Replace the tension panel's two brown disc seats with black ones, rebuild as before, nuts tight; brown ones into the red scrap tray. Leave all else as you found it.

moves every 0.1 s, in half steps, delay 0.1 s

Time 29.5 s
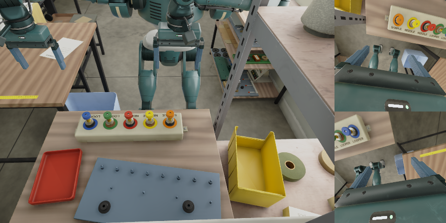C549 R404600383500600499400500500110e378564451 L509595378500600499400500501110e578555405

hold
L509500508
L520500519
L537500535
L552500550
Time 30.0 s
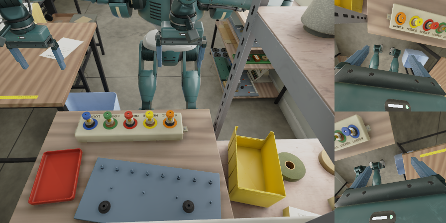C549 R404600383501600499400501500110e378564451 L512595381500600499400500501110e581555406

L563498561
L571498567
L574500570
L574500570
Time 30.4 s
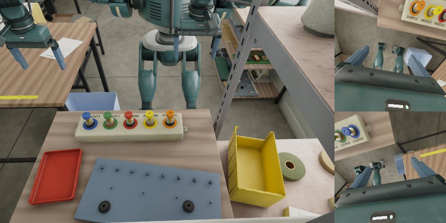C549 R404600383501600499400501500110e378564451 L526595395500600499400500501110e596556411

L572498571
L573500573e574504554
L575500572e574504562
L575500572
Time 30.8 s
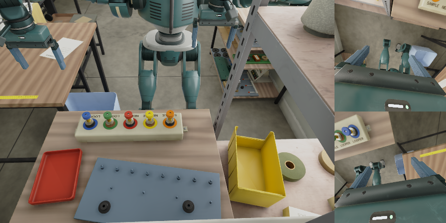C549 R404600383501600499400501500110e378564451 L544595412500600498400500501110e617558425

L569498568
L564498563
L552500552
L541500540
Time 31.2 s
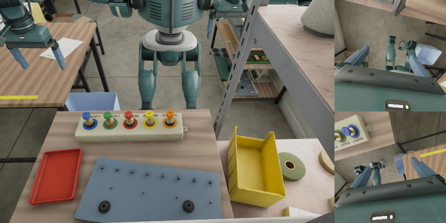C549 R404600383501600499400501500110e378564451 L557595424500600499400500501110e627561436

L526500524
hold
hold
L500500500
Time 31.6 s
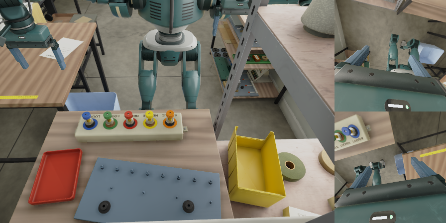C549 R404600383501600499400501500110e378564451 L561595428500600499400500501110e631563443

hold
B501500501
B510500507
B521500515
B525500519
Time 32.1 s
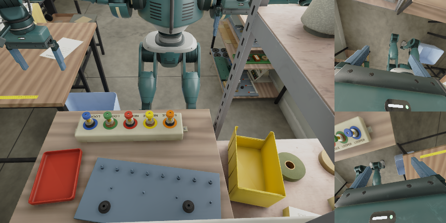C549 R405599380501600499400501499110e378564449 L562595427500600499400500500110e632563443

B517500513
hold
B500500500
B501499501
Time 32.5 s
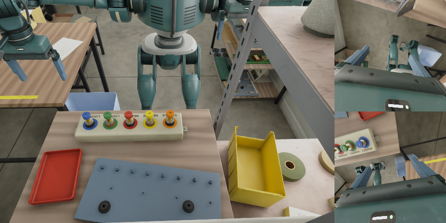C549 R409600370500600499400500496110e380564437 L564595422500600499400500497110e633563440

B503499502
B504500503
B504500504
B505500504
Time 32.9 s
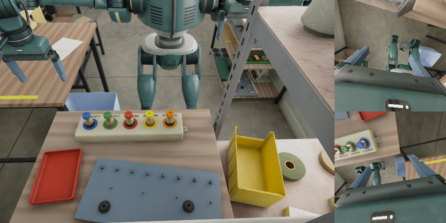C549 R409600368501600499400501495110e380564435 L564595421500600499400500496110e633563440

B507500505
B508500505
B508500506
B508500506
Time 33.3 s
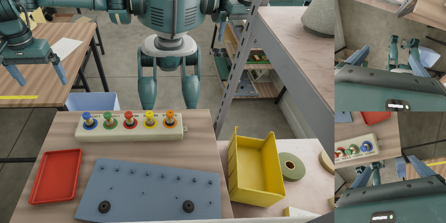C549 R411600364500600499400500494110e381564431 L565595419500600499400500494110e634563439

B509500507
B509500507
B510500507
B510500508
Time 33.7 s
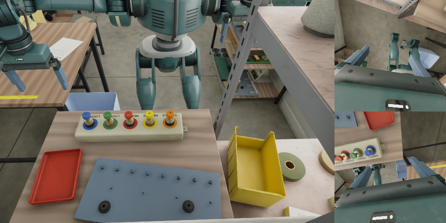C549 R414600358501600499400500492110e382564424 L567595417500600499400500492110e635563438

B510500508
B510499508
B511499508
B511500508
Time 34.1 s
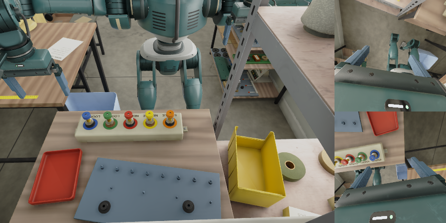C549 R417600351501600499401500489110e384564417 L568595414500600499401500490110e636563436

B511500508
B511500508
B510500508
B510500507
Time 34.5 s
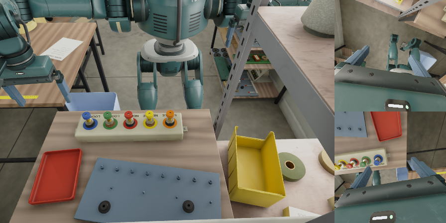C549 R420600344501600499401500487110e385564409 L570595410500600499401500487110e638563435

B510500507
B509500507
B508500507
B508499506
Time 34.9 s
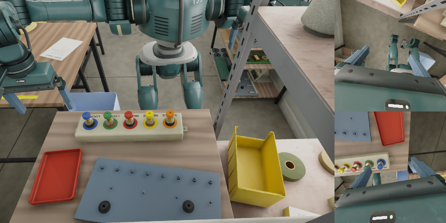C549 R423600338501600499401500485110e387564402 L572595408500600499401500485110e639563433

B508499506
B507500505
B506500504
B505500504
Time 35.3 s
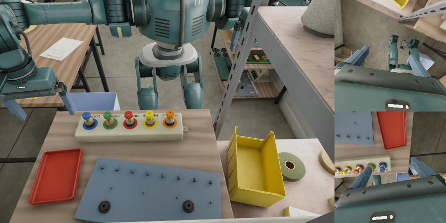C549 R426600334501600499401500483110e389564397 L573595405500600499401500484110e639563432

B504500503
B503500502
B503500502
hold
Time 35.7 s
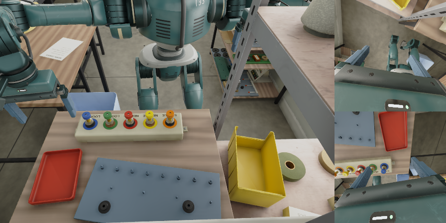C549 R427600331501600499402500482110e389564394 L574595404500600499401500483110e640563432

hold
hold
hold
hold
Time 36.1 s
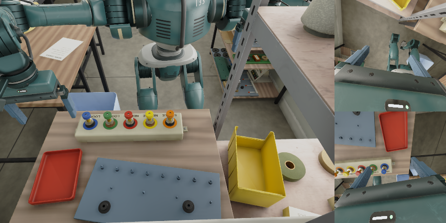C549 R427600331501600499402500482110e390564393 L574595404500600499402500483110e640563432

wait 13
R502502504500520500460
R507504507500544502460
R511506509500570502460
R515508513500590500460
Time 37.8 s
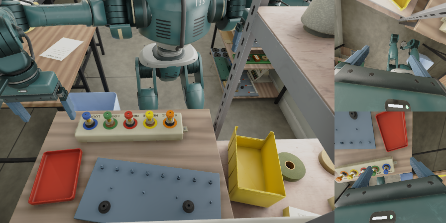C549 R428600332500600499400500497099e389564394 L574595404500600499402500483110e640563432

R520510516500596500460
R524512520500600500460e497498506
R528516525500600500466e497498506
R531518529500598500500e497498506
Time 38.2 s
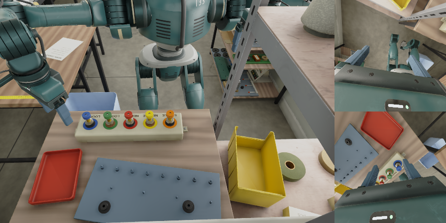C549 R432602335500600500422500562063e389565394 L574595404500600499402500483110e640563432

R535520531500600500500
R537522533498600500500
R539524535498600500500
R539522535498600500500
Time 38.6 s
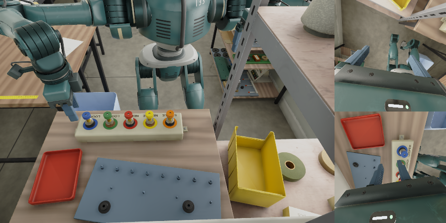C549 R439607342499600500484500599038e388565395 L574595404500600499402500483110e640563432

R537522533500600500500
R535522531500600498500e502498498
R531522527500600498500e502492500
R528520525500598500500
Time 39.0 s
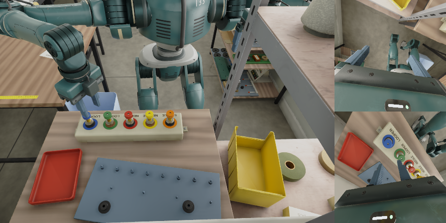C549 R448612349500600500556500583038e389565395 L574595404500600499402500483110e640563432

R524516522500600500500
R518514516500596500500
R513514511500576500500
R509512507500550500500
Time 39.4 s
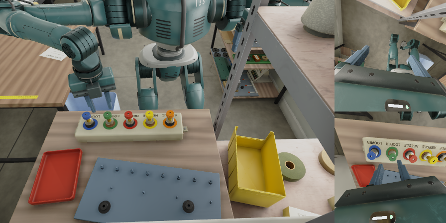C549 R453616354500600500597500525038e389565394 L574595404500600499402500483110e640563432

R504506504500524500500
hold
R500500500
R500500500500500500500
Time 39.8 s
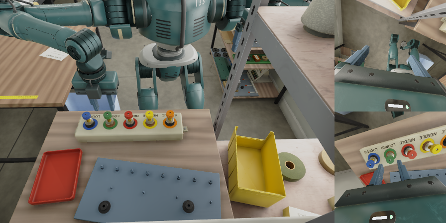C549 R454617355500600500600500502038e390565393 L574595404500600499402500483110e640563432

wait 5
R500506500500540500497
R500512500498578500500e496496504
R500518500498594500500e496496504
R500520502500594498500e500500502
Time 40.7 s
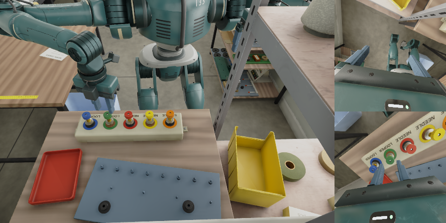C549 R454619355500600499594500466035e389565393 L574595404500600499402500483110e640563432

R500524502500596500500
R500524500500596500500
R500522500500596500500
R500520502500596500500
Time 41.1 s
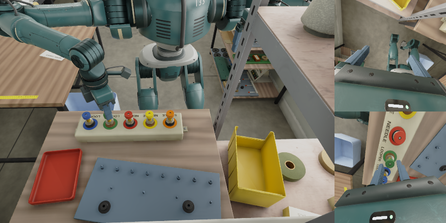C549 R454624355500600500548500412035e389566393 L574595404500600499402500483110e640563432

R500516500500594500500
R500512500500588500500e500496500
R500508500500556500500
R500504500500520500483
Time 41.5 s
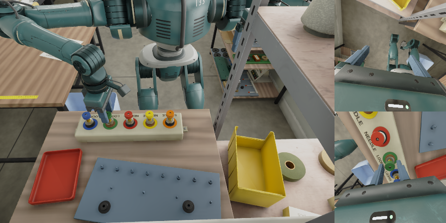C549 R454627355500600500485500401035e389566393 L574595404500600499402500483110e640563432

R500502500500504500500
hold
hold
hold
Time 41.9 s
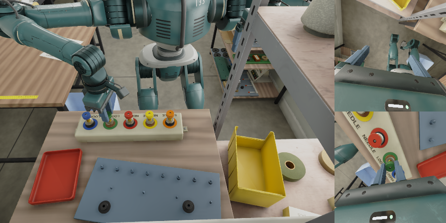C549 R454628355500600500481500402024e389566393 L574595404500600499402500483110e640563432

hold
R500500500500454500500
R500500500500408500500
R500500498500390500500
R500500498500390500500e500498500
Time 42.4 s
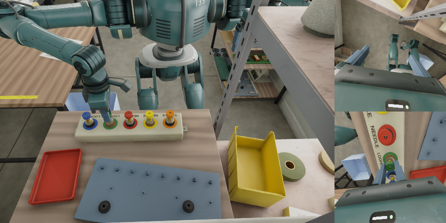C549 R454628355500600500524500403024e389567393 L574595404500600499402500483110e640563432

R500500498500390500500
R500500500500390500500
R500500500500388500500
R500500500500390500500e498498502
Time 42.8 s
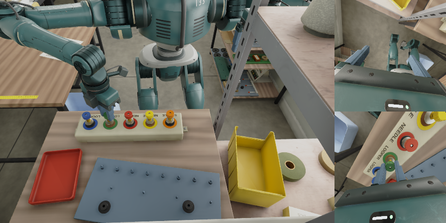C549 R454627355500600500592500461024e389567393 L574595404500600499402500483110e640563432

R500500498500390500500
R500500498500390500500
R500500498500390500500
R500500500500390500500e500500500
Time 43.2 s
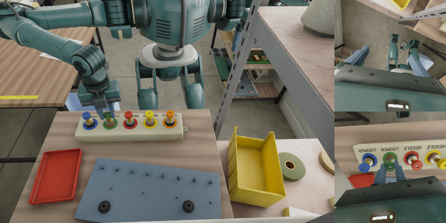C549 R454627355500600500595500531024e389567393 L574595404500600499402500483110e640563432

R500500500500390500500
R500500500500388500500
R500500500500390500500
R500500498500390500500e504496498
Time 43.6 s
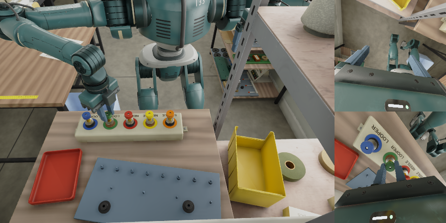C549 R454627355501600500542500591024e389568393 L574595404500600499402500483110e640563432

R500500500500388500500
R500500500500388500500
R500500500500390500500
R500500500500392500500
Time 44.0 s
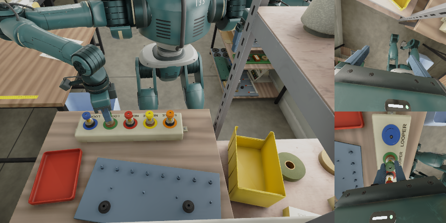C549 R454627355501600500461501592024e389568393 L574595404500600499402500483110e640563432

R500500500500390500500e504496498
R500500500500388500500
R500500500500388500500
R500500500500390500500
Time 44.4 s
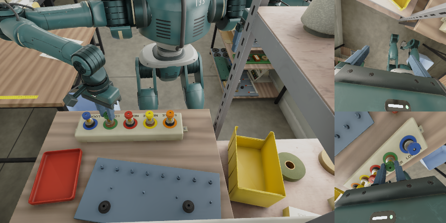C549 R454627355501600500406501534024e389568393 L574595404500600499402500483110e640563432

R500500500500392500500e500498500
R500500500500390500500
R500500500500388500500
R500500500500396500500
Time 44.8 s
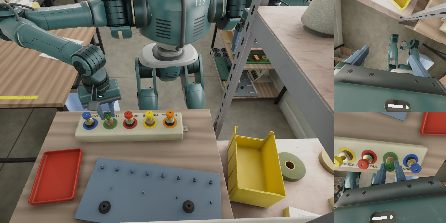C549 R454627355501600500416500446024e389569393 L574595404500600499402500483110e640563432

R500500500500434500500
R500500500500476500500
hold
hold
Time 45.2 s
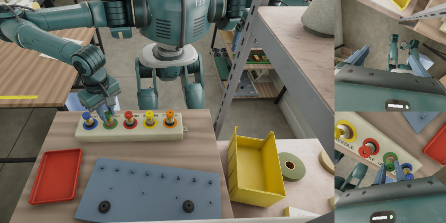C549 R454627355500600500435500424024e389569393 L574595404500600499402500483110e640563432

R500500500500508500510
R500500500500522500507
R500500500500558500500e502492500
R500500500500592500500
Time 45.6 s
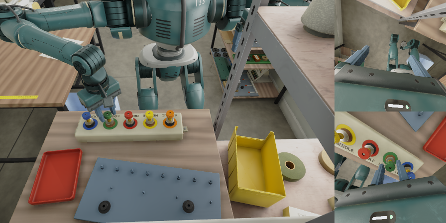C549 R454627355500600500426500433031e389569393 L574595404500600499402500483110e640563432

R500498500500608500500
R500500500500610500500
R500500500500612500500e498496502
R500500500500610500500
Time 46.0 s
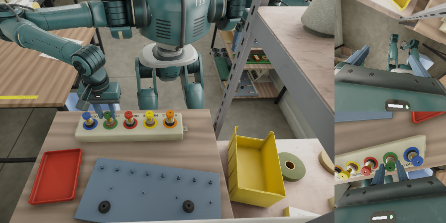C549 R454627355501600500400501506031e389569393 L574595404500600499402500483110e640563432

R500500500500612500500
R500500500500612500500
R500500500500610500500e498494502
R500500500500612500500
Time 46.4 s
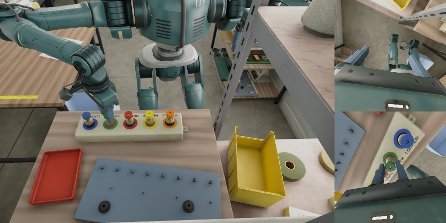C549 R454627355501600500437501578031e389569393 L574595404500600499402500483110e640563432

R500500500500612500500
R500500500500610500500
R500500500500610500500e498496502
R500500500500612500500
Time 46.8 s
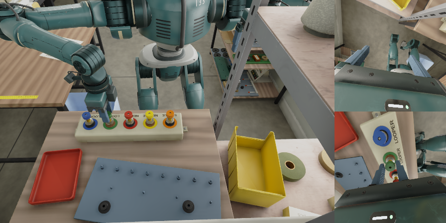C549 R454627355501600500515500599031e389568393 L574595404500600499402500483110e640563432

R500500500500612500500
R500500500500612500500
R500500500500612500500e502492500
R500500500500612500500
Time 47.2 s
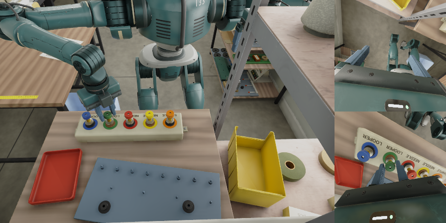C549 R454627355501600500584500555031e389568393 L574595404500600499402500483110e640563432

R500500500500610500500
R500500500500610500500
R500500500500610500500
R500500500500612500500e502492500
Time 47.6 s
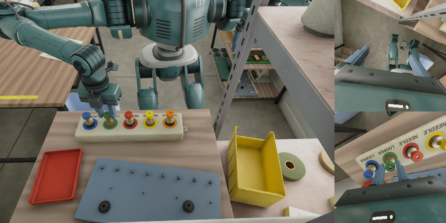C549 R454627355501600499597499476031e389567393 L574595404500600499402500483110e640563432

R500500500500612500500
R500500498500612500500
R500500500500612500500
R500500500500610500488
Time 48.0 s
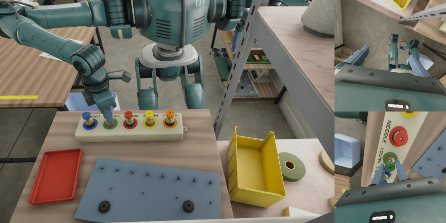C549 R454627355501600499547499412031e389567393 L574595404500600499402500483110e640563432

R500500500500600500500e504494498
R500500500500576500500
R500500500500504500500
R500498500500430500500
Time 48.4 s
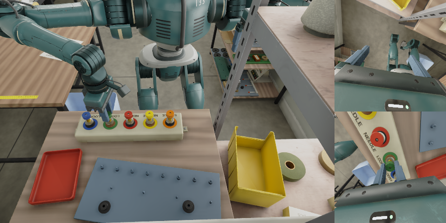C549 R454627355500600499487499401024e389566393 L574595404500600499402500483110e640563432

R500498500500394500500
R500498500500388500500e498498502
R500498500500390500500
R500498500500390500500
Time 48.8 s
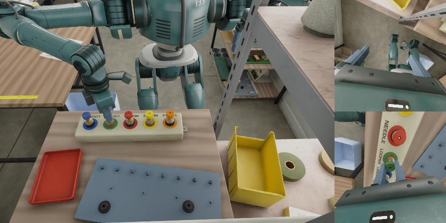C549 R454627355501600499559499419024e389567393 L574595404500600499402500483110e640563432

R500498500500388500500
R500498500500390500500e504496498
R500498500500388500500
R500498500500388500500
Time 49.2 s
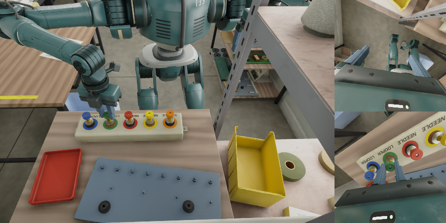C549 R454627355501600500599499488024e389567393 L574595404500600499402500483110e640563432

R500498500500388500500
R500498500500390500500
R500496500500390500500e500498500
R500496500500388500500
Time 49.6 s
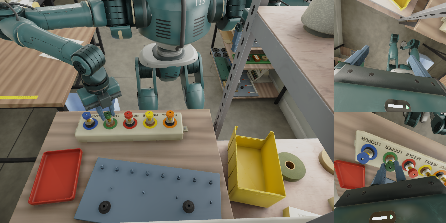C549 R454627355501600500576499565024e389568393 L574595404500600499402500483110e640563432

R500496500500388500500
R500496500500390500500e500498500
R500496500500390500500
R500496500500390500500
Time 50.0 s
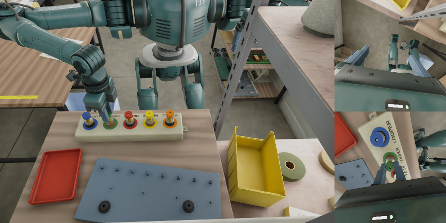C549 R454627355501600500503500600024e389568393 L574595404500600499402500483110e640563432

R500496500500388500500
R500496500500388500500e498496502
R500496500500390500500
R500496500500388500500
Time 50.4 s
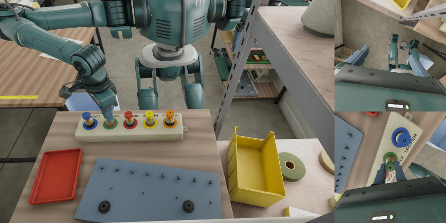C549 R454627355500600500429500570024e389568393 L574595404500600499402500483110e640563432

R500496500500388500500
R500496500500390500500e500500500
R500496500500390500500
R500496500500390500500
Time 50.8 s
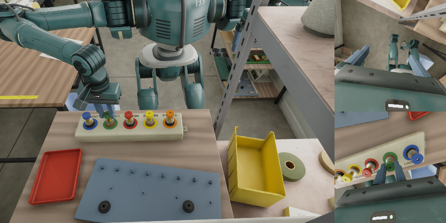C549 R454627355500600500401500485024e389569393 L574595404500600499402500483110e640563432

R500496500500388500500e498496502
R500496500500396500500
R500496500500436500500
R500496500500476500500
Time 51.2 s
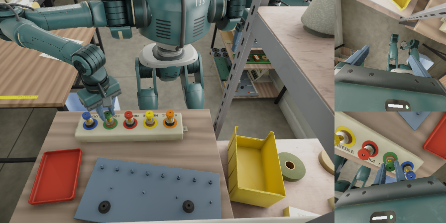C549 R454627355500600500432500427024e389569393 L574595404500600499402500483110e640563432

hold
hold
R500498500500508500510
R500498500500522500507
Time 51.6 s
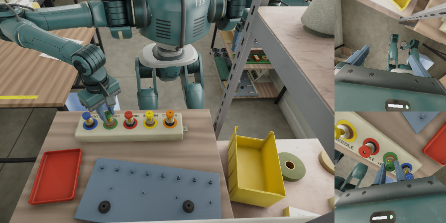C549 R454627355500600500435500424024e389569393 L574595404500600499402500483110e640563432

R500500500500558500500
R500502500500592500500
R498502502500608500500e502496500
R500500502500612500500
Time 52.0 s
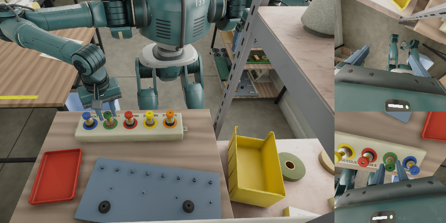C549 R454627355500600499403500476031e389569393 L574595404500600499402500483110e640563432

R500500500500610498500
R500500500500610498500
R500500500500612500500e500496500
R500500500500612500500
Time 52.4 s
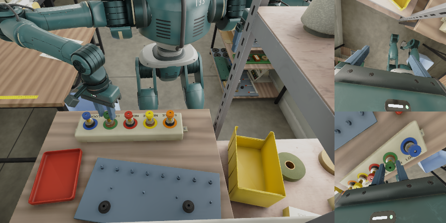C549 R454627355501600499411501546031e389569393 L574595404500600499402500483110e640563432

R500500500500610500500
R500500500500610500500e500496500
R500500500500612500500
R500500500500612500500
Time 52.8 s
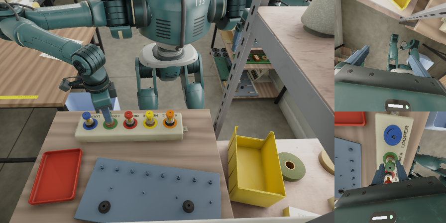C549 R454627355500600499474501597031e389568393 L574595404500600499402500483110e640563432

R500500500500612500500
R500500500500610500500e498496502
R500500500500610500500
R500498500500612500500
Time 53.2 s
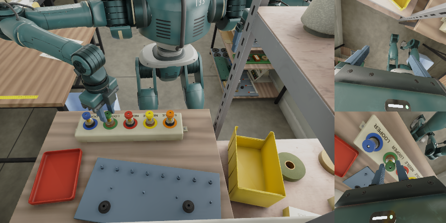C549 R454627355500600500554500584031e389568393 L574595404500600499402500483110e640563432

R500500500500610500500e498494502
R500500500500610500500
R500500500500612500500
R500500500500612500500
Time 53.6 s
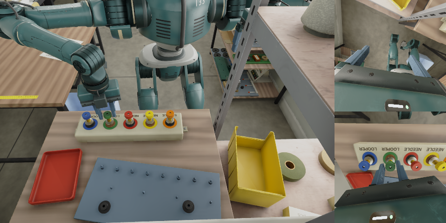C549 R454627355501600500599499517031e389567393 L574595404500600499402500483110e640563432

R500500500500612500500e502494500
R500500500500612500500
R500500500500610500500
R500500500500610500500
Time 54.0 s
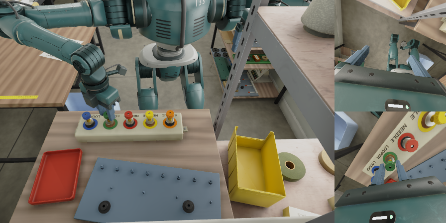C549 R454627355501600500572499430031e389567394 L574595404500600499402500483110e640563432

R500500500500610502500
R500500500500610500488e502492500
R500500500500600500500
R500500500500576500500
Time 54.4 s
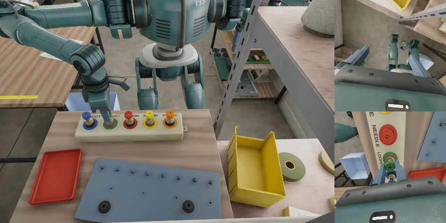C549 R454627355501600500500500400024e389566393 L574595404500600499402500483110e640563432

R500498500500504500500
R500498500500432500500
R500498500500396500500
R500498500500388500500e502494500
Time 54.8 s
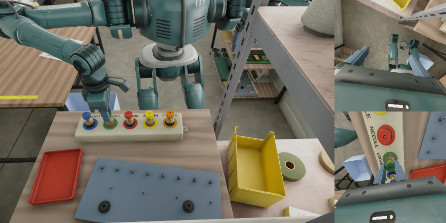C549 R454627355501600500521499402024e389567393 L574595404500600499402500483110e640563432

R500498500500388500500
R500498500500388500500
R500496500500390500500
R500496500500390500500
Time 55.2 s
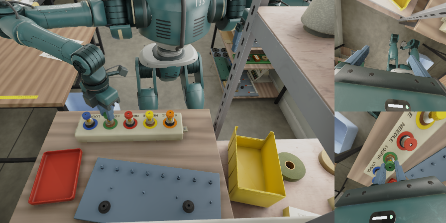C549 R454627355501600500586499449024e389567393 L574595404500600499402500483110e640563432

R500496500500388500500
R500496500500390500500e500496500
R500496500500390500500
R500496500500390500500
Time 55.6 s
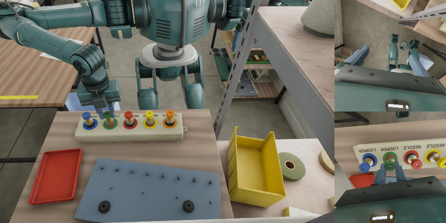C549 R454627355501600500596499529024e389567393 L574595404500600499402500483110e640563432

R498496500500390500500
R498496500500390500500e502498500
R498496500500388500500
R498496500500390500500
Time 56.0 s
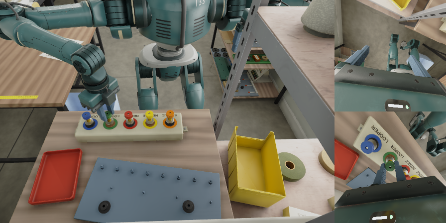C549 R454627355501600500543500590024e389568393 L574595404500600499402500483110e640563432

R498496500500390500500
R498496500500388500500e502496500
R498496500500388500500
R498496500500390500500
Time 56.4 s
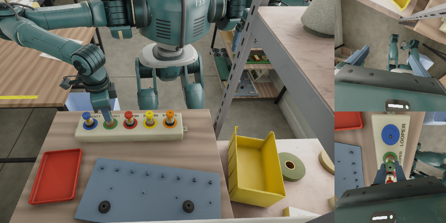C549 R454627355500600500453500588024e389568393 L574595404500600499402500483110e640563432

R498496500500390500500
R498496500500388500500
R498496500500388500500e502496500
R500496500500390500500
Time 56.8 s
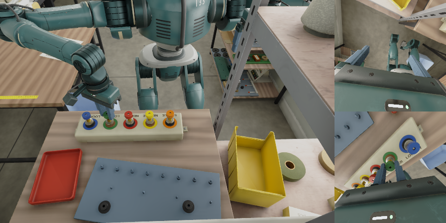C549 R454627355500600500406500535024e389569393 L574595404500600499402500483110e640563432

R500496500500390500500
R500496500500390500500
R500496500500390500500e498496502
R500496500500396500500
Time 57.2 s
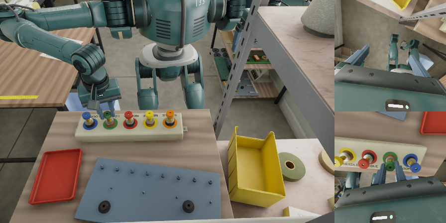C549 R454627355500600500411500455024e389569393 L574595404500600499402500483110e640563432

R500496500500434500500
R500496500500476500500
hold
hold
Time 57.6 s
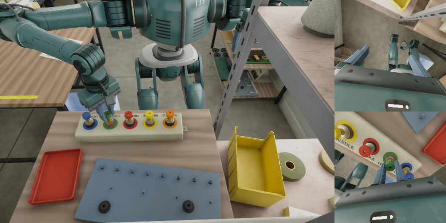C549 R454627355500600500435500424024e389569393 L574595404500600499402500483110e640563432

R500494500
R500490500
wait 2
R500494500500508500510
R500498500500522500507
R500498500500554500500
R500504500502586500500
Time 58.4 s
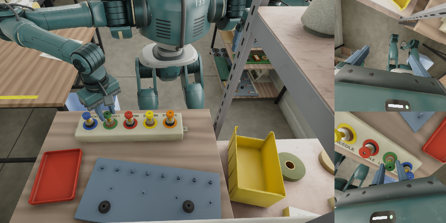C549 R454626355501600499430500429031e389569393 L574595404500600499402500483110e640563432

R500504502502600500500e500496500
R500502502500604500500
R500500500500602500500
R500500500500604500500
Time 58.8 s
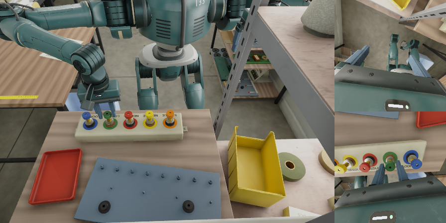C549 R454627355500600500400500490031e389568393 L574595404500600499402500483110e640563432

R500500500500604500500
R500500500500604500500e498496502
R498500500500606500500
R500500500500604500500
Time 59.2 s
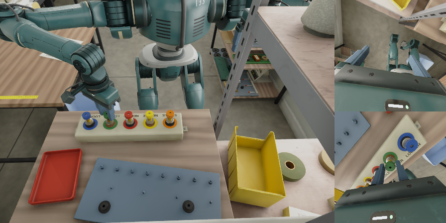C549 R454627355500600500422501563031e389569393 L574595404500600499402500483110e640563432

R500500500500602500500e498494502
R500500500500602500500
R500500500500604500500
R500500500500606500500
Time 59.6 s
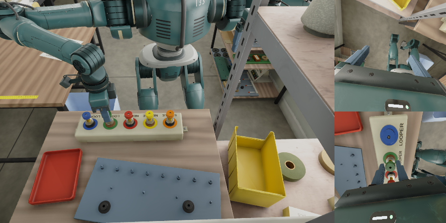C549 R454627355501600500488500599031e389568393 L574595404500600499402500483110e640563432

R500498500500606500500
R500500500500604500500e502492500
R500500500500602500500
R500500500500602500487
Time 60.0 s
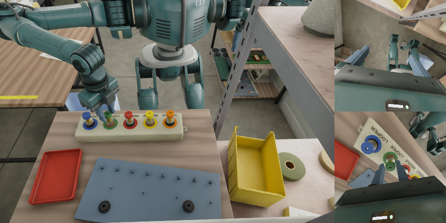C549 R454627355501600500562500579031e389568393 L574595404500600499402500483110e640563432

R500500502500596500500
R500500500500576500500
R500500500500508502500
R500500500500436502500e502494498
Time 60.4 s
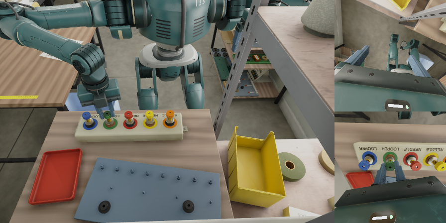C549 R454627355501600500597499523023e389568393 L574595404500600499402500483110e640563432

R500498500500402500500
R500498500500396500500
R500498500500394500500
R500498500500396500500
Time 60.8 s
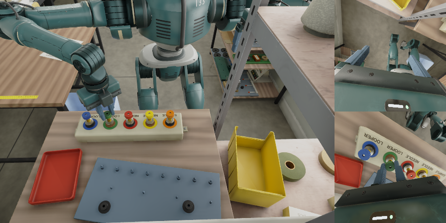C549 R454627355501600500568500574023e389568393 L574595404500600499402500483110e640563432

R500498500500396500500e498494502
R500498500500396500500
R500498500500396500500
R500498500500396500500
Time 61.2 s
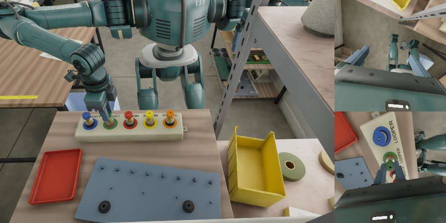C549 R454627355500600500497500600023e389567393 L574595404500600499402500483110e640563432

R500498500500396500500
R500498500500398500500e500500500
R500498500500396500500
R500498500500396500500
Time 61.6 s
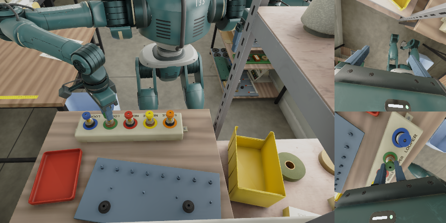C549 R454626355500600500428500569023e389568393 L574595404500600499402500483110e640563432

R500498500500396500500e498496502
R500498500500396500500
R500498500500396500500
R500498500500396500500
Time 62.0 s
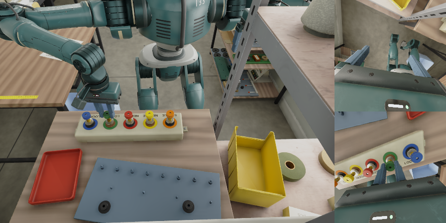C549 R454626355500600500400500499023e389568393 L574595404500600499402500483110e640563432

R500498500500396500500
R500498500500404500500
R498498500500440500500e500494502
R498500500500476500500
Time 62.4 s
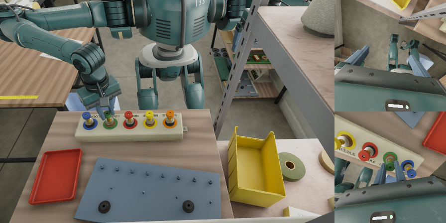C549 R454626355500600499428500431023e389569393 L574595404500600499402500483110e640563432

hold
hold
R500498500
R500494500
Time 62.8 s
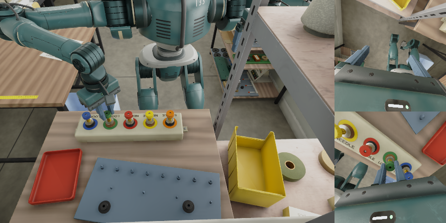C549 R454626355501600499436500424023e389568393 L574595404500600499402500483110e640563432

hold
hold
hold
R500488500500514500500
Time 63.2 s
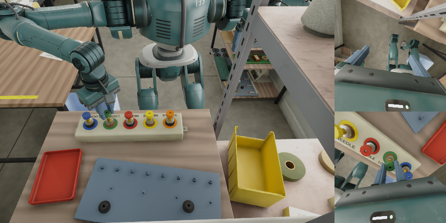C549 R454625355501600499435500424023e389568393 L574595404500600499402500483110e640563432

R502478498500528500500
R503476490500532500500
R508480477500530500500
R512494459500530500500
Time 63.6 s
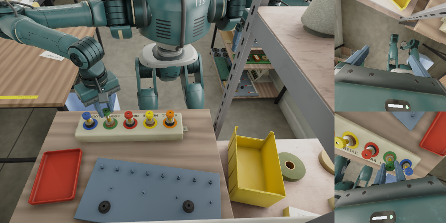C549 R454621354500600499422500437023e389567393 L574595404500600499402500483110e640563432

R517508442500532500500
R521522428500532500500
R527530419500530500500
R526534415500530500500e549498447
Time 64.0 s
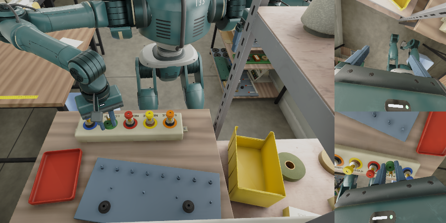C549 R458624340500600500410500457023e396566385 L574595404500600499402500483110e640563432

R524536415498532500500e554500449
R523534424498532500500e548504457
R520534436498532500500e545506464
R514528455498530500500
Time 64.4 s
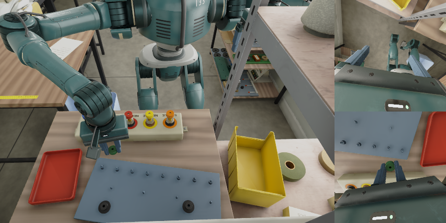C549 R464631323500600501402500480023e407566373 L574595404500600499402500483110e640563432

R507522471498528500500
R503512484498518500500
hold
R500500500
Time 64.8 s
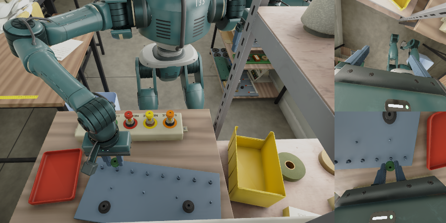C549 R465635317500600499400500496023e412567369 L574595404500600499402500483110e640563432

hold
hold
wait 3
R498514500
R496526500
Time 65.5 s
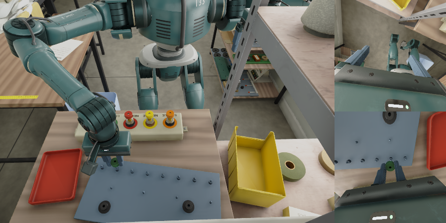C549 R465635317500600499400500496023e412567369 L574595404500600499402500483110e640563432

R496530500
R500524500
R502518500
R500512500
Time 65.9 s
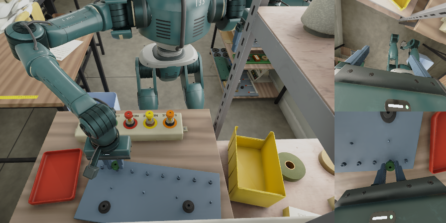C549 R465641318500600499400500496023e412570369 L574595404500600499402500483110e640563432

R500508502
hold
hold
R500500502502500500513
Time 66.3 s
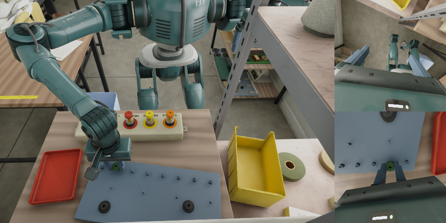C549 R465642317500600499400500496023e412570369 L574595404500600499402500483110e640563432

hold
R500500500
hold
R500498500
R500486500
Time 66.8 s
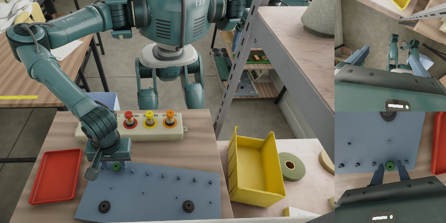C549 R465642318500600500400500496036e413570369 L574595404500600499402500483110e640563432

R500470502
R496460518
R489454537500500500489
R480452564
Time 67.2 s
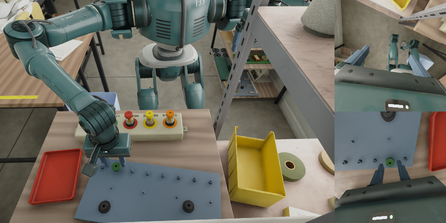C549 R465637319500600500400500496036e411568370 L574595404500600499402500483110e640563432

R476452585
R473456597e439486560
R471462601e442492564
R474472593e449502559
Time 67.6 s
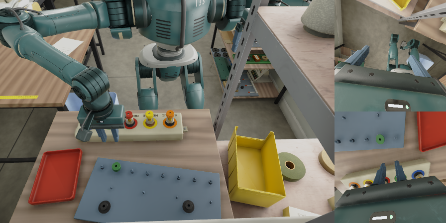C549 R460627336500600499400500496025e399565381 L574595404500600499402500483110e640563432

R477484580e459508552
R483502558
R489522535
R495536516
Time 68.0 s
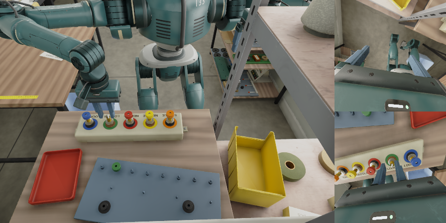C549 R455623353500600499400500496025e390566392 L574595404500600499402500483110e640563432

R499540506
R500528500
R500516500
hold
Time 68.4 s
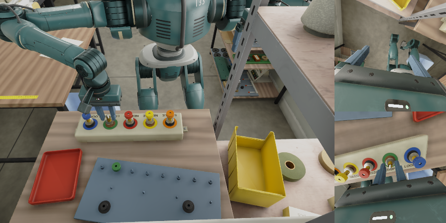C549 R454630355500600500400500496025e389569393 L574595404500600499402500483110e640563432

hold
R500500500500500498484
hold
hold
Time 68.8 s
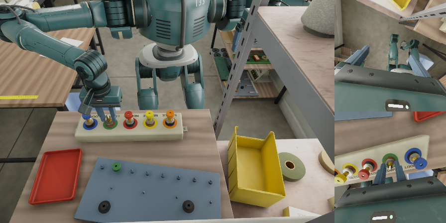C549 R454631355500600500400500496021e389569393 L574595404500600499402500483110e640563432

hold
hold
R500500500500500500497
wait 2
R500486500
R500472500
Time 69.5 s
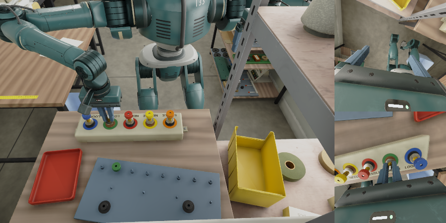C549 R454631355501600500400501496012e389569393 L574595404500600499402500483110e640563432

R500456500
R500450496
R500462480
R500484462
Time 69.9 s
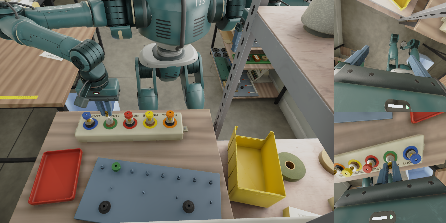C549 R454623355501600500400501496012e389568394 L574595404500600499402500483110e640563432

R498506440e522486472
R497522422
R498532410
R497540406
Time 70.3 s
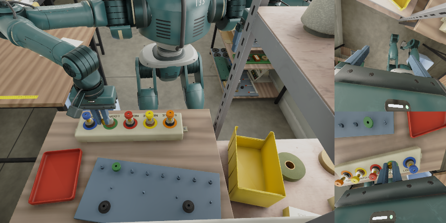C549 R454623343501600500400501496012e393565388 L574595404500600499402500483110e640563432

R498542412
R497540424
R499534442
R498526462
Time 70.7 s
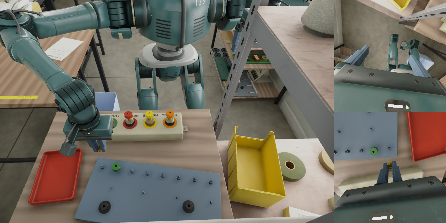C549 R453631324501600500400501496012e401567378 L574595404500600499402500483110e640563432

R500514482
R500506496
hold
hold
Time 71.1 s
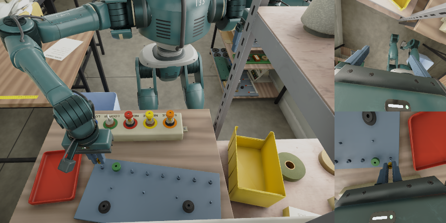C549 R453635319501600500400501496012e404569375 L574595404500600499402500483110e640563432

hold
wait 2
R500512500
R500524500500500502500
R500528500
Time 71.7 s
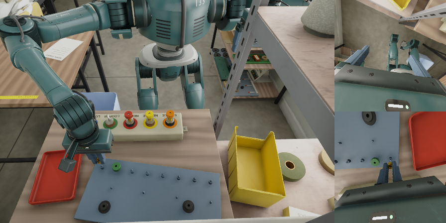C549 R453636319501600500400501496012e404569375 L574595404500600499402500483110e640563432

R500524500
R498518500
R498512498
R500506498
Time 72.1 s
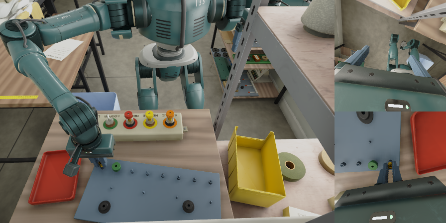C549 R453641319500600500400500496012e405571375 L574595404500600499402500483110e640563432

hold
hold
R500502502500500500513
hold
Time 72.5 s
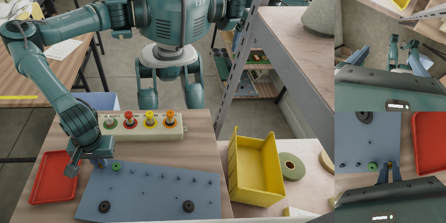C549 R453642319500600500400500496013e405571374 L574595404500600499402500483110e640563432

R500500500
hold
R500498500
R500488500e500486502
R500474502500500500511
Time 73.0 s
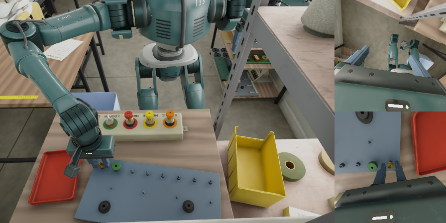C549 R453642319500600500400500496025e405570375 L574595404500600499402500483110e640563432

R501462512
R501458530
R501454554
R503454574
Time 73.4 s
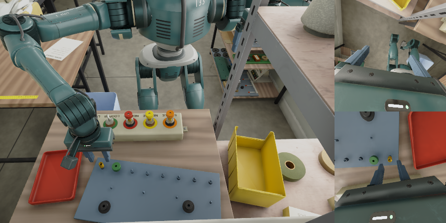C549 R453635322500600500400500496036e403568377 L574595404500600499402500483110e640563432

R504458586
R502462592
R502470590
R502478582502502498500
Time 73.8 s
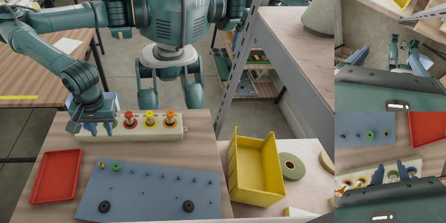C549 R454625340500600499400500496036e394566386 L574595404500600499402500483110e640563432

R502492564
R502510546502500500500
R502534524e495506507
R501552508e498506500
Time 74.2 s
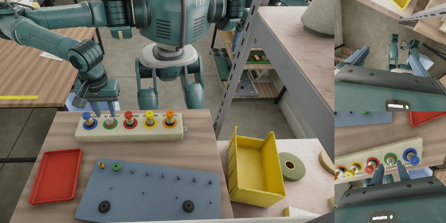C549 R454624354501600499400501497036e389568393 L574595404500600499402500483110e640563432

R498550500
R500540500
R500526500
R500514500
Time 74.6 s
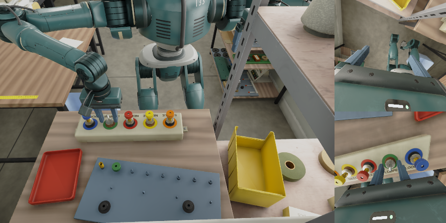C549 R454634355501600500400501497036e389570392 L574595404500600499402500483110e640563432

hold
hold
R500500500500500500484
hold
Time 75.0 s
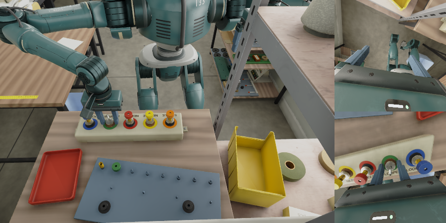C549 R454635355501600500400501497036e389570392 L574595404500600499402500483110e640563432

hold
hold
hold
hold
R500488500
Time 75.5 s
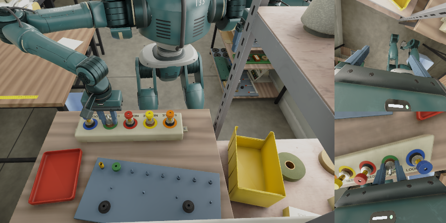C549 R454635355501600500400501497026e389570392 L574595404500600499402500483110e640563432

R500474500
R500456500
R502448498
R507454491
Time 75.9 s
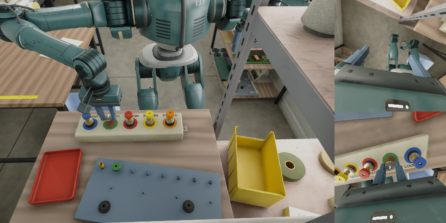C549 R454629355501600500400501497026e389569393 L574595404500600499402500483110e640563432

R514468481
R529486465
R542502450e543478448
R552516437
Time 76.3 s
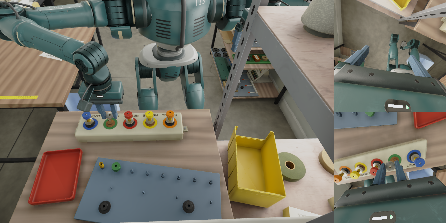C549 R459623350501600500400501497026e392566389 L574595404500600499402500483110e640563432

R560522428
R563526424
R563526424498500500500
R563528424
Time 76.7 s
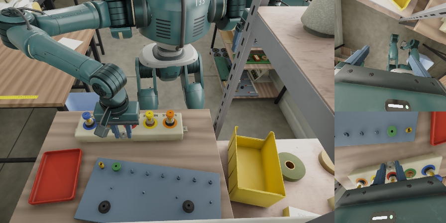C549 R472628334500600501400500497026e406564375 L574595404500600499402500483110e640563432

R559530426e580508450
R554530433
R547528443
R534526459
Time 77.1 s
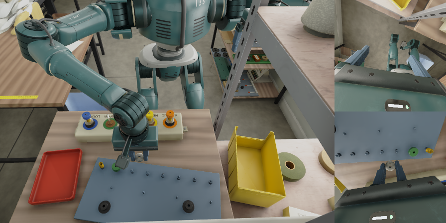C549 R484634319500600501400500497026e423566364 L574595404500600499402500483110e640563432

R522520472
R511510485
R504504496
hold
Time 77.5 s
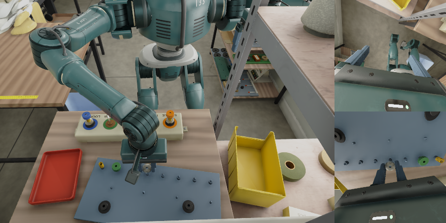C549 R488638314500600500400500497026e431569360 L574595404500600499402500483110e640563432

hold
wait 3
R500512500
R500524500
R500528502
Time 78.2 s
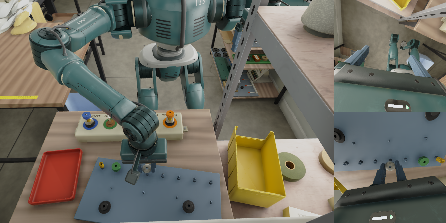C549 R488638314500600500400500497026e431569360 L574595404500600499402500483110e640563432

R500524502
R500518500
R500512500
R500506500
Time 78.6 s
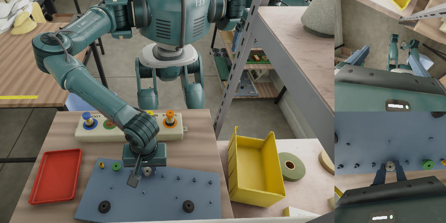C549 R488644314500600500400500497026e431572360 L574595404500600499402500483110e640563432

hold
hold
R500500500500500500510
hold
hold
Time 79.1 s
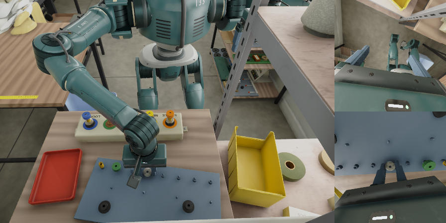C549 R488644314501600500400501497027e431572360 L574595404500600499402500483110e640563432

hold
R500494500
R500480500
R495466507
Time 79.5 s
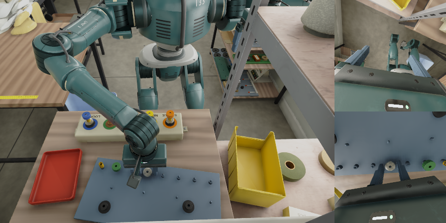C549 R488644314500600500400500497036e431572360 L574595404500600499402500483110e640563432

R484460520
R467460539500500500494
R451458557
R440458572e420472546
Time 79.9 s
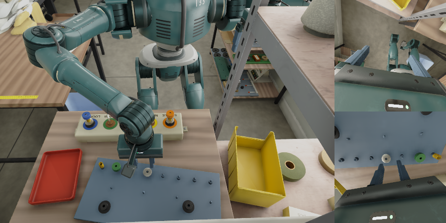C549 R485636319501600500400501497032e425568363 L574595404500600499402500483110e640563432

R435462578e417478554
R433466580e417488560
R433468580e420494566
R435472578e426500569
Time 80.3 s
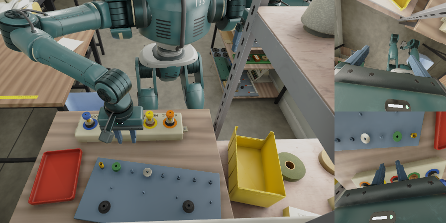C549 R471628335501600499400501496030e407564374 L574595404500600499402500483110e640563432

R435478576
R444488567
R459500552
R473518533
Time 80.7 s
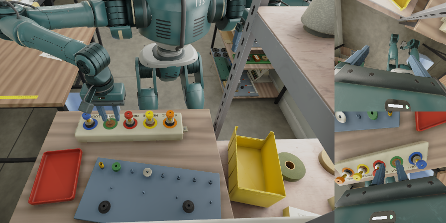C549 R458623351501600499400501497030e392565389 L574595404500600499402500483110e640563432

R487544513
R496556502
R500550500
R500534500
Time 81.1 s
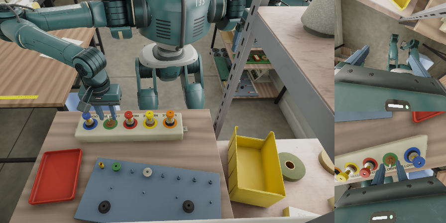C549 R454631355500600500400500496030e389569393 L574595404500600499402500483110e640563432

R500520500
R500510500
hold
hold
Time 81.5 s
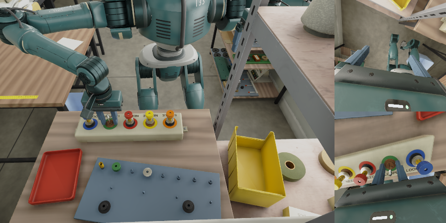C549 R454636355500600500400500497030e389571392 L574595404500600499402500483110e640563432

R500500500500500500484
hold
hold
hold
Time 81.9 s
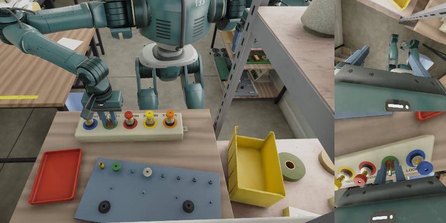C549 R454636355500600500400500497020e389571392 L574595404500600499402500483110e640563432

hold
hold
R500488500500502500500
R500472500
R500454500500504500500e500482504
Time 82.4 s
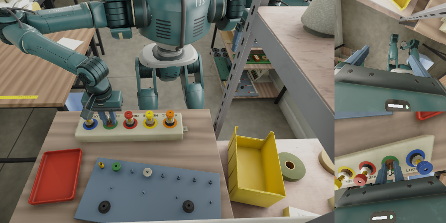C549 R454635355500600500400500497019e389571392 L574595404500600499402500483110e640563432

R500442498
R498442496502502500500
R491456491502504500500
R475478472
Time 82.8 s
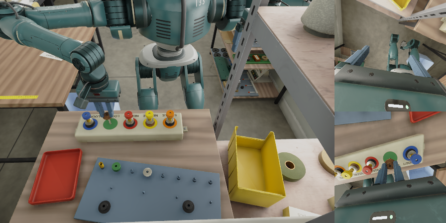C549 R454624355501600500400501499019e389567393 L574595404500600499402500483110e640563432

R462496457500502500500
R447512445500504500500
R436520434
R431528428498502500500
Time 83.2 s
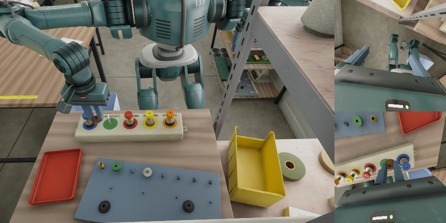C549 R446622347501600501400501502019e388568394 L574595404500600499402500483110e640563432

R431530428498502502500e505500491
R433534428498504502500
R435534430
R440538437500504500500
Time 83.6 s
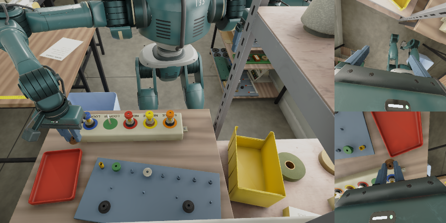C549 R431628331501600500400501504019e389569393 L574595404500600499402500483110e640563432

R451538446
R469538465498502502500
R486534483498502502500
R495522494498502500500
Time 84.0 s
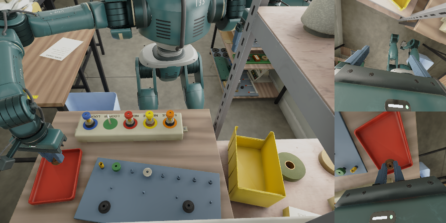C549 R421636320500600500400500506019e392571388 L574595404500600499402500483110e640563432

hold
hold
hold
R500502500
R500506500
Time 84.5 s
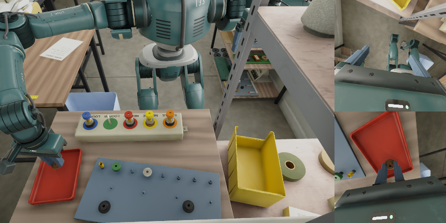C549 R420639319500600500400500507019e392572388 L574595404500600499402500483110e640563432

R500508500
R500510500
R500510500
R500510500
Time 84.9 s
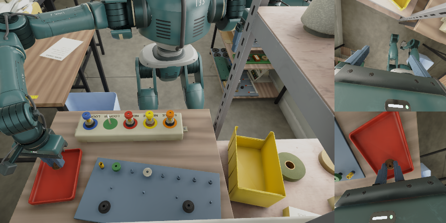C549 R420641319500600500400500507019e392572388 L574595404500600499402500483110e640563432

R500510500
R500510500
R500510500
R500510500
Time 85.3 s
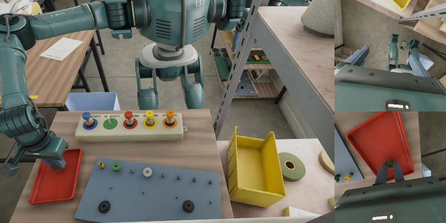C549 R420643319500600500400500507019e393573387 L574595404500600499402500483110e640563432

R500510500
R500510500
R500510500
R500510500
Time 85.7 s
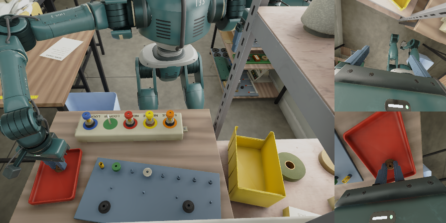C549 R420645319500600500400500507019e393573387 L574595404500600499402500483110e640563432

R502506500
R500500500
hold
hold
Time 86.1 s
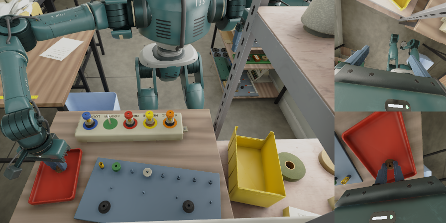C549 R420646319500600500400500507019e393574387 L574595404500600499402500483110e640563432

hold
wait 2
R500500500500500500511
hold
hold
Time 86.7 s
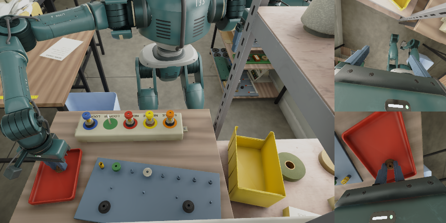C549 R420646319500600500400500507023e393574387 L574595404500600499402500483110e640563432

hold
R502496500
R502484500502498500500
R504472498502496500500
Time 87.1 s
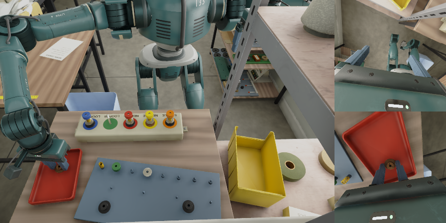C549 R420645319500600500400500507030e393574387 L574595404500600499402500483110e640563432

R513464491500496500500
R528464479500496500500
R549470463500496500500
R568478452500496500500
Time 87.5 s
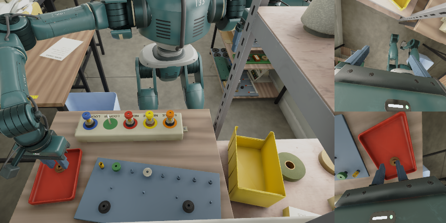C549 R425638316501600500400501504030e394572385 L574595404500600499402500483110e640563432

R579484444500496500500
R585486438500496500500
R587490438500496500500
R585492438498496500500
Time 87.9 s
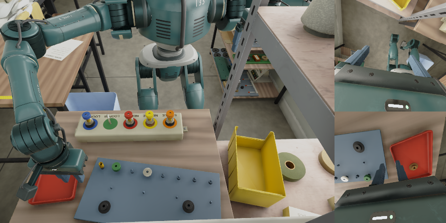C549 R442634303501600501400501501030e408570372 L574595404500600499402500483110e640563432

R577496445498496500500
R566500452498496500500
R549504463500496500500
R532506477500496500500
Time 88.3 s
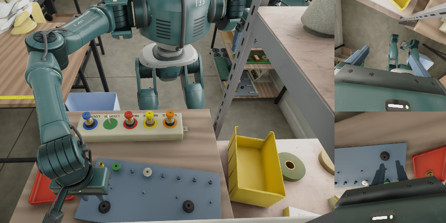C549 R458634292500600500400500498030e427571361 L574595404500600499402500483110e640563432

R515502489
R504500498
hold
hold
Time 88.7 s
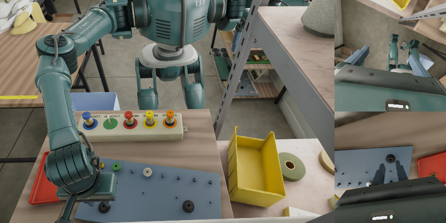C549 R461634290500600501400501496030e433573359 L574595404500600499402500483110e640563432

hold
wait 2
R498520500
R498538502
R498546502
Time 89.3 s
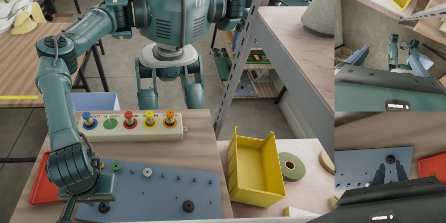C549 R461637290500600501400500496030e433573359 L574595404500600499402500483110e640563432

R500538500
R500526500
R500516500
R500508500
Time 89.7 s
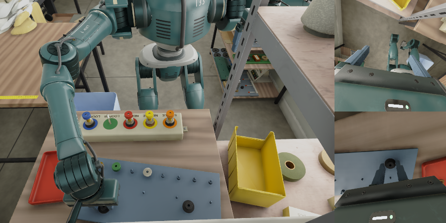C549 R460644290501600500400501496030e433577359 L574595404500600499402500483110e640563432

R500502500
hold
R500500500500500500484
hold
hold
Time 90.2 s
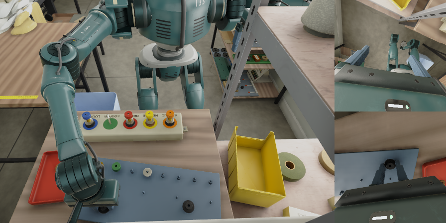C549 R460645290500600500400501497025e433578359 L574595404500600499402500483110e640563432

hold
hold
hold
R500486500e496484500 Le500500500
R500472504
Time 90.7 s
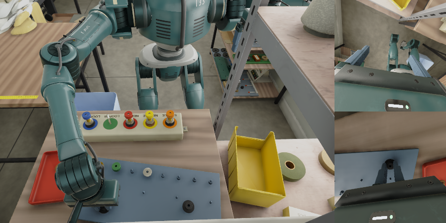C549 R460645290500600501400500496018e433578359 L574595404500600499402500483110e640563432

R498464524
R494462549
R491460573
R490462591
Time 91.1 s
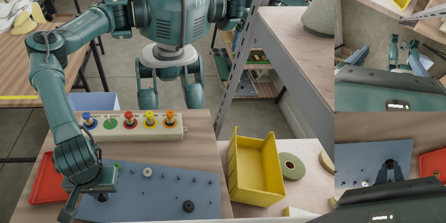C549 R460637297500600500400500496018e426572362 L574595404500600499402500483110e640563432

R489464603
R490464607
R490466605
R492468607e437486558
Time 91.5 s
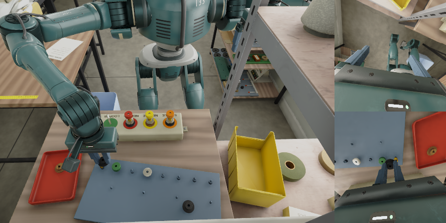C549 R457629319500600499400500496018e408566373 L574595404500600499402500483110e640563432

R492472609e441490560
R490474607e449498557
R489480599e457504552
R492486585502500500500
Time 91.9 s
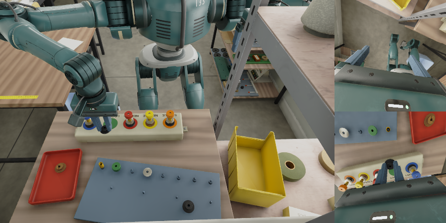C549 R455623343500600499400500496018e395565385 L574595404500600499402500483110e640563432

R494494565
R496502543
R498502518
hold
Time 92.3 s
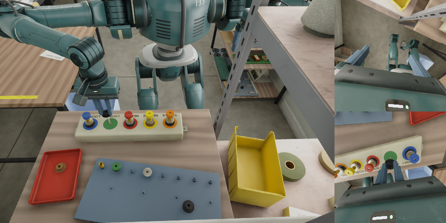C549 R454622355500600500400500496018e389566393 L574595404500600499402500483110e640563432

R502500500
hold
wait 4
R498502500
R498508500
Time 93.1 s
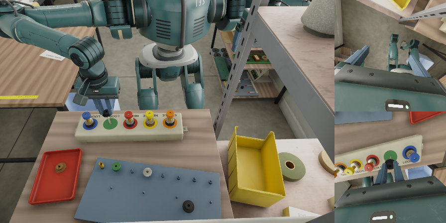C549 R454622355500600500400500496018e389567393 L574595404500600499402500483110e640563432

R498510502
R500510502
R500512500
R500512500
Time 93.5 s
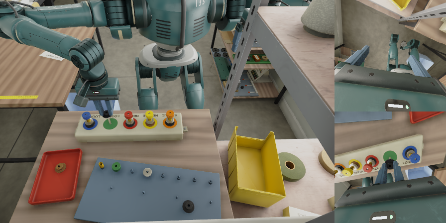C549 R454624355500600500400500496018e389567393 L574595404500600499402500483110e640563432

R500512500
R500510500
R500510500
R500512500
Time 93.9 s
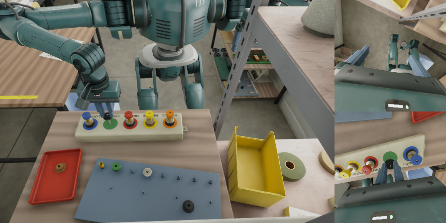C549 R454626355500600500400500496018e389568393 L574595404500600499402500483110e640563432

R500512500
R500510500
R500510500
R500512500
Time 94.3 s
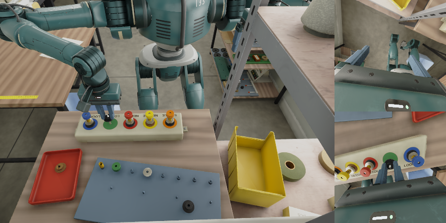C549 R454629355500600500400500496018e389569393 L574595404500600499402500483110e640563432

R500512500
R500510500
R500510500
R500512500
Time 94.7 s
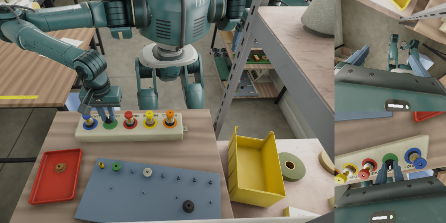C549 R454631355500600500400500496018e389569393 L574595404500600499402500483110e640563432

R500512500
R500510500
R500510500
R500510500
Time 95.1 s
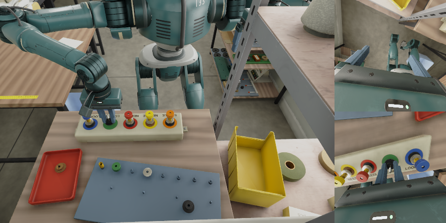C549 R454634355500600500400500496018e389570392 L574595404500600499402500483110e640563432

R500512500
R500512500
R500508500
hold
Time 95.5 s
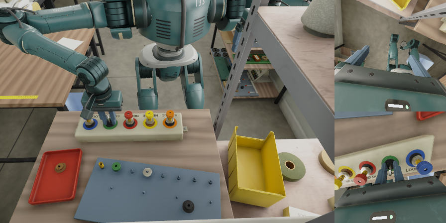C549 R454636355500600500400500496018e389571392 L574595404500600499402500483110e640563432

hold
R500500500
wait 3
R500500500500500500512
hold
hold
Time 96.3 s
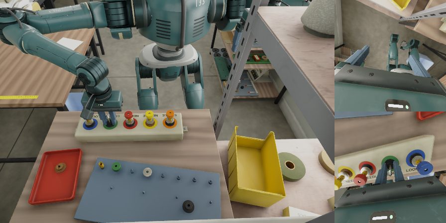C549 R454636355500600500400500496023e389571392 L574595404500600499402500483110e640563432

hold
R500496500
R500486500
R500472500
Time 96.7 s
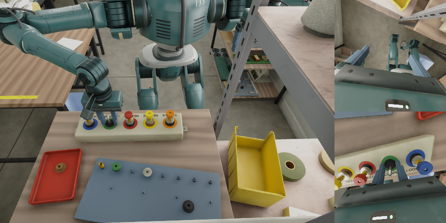C549 R454636355500600500400500496030e389571392 L574595404500600499402500483110e640563432

R500456500
R502448496500500498506
R507454489
R516472480
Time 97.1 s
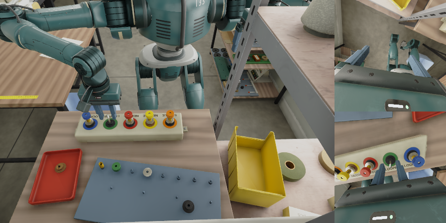C549 R454627355501600500400501496032e389569393 L574595404500600499402500483110e640563432

R531490465
R543504448
R554514435e560482434
R560520428e566486434
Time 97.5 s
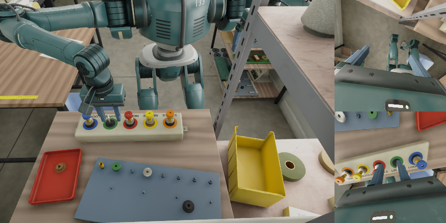C549 R460624348501600500400501496036e395566385 L574595404500600499402500483110e640563432

R563522426e572494435
R563526426498500500500e573502441
R561528424e577508445
R560530428e578512451
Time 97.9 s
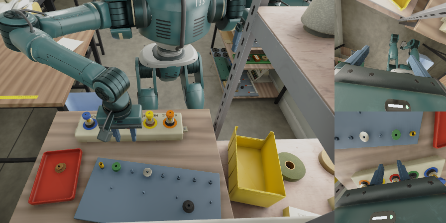C549 R475629330501600501400501496036e415565368 L574595404500600499402500483110e640563432

R556530435
R545528444
R532522459
R522516474
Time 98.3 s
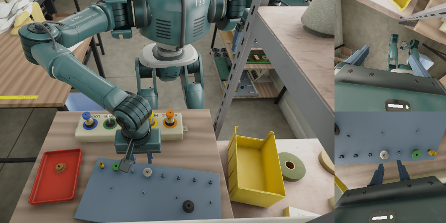C549 R486635318501600501400501496036e426568362 L574595404500600499402500483110e640563432

R509508487
hold
hold
hold
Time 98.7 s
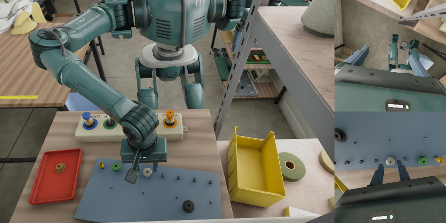C549 R488637314501600500400501496036e430569360 L574595404500600499402500483110e640563432

R500500500
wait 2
R500514500
R500528500
R500532500
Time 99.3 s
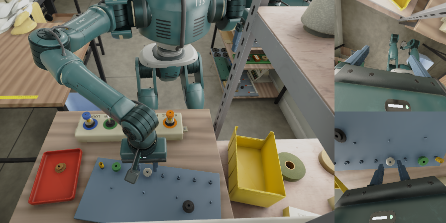C549 R488638314501600500400501496036e430570360 L574595404500600499402500483110e640563432

R500526502
R500518502
R500512500
hold
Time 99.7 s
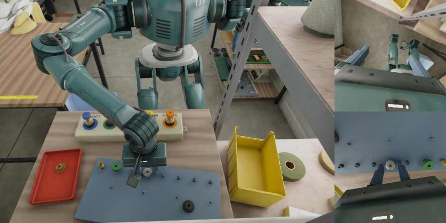C549 R488643314501600500400501496036e431572360 L574595404500600499402500483110e640563432

hold
R500500500500500500484
hold
hold
hold
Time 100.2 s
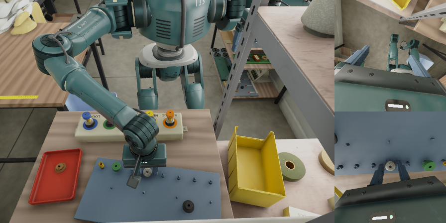C549 R488644314501600500400501496036e431573360 L574595404500600499402500483110e640563432

hold
hold
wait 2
R500486500
R496470502
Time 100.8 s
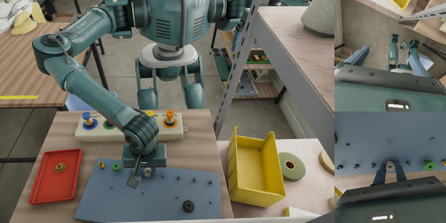C549 R488644314501600500400501496026e431573360 L574595404500600499402500483110e640563432

R484462518
R469460537
R453458557
R440458572
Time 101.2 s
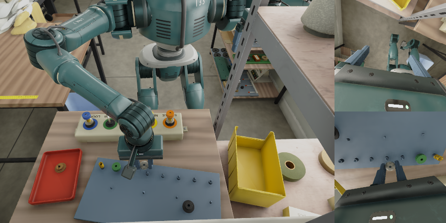C549 R484636320501600499400501496026e421568364 L574595404500600499402500483110e640563432

R433460580e417476554
R431464581e419482560
R431468583e422492565
R431472583
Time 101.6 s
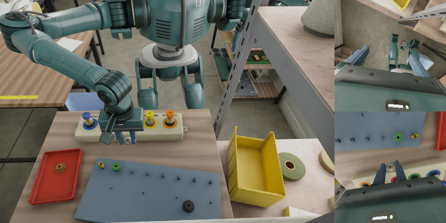C549 R471628334501600499400501496026e407565374 L574595404500600499402500483110e640563432

R437478576
R444484567
R458494550
R473502533
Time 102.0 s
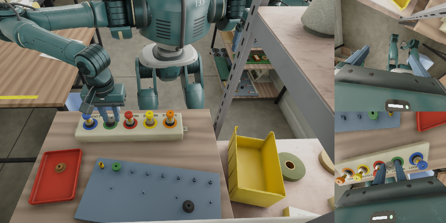C549 R458623351501600499400501496026e392566389 L574595404500600499402500483110e640563432

R485504515
hold
hold
hold
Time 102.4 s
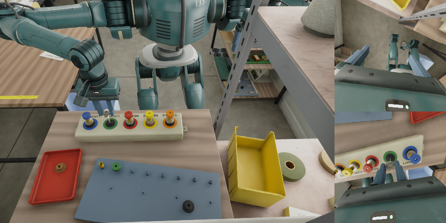C549 R454624355501600500400501496026e389568393 L574595404500600499402500483110e640563432

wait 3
R500502500
R500506502
R500510502
R500512500
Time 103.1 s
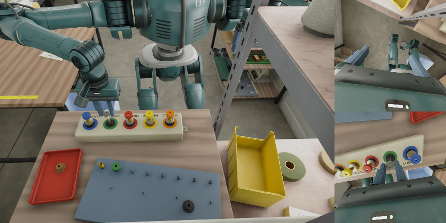C549 R454625355501600500400501496026e389568393 L574595404500600499402500483110e640563432

R500512500
R500510500
R500510500
R500510500
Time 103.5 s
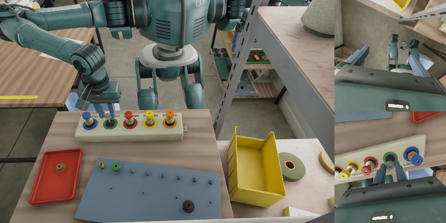C549 R454627355501600500400501496026e389569393 L574595404500600499402500483110e640563432

R500512500
R500512500
R500510500
R500510500
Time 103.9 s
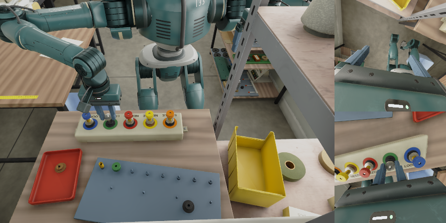C549 R454630355501600500400501496026e389570393 L574595404500600499402500483110e640563432

R500510500
R500510500
R500510500
R500510500
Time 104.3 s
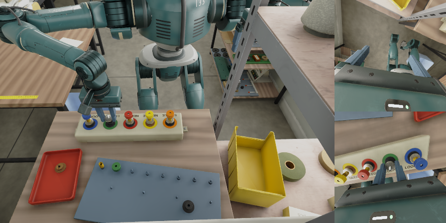C549 R454632355501600500400501496026e389570393 L574595404500600499402500483110e640563432

R500510500
R500512500
R500512500
R500510500
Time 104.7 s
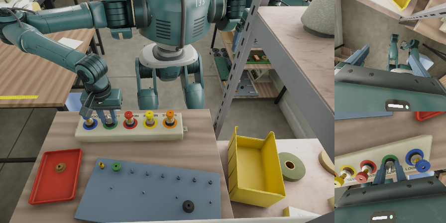C549 R454634355501600500400501496026e389571393 L574595404500600499402500483110e640563432

R500508500
hold
hold
R500502500500500500510
hold
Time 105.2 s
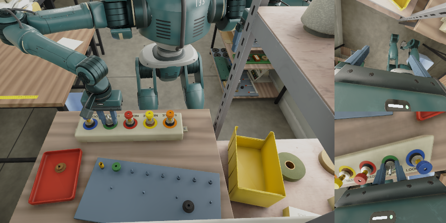C549 R454635355501600500400501496026e389571393 L574595404500600499402500483110e640563432

hold
hold
R500492500
R500480500
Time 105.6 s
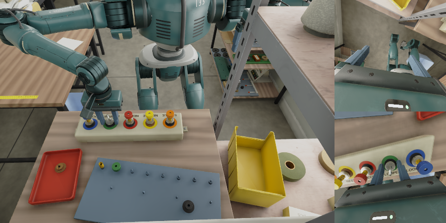C549 R454635355501600500400501496036e389572393 L574595404500600499402500483110e640563432

R500464500e502482502
R500448500
R499448492
R500462478
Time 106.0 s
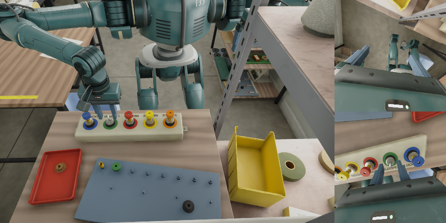C549 R454627355501600499400501496036e389569393 L574595404500600499402500483110e640563432

R500484458502500500489
R498504436
R498520418
R497530404
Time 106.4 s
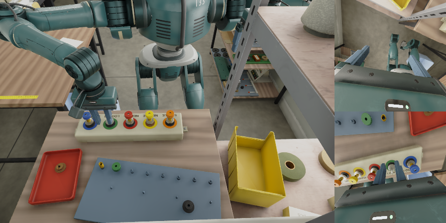C549 R454624344501600501400501496025e392567389 L574595404500600499402500483110e640563432

R497534404
R498534412e542498456
R499532426e537504462
R499528446e529506471
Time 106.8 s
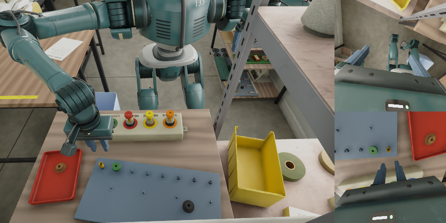C549 R454632323501600501400501496025e402568377 L574595404500600499402500483110e640563432

R497522468e517506484
R499510486
R500502498498500500500
hold
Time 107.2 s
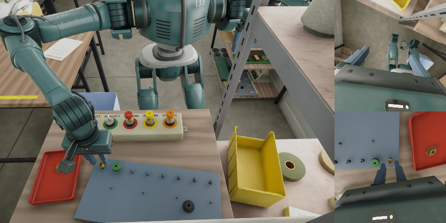C549 R453635319501600501400501496025e405568375 L574595404500600499402500483110e640563432

hold
hold
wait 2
R500512500
R500522500
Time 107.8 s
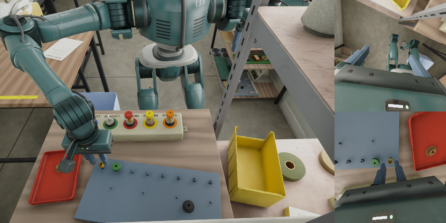C549 R453635319501600500400501496025e404568375 L574595404500600499402500483110e640563431

R500526502
R500524502
R500516500
R500510500
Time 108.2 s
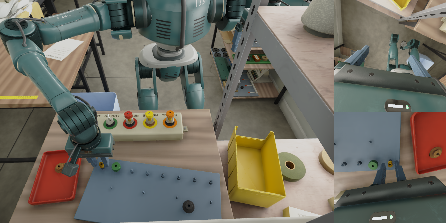C549 R453640319501600500400501496025e405570375 L574595404500600499402500483110e640563431

hold
R500502500
R500500500500500502484
hold
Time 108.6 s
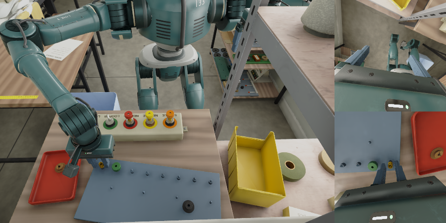C549 R453641319501600500400501496025e405571375 L574595404500600499402500483110e640563431

R500500500500500500500
hold
hold
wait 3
R500488500
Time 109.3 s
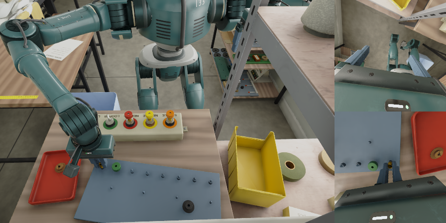C549 R453641319501600500400501496012e405571374 L574595404500600499402500483110e640563432

R500472502
R502458518
R502452540
R502448562
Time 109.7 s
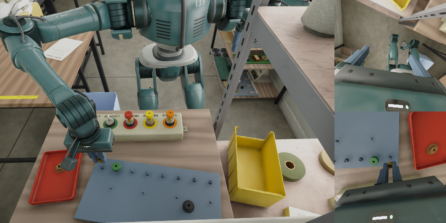C549 R453635322501600500400501496012e404569376 L574595404500600499402500483110e640563431

R503448580
R502450592
R503456594e462488548
R502466588
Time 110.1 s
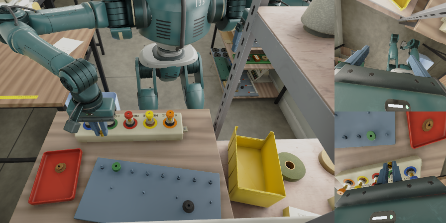C549 R454624340500600499400500496012e395567385 L574595404500600499402500483110e640563431

R503478576
R501494556
R501506536
R500508518
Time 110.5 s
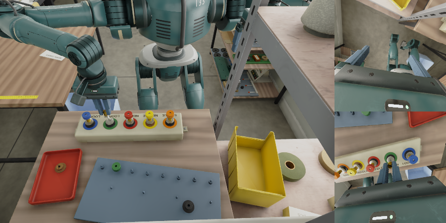C549 R454620354500600500400500496012e390566392 L574595404500600499402500483110e640563432

hold
R500500500
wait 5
R500502500
R500508500
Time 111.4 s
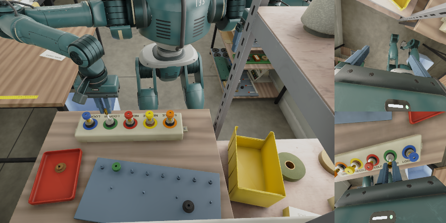C549 R454621355500600500400500496012e389567393 L574595404500600499402500483110e640563432

R500510502
R500512502
R500512500
R500510500
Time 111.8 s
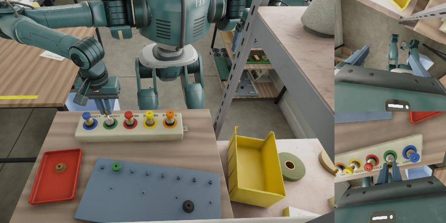C549 R454623355500600500400500496012e389567393 L574595404500600499402500483110e640563432

R500510500
R500510500
R500510500
R500510500
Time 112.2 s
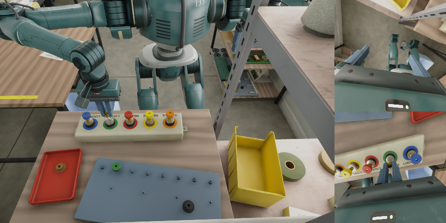C549 R454625355500600500400500496012e389568393 L574595404500600499402500483110e640563432

R500512500
R500512500
R500510500
R500510500
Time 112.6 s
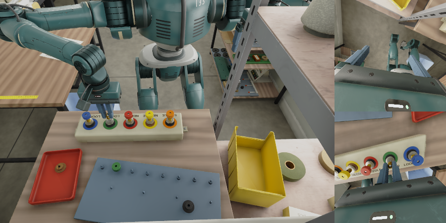C549 R454628355500600500400500496012e389569393 L574595404500600499402500483110e640563432

R500510500
R500510500
R500510500
R500510500
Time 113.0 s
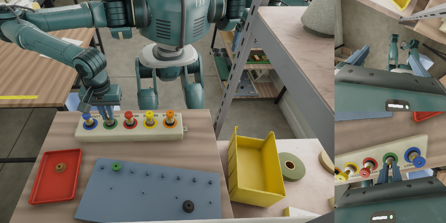C549 R454630355500600500400500496012e389570393 L574595404500600499402500483110e640563432

R500508500
hold
hold
R500500500
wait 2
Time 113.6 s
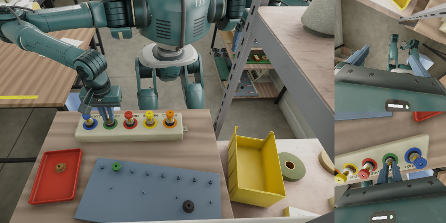C549 R454631355500600500400500496012e389570393 L574595404500600499402500483110e640563432

hold
R500500500500500500513
hold
hold
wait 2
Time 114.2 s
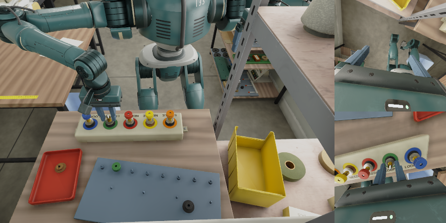C549 R454631355500600500400500496025e389570393 L574595404500600499402500483110e640563432

R500492500
R500482500500500500511
R502468496
R501460492
R506472477
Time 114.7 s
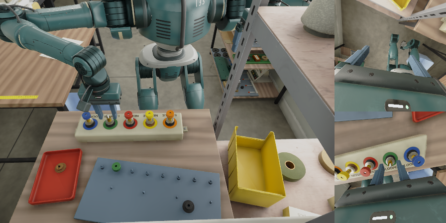C549 R454627355500600500400500496036e389569393 L574595404500600499402500483110e640563432

R512490457
R520508434
R525518419
R524528411e549492445
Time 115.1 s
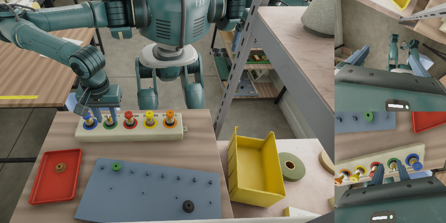C549 R457624346500600500400500496036e394567387 L574595404500600499402500483110e640563432

R526532407
R524532413
R523534424
R517530440
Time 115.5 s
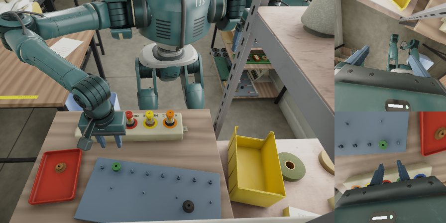C549 R462630327500600501400500496036e405567375 L574595404500600499402500483110e640563432

R512526457
R506516477
hold
hold
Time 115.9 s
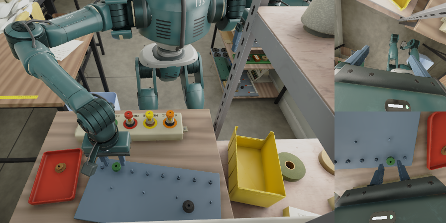C549 R465636318500600501400500496036e412569369 L574595404500600499402500483110e640563432

hold
hold
hold
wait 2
R500512500
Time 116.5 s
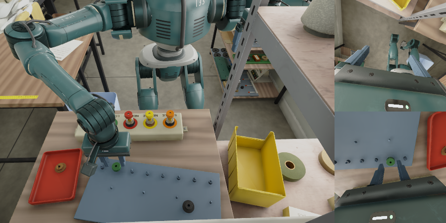C549 R465636318500600500400500496036e412569369 L574595404500600499402500483110e640563432

R500524500
R500528500
R500526500
R500518500
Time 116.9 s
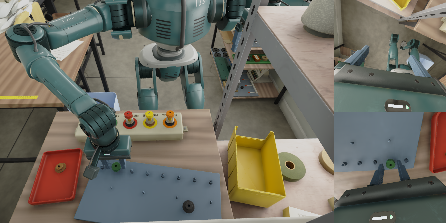C549 R465640317501600500400501496036e412571369 L574595404500600499402500483110e640563432

R500512500
hold
hold
R500500500500500500483
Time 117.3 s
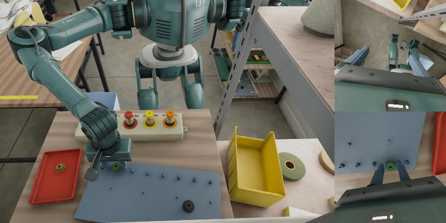C549 R465642317500600500400500496036e412572369 L574595404500600499402500483110e640563432

hold
hold
hold
hold
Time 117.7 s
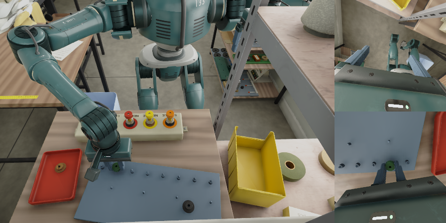C549 R465642317500600500400500496023e412572369 L574595404500600499402500483110e640563432

hold
R500486500500488500500
R498472502500474500500
R494460521500470498500
R488454541500470500500e466476527
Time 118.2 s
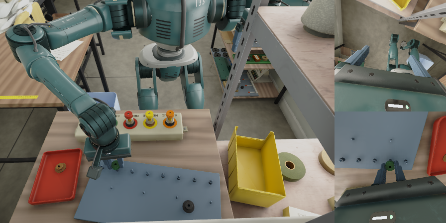C549 R465639318500600500401500484023e412571369 L574595404500600499402500483110e640563432

R480450566500470500500e455474538
R476450585500470500500
R473454595500470500500
R473460595502470500500
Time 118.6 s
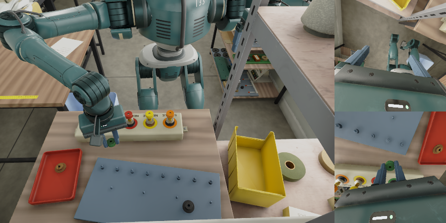C549 R460628333501600499407500462023e402567378 L574595404500600499402500483110e640563432

R474468589502470500500
R477476580502470500500
R483488560502470500500
R490500539502472502500
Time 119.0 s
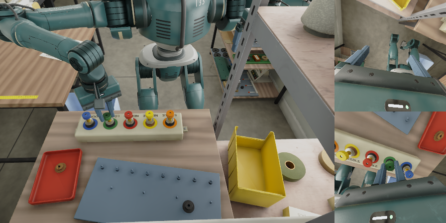C549 R455622352501600499418500442023e391568390 L574595404500600499402500483110e640563432

R496504518502482502500
hold
hold
hold
hold
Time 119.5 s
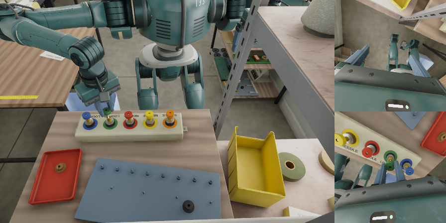C549 R454622355500600500425500434023e389569393 L574595404500600499402500483110e640563432

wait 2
R498502500500492500500
R498506500500476500500
R498510500500476500500
R500510500500488500500
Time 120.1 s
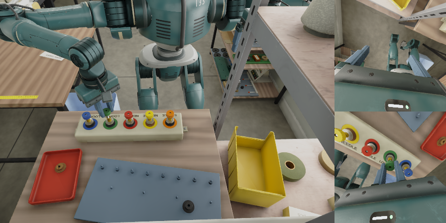C549 R454623355500600500433500426023e389569393 L574595404500600499402500483110e640563432

R500510500
R500510500
R500514500
R500512500e498496502
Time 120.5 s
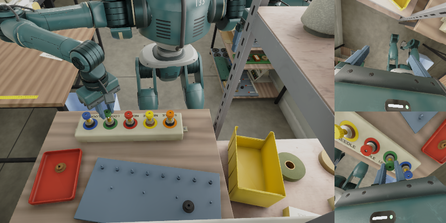C549 R454625355500600500435500424023e389570393 L574595404500600499402500483110e640563432

R500508500
R500508500
hold
R500500500
hold
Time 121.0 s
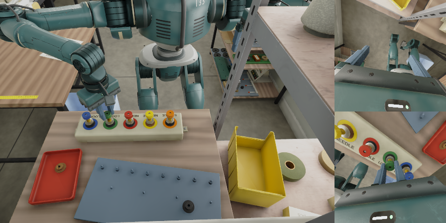C549 R454626355500600500435500424023e389569393 L574595404500600499402500483110e640563432

hold
hold
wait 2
R500500498500506500505
R500500498500544500500
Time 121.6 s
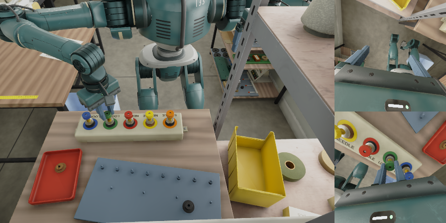C549 R454626355500600500434500425023e389569393 L574595404500600499402500483110e640563432

R500500498500588500500
R500500498500608500500
R500500498500610500500e498496502
R500500498500610500500
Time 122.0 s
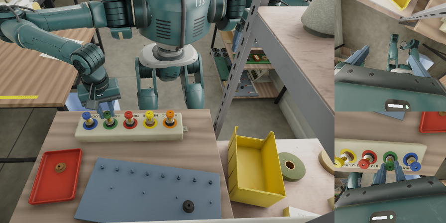C549 R454626355501600500401501487023e389570393 L574595404500600499402500483110e640563432

R500500498500614500500
R500500498500614500500
R498500498500612500500e500492502
R498500498500612500500
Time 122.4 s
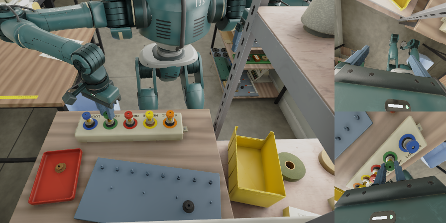C549 R454626355501600500417501556023e389570393 L574595404500600499402500483110e640563432

R498500498500612500500
R498500498500612500500
R498500498500612500500
R498502500500612500500
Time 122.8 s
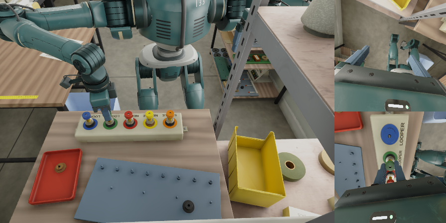C549 R454626355501600500486501599023e389569393 L574595404500600499402500483110e640563432

R498502500500612500500e502494500
R496502500500612500500
R498502500500610500500
R498502500500612500500
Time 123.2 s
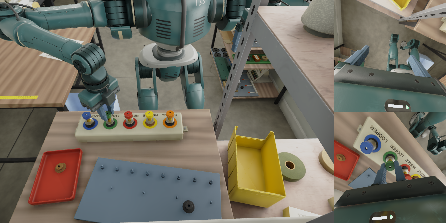C549 R454627355501600499563500577023e389568393 L574595404500600499402500483110e640563432

R498502502500610500500e498498502
R498502502500612500500
R498502502500610500500
R498502502500612498500e498498504
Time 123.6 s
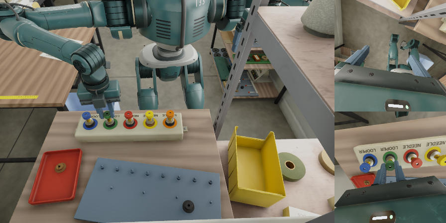C549 R454627355500600499600500506023e389568393 L574595404500600499402500483110e640563432

R498502502500612498500
R500502502500610498500
R500502502500612498500
R500502502500610498500e500498502
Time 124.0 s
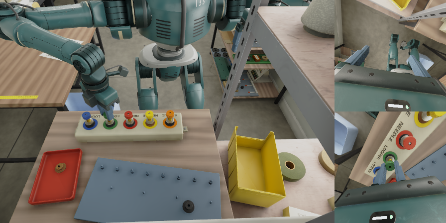C549 R454627355500600500572499430023e389568393 L574595404500600499402500483110e640563432

R500502502500610498500
R500502502500610498500
R500502500500604498500e500496502
R502502500500566498500
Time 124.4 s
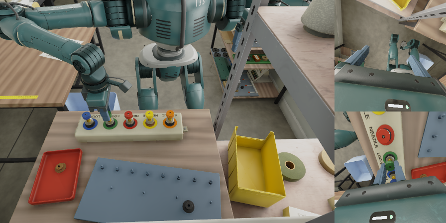C549 R454627355500600500498500400023e389568393 L574595404500600499402500483110e640563432

hold
hold
hold
R502500500500492498510
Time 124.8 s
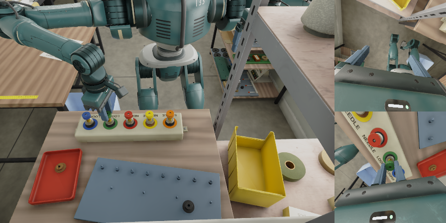C549 R454627355500600500478500402023e389567393 L574595404500600499402500483110e640563432

R502498500500478498508
R502498500500442498500
R500500500500408500500
R500500500498392500500
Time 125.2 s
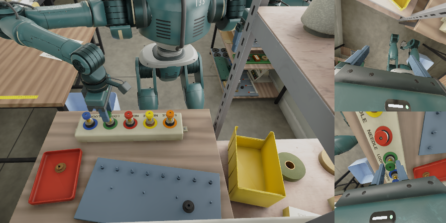C549 R454626355501600500508500400031e389567393 L574595404500600499402500483110e640563432

R500500500498388500500e502498500
R500500500500386500500
R500500498500388500500
R500500500500388500500
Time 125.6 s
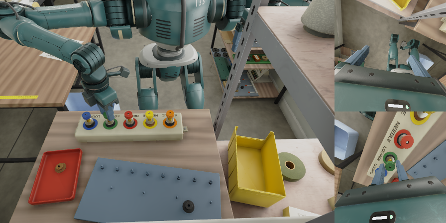C549 R454626355501600500579499439031e389568393 L574595404500600499402500483110e640563432

R500500500500388500500
R500500500500390500500e500500500
R500500498498390500500
R500500500498388500500
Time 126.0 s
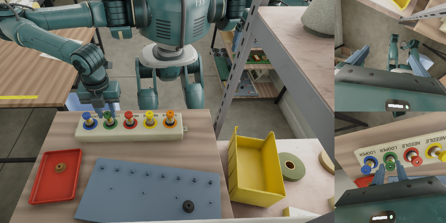C549 R454626355501600500598499518031e389569393 L574595404500600499402500483110e640563432

R500500502500390500500e498498502
R500500500500390500500
R500500498500390500500
R500500500500388500500
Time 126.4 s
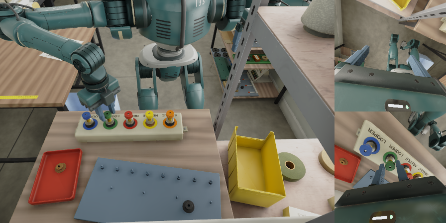C549 R454626355501600499554500584031e389568393 L574595404500600499402500483110e640563432

R500500500500388500500e500500500
R500500500500390500500
R500500500500390500500
R500500500500388500500e500498500
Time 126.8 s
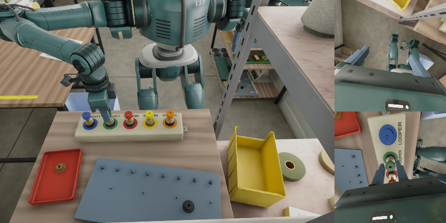C549 R454626355501600500474501597031e389569393 L574595404500600499402500483110e640563432

R500500500500388500500
R500500500500390500500
R500500500500388500500
R500500500498388500500e502498500
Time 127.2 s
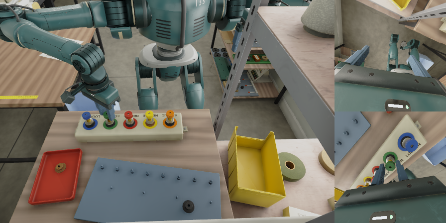C549 R454626355501600500411501546031e389569393 L574595404500600499402500483110e640563432

R500500500498388500500
R500500500500388500500
R500500500500390500487
R500500500500402500500
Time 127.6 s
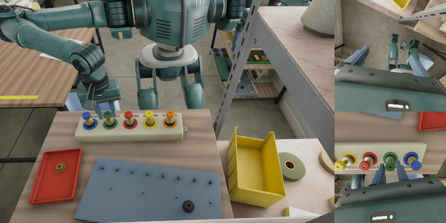C549 R454626355501600500406501465031e389570393 L574595404500600499402500483110e640563432

R500500500500424502500e498496500
R498500500500496502500
R498500500500568500500
R498500500500604500500
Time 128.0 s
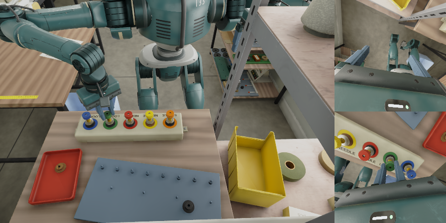C549 R454626355501600499419501441023e389570393 L574595404500600499402500483110e640563432

R500500500502612500500e500494500
R500502500502612500500
R500502500502612500500
R500502500502612500500
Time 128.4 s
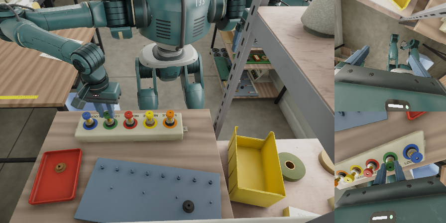C549 R454626355501600499402501519023e389569393 L574595404500600499402500483110e640563432

R500502500502612500500
R500502500502610498500e500494502
R500502500502610498500
R500502500500610498500
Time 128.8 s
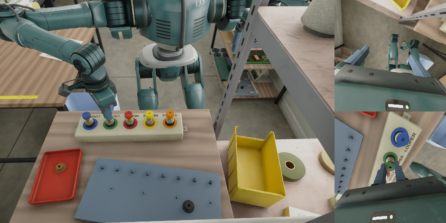C549 R454626355500600499448501585023e389569393 L574595404500600499402500483110e640563432

R500502500500612498500
R500502500500610498500
R500502500500610498500e500494502
R500502500500610498500
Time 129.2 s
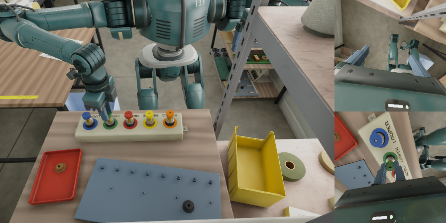C549 R454626355500600500527500596023e389569393 L574595404500600499402500483110e640563431

R500502500500612498500
R500502498498612498500
R500502498498612498500
R500502498498610500500e498498502
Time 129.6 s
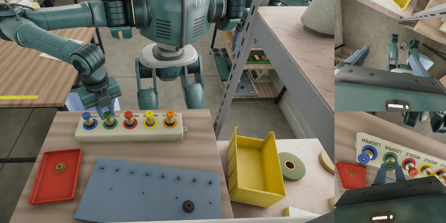C549 R454626355501600500589499545023e389569393 L574595404500600499402500483110e640563432

R500502498498610500500
R500502498498612500500
R500502498498612500500e502496500
R500502498500612500500
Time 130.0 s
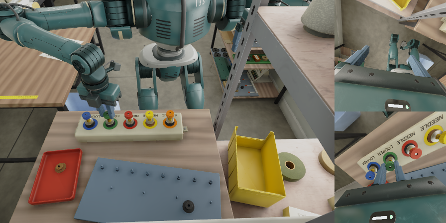C549 R454627355501600500594499465023e389569393 L574595404500600499402500483110e640563432

R500502498500612500500
R498502498500610500500e502496500
R498502498500612500500
R498502498500612500500
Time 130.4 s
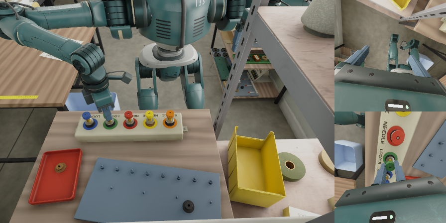C549 R454627355501600499537499407023e389568394 L574595404500600499402500483110e640563432

R498502500500602500500
R498502500500564500500
R498502500502524500500
hold
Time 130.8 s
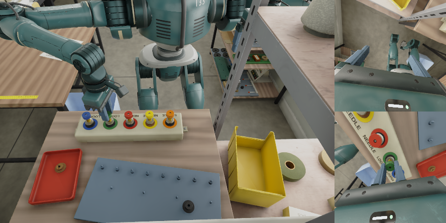C549 R454627355501600499479499402023e389568394 L574595404500600499402500483110e640563432

R498502500500500500500
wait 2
R498502500500492500510
R498502500500478500508
R500502500500442500500e502492500
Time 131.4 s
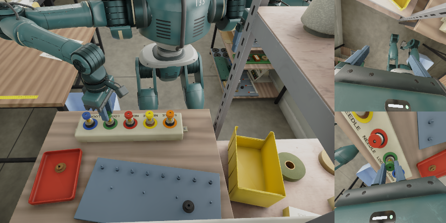C549 R454627355501600499480499402024e389568394 L574595404500600499402500483110e640563432

R502500500500408500500
R500498500500390500500
R500500500500388500500
R500500500500388500500
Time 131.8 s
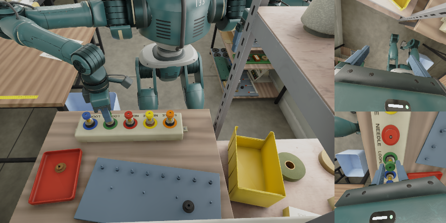C549 R454627355501600500538499407031e389568394 L574595404500600499402500483110e640563432

R500500500500388500500
R500500498498390500500e498496502
R500500500498388500500
R500500500500388500500
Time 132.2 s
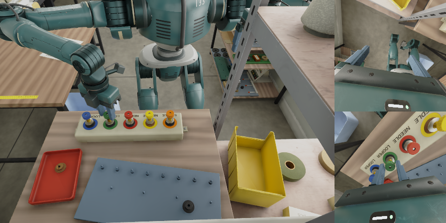C549 R454627355501600500594499465031e389568393 L574595404500600499402500483110e640563432

R500500500500388500500
R500500500500388500500
R500500500498388500500e502496500
R500500500498388500500
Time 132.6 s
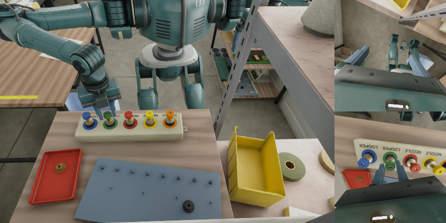C549 R454627355501600500589499546031e389569393 L574595404500600499402500483110e640563432

R500500500500388500500
R498500500500388500500
R500500500500390500500
R500500500500390500500e500496500
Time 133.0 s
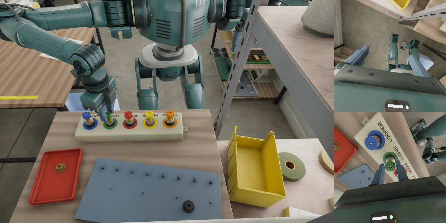C549 R454627355501600499515500599031e389569393 L574595404500600499402500483110e640563432

R500500500500388500500
R500500500500388500500
R500500500500390500500
R500500500500388500500
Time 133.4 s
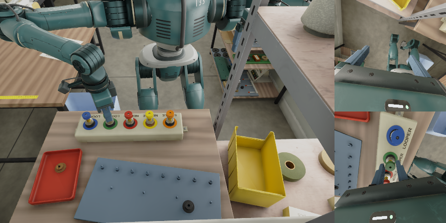C549 R454627355501600500446501584031e389569393 L574595404500600499402500483110e640563432

R500500500498388500500e502498500
R500500500500388500500
R500500500500388500500
R500500500500388500500
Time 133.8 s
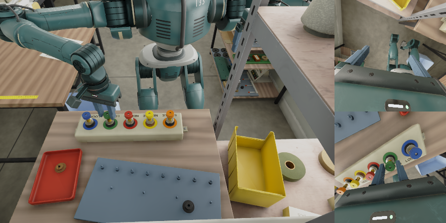C549 R454627355501600500401501516031e389569393 L574595404500600499402500483110e640563432

R500500500500390500487e500498500
R500500500500400500500
R500500500498414500500
R500500500498450500500
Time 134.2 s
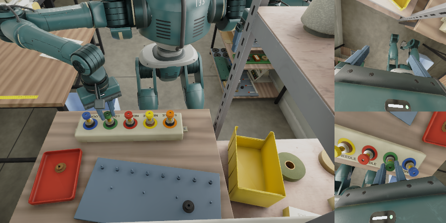C549 R454627355501600500420501440023e389570393 L574595404500600499402500483110e640563432

R500500500500482500500
hold
hold
R500500500500546500500
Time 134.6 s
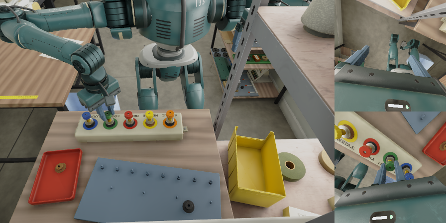C549 R454627355501600500435500424023e389570393 L574595404500600499402500483110e640563432

R500500500500592502500e502492498
R500500500500608500500
R500500500500610500500
R500500500502612500500
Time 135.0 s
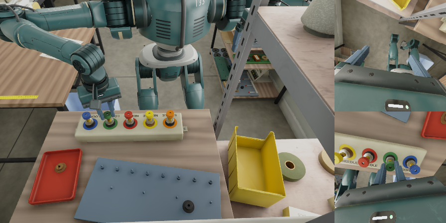C549 R454627355501600499405501468023e389569393 L574595404500600499402500483110e640563431

R500500500502610500500
R500500500500610500500e502492500
R500500500500612500500
R500500500502610500500
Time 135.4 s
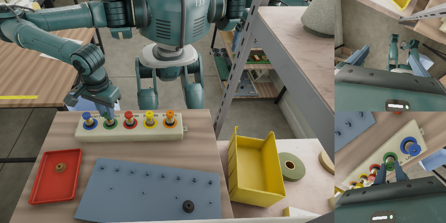C549 R454627355501600499412501548023e389569393 L574595404500600499402500483110e640563432

R500500500502612500500
R500500500502610500500
R500500500502610500500e500494500
R500500500502612500500
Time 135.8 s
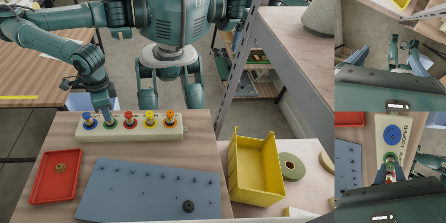C549 R454627355501600499476501597023e389570393 L574595404500600499402500483110e640563431

R500500500502612500500
R500500500502610498500
R500502500500610498500e500494502
R500502500500610498500
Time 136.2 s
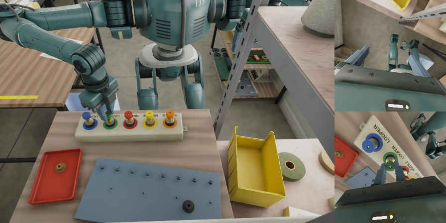C549 R454627355500600499555500583023e389569393 L574595404500600499402500483110e640563432

R500502498500612498500
R500502498500612498500
R500502498500612498500
R500502498500612498500e500494502
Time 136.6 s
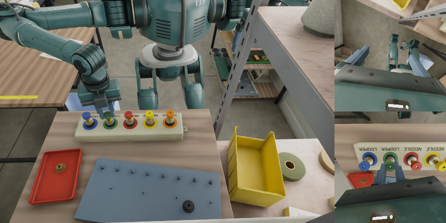C549 R454627355500600499599500516023e389568393 L574595404500600499402500483110e640563432

R500502498500612498500
R500502498500610498500
R500502498500610498500
R500502498498610498500
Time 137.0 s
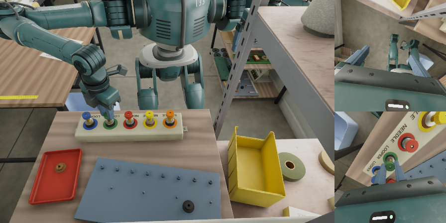C549 R454627355500600500578500437023e389568393 L574595404500600499402500483110e640563432

R500502498498612498500
R500502498498612498500e498496504
R500502500498604500500
R500502500498564500500
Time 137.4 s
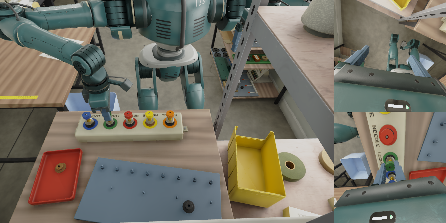C549 R454627355501600500507500400023e389568393 L574595404500600499402500483110e640563432

R500502500498524500500
hold
hold
R500502500498490500510
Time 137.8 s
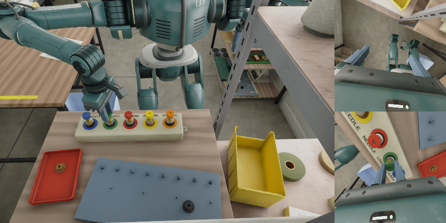C549 R454627355501600500478501403023e389567393 L574595404500600499402500483110e640563431

R500502500498476500508
R500500500498444500500
R500500500498412500500
R498500500498394500500e500496502
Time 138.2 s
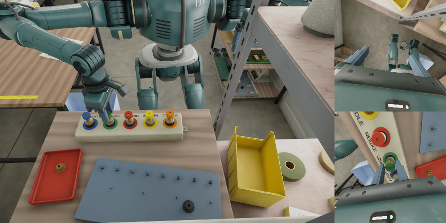C549 R454627355501600500498500400031e389568393 L574595404500600499402500483110e640563432

R498500498500392500500
R500500498500392500500
R502500500500392500500
R500500502498392500500
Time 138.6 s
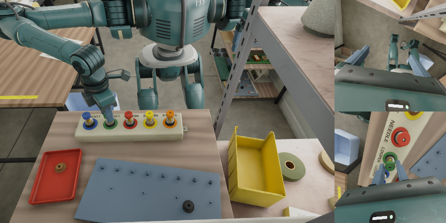C549 R454627355501600500570499429031e389568393 L574595404500600499402500483110e640563432

R500500500498392500500
R500500500500392500500e500496500
R500500500500394500500
R500500500500392500500
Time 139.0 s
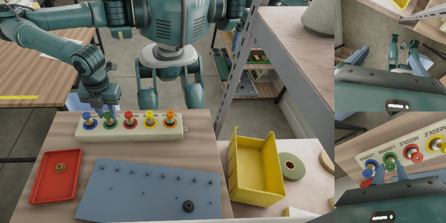C549 R454627355501600500600499501031e389569393 L574595404500600499402500483110e640563432

R500500500500392500500
R500500498498392500500
R500500500498392500500e500494502
R500500502500392500500
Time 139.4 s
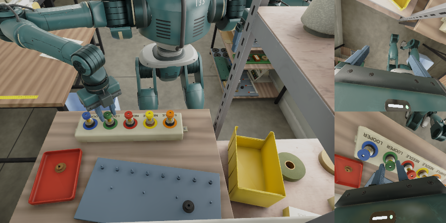C549 R454627355501600499568500573031e389569393 L574595404500600499402500483110e640563432

R500498500500392500500
R500500500500392500500
R500502500500392500500
R500500500500394500500
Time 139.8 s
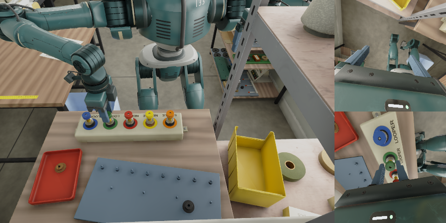C549 R454627355501600499494501600031e389569393 L574595404500600499402500483110e640563432

R500500500500392500500e500496500
R500500500500390500500
R500500500500394500486
R500500500500402500500
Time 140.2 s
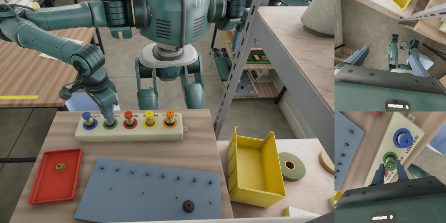C549 R454627355501600500424501565031e389569393 L574595404500600499402500483110e640563432

R500500498498418500500
R500500498498450500500
R500500498500482500500
hold
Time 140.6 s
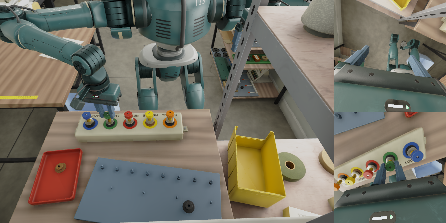C549 R454627355501600500401501513024e389570393 L574595404500600499402500483110e640563432

R500500498500500500504
hold
hold
R500500498500546500500e498494502
R500500498500590500500
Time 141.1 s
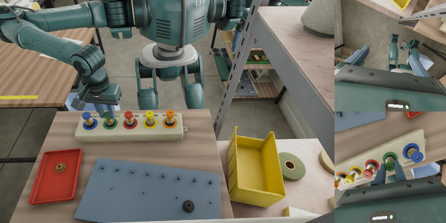C549 R454627355501600500403501523024e389570393 L574595404500600499402500483110e640563432

R500500498500608500500
R500500498500610500500
R500500498500610500500e498494502
R500500498500610500500
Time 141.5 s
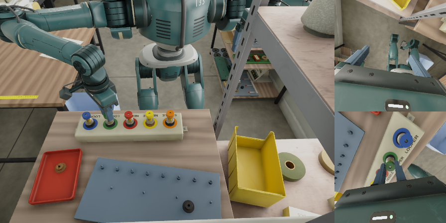C549 R454627355501600500440501580024e389570393 L574595404500600499402500483110e640563432

R500500498500610500500
R500500500500612500500
R500500500500610500500e502492500
R500500500500610500500
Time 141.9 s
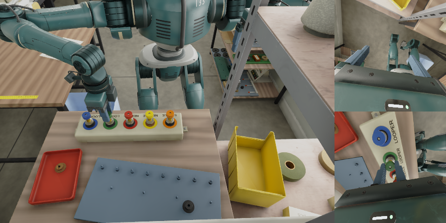C549 R454627355501600499517500599024e389569393 L574595404500600499402500483110e640563432

R500500500500608500500
R500500500500608500500
R500500500500608500500
R500500500500608500500
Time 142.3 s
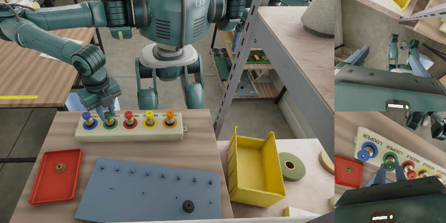C549 R454627355501600499583500556024e389569393 L574595404500600499402500483110e640563432

R500500500500606500500e498492502
R500500500500608498500
R500500500500608498500
R500500500500608498500
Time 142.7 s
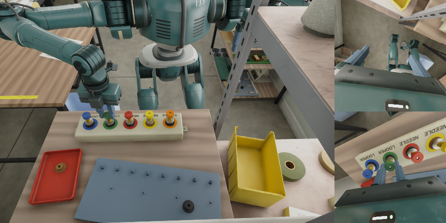C549 R454627355500600499598500480024e389568393 L574595404500600499402500483110e640563432

R500500500500608498500
R500500500500474500500
hold
hold
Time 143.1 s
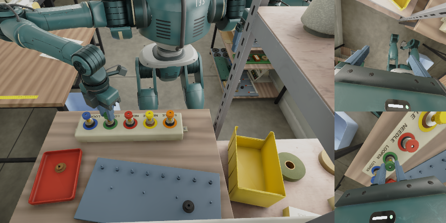C549 R454627355500600500590499456024e389569393 L574595404500600499402500483110e640563432

hold
hold
R500500500500514500500
R500500502500530500500e502494500
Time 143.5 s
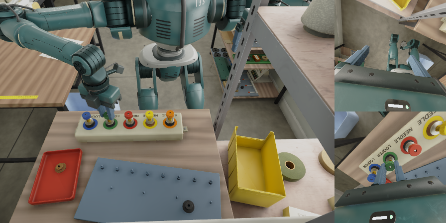C549 R454627355500600500592500462023e389569393 L574595404500600499402500483110e640563432

R500500500500526500500
hold
hold
R500500500500506500515
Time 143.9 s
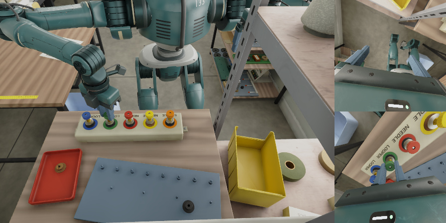C549 R454627355500600500588500452023e389568393 L574595404500600499402500483110e640563432

hold
hold
hold
R500498500500504500500
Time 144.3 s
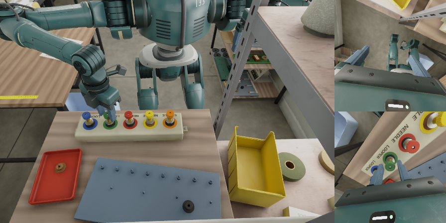C549 R454627355500600500586500450038e389568393 L574595404500600499402500483110e640563432

R500490500500516500500
R500480500500530500500
R500466500500536500500
R500456500500536500500
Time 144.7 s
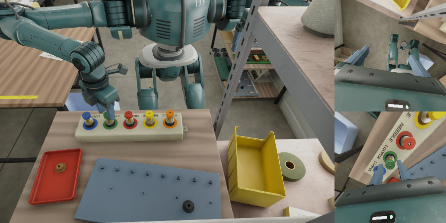C549 R454624355500600500578500437038e389568393 L574595404500600499402500483110e640563431

R500458500500538500500
R500466500500534500500
R502480500500520500500
hold
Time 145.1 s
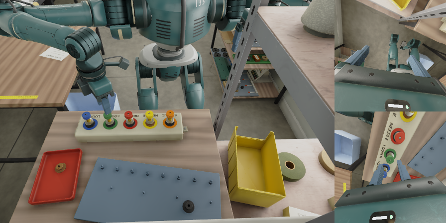C549 R454616355500600499559499419038e389566394 L574595404500600499402500483110e640563431

R500500500502502500500
hold
hold
B500500501
B500501511
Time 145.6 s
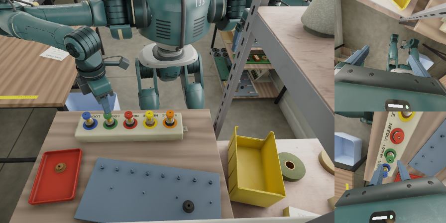C549 R454616355500600500558500418038e389565393 L574595404500600499402500483110e640563431

B499503528
B498505544
B498506553
B498505552
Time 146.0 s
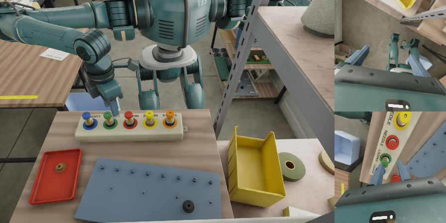C549 R463616352500600500564500423038e395565385 L578595410500600499403500475110e643563442

B498504542
B499502524
hold
hold
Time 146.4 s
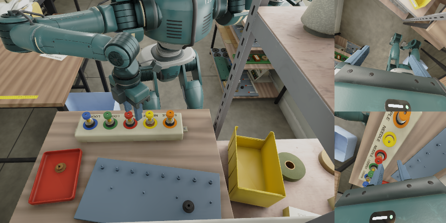C549 R478616348500600500573500432038e407565373 L585595420500600499407500463110e645563460

hold
hold
hold
hold
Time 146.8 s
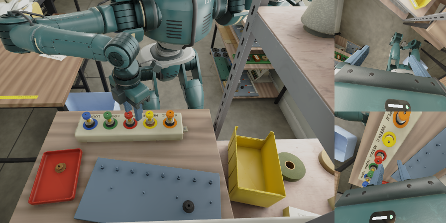C549 R477616348500600500573500431038e407565373 L585595420500600499407500464110e645563459

R509504507500514500500
R522506516498526500500
R535512526498532500500
R543518533500532500500
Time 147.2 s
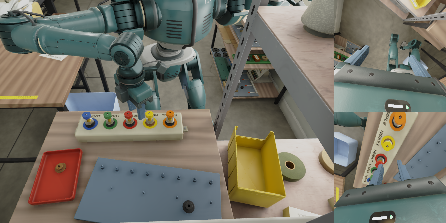C549 R481617350500600499564499423038e408565372 L585595420500600499407500464110e645563459

R539520530500532500500
R530518523500530500500
R517510512500520498500
hold
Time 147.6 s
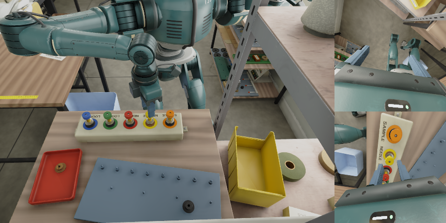C549 R488621356500600499545499411038e413563367 L585595420500600499407500464110e645563459

R500500500
hold
hold
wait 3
R500514502500514500497
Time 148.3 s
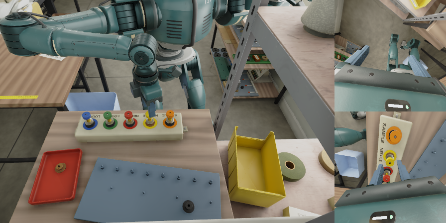C549 R488621356501600500544499410038e413564367 L585595420500600499407500464110e645563460

R498526502500526502497
R498528500500532502500
R500524500500530500500
R500518500500518500500e498498500
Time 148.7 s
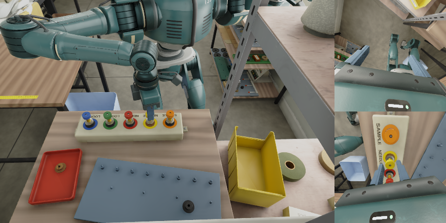C549 R488626356500600500526500403035e414565366 L585595420500600499407500464110e645563460

R500512500500506500500
hold
hold
R500500500500500500484
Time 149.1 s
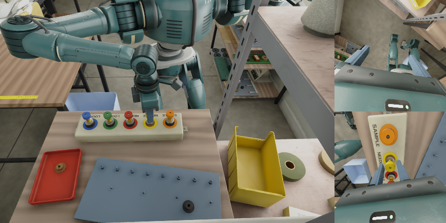C549 R488628356500600500520500402035e414565366 L585595420500600499407500464110e645563460

hold
hold
hold
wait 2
R500500500500454500500
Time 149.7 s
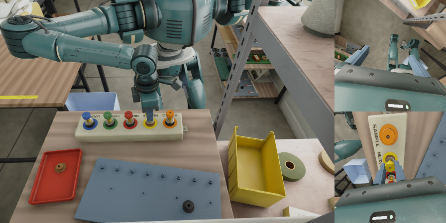C549 R488628356500600500520500402024e414565366 L585595420500600499407500464110e645563460

R500500500500408500500
R500500500500392500500
R500500500500390500500e502500500
R500500500500388500500
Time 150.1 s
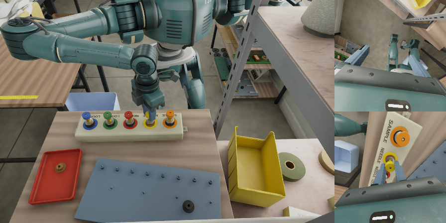C549 R488628356500600500567499426024e414566366 L585595420500600499407500464110e645563460

R500500500502390500500
R500500500502388500500
R500498500500388500500e502498500
R500498500500390500500
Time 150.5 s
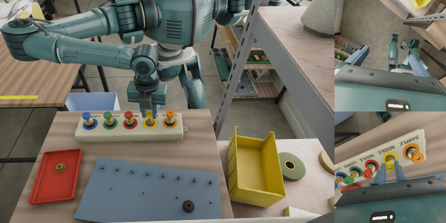C549 R488628356501600500600499500024e414567366 L585595420500600499407500464110e645563460

R500498500500390500500
R500498500500390500500
R500498500500390502500e500500498
R500498500500390502500
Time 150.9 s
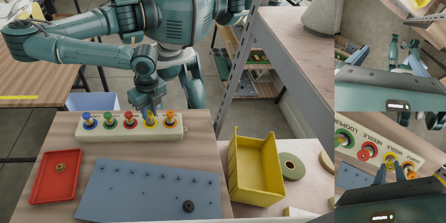C549 R488628356501600500568500573024e413567366 L585595420500600499407500464110e645563459

R500498500500388500500
R498498500500388500500e500496502
R498498500500390502500
R500498500500388500500
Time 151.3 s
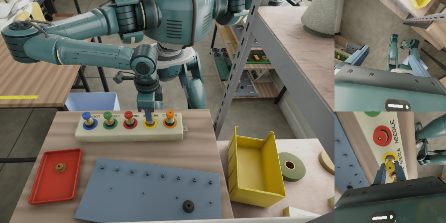C549 R488628356501600500493500600024e413567366 L585595420500600499407500464110e645563460

R500498500500388500500
R500498500500390500500
R500498500500390500500e500498500
R500498500500390500500
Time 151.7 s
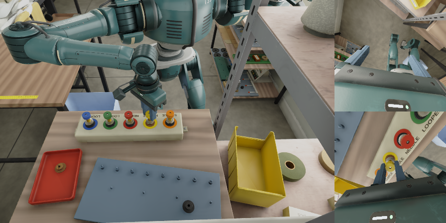C549 R488628356501600500416500554024e413568366 L585595420500600499407500464110e645563459

R500498500500390500500
R500498500500390500500
R500498500500390500500e502496500
R500498500500390500500
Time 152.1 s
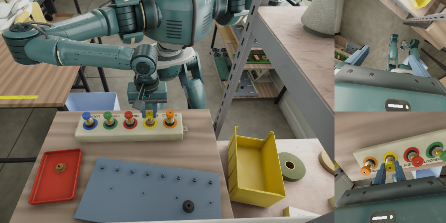C549 R488628356500600500401500484024e413569366 L585595420500600499407500464110e645563459

R500498500500388500500
R500498500500390500500
R500498500500398500500
R500498500500436500500
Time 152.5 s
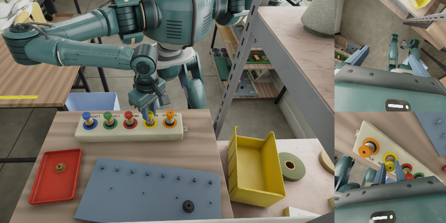C549 R488628356500600500444500417024e413569366 L585595420500600499407500464110e645563459

R500498500500476500500
hold
hold
hold
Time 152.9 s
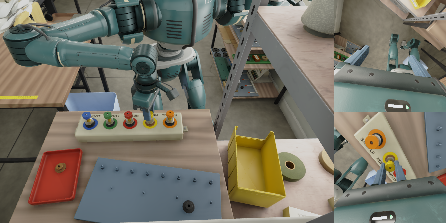C549 R488628356500600500470500404024e413570366 L585595420500600499407500464110e645563459

hold
hold
R500496500
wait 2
R500496500500508500510e502492500
R500496500500522500507e502492500
R500498500500558500500
R500502500500592500500
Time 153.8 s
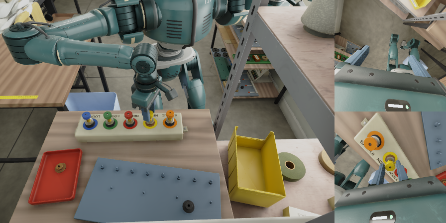C549 R488627356500600500451500413031e413569366 L585595420500600499407500464110e645563460

R500500500500608500500e500496500
R500500502500610500500
R500500500500610500500
R500502500500612500500e502496500
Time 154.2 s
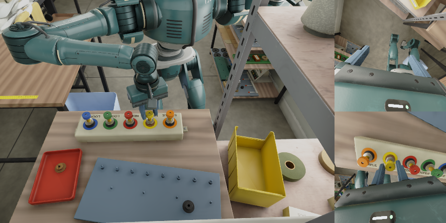C549 R488627357500600500406500466031e413569366 L585595420500600499407500464110e645563460

R500500500500612500500
R500498500500612500500
R500500500500610500500e496494502
R500502500500612500500
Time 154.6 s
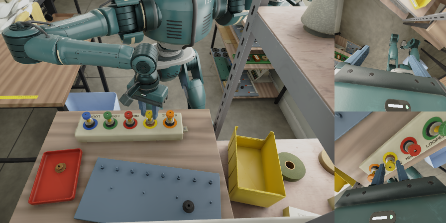C549 R488627356500600500411500547031e414568366 L585595420500600499407500464110e645563459

R500500500498612500500
R500500500498610500500
R500500500500612500500e502494500
R500500500500612500500
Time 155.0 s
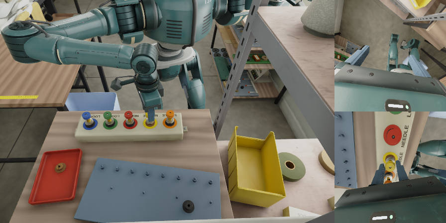C549 R488627356500600500475500597031e414568366 L585595420500600499407500464110e645563460

R500498500500612500500
R500500500500612500500
R500500500500612500500e498492502
R500500500500612500500
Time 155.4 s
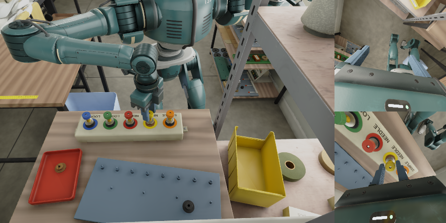C549 R488627356500600500563500577031e414567366 L585595420500600499407500464110e645563460

R500500500500612500500
R500500500500612500500
R500500500498610500500e498494502
R500500500500610500500
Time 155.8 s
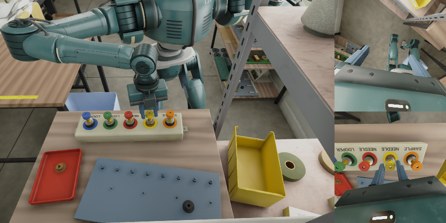C549 R488627356501600500599499515031e414567366 L585595420500600499407500464110e645563460

R500500500500610500500
R500500500500612500500
R500500500500612500500e502492500
R500500500500610500487
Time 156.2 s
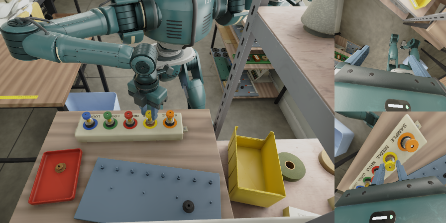C549 R488627356501600500578499437031e413566366 L585595420500600499407500464110e645563460

R500500500500600500500
R500500502500576500500
R500500500500504500500
R500500500500430500500e502498500
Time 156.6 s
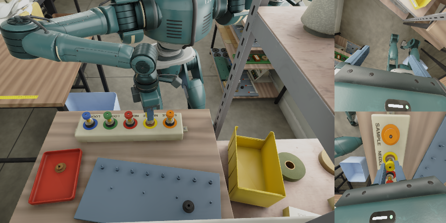C549 R488627356500600500528500404024e414565366 L585595420500600499407500464110e645563460

R500500500500396500500
R500498500500390500500
R500498500500388500500
R500498500500390500500e502498500
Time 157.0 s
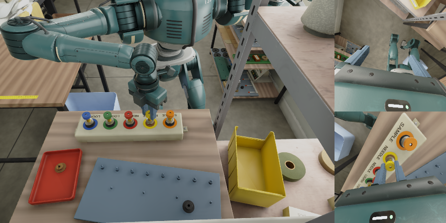C549 R488627356501600500586499449024e414566366 L585595420500600499407500464110e645563460

R500498500500390500500
R500498500500390500500
R500498502500388500500
R500498502500388500500e500500500
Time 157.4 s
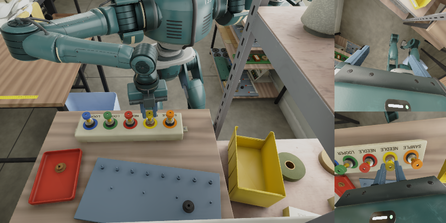C549 R488627356501600500596499528024e413566366 L585595420500600499407500464110e645563460

R498498502500388500500
R498498500500390500500
R498498500500390500500
R498498500500390500500e502498500
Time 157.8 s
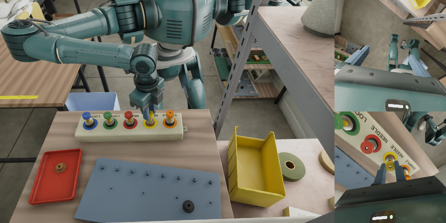C549 R488627356501600500544500590024e413567366 L585595420500600499407500464110e645563460

R498498500500388500500
R498498500500388500500
R498498500500390500500
R498498500500390500500e502498500
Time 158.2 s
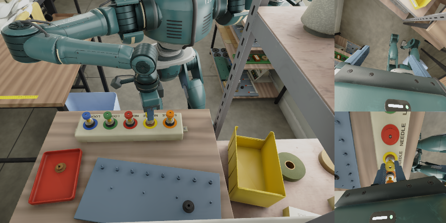C549 R488627356501600500464500593024e413568366 L585595420500600499407500464110e645563460

R498498500500388500500
R498498500500388500500
R498498500500388500500
R498498500500388500500e502500500
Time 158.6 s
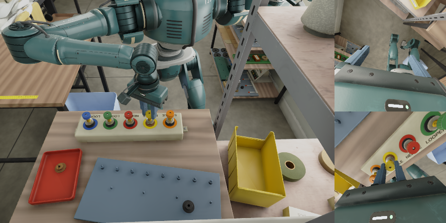C549 R488627357500600500407500536024e413568366 L585595420500600499407500464110e645563460

R500498500500390500500
R500498500500390500500
R500498500500388500500e500500500
R500498500500388500500
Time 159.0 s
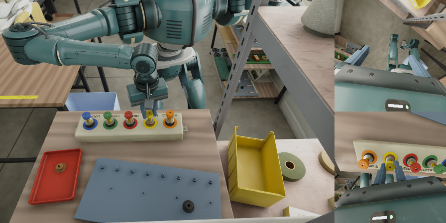C549 R488627357500600500410500456024e413569366 L585595420500600499407500464110e645563459

R500498500500388500500
R500498500500396500500
R500498500500436500500
R500498500500476500500e502494500
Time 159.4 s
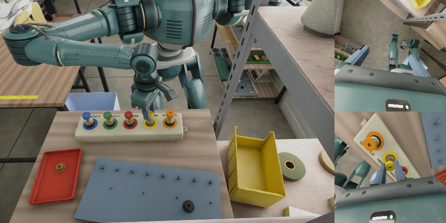C549 R488627356500600500466500406024e413570366 L585595420500600499407500464110e645563459

hold
hold
R500498500500508500510
R500500500500522500508
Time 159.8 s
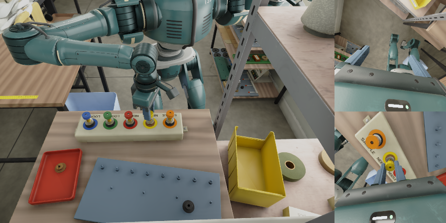C549 R488627356500600500470500405024e413569366 L585595420500600499407500464110e645563460

R500500500500558500500
R500500500500592500500
R500500500500608500500e502494500
R500500500500612500500
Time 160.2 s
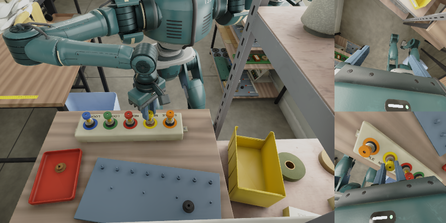C549 R488627356500600500421500439031e413569366 L585595420500600499407500464110e645563460

R500498500500612500500
R500500500500610500500
R500500500500610500500e502494500
R500500500500610500500
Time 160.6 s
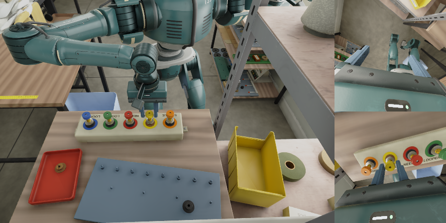C549 R488627356500600500400500507032e413569366 L585595420500600499407500464110e645563460

R500500500498612500500
R500500500500614500500e498496502
R500500500500612500500
R500500500500610500500
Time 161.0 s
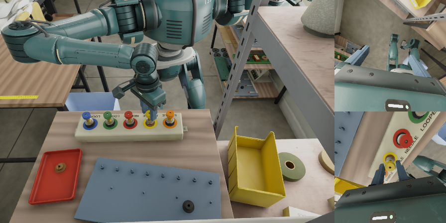C549 R488627356500600500439500579032e413568366 L585595420500600499407500464110e645563460

R500500500500610500500e500498500
R498500500500612500500
R500500500500612500500e498494502
R500500500500610500500
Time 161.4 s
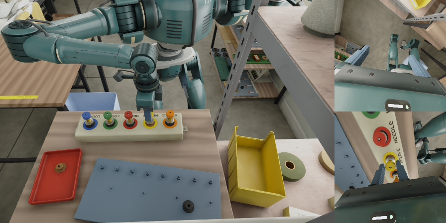C549 R488627356500600500517500599032e413567366 L585595420500600499407500464110e645563459

R500500500498612500500
R500500500500612500500e498494502
R500500500500612500500
R500500500500610500500
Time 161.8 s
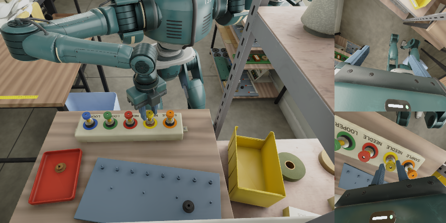C549 R488627356501600500584499554032e413567366 L585595420500600499407500464110e645563460

R500500502500612500500
R500500500500612500500e502492500
R500500500500612500500
R500500500500610500500
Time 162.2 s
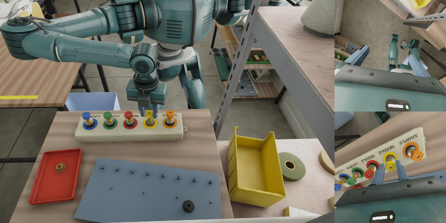C549 R488627356501600500596499474032e413566366 L585595420500600499407500464110e645563460

R500500500500612500500
R500500500500610500487e504490500
R500500500500600500500
R500498500500576500500
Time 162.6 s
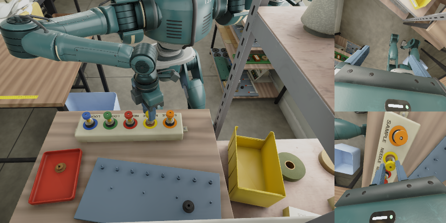C549 R488627356501600499547499412026e413565366 L585595420500600499407500464110e645563460

R500498500500504500500
R500498500502430500500
R500498500502394500500
R500498500500390500500e500500500
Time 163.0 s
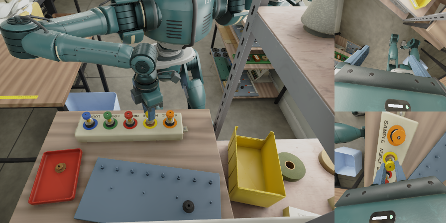C549 R488627356501600500558499419024e413565366 L585595420500600499407500464110e645563460

R500498502500390500500
R500496502500390502500
R500496502500390502500
R500496502500390500500e502500500
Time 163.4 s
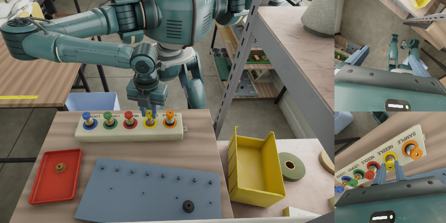C549 R488627356501600500599499487024e413566366 L585595420500600499407500464110e645563460

R498496502500390502500
R498496502500388502500
R498496502500388500500e502500500
R498496502500390500500
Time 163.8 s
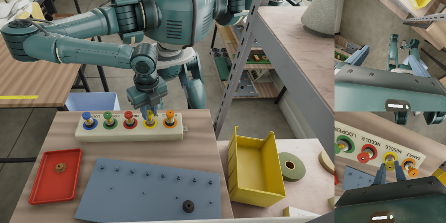C549 R488627356501600500576499565024e413567366 L585595420500600499407500464110e645563460

R498496502500390500500
R498496502500388500500
R498496500500390500500e502498500
R498496500500388500500
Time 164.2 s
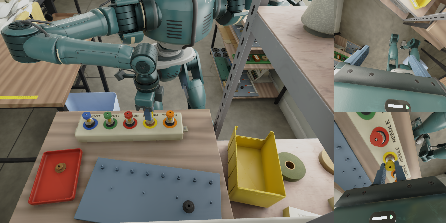C549 R488627356501600500504500600024e413568366 L585595420500600499407500464110e645563460

R498496500500388500500
R498496500500390500500
R498496500500390500500e496500502
R498496500500388500500
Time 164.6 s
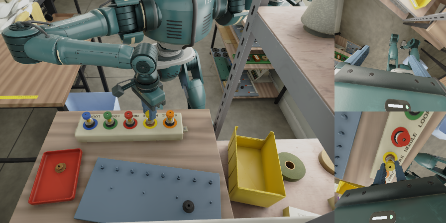C549 R488627357500600500429500571024e414568366 L585595420500600499407500464110e645563459

R498496500500390500500
R498496500500390500500e498498502
R498496500500388500500
R498496498500390500500
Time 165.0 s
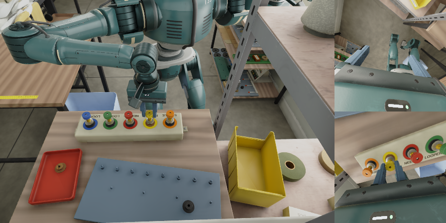C549 R488627357500600500400500496024e413568366 L585595420500600499407500464110e645563459

R498496498500390500500
R500496498500390500500e500498500
R500496500500388500500
R500496500500396500500
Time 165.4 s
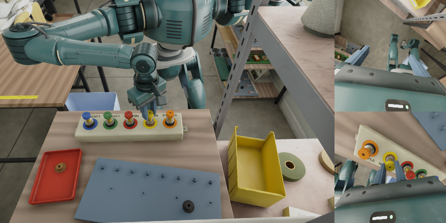C549 R488627357500600500436500423024e413569366 L585595420500600499407500464110e645563459

R500496500500436500500
hold
R500496500500496500500
hold
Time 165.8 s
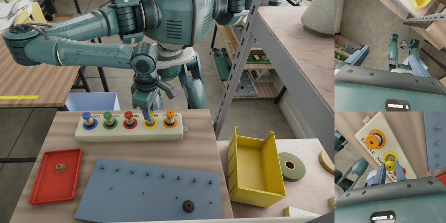C549 R488627356500600500469500405024e413570366 L585595420500600499407500464110e645563459

hold
R500496500500508500510
R500498500500522500507
R500500500500556500500e502492500
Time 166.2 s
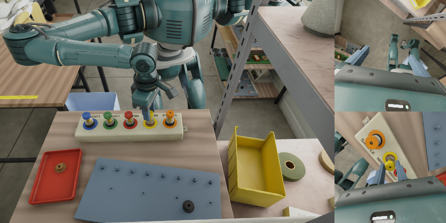C549 R488626356500600499466500406033e413570366 L585595420500600499407500464110e645563459

R500502500500590500500
R500500500500608500500
R500500500500610500500
R500500500500610500500e500496500
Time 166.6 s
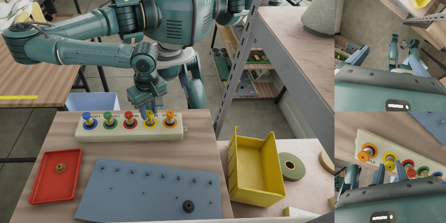C549 R488626356500600499415500447031e413569366 L585595420500600499407500464110e645563460

R500500500500610500500
R500500500500608498500
R500500502500610498500e500498502
R500500500500610500500
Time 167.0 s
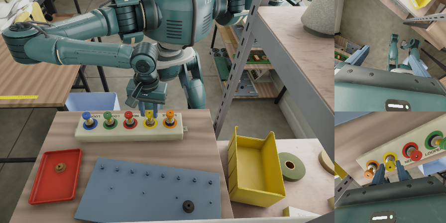C549 R488626356501600500403501525031e413569366 L585595420500600499407500464110e645563460

R500500500500610500500e502492500
R500502500500610500500
R500500500500612500500
R500500500500610500500
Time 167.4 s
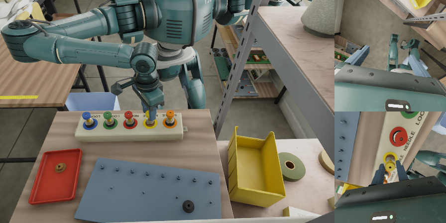C549 R488627356500600500453500588031e413568366 L585595420500600499407500464110e645563460

R500500500500610500500e498494502
R500500500500610500500
R500498500500608500500
R500500500500610500500
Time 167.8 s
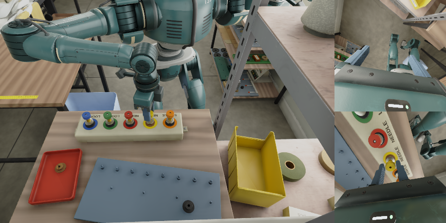C549 R488626356500600500532500595031e413567366 L585595420500600499407500464110e645563460

R500500500500608500487e498492502
R500500500500600500500
R500500500500576500500
R500498500500506500500
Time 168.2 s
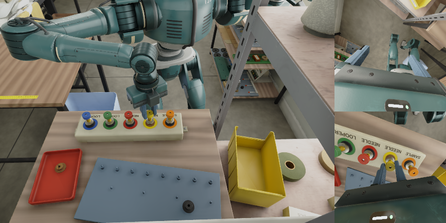C549 R488626357501600500588499547024e413566366 L585595420500600499407500464110e645563460

R500498500500432500500
R500498500500398500500e500498500
R500498500500392500500
R500498500500390500500
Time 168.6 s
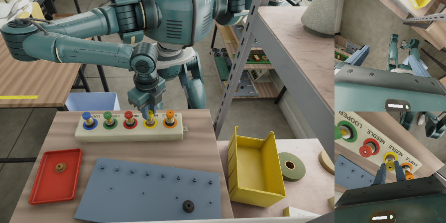C549 R488626356501600500557499582024e413567366 L585595420500600499407500464110e645563460

R500498500500390500500
R500498500500390500500e500498500
R500498500500392500500
R500498500500392500500
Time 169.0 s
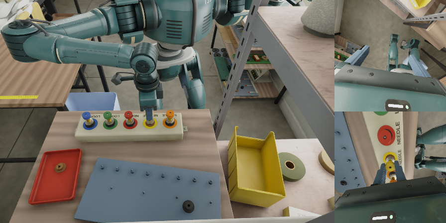C549 R488626356500600500479500598024e414567366 L585595420500600499407500464110e645563460

R500496500500392500500
R500496500500390500500e496498502
R500496500500390500500
R500496500500390500500
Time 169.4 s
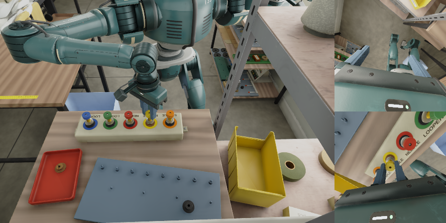C549 R488626356500600500415500552024e413568366 L585595420500600499407500464110e645563460

R500496500500390500500
R500496502500390500500e496500502
R500496502500390500500
R498496502500390500500
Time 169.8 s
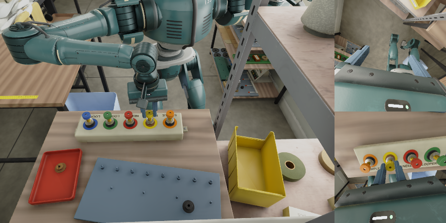C549 R488626356500600500403500474024e413569366 L585595420500600499407500464110e645563460

R498496502502390500500e496500502
R498496500502390500500
R498496500500398500500
R498496500500436500500
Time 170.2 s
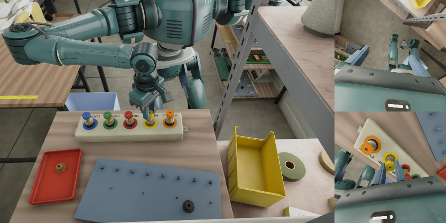C549 R488626356501600499453500412024e413569366 L585595420500600499407500464110e645563460

R498498502502476500500
hold
hold
R500498500
R500494500
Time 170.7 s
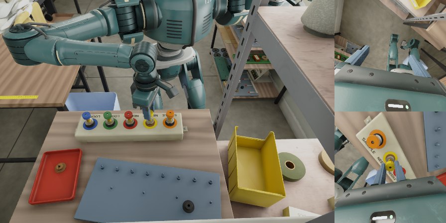C549 R488626356501600500471500404024e413570366 L585595420500600499407500464110e645563460

hold
hold
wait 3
R500502500
hold
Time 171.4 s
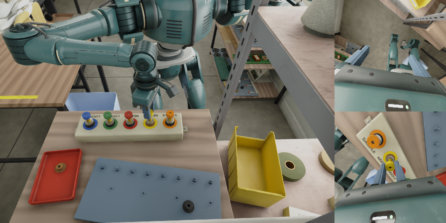C549 R488625356501600500470500404024e413569366 L585595420500600499407500464110e645563460

hold
hold
R500488500500512500500
R500476498500526500500
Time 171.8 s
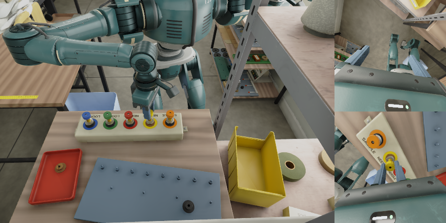C549 R488625356501600500470500405024e413570366 L585595420500600499407500464110e645563460

R501474488500540500500e504482500
R501478476500550500500
R499492456500554502500
R499508436500554502500
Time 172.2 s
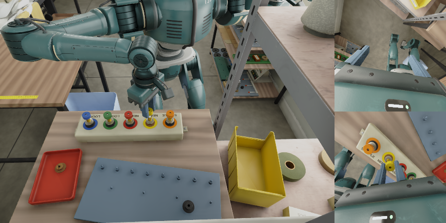C549 R488620353501600500441501419024e414567366 L585595420500600499407500464110e645563460

R501522418498554500500
R500530407498556500500
R498534405498556500500
R500536405498554500500e533506477
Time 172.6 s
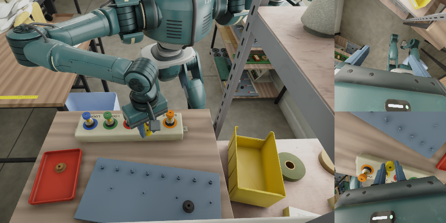C549 R488625335500600500413500450024e417568363 L585595420500600499407500464110e645563460

R499536415498554500500e535504478
R499534430498552500500
R500528448498540500500
R500522466500526500500
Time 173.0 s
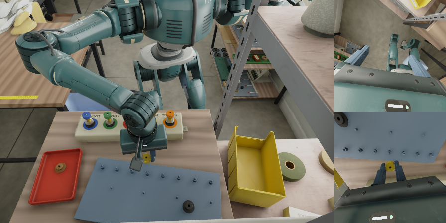C549 R488632318500600500401500487024e424570358 L585595420500600499407500464110e645563460

R502512482500514500500
hold
hold
hold
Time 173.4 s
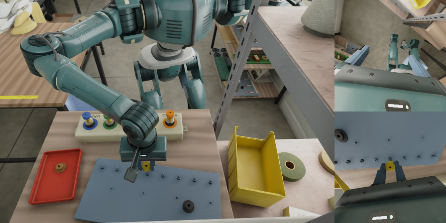C549 R488635314500600500400500497024e427571357 L585595420500600499407500464110e645563460

hold
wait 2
R500512502
R500524502
R500528502
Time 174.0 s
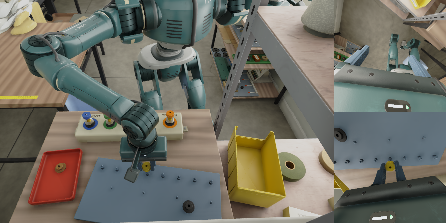C549 R488636315500600500400500496024e427571357 L585595420500600499407500464110e645563460

R500526500
R500520500
R500512500
R500508500
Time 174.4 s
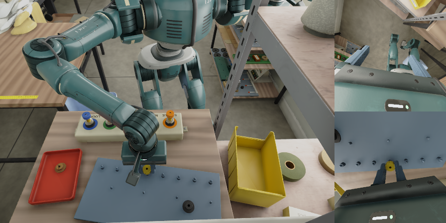C549 R488641315500600500400500496024e427573356 L585595420500600499407500464110e645563460

hold
hold
R500502498
hold
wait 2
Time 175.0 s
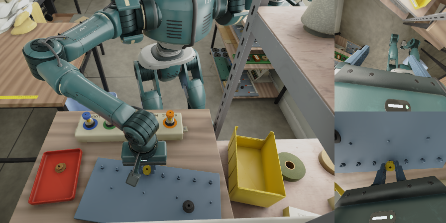C549 R488641314500600500400500496024e427574356 L585595420500600499407500464110e645563460

R500498502
R500498502500500500512
hold
R500500500
hold
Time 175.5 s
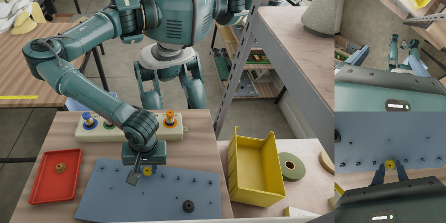C549 R488641315500600500400500496036e427574356 L585595420500600499407500464110e645563460

R500498500
R500490500
R500480504
R501470514
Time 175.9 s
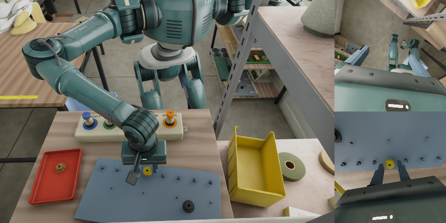C549 R488639315500600500400500496036e427573357 L585595420500600499407500464110e645563460

R501462530500500500489
R500458554
R500458574
R499462586
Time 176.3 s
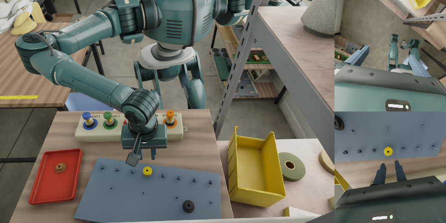C549 R488631323500600500400500496025e423571359 L585595420500600499407500464110e645563460

R500466595
R500470595
R500474593e476486520
R499482580
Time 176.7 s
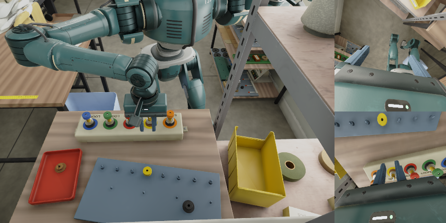C549 R488624343500600499400500496025e416569364 L585595420500600499407500464110e645563460

R501494566
R502514542
R499530524
R499538510
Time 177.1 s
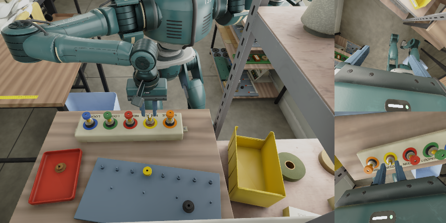C549 R488624356500600500400500496025e414568366 L585595420500600499407500464110e645563460

R500536502
R502524500
R500514500
hold
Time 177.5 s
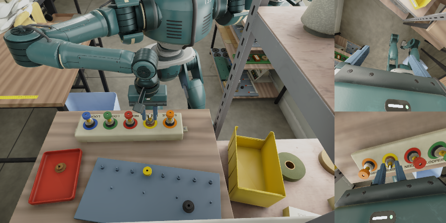C549 R488631356500600500400500496025e414570365 L585595420500600499407500464110e645563459

hold
R500500500500500500484
hold
hold
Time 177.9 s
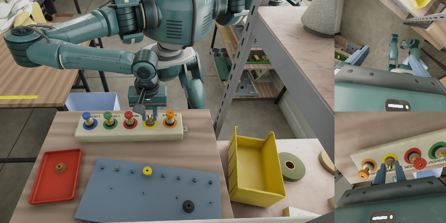C549 R488631356500600500400500496020e414571365 L585595420500600499407500464110e645563459

hold
hold
hold
R500488500500500500497
R500474500
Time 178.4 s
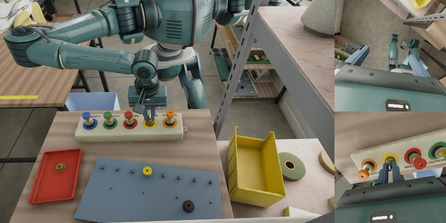C549 R488631356500600500400500496012e414571365 L585595420500600499407500464110e645563459

R500460500
R500450498
R497460488
R493478471
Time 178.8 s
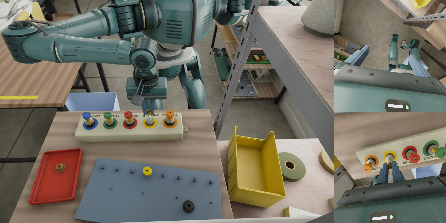C549 R488622356500600500400500496012e413568366 L585595420500600499407500464110e645563459

R487496452e496494504
R481510436
R476522421
R473530413
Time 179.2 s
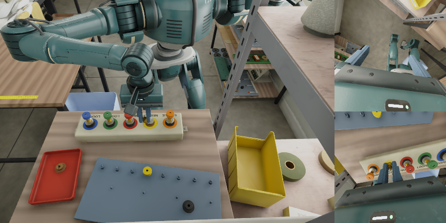C549 R485622345500600500400500496012e413567366 L585595420500600499407500464110e645563460

R473532411
R475534413
R478534421
R481532434
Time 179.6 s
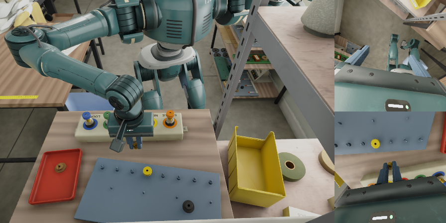C549 R479629326500600501400500496012e414570365 L585595420500600499407500464110e645563460

R487528450
R491522469
R496512485
hold
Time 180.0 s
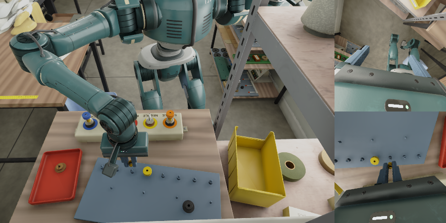C549 R476634316500600500400500496012e417573362 L585595420500600499407500464110e645563460

hold
hold
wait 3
R500512500
R500524500
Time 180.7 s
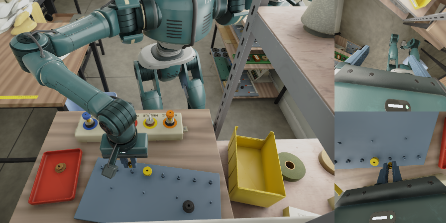C549 R476634316500600500400500496012e417573362 L585595420500600499407500464110e645563460

R500528500
R500526500e500500500
R500518500
R500512498
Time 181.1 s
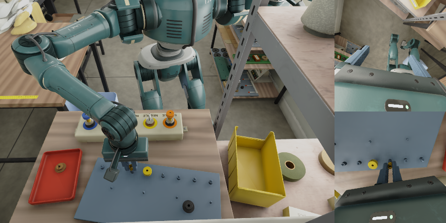C549 R476640316500600500400500496012e418574362 L585595420500600499407500464110e645563460

hold
R500502500
hold
hold
R500500500500500500513
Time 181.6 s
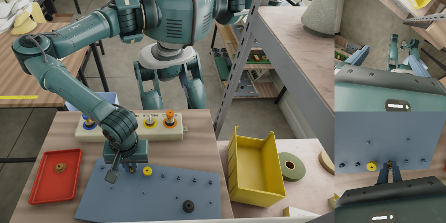C549 R476642316500600500400500496012e418574362 L585595420500600499407500464110e645563460

hold
hold
hold
R500498500
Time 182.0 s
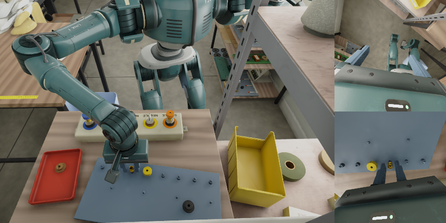C549 R476642316500600500400500496025e418574362 L585595420500600499407500464110e645563460

R500486500
R502472502500500500511
R506462517
R510458535
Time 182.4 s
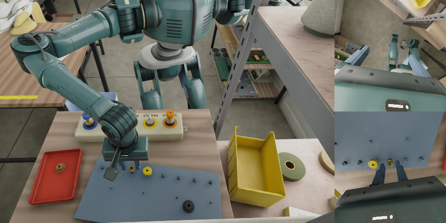C549 R477637317500600500400500496034e418573362 L585595420500600499407500464110e645563460

R516456560
R524458581
R528460594500500498500
R528464597
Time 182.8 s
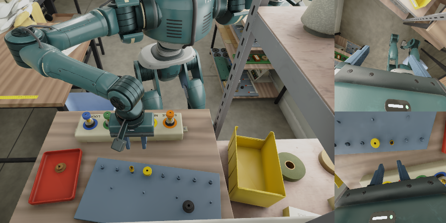C549 R481628331500600500400500496036e414571365 L585595420500600499407500464110e645563460

R528470596
R526480591e502484502
R522492575
R518506558
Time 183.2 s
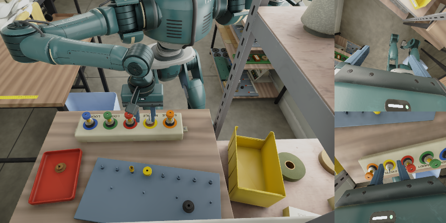C549 R486623351501600499400501496036e412568367 L585595420500600499407500464110e645563460

R511530531
R503550510
R500554502
R500544500
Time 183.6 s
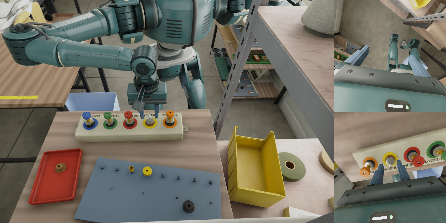C549 R488630357501600500400501496036e413570366 L585595420500600499407500464110e645563460

R500528500
R500514500
hold
hold
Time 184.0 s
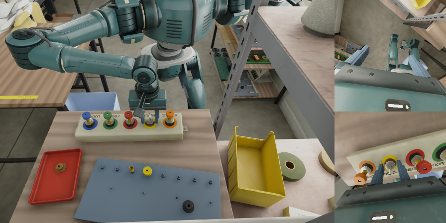C549 R488635357501600500400501496036e414572365 L585595420500600499407500464110e645563460

R500500498500500500484
hold
R500500500
hold
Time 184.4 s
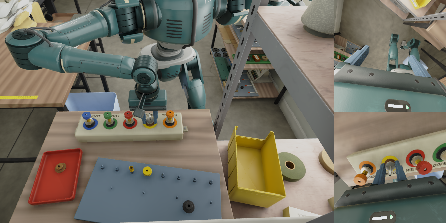C549 R488635356501600500400501496026e414572365 L585595420500600499407500464110e645563460

hold
hold
R500488500
R500472500
R500454500
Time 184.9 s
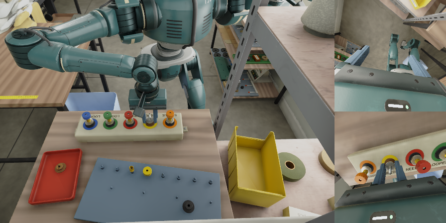C549 R488633356501600500400501496026e413571365 L585595420500600499407500464110e645563460

R498444498
R493454489
R486472476e491488509
R474492457e487496513
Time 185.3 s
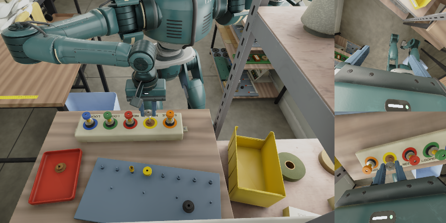C549 R487624355501600500400501496026e413569366 L585595420500600499407500464110e645563460

R464508440
R454522425
R449528416
R447532414
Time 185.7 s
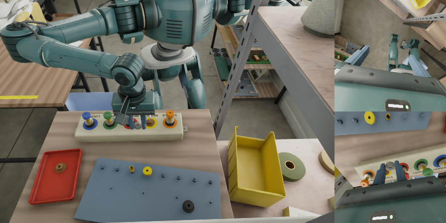C549 R479626341501600500400501496026e409570369 L585595420500600499407500464110e645563460

R449536416
R452536422498500502500
R461532433
R471528451
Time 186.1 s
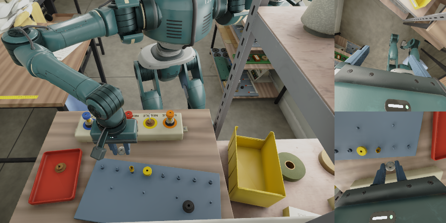C549 R467634322501600500400501496026e409574369 L585595420500600499407500464110e645563460

R481522468
R492512485
hold
hold
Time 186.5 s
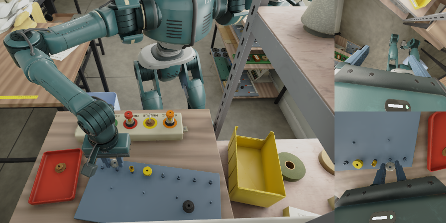C549 R465637317500600500400500496026e410574368 L585595420500600499407500464110e645563460

hold
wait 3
R500512498e502498498
R498524498e504498496
R500528500
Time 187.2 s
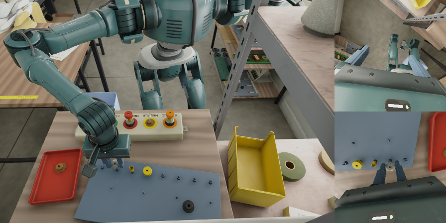C549 R465639317500600500400500496026e410574368 L585595420500600499407500464110e645563460

R500524500
R500518500
R500512500
R500508500
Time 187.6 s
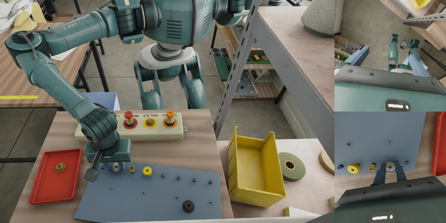C549 R465644317501600500400500496026e410575368 L585595420500600499407500464110e645563459

hold
hold
hold
R500500500500500500510
hold
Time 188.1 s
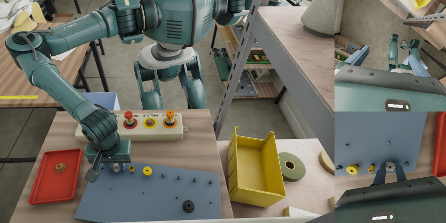C549 R465644317500600500400500496026e410575368 L585595420500600499407500464110e645563459

hold
hold
R500492500
R500482500
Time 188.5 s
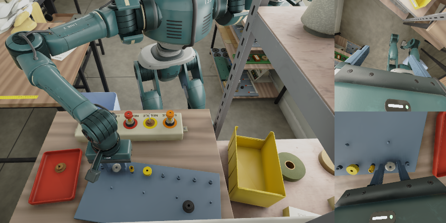C549 R465644317500600500400500496036e410575368 L585595420500600499407500464110e645563459

R503470506
R510462517
R520456536500500500494
R534456556
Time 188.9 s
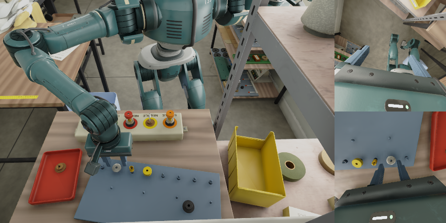C549 R466637320501600499400501496036e410574369 L585595420500600499407500464110e645563459

R543458569
R546460575
R550462580
R551466584
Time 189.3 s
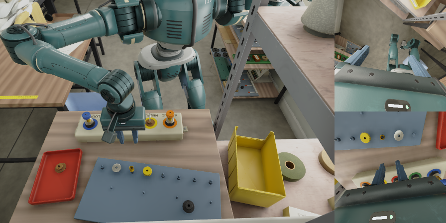C549 R475628335500600499400500496030e408572370 L585595420500600499407500464110e645563459

R548472580e513482489
R543480571e515478488
R536490560
R527504545
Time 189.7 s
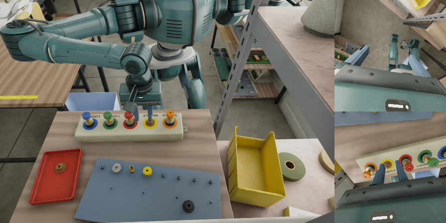C549 R485623352500600499400500496030e411568368 L585595420500600499407500464110e645563460

R518524524
R507546509
R500554502
R500546500
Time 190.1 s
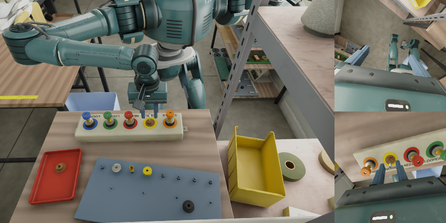C549 R488629356500600500400500496030e414569365 L585595420500600499407500464110e645563460

R500532500
R500520500
R500510500
hold
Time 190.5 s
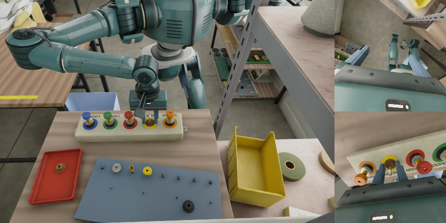C549 R488636356500600500400500496030e414572365 L585595420500600499407500464110e645563460

hold
R500500500500500500484
hold
hold
hold
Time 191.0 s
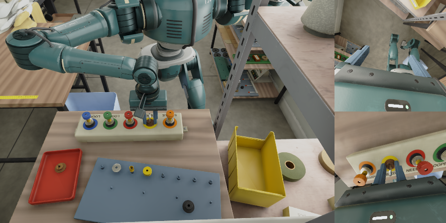C549 R488636356500600500400500496020e414572365 L585595420500600499407500464110e645563460

hold
hold
R500484500500502500500
R500468500500504500500
R500448500500506500500
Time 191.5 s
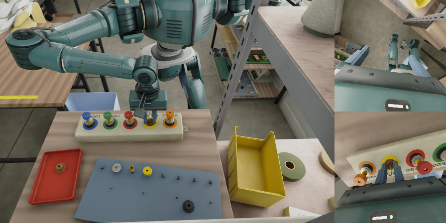C549 R488635356500600500400500497019e414572365 L585595420500600499407500464110e645563460

R498436500500506500500
R491440493500506500500
R482454484502504500500
R459474467502504500500e473496525
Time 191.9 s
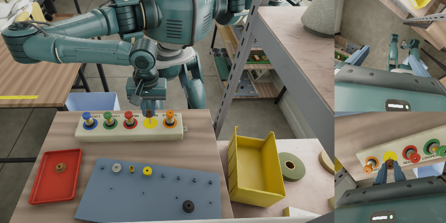C549 R487623356501600499400501501019e413568366 L585595420500600499407500464110e645563460

R441492453500506500500e464506534
R424504442500506500500e457516542
R415510433500504500500
R411516430500504502500
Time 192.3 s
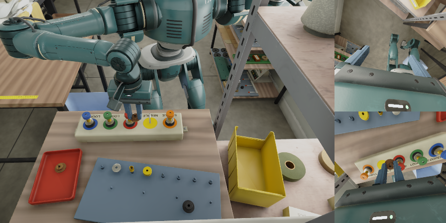C549 R476620347501600500400501505019e405570373 L585595420500600499407500464110e645563460

R413518432498506502500
R413522432498506502500
R413522432500506500500
R413526432500506500500
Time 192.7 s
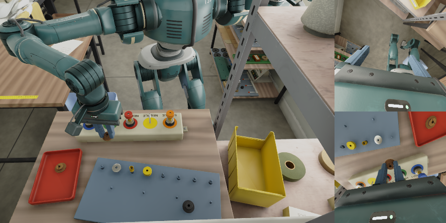C549 R457623332501600500400501509019e399574380 L585595420500600499407500464110e645563460

R413526432
R415530433498504502500
R417530433498506502500
R424532438500506502500e516494482
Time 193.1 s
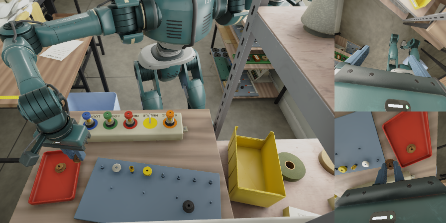C549 R437629317501600500401501512019e399575381 L585595420500600499407500464110e645563460

R435532449500504502500
R458532463498504502500
R478534482498506500500
R493522491
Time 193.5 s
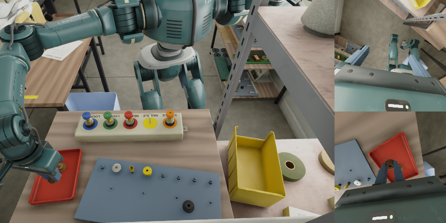C549 R423636306501600500401501516019e401575377 L585595420500600499407500464110e645563460

hold
hold
hold
R500512500
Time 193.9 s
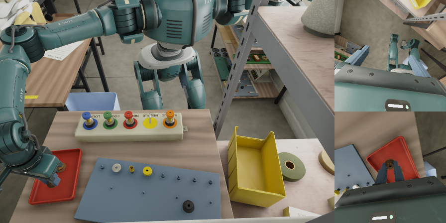C549 R422639305501600500402501518019e402576377 L585595420500600499407500464110e645563460

R500524500
R500528500
R500524500
R500518500
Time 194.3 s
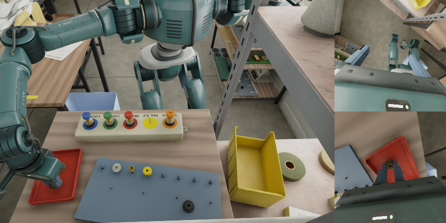C549 R422643305501600500402501518019e402576376 L585595420500600499407500464110e645563460

R500510500
R500504500
hold
hold
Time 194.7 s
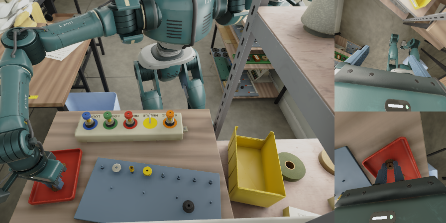C549 R422646305501600500402501518019e402577376 L585595420500600499407500464110e645563460

R502500500500500500511
hold
R500500500
hold
hold
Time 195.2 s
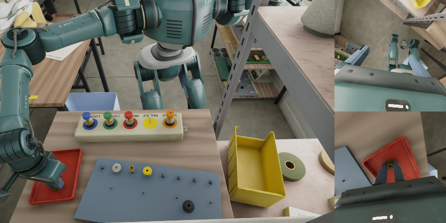C549 R422646305501600500402501518022e402577376 L585595420500600499407500464110e645563460

hold
R500494500500498500500
R500482500500496500500
R508470499500494500500
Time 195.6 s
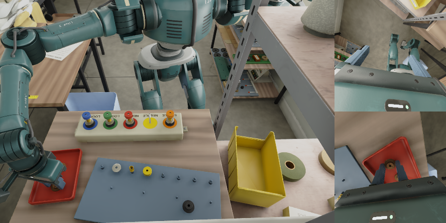C549 R422645305501600500401501517030e402577376 L585595420500600499407500464110e645563460

R521466496
R541472492500496500500
R566480489500494500500
R588484487500494500500
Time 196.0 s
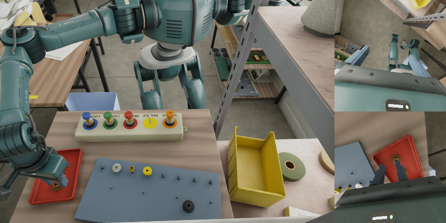C549 R429638304501600500401501513030e403576375 L585595420500600499407500464110e645563460

R600486485500494500500
R602490485500494500500e547486457
R606490483500494500500
R606490483500496500500
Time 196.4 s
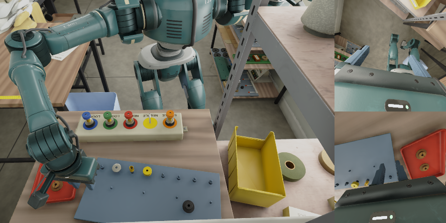C549 R450636301501600500400501509030e411574367 L585595420500600499407500464110e645563460

R604494485500496500500
R604494485500494500500
R604494483500494500500
R604494483500496500500
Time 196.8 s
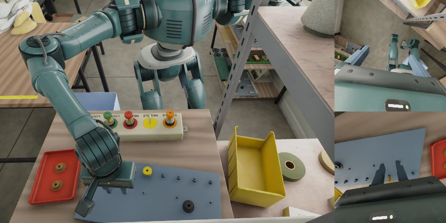C549 R473634297500600500400500505030e425572357 L585595420500600499407500464110e645563460

R604496485500496500500
R604498485498494500500e587494473
R606498483498494498500
R600496485498494498500
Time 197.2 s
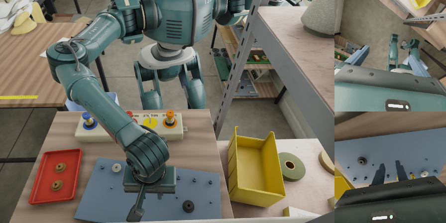C549 R496633294500600500400500501030e444572350 L585595420500600499407500464110e645563459

R594500486500494500500
R578502488500494500500
R557506492500496500500
R535504494498496500500
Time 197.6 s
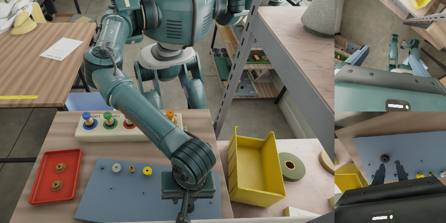C549 R515633291500600500400500497030e464573348 L585595420500600499407500464110e645563459

R514502498
hold
hold
hold
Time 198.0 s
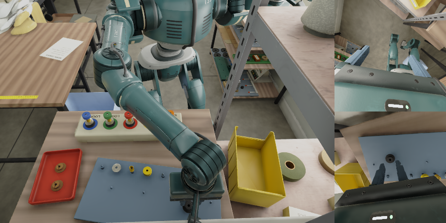C549 R518634291500600500400500496030e469574348 L585595420500600499407500464110e645563459

hold
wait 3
R500518502
R502536502
R500544502
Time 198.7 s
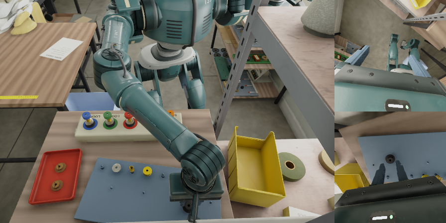C549 R518636291501600500400501496030e469575348 L585595420500600499407500464110e645563459

R500536502
R500526502
R500516500
hold
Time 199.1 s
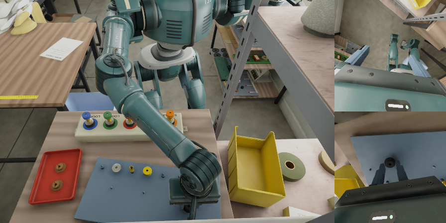C549 R518643291500600500400500496030e469578348 L585595420500600499407500464110e645563460

hold
R500500500500500500484
hold
hold
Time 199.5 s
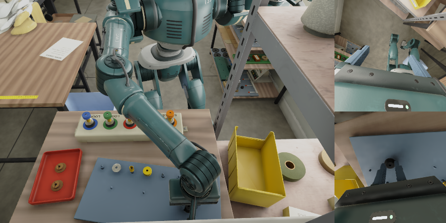C549 R518644291500600500400500496020e469579348 L585595420500600499407500464110e645563460

hold
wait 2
R500488500
R500474504
R492466519
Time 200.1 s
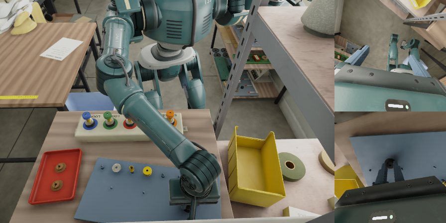C549 R518643291500600500400500496018e469578348 L585595420500600499407500464110e645563459

R482466536
R472466559
R466466577
R460466588
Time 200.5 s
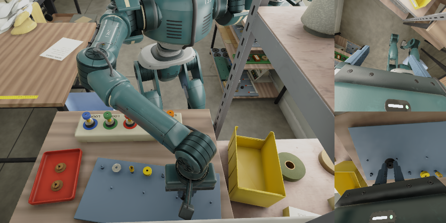C549 R514636299500600499400500496018e458573348 L585595420500600499407500464110e645563460

R458468590e417472519
R458472592e423474524
R458472594
R458474594
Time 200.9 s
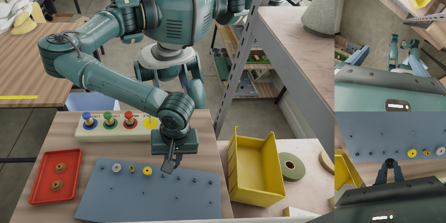C549 R506629318500600499400500496018e438567352 L585595420500600499407500464110e645563460

R458474594502502500500
R458476594
R458480592
R463484583502500500500e450496533
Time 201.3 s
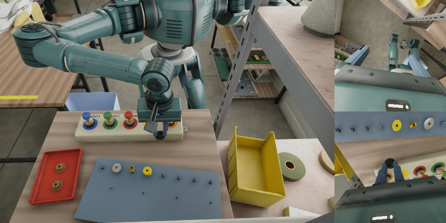C549 R496623339501600499400501496018e424565359 L585595420500600499407500464110e645563460

R468490571e463496528
R476496554
R484502535502500500500
R492504515
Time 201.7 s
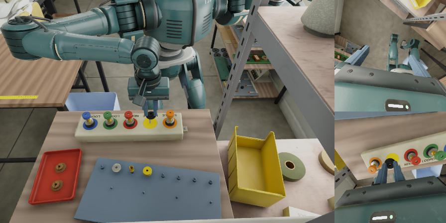C549 R489621354501600499400501496018e415565365 L585595420500600499407500464110e645563460

hold
hold
R500500500
hold
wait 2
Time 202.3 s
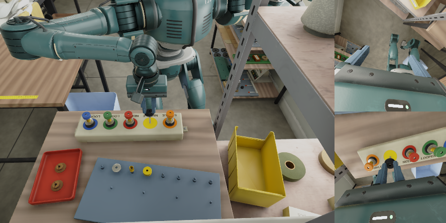C549 R488622356501600500400501496018e413566366 L585595420500600499407500464110e645563460

hold
R500502500
R500508500
R500512500
R498510500
R500510500
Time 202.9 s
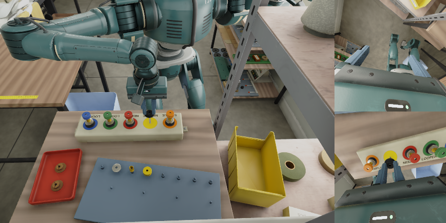C549 R488623356501600500400501496018e413566366 L585595420500600499407500464110e645563460

R500512500
R500512500
R500512500
R500512500
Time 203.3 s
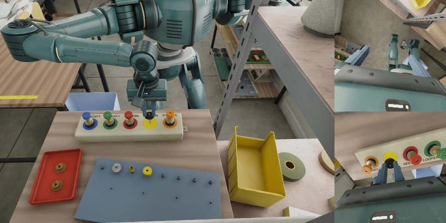C549 R488626356501600500400500496018e413567366 L585595420500600499407500464110e645563460

R500510500
R500510500
R500512500
R500500500
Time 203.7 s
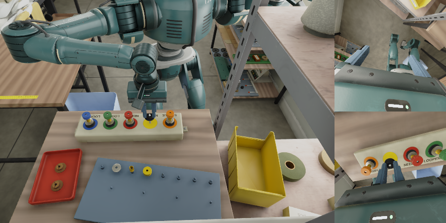C549 R488627356501600499400501496018e413568366 L585595420500600499407500464110e645563460

hold
hold
hold
hold
hold
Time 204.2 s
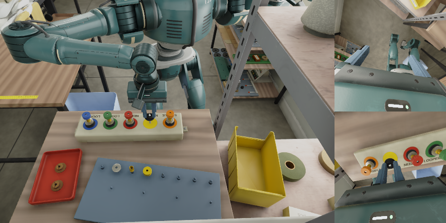C549 R488627356501600500400501496018e413568366 L585595420500600499407500464110e645563460

R500502502
R500504502
hold
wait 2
R500512500
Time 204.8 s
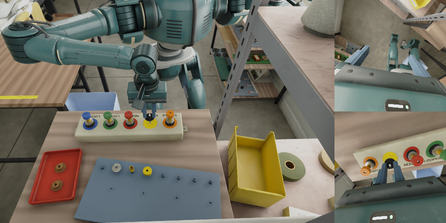C549 R488628357501600500400501496018e413568366 L585595420500600499407500464110e645563460

R500524500
R500530500
R500528500
R500522500
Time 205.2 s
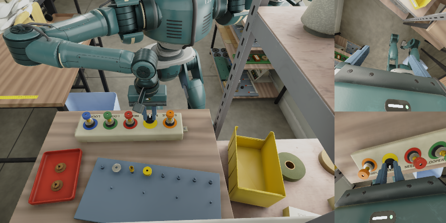C549 R488632357501600500400501496018e414570365 L585595420500600499407500464110e645563460

R500516498
hold
R500502500
hold
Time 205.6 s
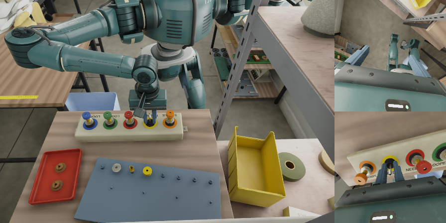C549 R488635357501600500400501496018e414571365 L585595420500600499407500464110e645563460

hold
R500502500500500500512
hold
hold
hold
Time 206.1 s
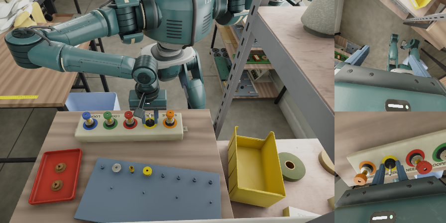C549 R488635356501600500400501496030e414571365 L585595420500600499407500464110e645563460

R500492500
R500480500
R500466500
R500452500
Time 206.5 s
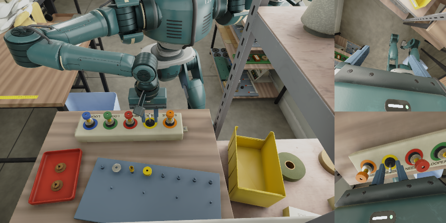C549 R488633357501600500400501496030e414571365 L585595420500600499407500464110e645563460

R497450494500500500506
R490464483
R480484466
R467500448
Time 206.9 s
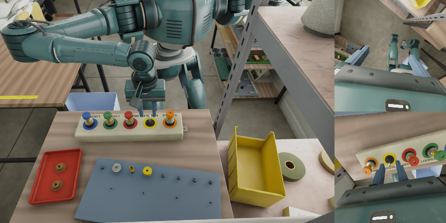C549 R486624354501600500400501496030e412568367 L585595420500600499407500464110e645563460

R459514433e484506514
R452524420e489506511
R451528416
R449532416
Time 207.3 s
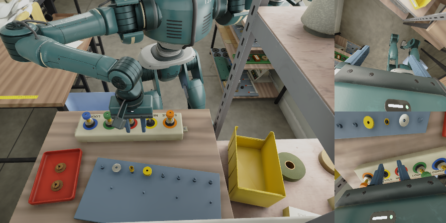C549 R477627339501600500400501496036e409570370 L585595420500600499407500464110e645563460

R452534420
R455532427
R464530440
R474526457
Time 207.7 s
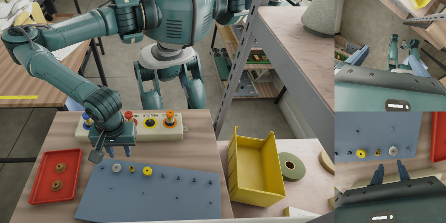C549 R467634322501600500400501497036e409572369 L585595420500600499407500464110e645563460

R485518474
hold
hold
hold
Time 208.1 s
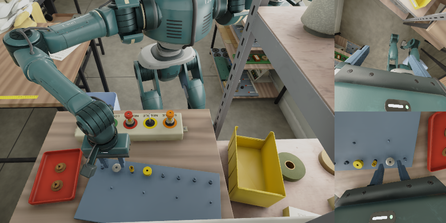C549 R465637317501600500400501496036e410573368 L585595420500600499407500464110e645563460

R500500500
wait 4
R500514500
R500526500
R500530500
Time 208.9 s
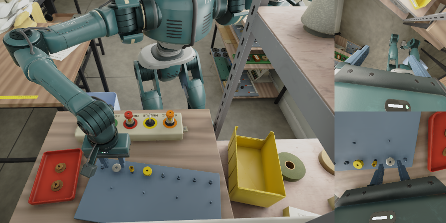C549 R465638317501600500400501496036e410574368 L585595420500600499407500464110e645563460

R500526500
R500520500
R500512500
hold
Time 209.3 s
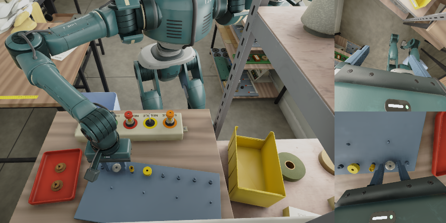C549 R465644317501600500400501496036e410575368 L585595420500600499407500464110e645563460

hold
R500500500500500502484
hold
hold
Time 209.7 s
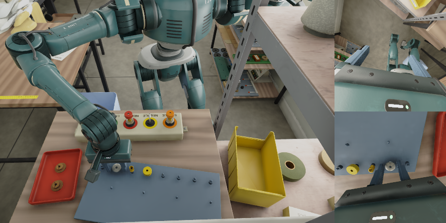C549 R465644317500600500400500497034e410575368 L585595420500600499407500464110e645563460

hold
hold
hold
R500488500
R502476502
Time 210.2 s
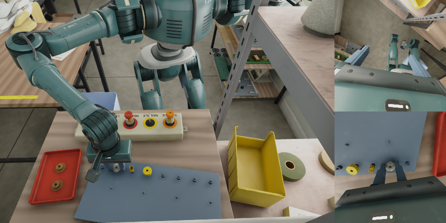C549 R465644317500600500400500496026e411575368 L585595420500600499407500464110e645563460

R508466515
R519460532
R531456550e491484509
R541458567e493484507
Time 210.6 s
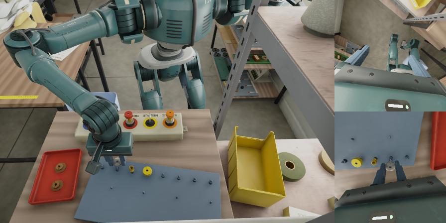C549 R467638321500600499400500496026e409574369 L585595420500600499407500464110e645563460

R546462577e495484506
R548464580502500498500
R550466580
R550470580
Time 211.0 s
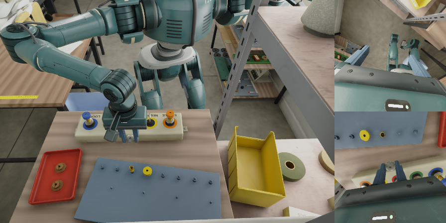C549 R476629336500600499400500496026e409571370 L585595420500600499407500464110e645563460

R545476573
R538484562
R529494547
R519502530
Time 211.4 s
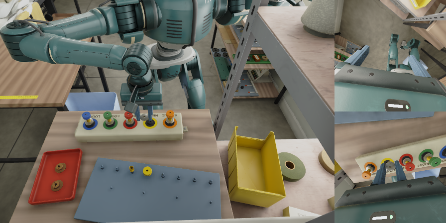C549 R486624352500600500400500496026e412568367 L585595420500600499407500464110e645563460

R508504515
hold
R500502500
hold
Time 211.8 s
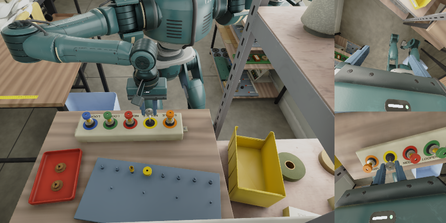C549 R488624357501600500400501496026e413568366 L585595420500600499407500464110e645563460

hold
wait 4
R500502500
R500506500
R500510500
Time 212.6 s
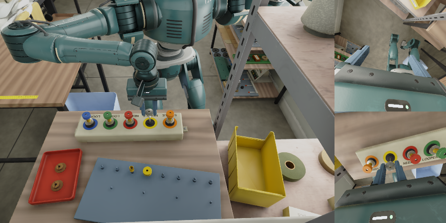C549 R488624356501600500400501496026e413568366 L585595420500600499407500464110e645563460

R500510500
R500510500
R500510500
R500510500e502496500
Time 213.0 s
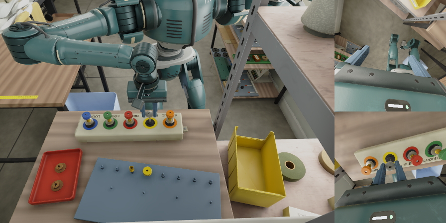C549 R488627356500600500400500496026e413569366 L585595420500600499407500464110e645563460

R500512500
R500510500
R500510500
R500510500
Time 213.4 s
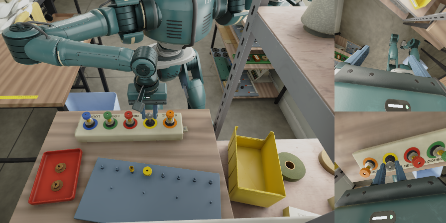C549 R488629356501600500400501496026e413569366 L585595420500600499407500464110e645563460

R500512500
R500512500
R500510500
R500510500
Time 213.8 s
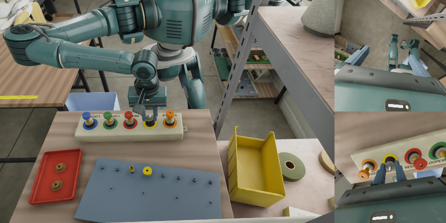C549 R488632356501600500400501496026e414570366 L585595420500600499407500464110e645563460

R500510500
R500510500
R500510500
R500510500
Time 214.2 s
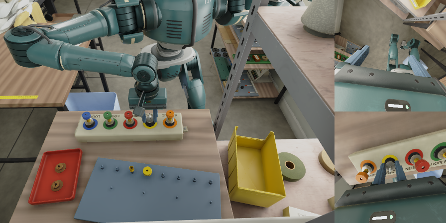C549 R488634356501600500400501496026e414570365 L585595420500600499407500464110e645563460

R500512500
R500510500
hold
hold
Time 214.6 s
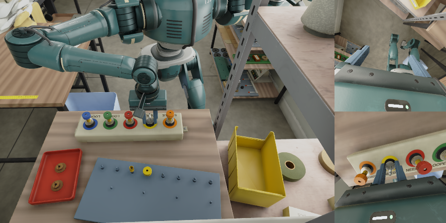C549 R488635356501600500400501496026e414571365 L585595420500600499407500464110e645563460

R500500500
hold
hold
hold
R500500500500500500510
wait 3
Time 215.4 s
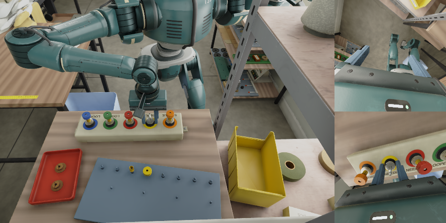C549 R488635356501600500400501496035e414571365 L585595420500600499407500464110e645563460

R500496500
R500488500
R500474500
R500456500
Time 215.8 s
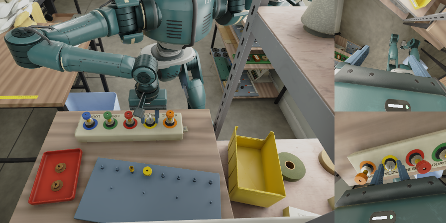C549 R488634356501600500400501496036e414571365 L585595420500600499407500464110e645563460

R500448496
R497454488
R493472475500500500489
R487490454
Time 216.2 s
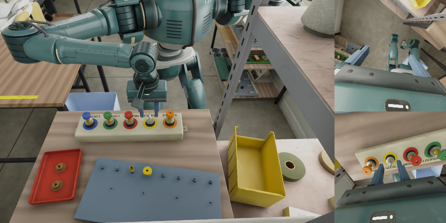C549 R488625355501600500400501496036e413568366 L585595420500600499407500464110e645563460

R481506436
R476518421
R473524411e507504495
R474528407
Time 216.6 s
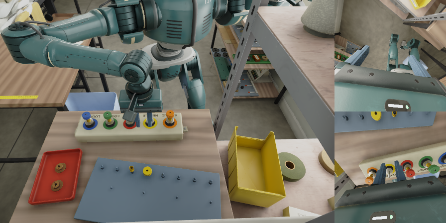C549 R484625342501600500400501496025e413569366 L585595420500600499407500464110e645563460

R473528411
R476528419
R481528434498500502500
R487526452
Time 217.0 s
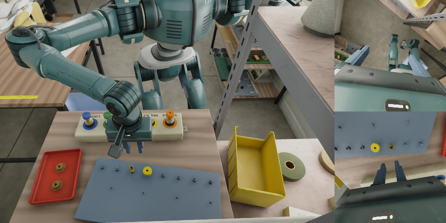C549 R478631323501600501400501496025e415571364 L585595420500600499407500464110e645563460

R491518469
R496510485
hold
hold
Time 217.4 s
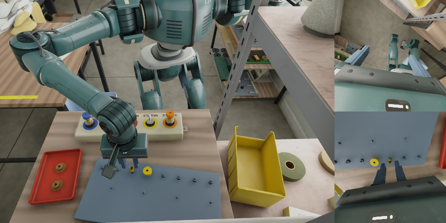C549 R476635316500600500400500496025e418572362 L585595420500600499407500464110e645563460

hold
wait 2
R500510500
R500522500
R500528502
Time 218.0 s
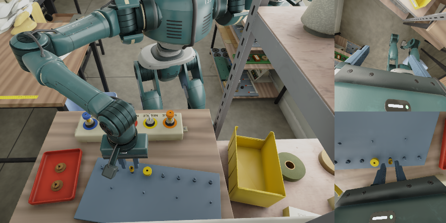C549 R476636316500600500400500496025e418572362 L585595420500600499407500464110e645563459

R500524502
R500516500
R500510500
R500506500
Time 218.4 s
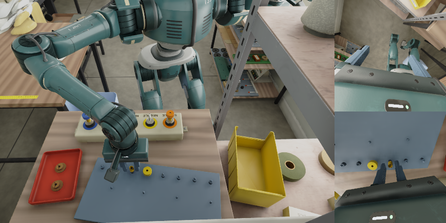C549 R476641316500600500400500496025e418574362 L585595420500600499407500464110e645563459

hold
hold
R500498500500500500484
hold
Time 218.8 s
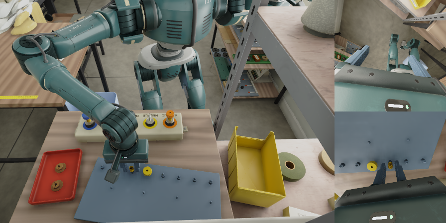C549 R476641316500600500400500496025e418574362 L585595420500600499407500464110e645563459

hold
hold
hold
hold
R500490500
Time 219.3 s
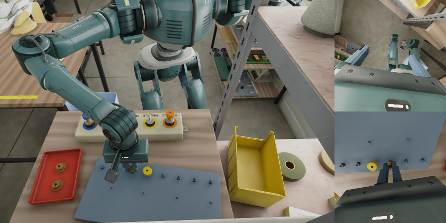C549 R476641316500600500400500496012e418574362 L585595420500600499407500464110e645563460

R502478502
R505466513
R509462529
R515458552e487478513
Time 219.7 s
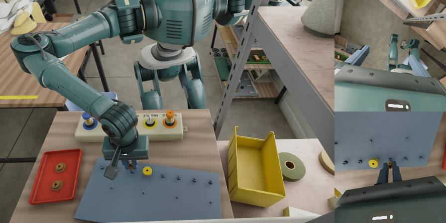C549 R477637317500600500400500496012e417573362 L585595420500600499407500464110e645563460

R521456569
R524458581
R525462585
R525466587
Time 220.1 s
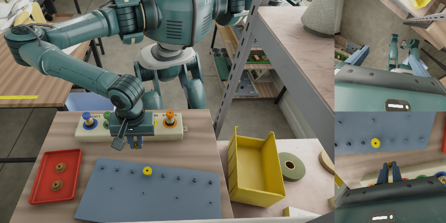C549 R481628331500600499400500496012e414569365 L585595420500600499407500464110e645563459

R525468585
R522476577502500498500
R519484564
R515494548
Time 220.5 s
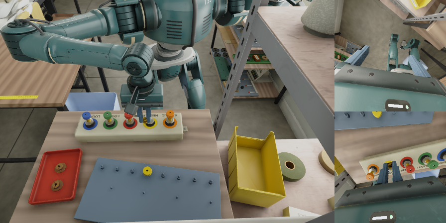C549 R486621349500600499400500496012e413567367 L585595420500600499407500464110e645563459

R509502531
R504504515
R502502504
hold
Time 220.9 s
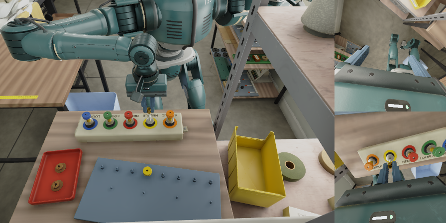C549 R488621356501600500400501496012e413567366 L585595420500600499407500464110e645563459

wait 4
R500504500
R500508500
R500510500
R500510500
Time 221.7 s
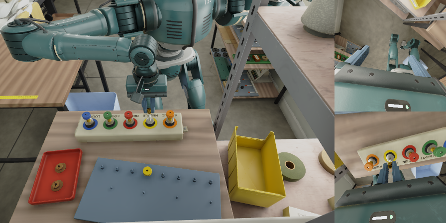C549 R488622356501600500400501496012e413567366 L585595420500600499407500464110e645563459

R500510500
R500510500
R500512500
R500512500
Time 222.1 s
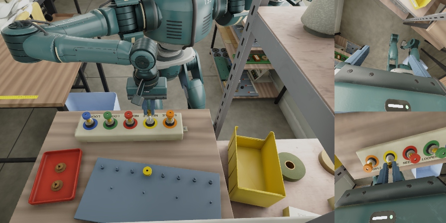C549 R488624356501600500400501496012e413568366 L585595420500600499407500464110e645563459

R500510500
R500510500
R500510500
R500510500
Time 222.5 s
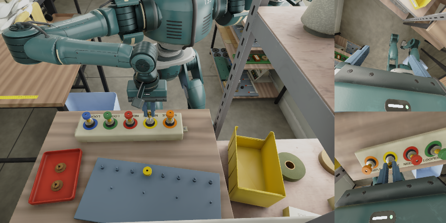C549 R488626356501600500400501496012e413569366 L585595420500600499407500464110e645563459

R500510500e500496500
R500510500
R500510500
R500512500
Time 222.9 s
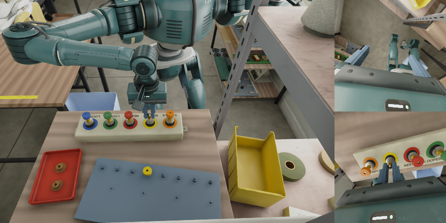C549 R488628356501600500400501496012e413569366 L585595420500600499407500464110e645563460

R500510500
R500510500
R500508500
hold
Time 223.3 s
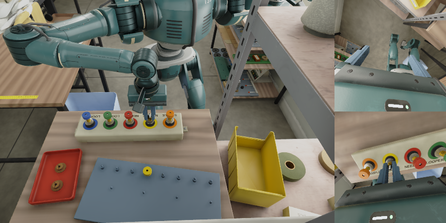C549 R488631356501600500400501496012e413570366 L585595420500600499407500464110e645563460

hold
R500500500
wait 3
R500500500500500500513
hold
hold
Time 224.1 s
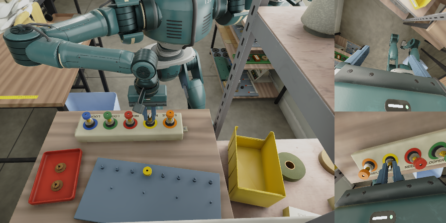C549 R488631356501600500400501496019e414570366 L585595420500600499407500464110e645563460

hold
R500496500
R500486500
R500474498500500500511
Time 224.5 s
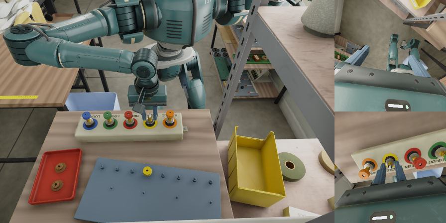C549 R488630356501600500400501496025e414570366 L585595420500600499407500464110e645563460

R501464494
R500464484
R500480462
R501500438
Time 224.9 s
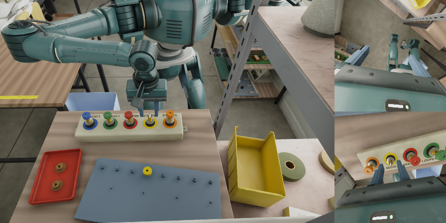C549 R488623354501600500400501496036e413568366 L585595420500600499407500464110e645563460

R501514420
R500520407
R498526401e528504479
R500530401e533502477
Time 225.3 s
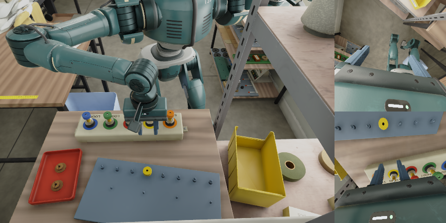C549 R488626336501600501400501496036e417569363 L585595420500600499407500464110e645563460

R500530409e535504478
R500528426
R500524444
R500520464
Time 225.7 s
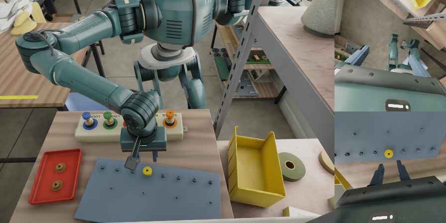C549 R488632318501600501400501496036e424570358 L585595420500600499407500464110e645563460

R500510484
hold
hold
hold
hold
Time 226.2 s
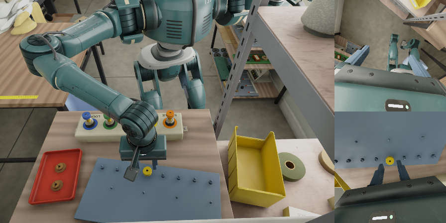C549 R488634315501600500400501496036e426571357 L585595420500600499407500464110e645563459

hold
R502516500
R502530498
R502534498500500502500
R500528500
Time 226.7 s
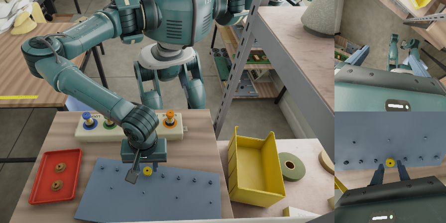C549 R488638314501600500400501496036e427572356 L585595420500600499407500464110e645563459

R500520500
R500512500
hold
R500502500
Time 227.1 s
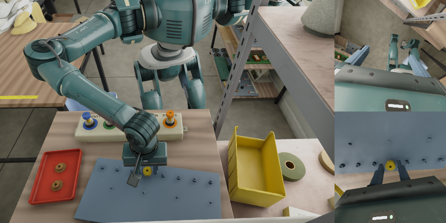C549 R489642314500600500400500496036e428574356 L585595420500600499407500464110e645563459

R500500500500500500483
hold
hold
hold
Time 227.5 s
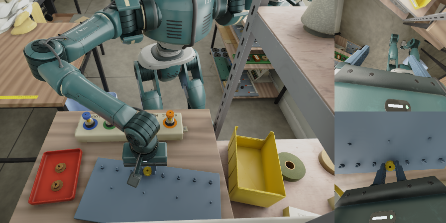C549 R489642314500600500400500496025e428574356 L585595420500600499407500464110e645563459

hold
hold
R500492500500484500500
R500482502500470500500
R501470508500464498500
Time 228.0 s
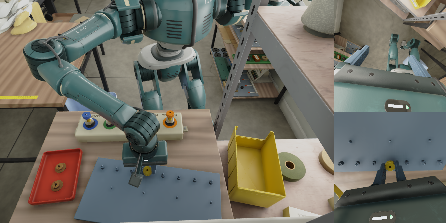C549 R489641314500600500401500488024e427574356 L585595420500600499407500464110e645563459

R500464520500464500500
R500464538500464500500
R498466552500464500500
R499464566502464500500
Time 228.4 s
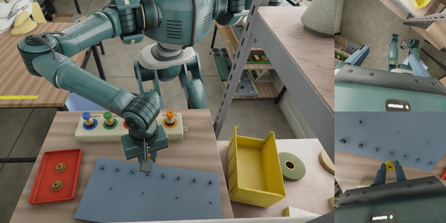C549 R489634320501600499408500462024e424572358 L585595420500600499407500464110e645563459

R500464574502466500500e476484518
R500466578500466500500e474486519
R499470580502464500500e474488519
R500474578502464500500
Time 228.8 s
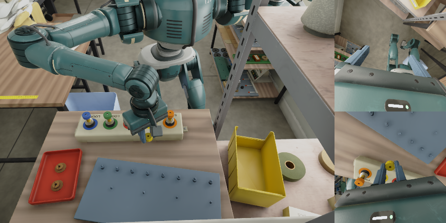C549 R488626337500600499421500439024e418569362 L585595420500600499407500464110e645563460

R500476574502464500500
R499482566502464500500
R498490554500464500500
R500498538500464500500
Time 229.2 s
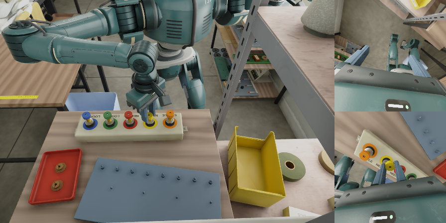C549 R488621353501600499443500418024e414568366 L585595420500600499407500464110e645563460

R501504526502468500500
R501506512502480500500
hold
R500500500
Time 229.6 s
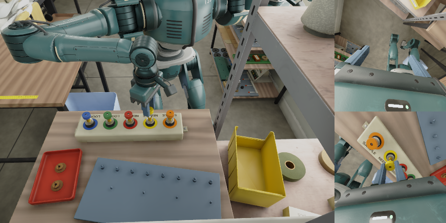C549 R488622357500600500457500410024e413568366 L585595420500600499407500464110e645563460

hold
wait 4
R500502500500492500500
R500508500500476500500
R500512500500474500500
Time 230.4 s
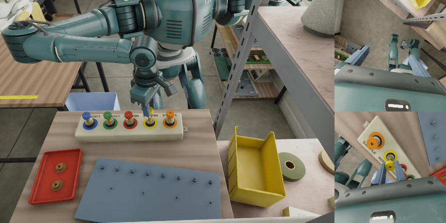C549 R488623357500600500464500407024e413569366 L585595420500600499407500464110e645563460

R500512500498486500500
R500510500
R500514500
R500500500
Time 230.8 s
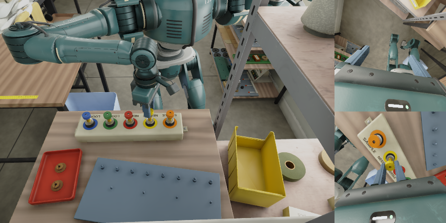C549 R488624357500600499470499405024e413569366 L585595420500600499407500464110e645563459

hold
hold
hold
hold
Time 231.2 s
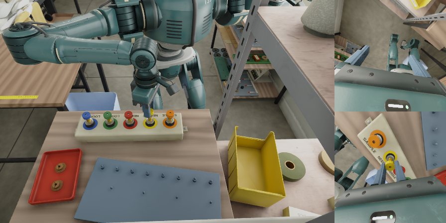C549 R488624357501600499470499405024e413569366 L585595420500600499407500464110e645563460

hold
R502502502
R502504502502500500500
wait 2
R500504502
R498504500
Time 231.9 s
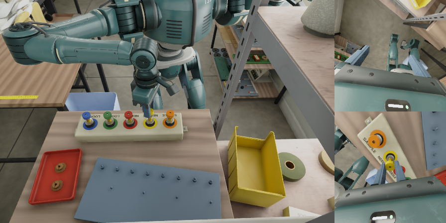C549 R488624357500600500470500405024e413569366 L585595420500600499407500464110e645563459

hold
R498504498
hold
hold
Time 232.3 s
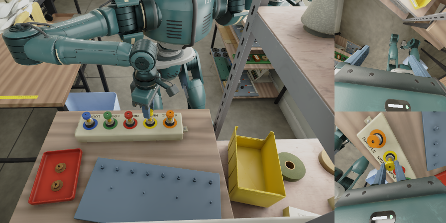C549 R488624356500600500470500405024e413569366 L585595420500600499407500464110e645563460

hold
R500502500
R502506500
R502510500
R500510500
R500510500
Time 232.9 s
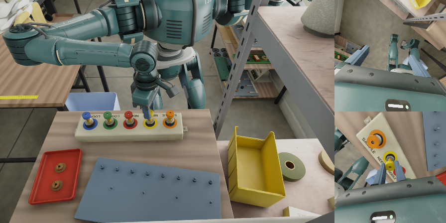C549 R488625356500600500470500405024e413570366 L585595420500600499407500464110e645563460

R500508500
hold
hold
R500500500
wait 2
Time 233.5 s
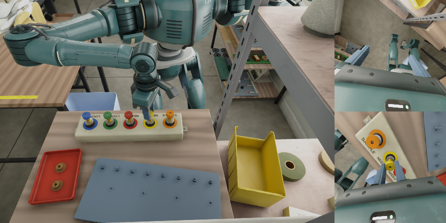C549 R488626356500600500470500405024e413570366 L585595420500600499407500464110e645563460

hold
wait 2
R500500498498546502500
R500500498498592502500
R500500498498608502500
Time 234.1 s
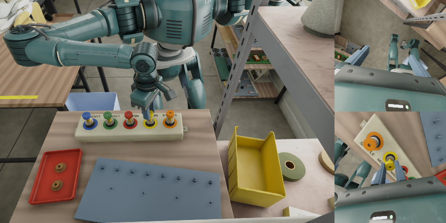C549 R488626356500600500449500414024e413570366 L585595420500600499407500464110e645563460

R500500498498610502500e502494498
R500500498498610502500
R500500498498612502500
R500500498498610502500e502496498
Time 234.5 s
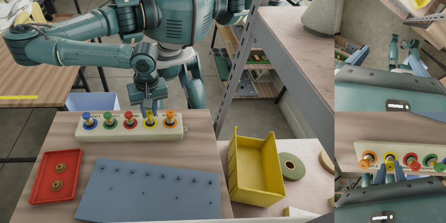C549 R488626357501600500402501479024e413570366 L585595420500600499407500464110e645563460

R500500498498610502500
R498500498498612502500
R498502498498610502500e500492500
R498502498498610502500
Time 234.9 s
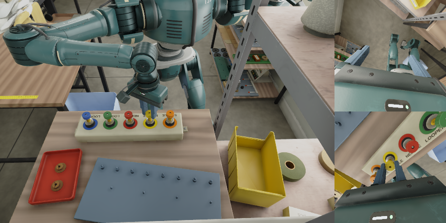C549 R488626357501600500418501557024e413570366 L585595420500600499407500464110e645563460

R498502498498612502500
R498502498498610502500
R498502498500612502500e502494498
R498502498498610502500
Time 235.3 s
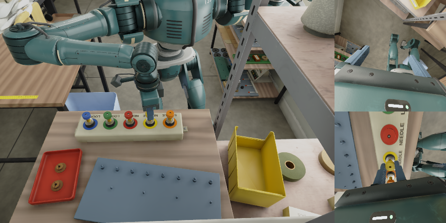C549 R488626356500600500487500599024e414569366 L585595420500600499407500464110e645563460

R498502500498610502500
R498502500498612502500
R498502500498610502500e500494500
R498502500498612502500
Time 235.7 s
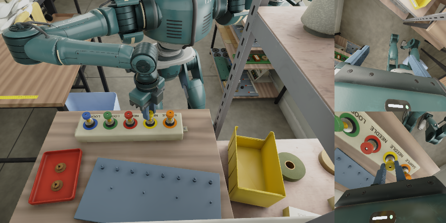C549 R488626356500600500564500577024e414569366 L585595420500600499407500464110e645563460

R498502500498610502500
R498502500498612502500e500492500
R498502500498612502500
R500502500498612502500
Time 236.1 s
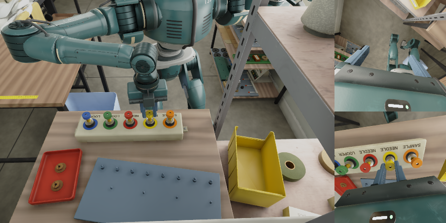C549 R488626356500600500600500504024e413568366 L585595420500600499407500464110e645563460

R500502500498610502500
R500502500498610502500e502494498
R500502500498610500500
R500502500498610500500
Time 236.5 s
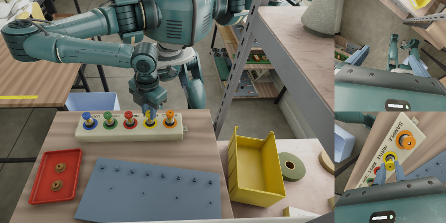C549 R488626356500600499571500429024e414567366 L585595420500600499407500464110e645563459

R500502500498602500500
R500502500498564500500e502494500
R500502500498526500500
hold
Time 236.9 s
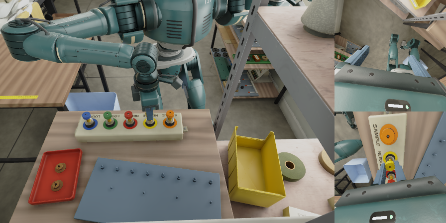C549 R488626356500600500519500402024e414567366 L585595420500600499407500464110e645563459

hold
R500500498498490500510
R500498498498476500507
R500498500500442500500
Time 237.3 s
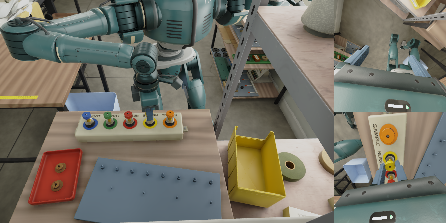C549 R488626356500600500523500403032e414566366 L585595420500600499407500464110e645563459

R500500500500408500500
R500500500500392500500
R500500500500390500500e502498500
R500500500500388500500
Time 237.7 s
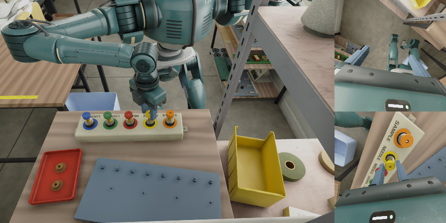C549 R488626356500600500578500438031e414567366 L585595420500600499407500464110e645563460

R500500500500388500500
R500500500500388502500
R500500500500388502500e502500498
R502500500502388500500
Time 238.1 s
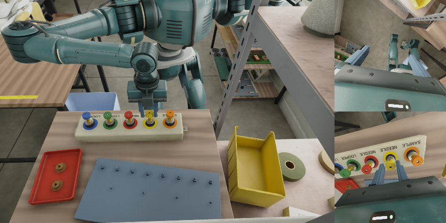C549 R488626356500600499599501516031e414568366 L585595420500600499407500464110e645563460

R500500500502388500500
R500500500500390500500e502500500
R500500500500390500500
R500500500502388500500
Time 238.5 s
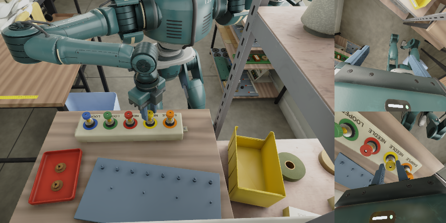C549 R488626356500600499555501584031e414568366 L585595420500600499407500464110e645563460

R500500500502388502500
R500500500500388500500e502500500
R500500500500388500500
R498500500502388500500
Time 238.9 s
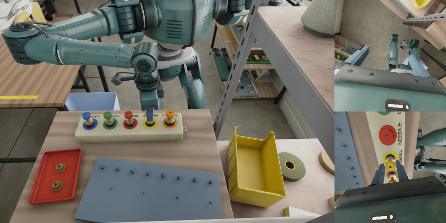C549 R488626356500600499474501597031e414569365 L585595420500600499407500464110e645563460

R500500500502390502500
R500500500502388502500e502496498
R500500500500388500500
R500500500500390500500
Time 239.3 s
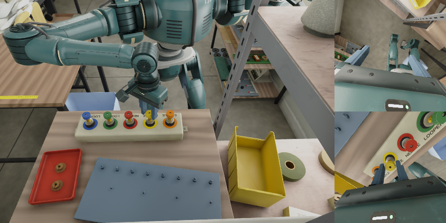C549 R488626356499600499411500546031e414569365 L585595420500600499407500464110e645563460

R500500500502390500500
R500500500502388500500
R500500500502388500500e502496500
R500500500500388500500
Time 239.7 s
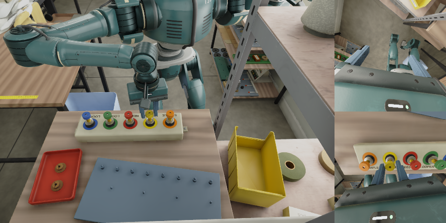C549 R488626356500600499406500465031e413570365 L585595420500600499407500464110e645563460

R500500500500392500487
R500500500500400502500
R500500500500424502500
R500500500500496500500
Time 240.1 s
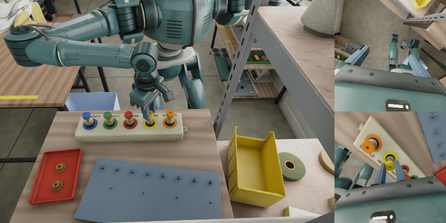C549 R488626356500600499456499410024e413571365 L585595420500600499407500464110e645563460

R500500500500568500500e502492500
R500500500500604500500
R500500500498610500500
R500500500498610500500
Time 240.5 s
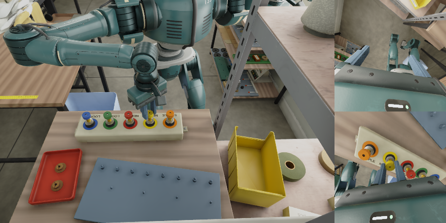C549 R488626356500600500419500441024e414570365 L585595420500600499407500464110e645563459

R500502500498612500500e500496500
R500502498498612500500
R500502498498612500500
R500502500498610500500
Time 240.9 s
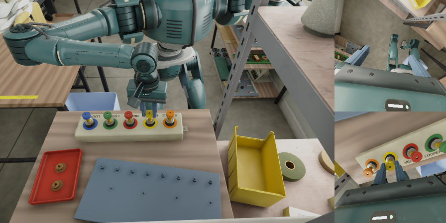C549 R488626356500600500402500520024e414570365 L585595420500600499407500464110e645563459

R500502500498610500500e498494502
R500502500498610500500
R500502498498612502500
R500502498498610502500
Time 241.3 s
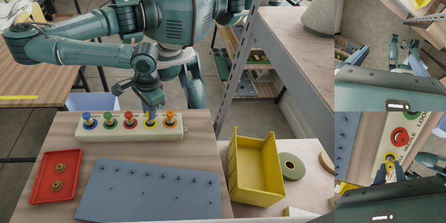C549 R488626356500600500448500585024e414569366 L585595420500600499407500464110e645563460

R500502498498610502500e498494500
R498502498496610500500
R500502498496612502500
R500502498498612502500e502496498
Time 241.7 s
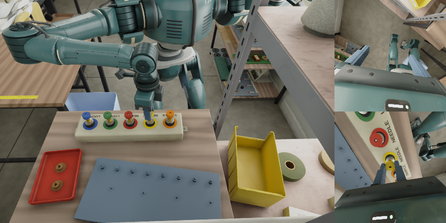C549 R488626356500600500528500596024e413569366 L585595420500600499407500464110e645563460

R500502498496612502500
R500502498496610502500
R498502498498610502500e500496500
R498502498498612502500
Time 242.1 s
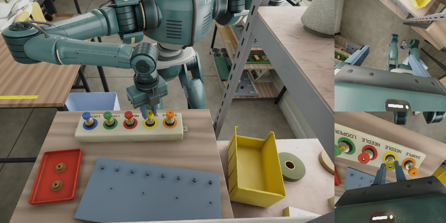C549 R488626356500600500589499545024e414568366 L585595420500600499407500464110e645563459

R498502498498612502500
R500502498498610502500e504492498
R498502498498612502500
R498502498498610502500
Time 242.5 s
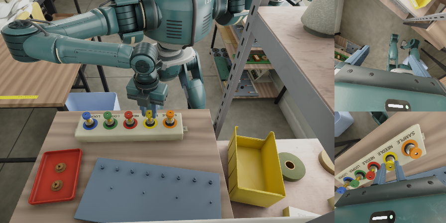C549 R488626356501600500593499464024e413567366 L585595420500600499407500464110e645563460

R498502498498612504500
R498502498498612502500e504492498
R498502498498604502500
R498502498500566502500
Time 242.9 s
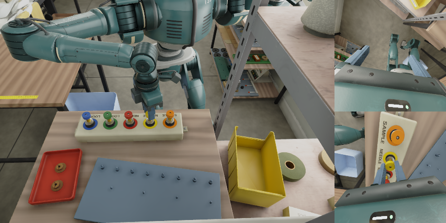C549 R488626356500600500537499407024e413567366 L585595420500600499407500464110e645563459

hold
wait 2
R500500500500500500500
hold
hold
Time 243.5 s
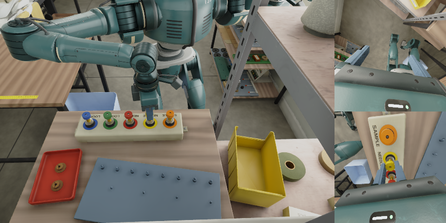C549 R488626356500600500518500402024e414566366 L585595420500600499407500464110e645563460

hold
R500502500500492500510
R498502500500478502507
R498502500500442502500
R500500498500408502500
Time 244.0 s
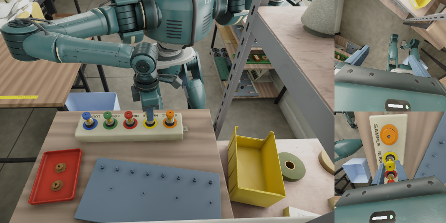C549 R488627356500600500525500403031e414567366 L585595420500600499407500464110e645563460

R500500500500392500500
R500500500502390500500e502496500
R500500500502390500500
R500500500500388500500
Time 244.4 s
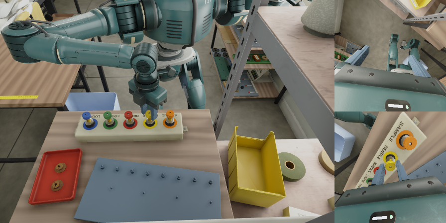C549 R488627356500600500589500455031e414567366 L585595420500600499407500464110e645563460

R500500500500388500500
R500500500500390500500
R500500500500388500500e498498502
R500500500502388502500
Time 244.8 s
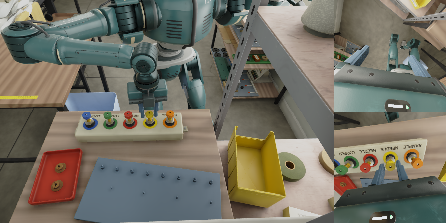C549 R488627356500600499597500526031e414568366 L585595420500600499407500464110e645563460

R500500500502388502500
R500500500502390500500
R500500500500388500500
R500500500500390500500e502498500
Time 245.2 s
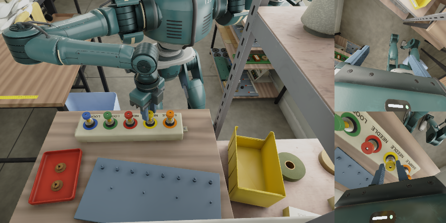C549 R488627356499600500545501589031e414569365 L585595420500600499407500464110e645563460

R500500500502388500500
R500500500502388500500
R500500500502388500500
R500500500500390500500e502500500
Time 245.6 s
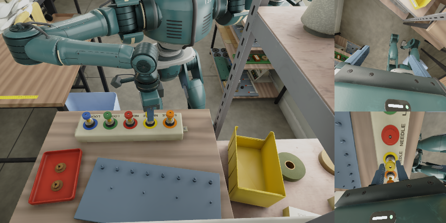C549 R488627356500600499464501593031e414569365 L585595420500600499407500464110e645563459

R500500500500390500500
R500500500500388500500
R500500500502390502500
R500500500502390502500e502498498
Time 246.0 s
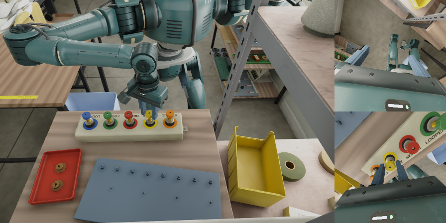C549 R488627356500600499407500537031e413570366 L585595420500600499407500464110e645563460

R500500500502388500500
R500500500500388500500
R500500500500390500500e500500500
R500500500502390502486
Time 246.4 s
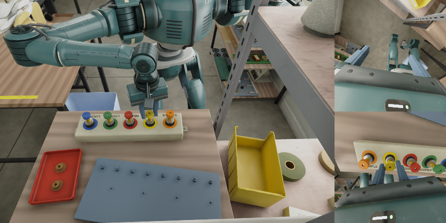C549 R488627356500600499410500456031e413571365 L585595420500600499407500464110e645563459

R500500500502398502500
R500502500500424500500
R498502500500496500500
R498502500500570500500e498494502
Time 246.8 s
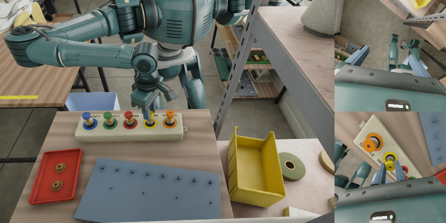C549 R488626356500600499461499408024e414571365 L585595420500600499407500464110e645563460

R498502500498604500500
R498502500498612500504
R498502500498614500500
R498502500498612500500e498496502
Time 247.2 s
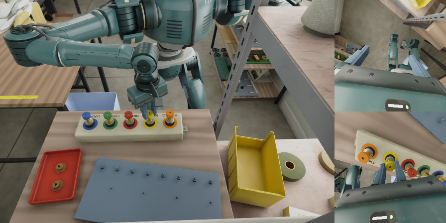C549 R488626356500600500413500450024e414570365 L585595420500600499407500464110e645563460

R498502500498612500500
R498502500498612500500
R500502500498612500500e502494500
R500502500496612500500
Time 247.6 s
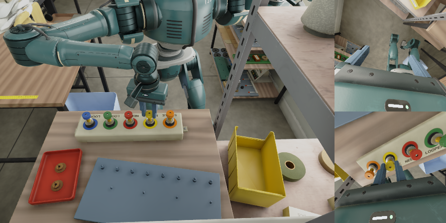C549 R488626356500600500405500530024e414570365 L585595420500600499407500464110e645563460

R500502500496612500500
R500502500498610500500
R500502500498610500500e502496500
R500502500498612500500
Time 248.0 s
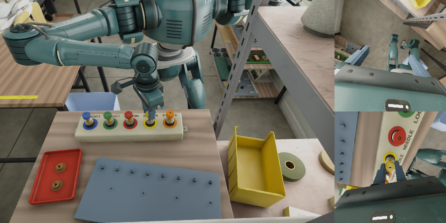C549 R488627356500600500458500591024e414570365 L585595420500600499407500464110e645563460

R500502500498610500500
R500502500496612502500
R500502498496612502500e504492498
R500502498498610502500
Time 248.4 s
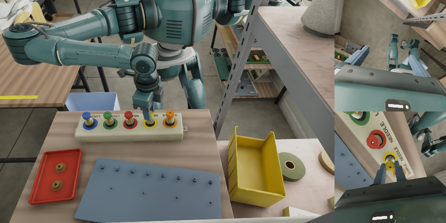C549 R488627356500600500539500592024e413569366 L585595420500600499407500464110e645563460

R500502498498610502500
R500502498496610502500
R498502498496610502500e502492500
R498502498498610502500
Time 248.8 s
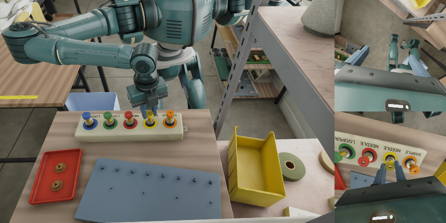C549 R488627357501600500594499534024e413569366 L585595420500600499407500464110e645563460

R498502498498612502500
R498502498498610502500
R498502498498612502500e504494498
R498502498498612502500
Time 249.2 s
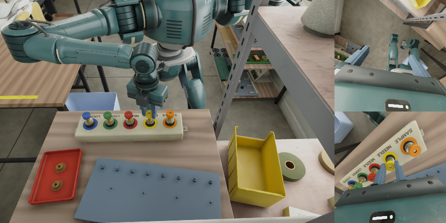C549 R488627357501600500589499455024e413568366 L585595420500600499407500464110e645563460

R498502498498612502500
R498502498500604502500
R498502498500564502500
hold
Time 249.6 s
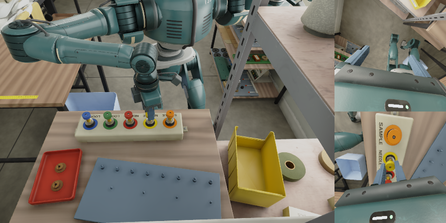C549 R488627356501600500528500404024e413568366 L585595420500600499407500464110e645563459

hold
R498502500500500502500
hold
hold
R498502498500492502510e504492498
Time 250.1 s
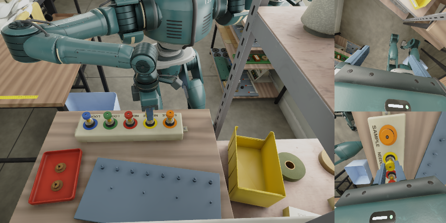C549 R488627356501600500518500402024e413568366 L585595420500600499407500464110e645563459

R498502498500478502507
R498502500500442502500
R500500500500410502500
R500500500500396502500
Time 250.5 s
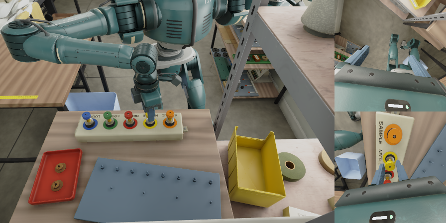C549 R488627356500600500546500411031e414567366 L585595420500600499407500464110e645563460

R500500500500392500500e504496500
R500500500502392500500
R500500500502392500500
R500500500500392500500
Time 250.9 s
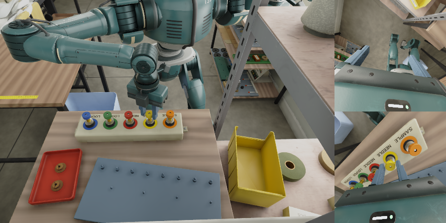C549 R488627356500600500596500472031e414567366 L585595420500600499407500464110e645563460

R500500500500394500500
R500500500500392500500e502500500
R500500500500394500500
R500500500500394500500
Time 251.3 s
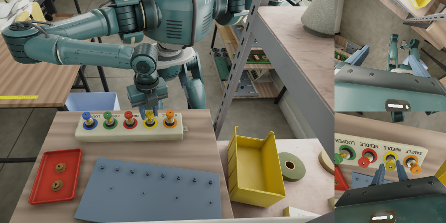C549 R488627356500600499587500549031e414568366 L585595420500600499407500464110e645563460

R500500500502394502500
R500500500502392502500e502498498
R500500500502392500500
R500500500500392500500
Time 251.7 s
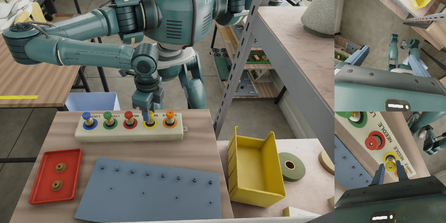C549 R488627356499600499525501597031e414569365 L585595420500600499407500464110e645563459

R500500500500394500500
R500500500502394500500e500498500
R500500500502394500500
R500500500500392500500
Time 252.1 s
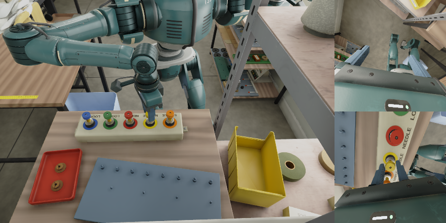C549 R488627356500600500449500586031e414569366 L585595420500600499407500464110e645563459

R500500500500394500486
R500500500502402502500
R500500500502416502500e502496498
R500500500500450500500
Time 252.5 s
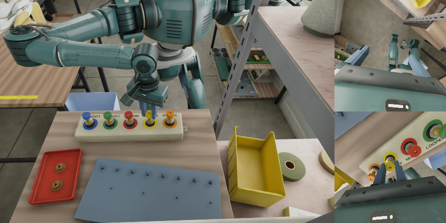C549 R488627356500600499404500527024e414570365 L585595420500600499407500464110e645563460

hold
hold
R500500500500500500504
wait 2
R500500500500544500500
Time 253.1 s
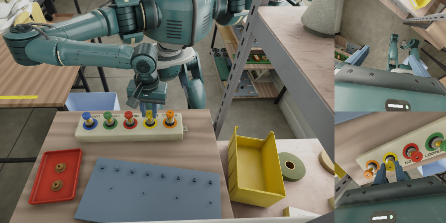C549 R488627356500600499401500513024e413570366 L585595420500600499407500464110e645563460

R500502500500588500500
R500502500500606500500
R500502500500606500500e500494500
R500502500498608500500
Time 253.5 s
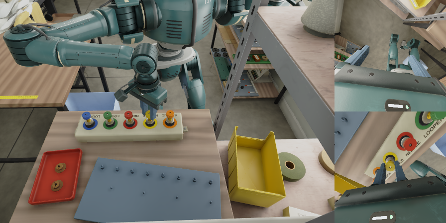C549 R488627356500600500427500568024e414570365 L585595420500600499407500464110e645563459

R500502500498606500500
R500502500498608500500
R500502500498608500500e498494502
R500502498498608500500
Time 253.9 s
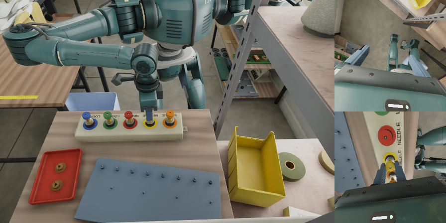C549 R488627356500600500498500600024e414570365 L585595420500600499407500464110e645563460

R500502498498606500500
R500502498496606500500
R500502498496606502500e502496498
R500502498496608502500
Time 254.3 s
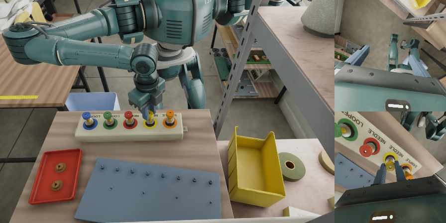C549 R488627357500600500570500571024e413569366 L585595420500600499407500464110e645563460

R500502498496606502500
R500502498498608502500e504494498
R500502498498606502500
R498502498498606502500
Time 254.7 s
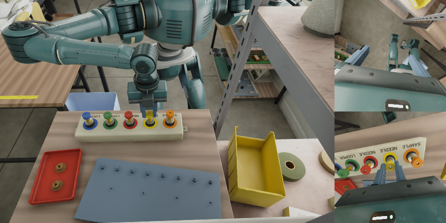C549 R488627357501600500599499490024e413568366 L585595420500600499407500464110e645563460

R498502498498606502500
R498502498498608502500e506490499
R498502498498608502500
R500500500500468500500
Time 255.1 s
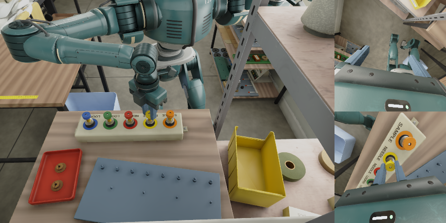C549 R488627357500600500571499429024e414567366 L585595420500600499407500464110e645563460

hold
hold
hold
hold
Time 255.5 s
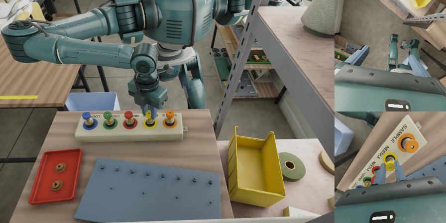C549 R488627357501600500585499447024e414568366 L585595420500600499407500464110e645563459

R500500500500516500500
R500500500500530500500
R500500500500526500500
hold
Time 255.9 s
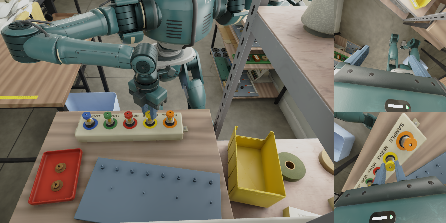C549 R488627357501600500578499438024e414568366 L585595420500600499407500464110e645563460

R500500500500506500500
hold
R500500500500504500514
hold
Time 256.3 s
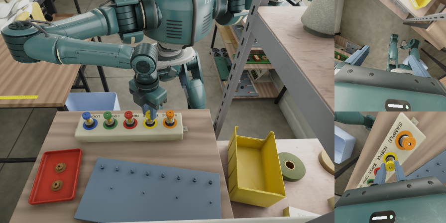C549 R488627357501600500577499436024e414568366 L585595420500600499407500464110e645563460

hold
hold
R500498500
R500490500
R500480500500500500507
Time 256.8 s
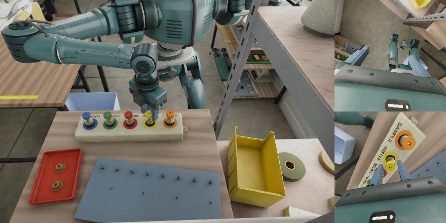C549 R488627357501600500576499435038e413568366 L585595420500600499407500464110e645563460

R502464504
R503452510
R504444521
R505442529
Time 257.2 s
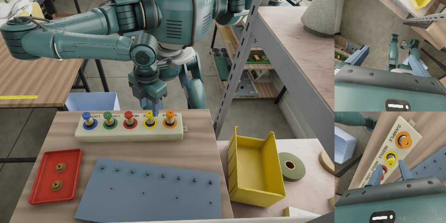C549 R488620358501600500576499435045e413565366 L585595420500600499407500464110e645563460

R507448529
R506462523
R503482512
R502494504
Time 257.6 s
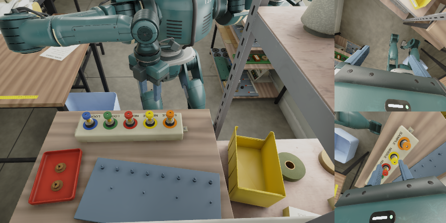C549 R489609363500600500576499435045e415561366 L585595420500600499407500464110e645563460

hold
hold
hold
hold
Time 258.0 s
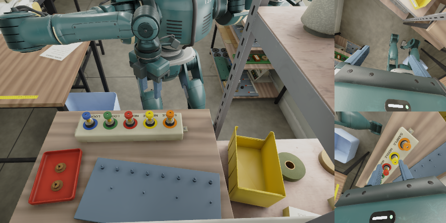C549 R490608364500600500576499435045e415561366 L585595420500600499407500464110e645563460

hold
hold
hold
hold
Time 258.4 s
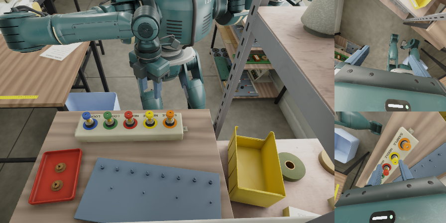C549 R490608364500600500576500435045e415561366 L585595420500600499407500464110e645563460

done
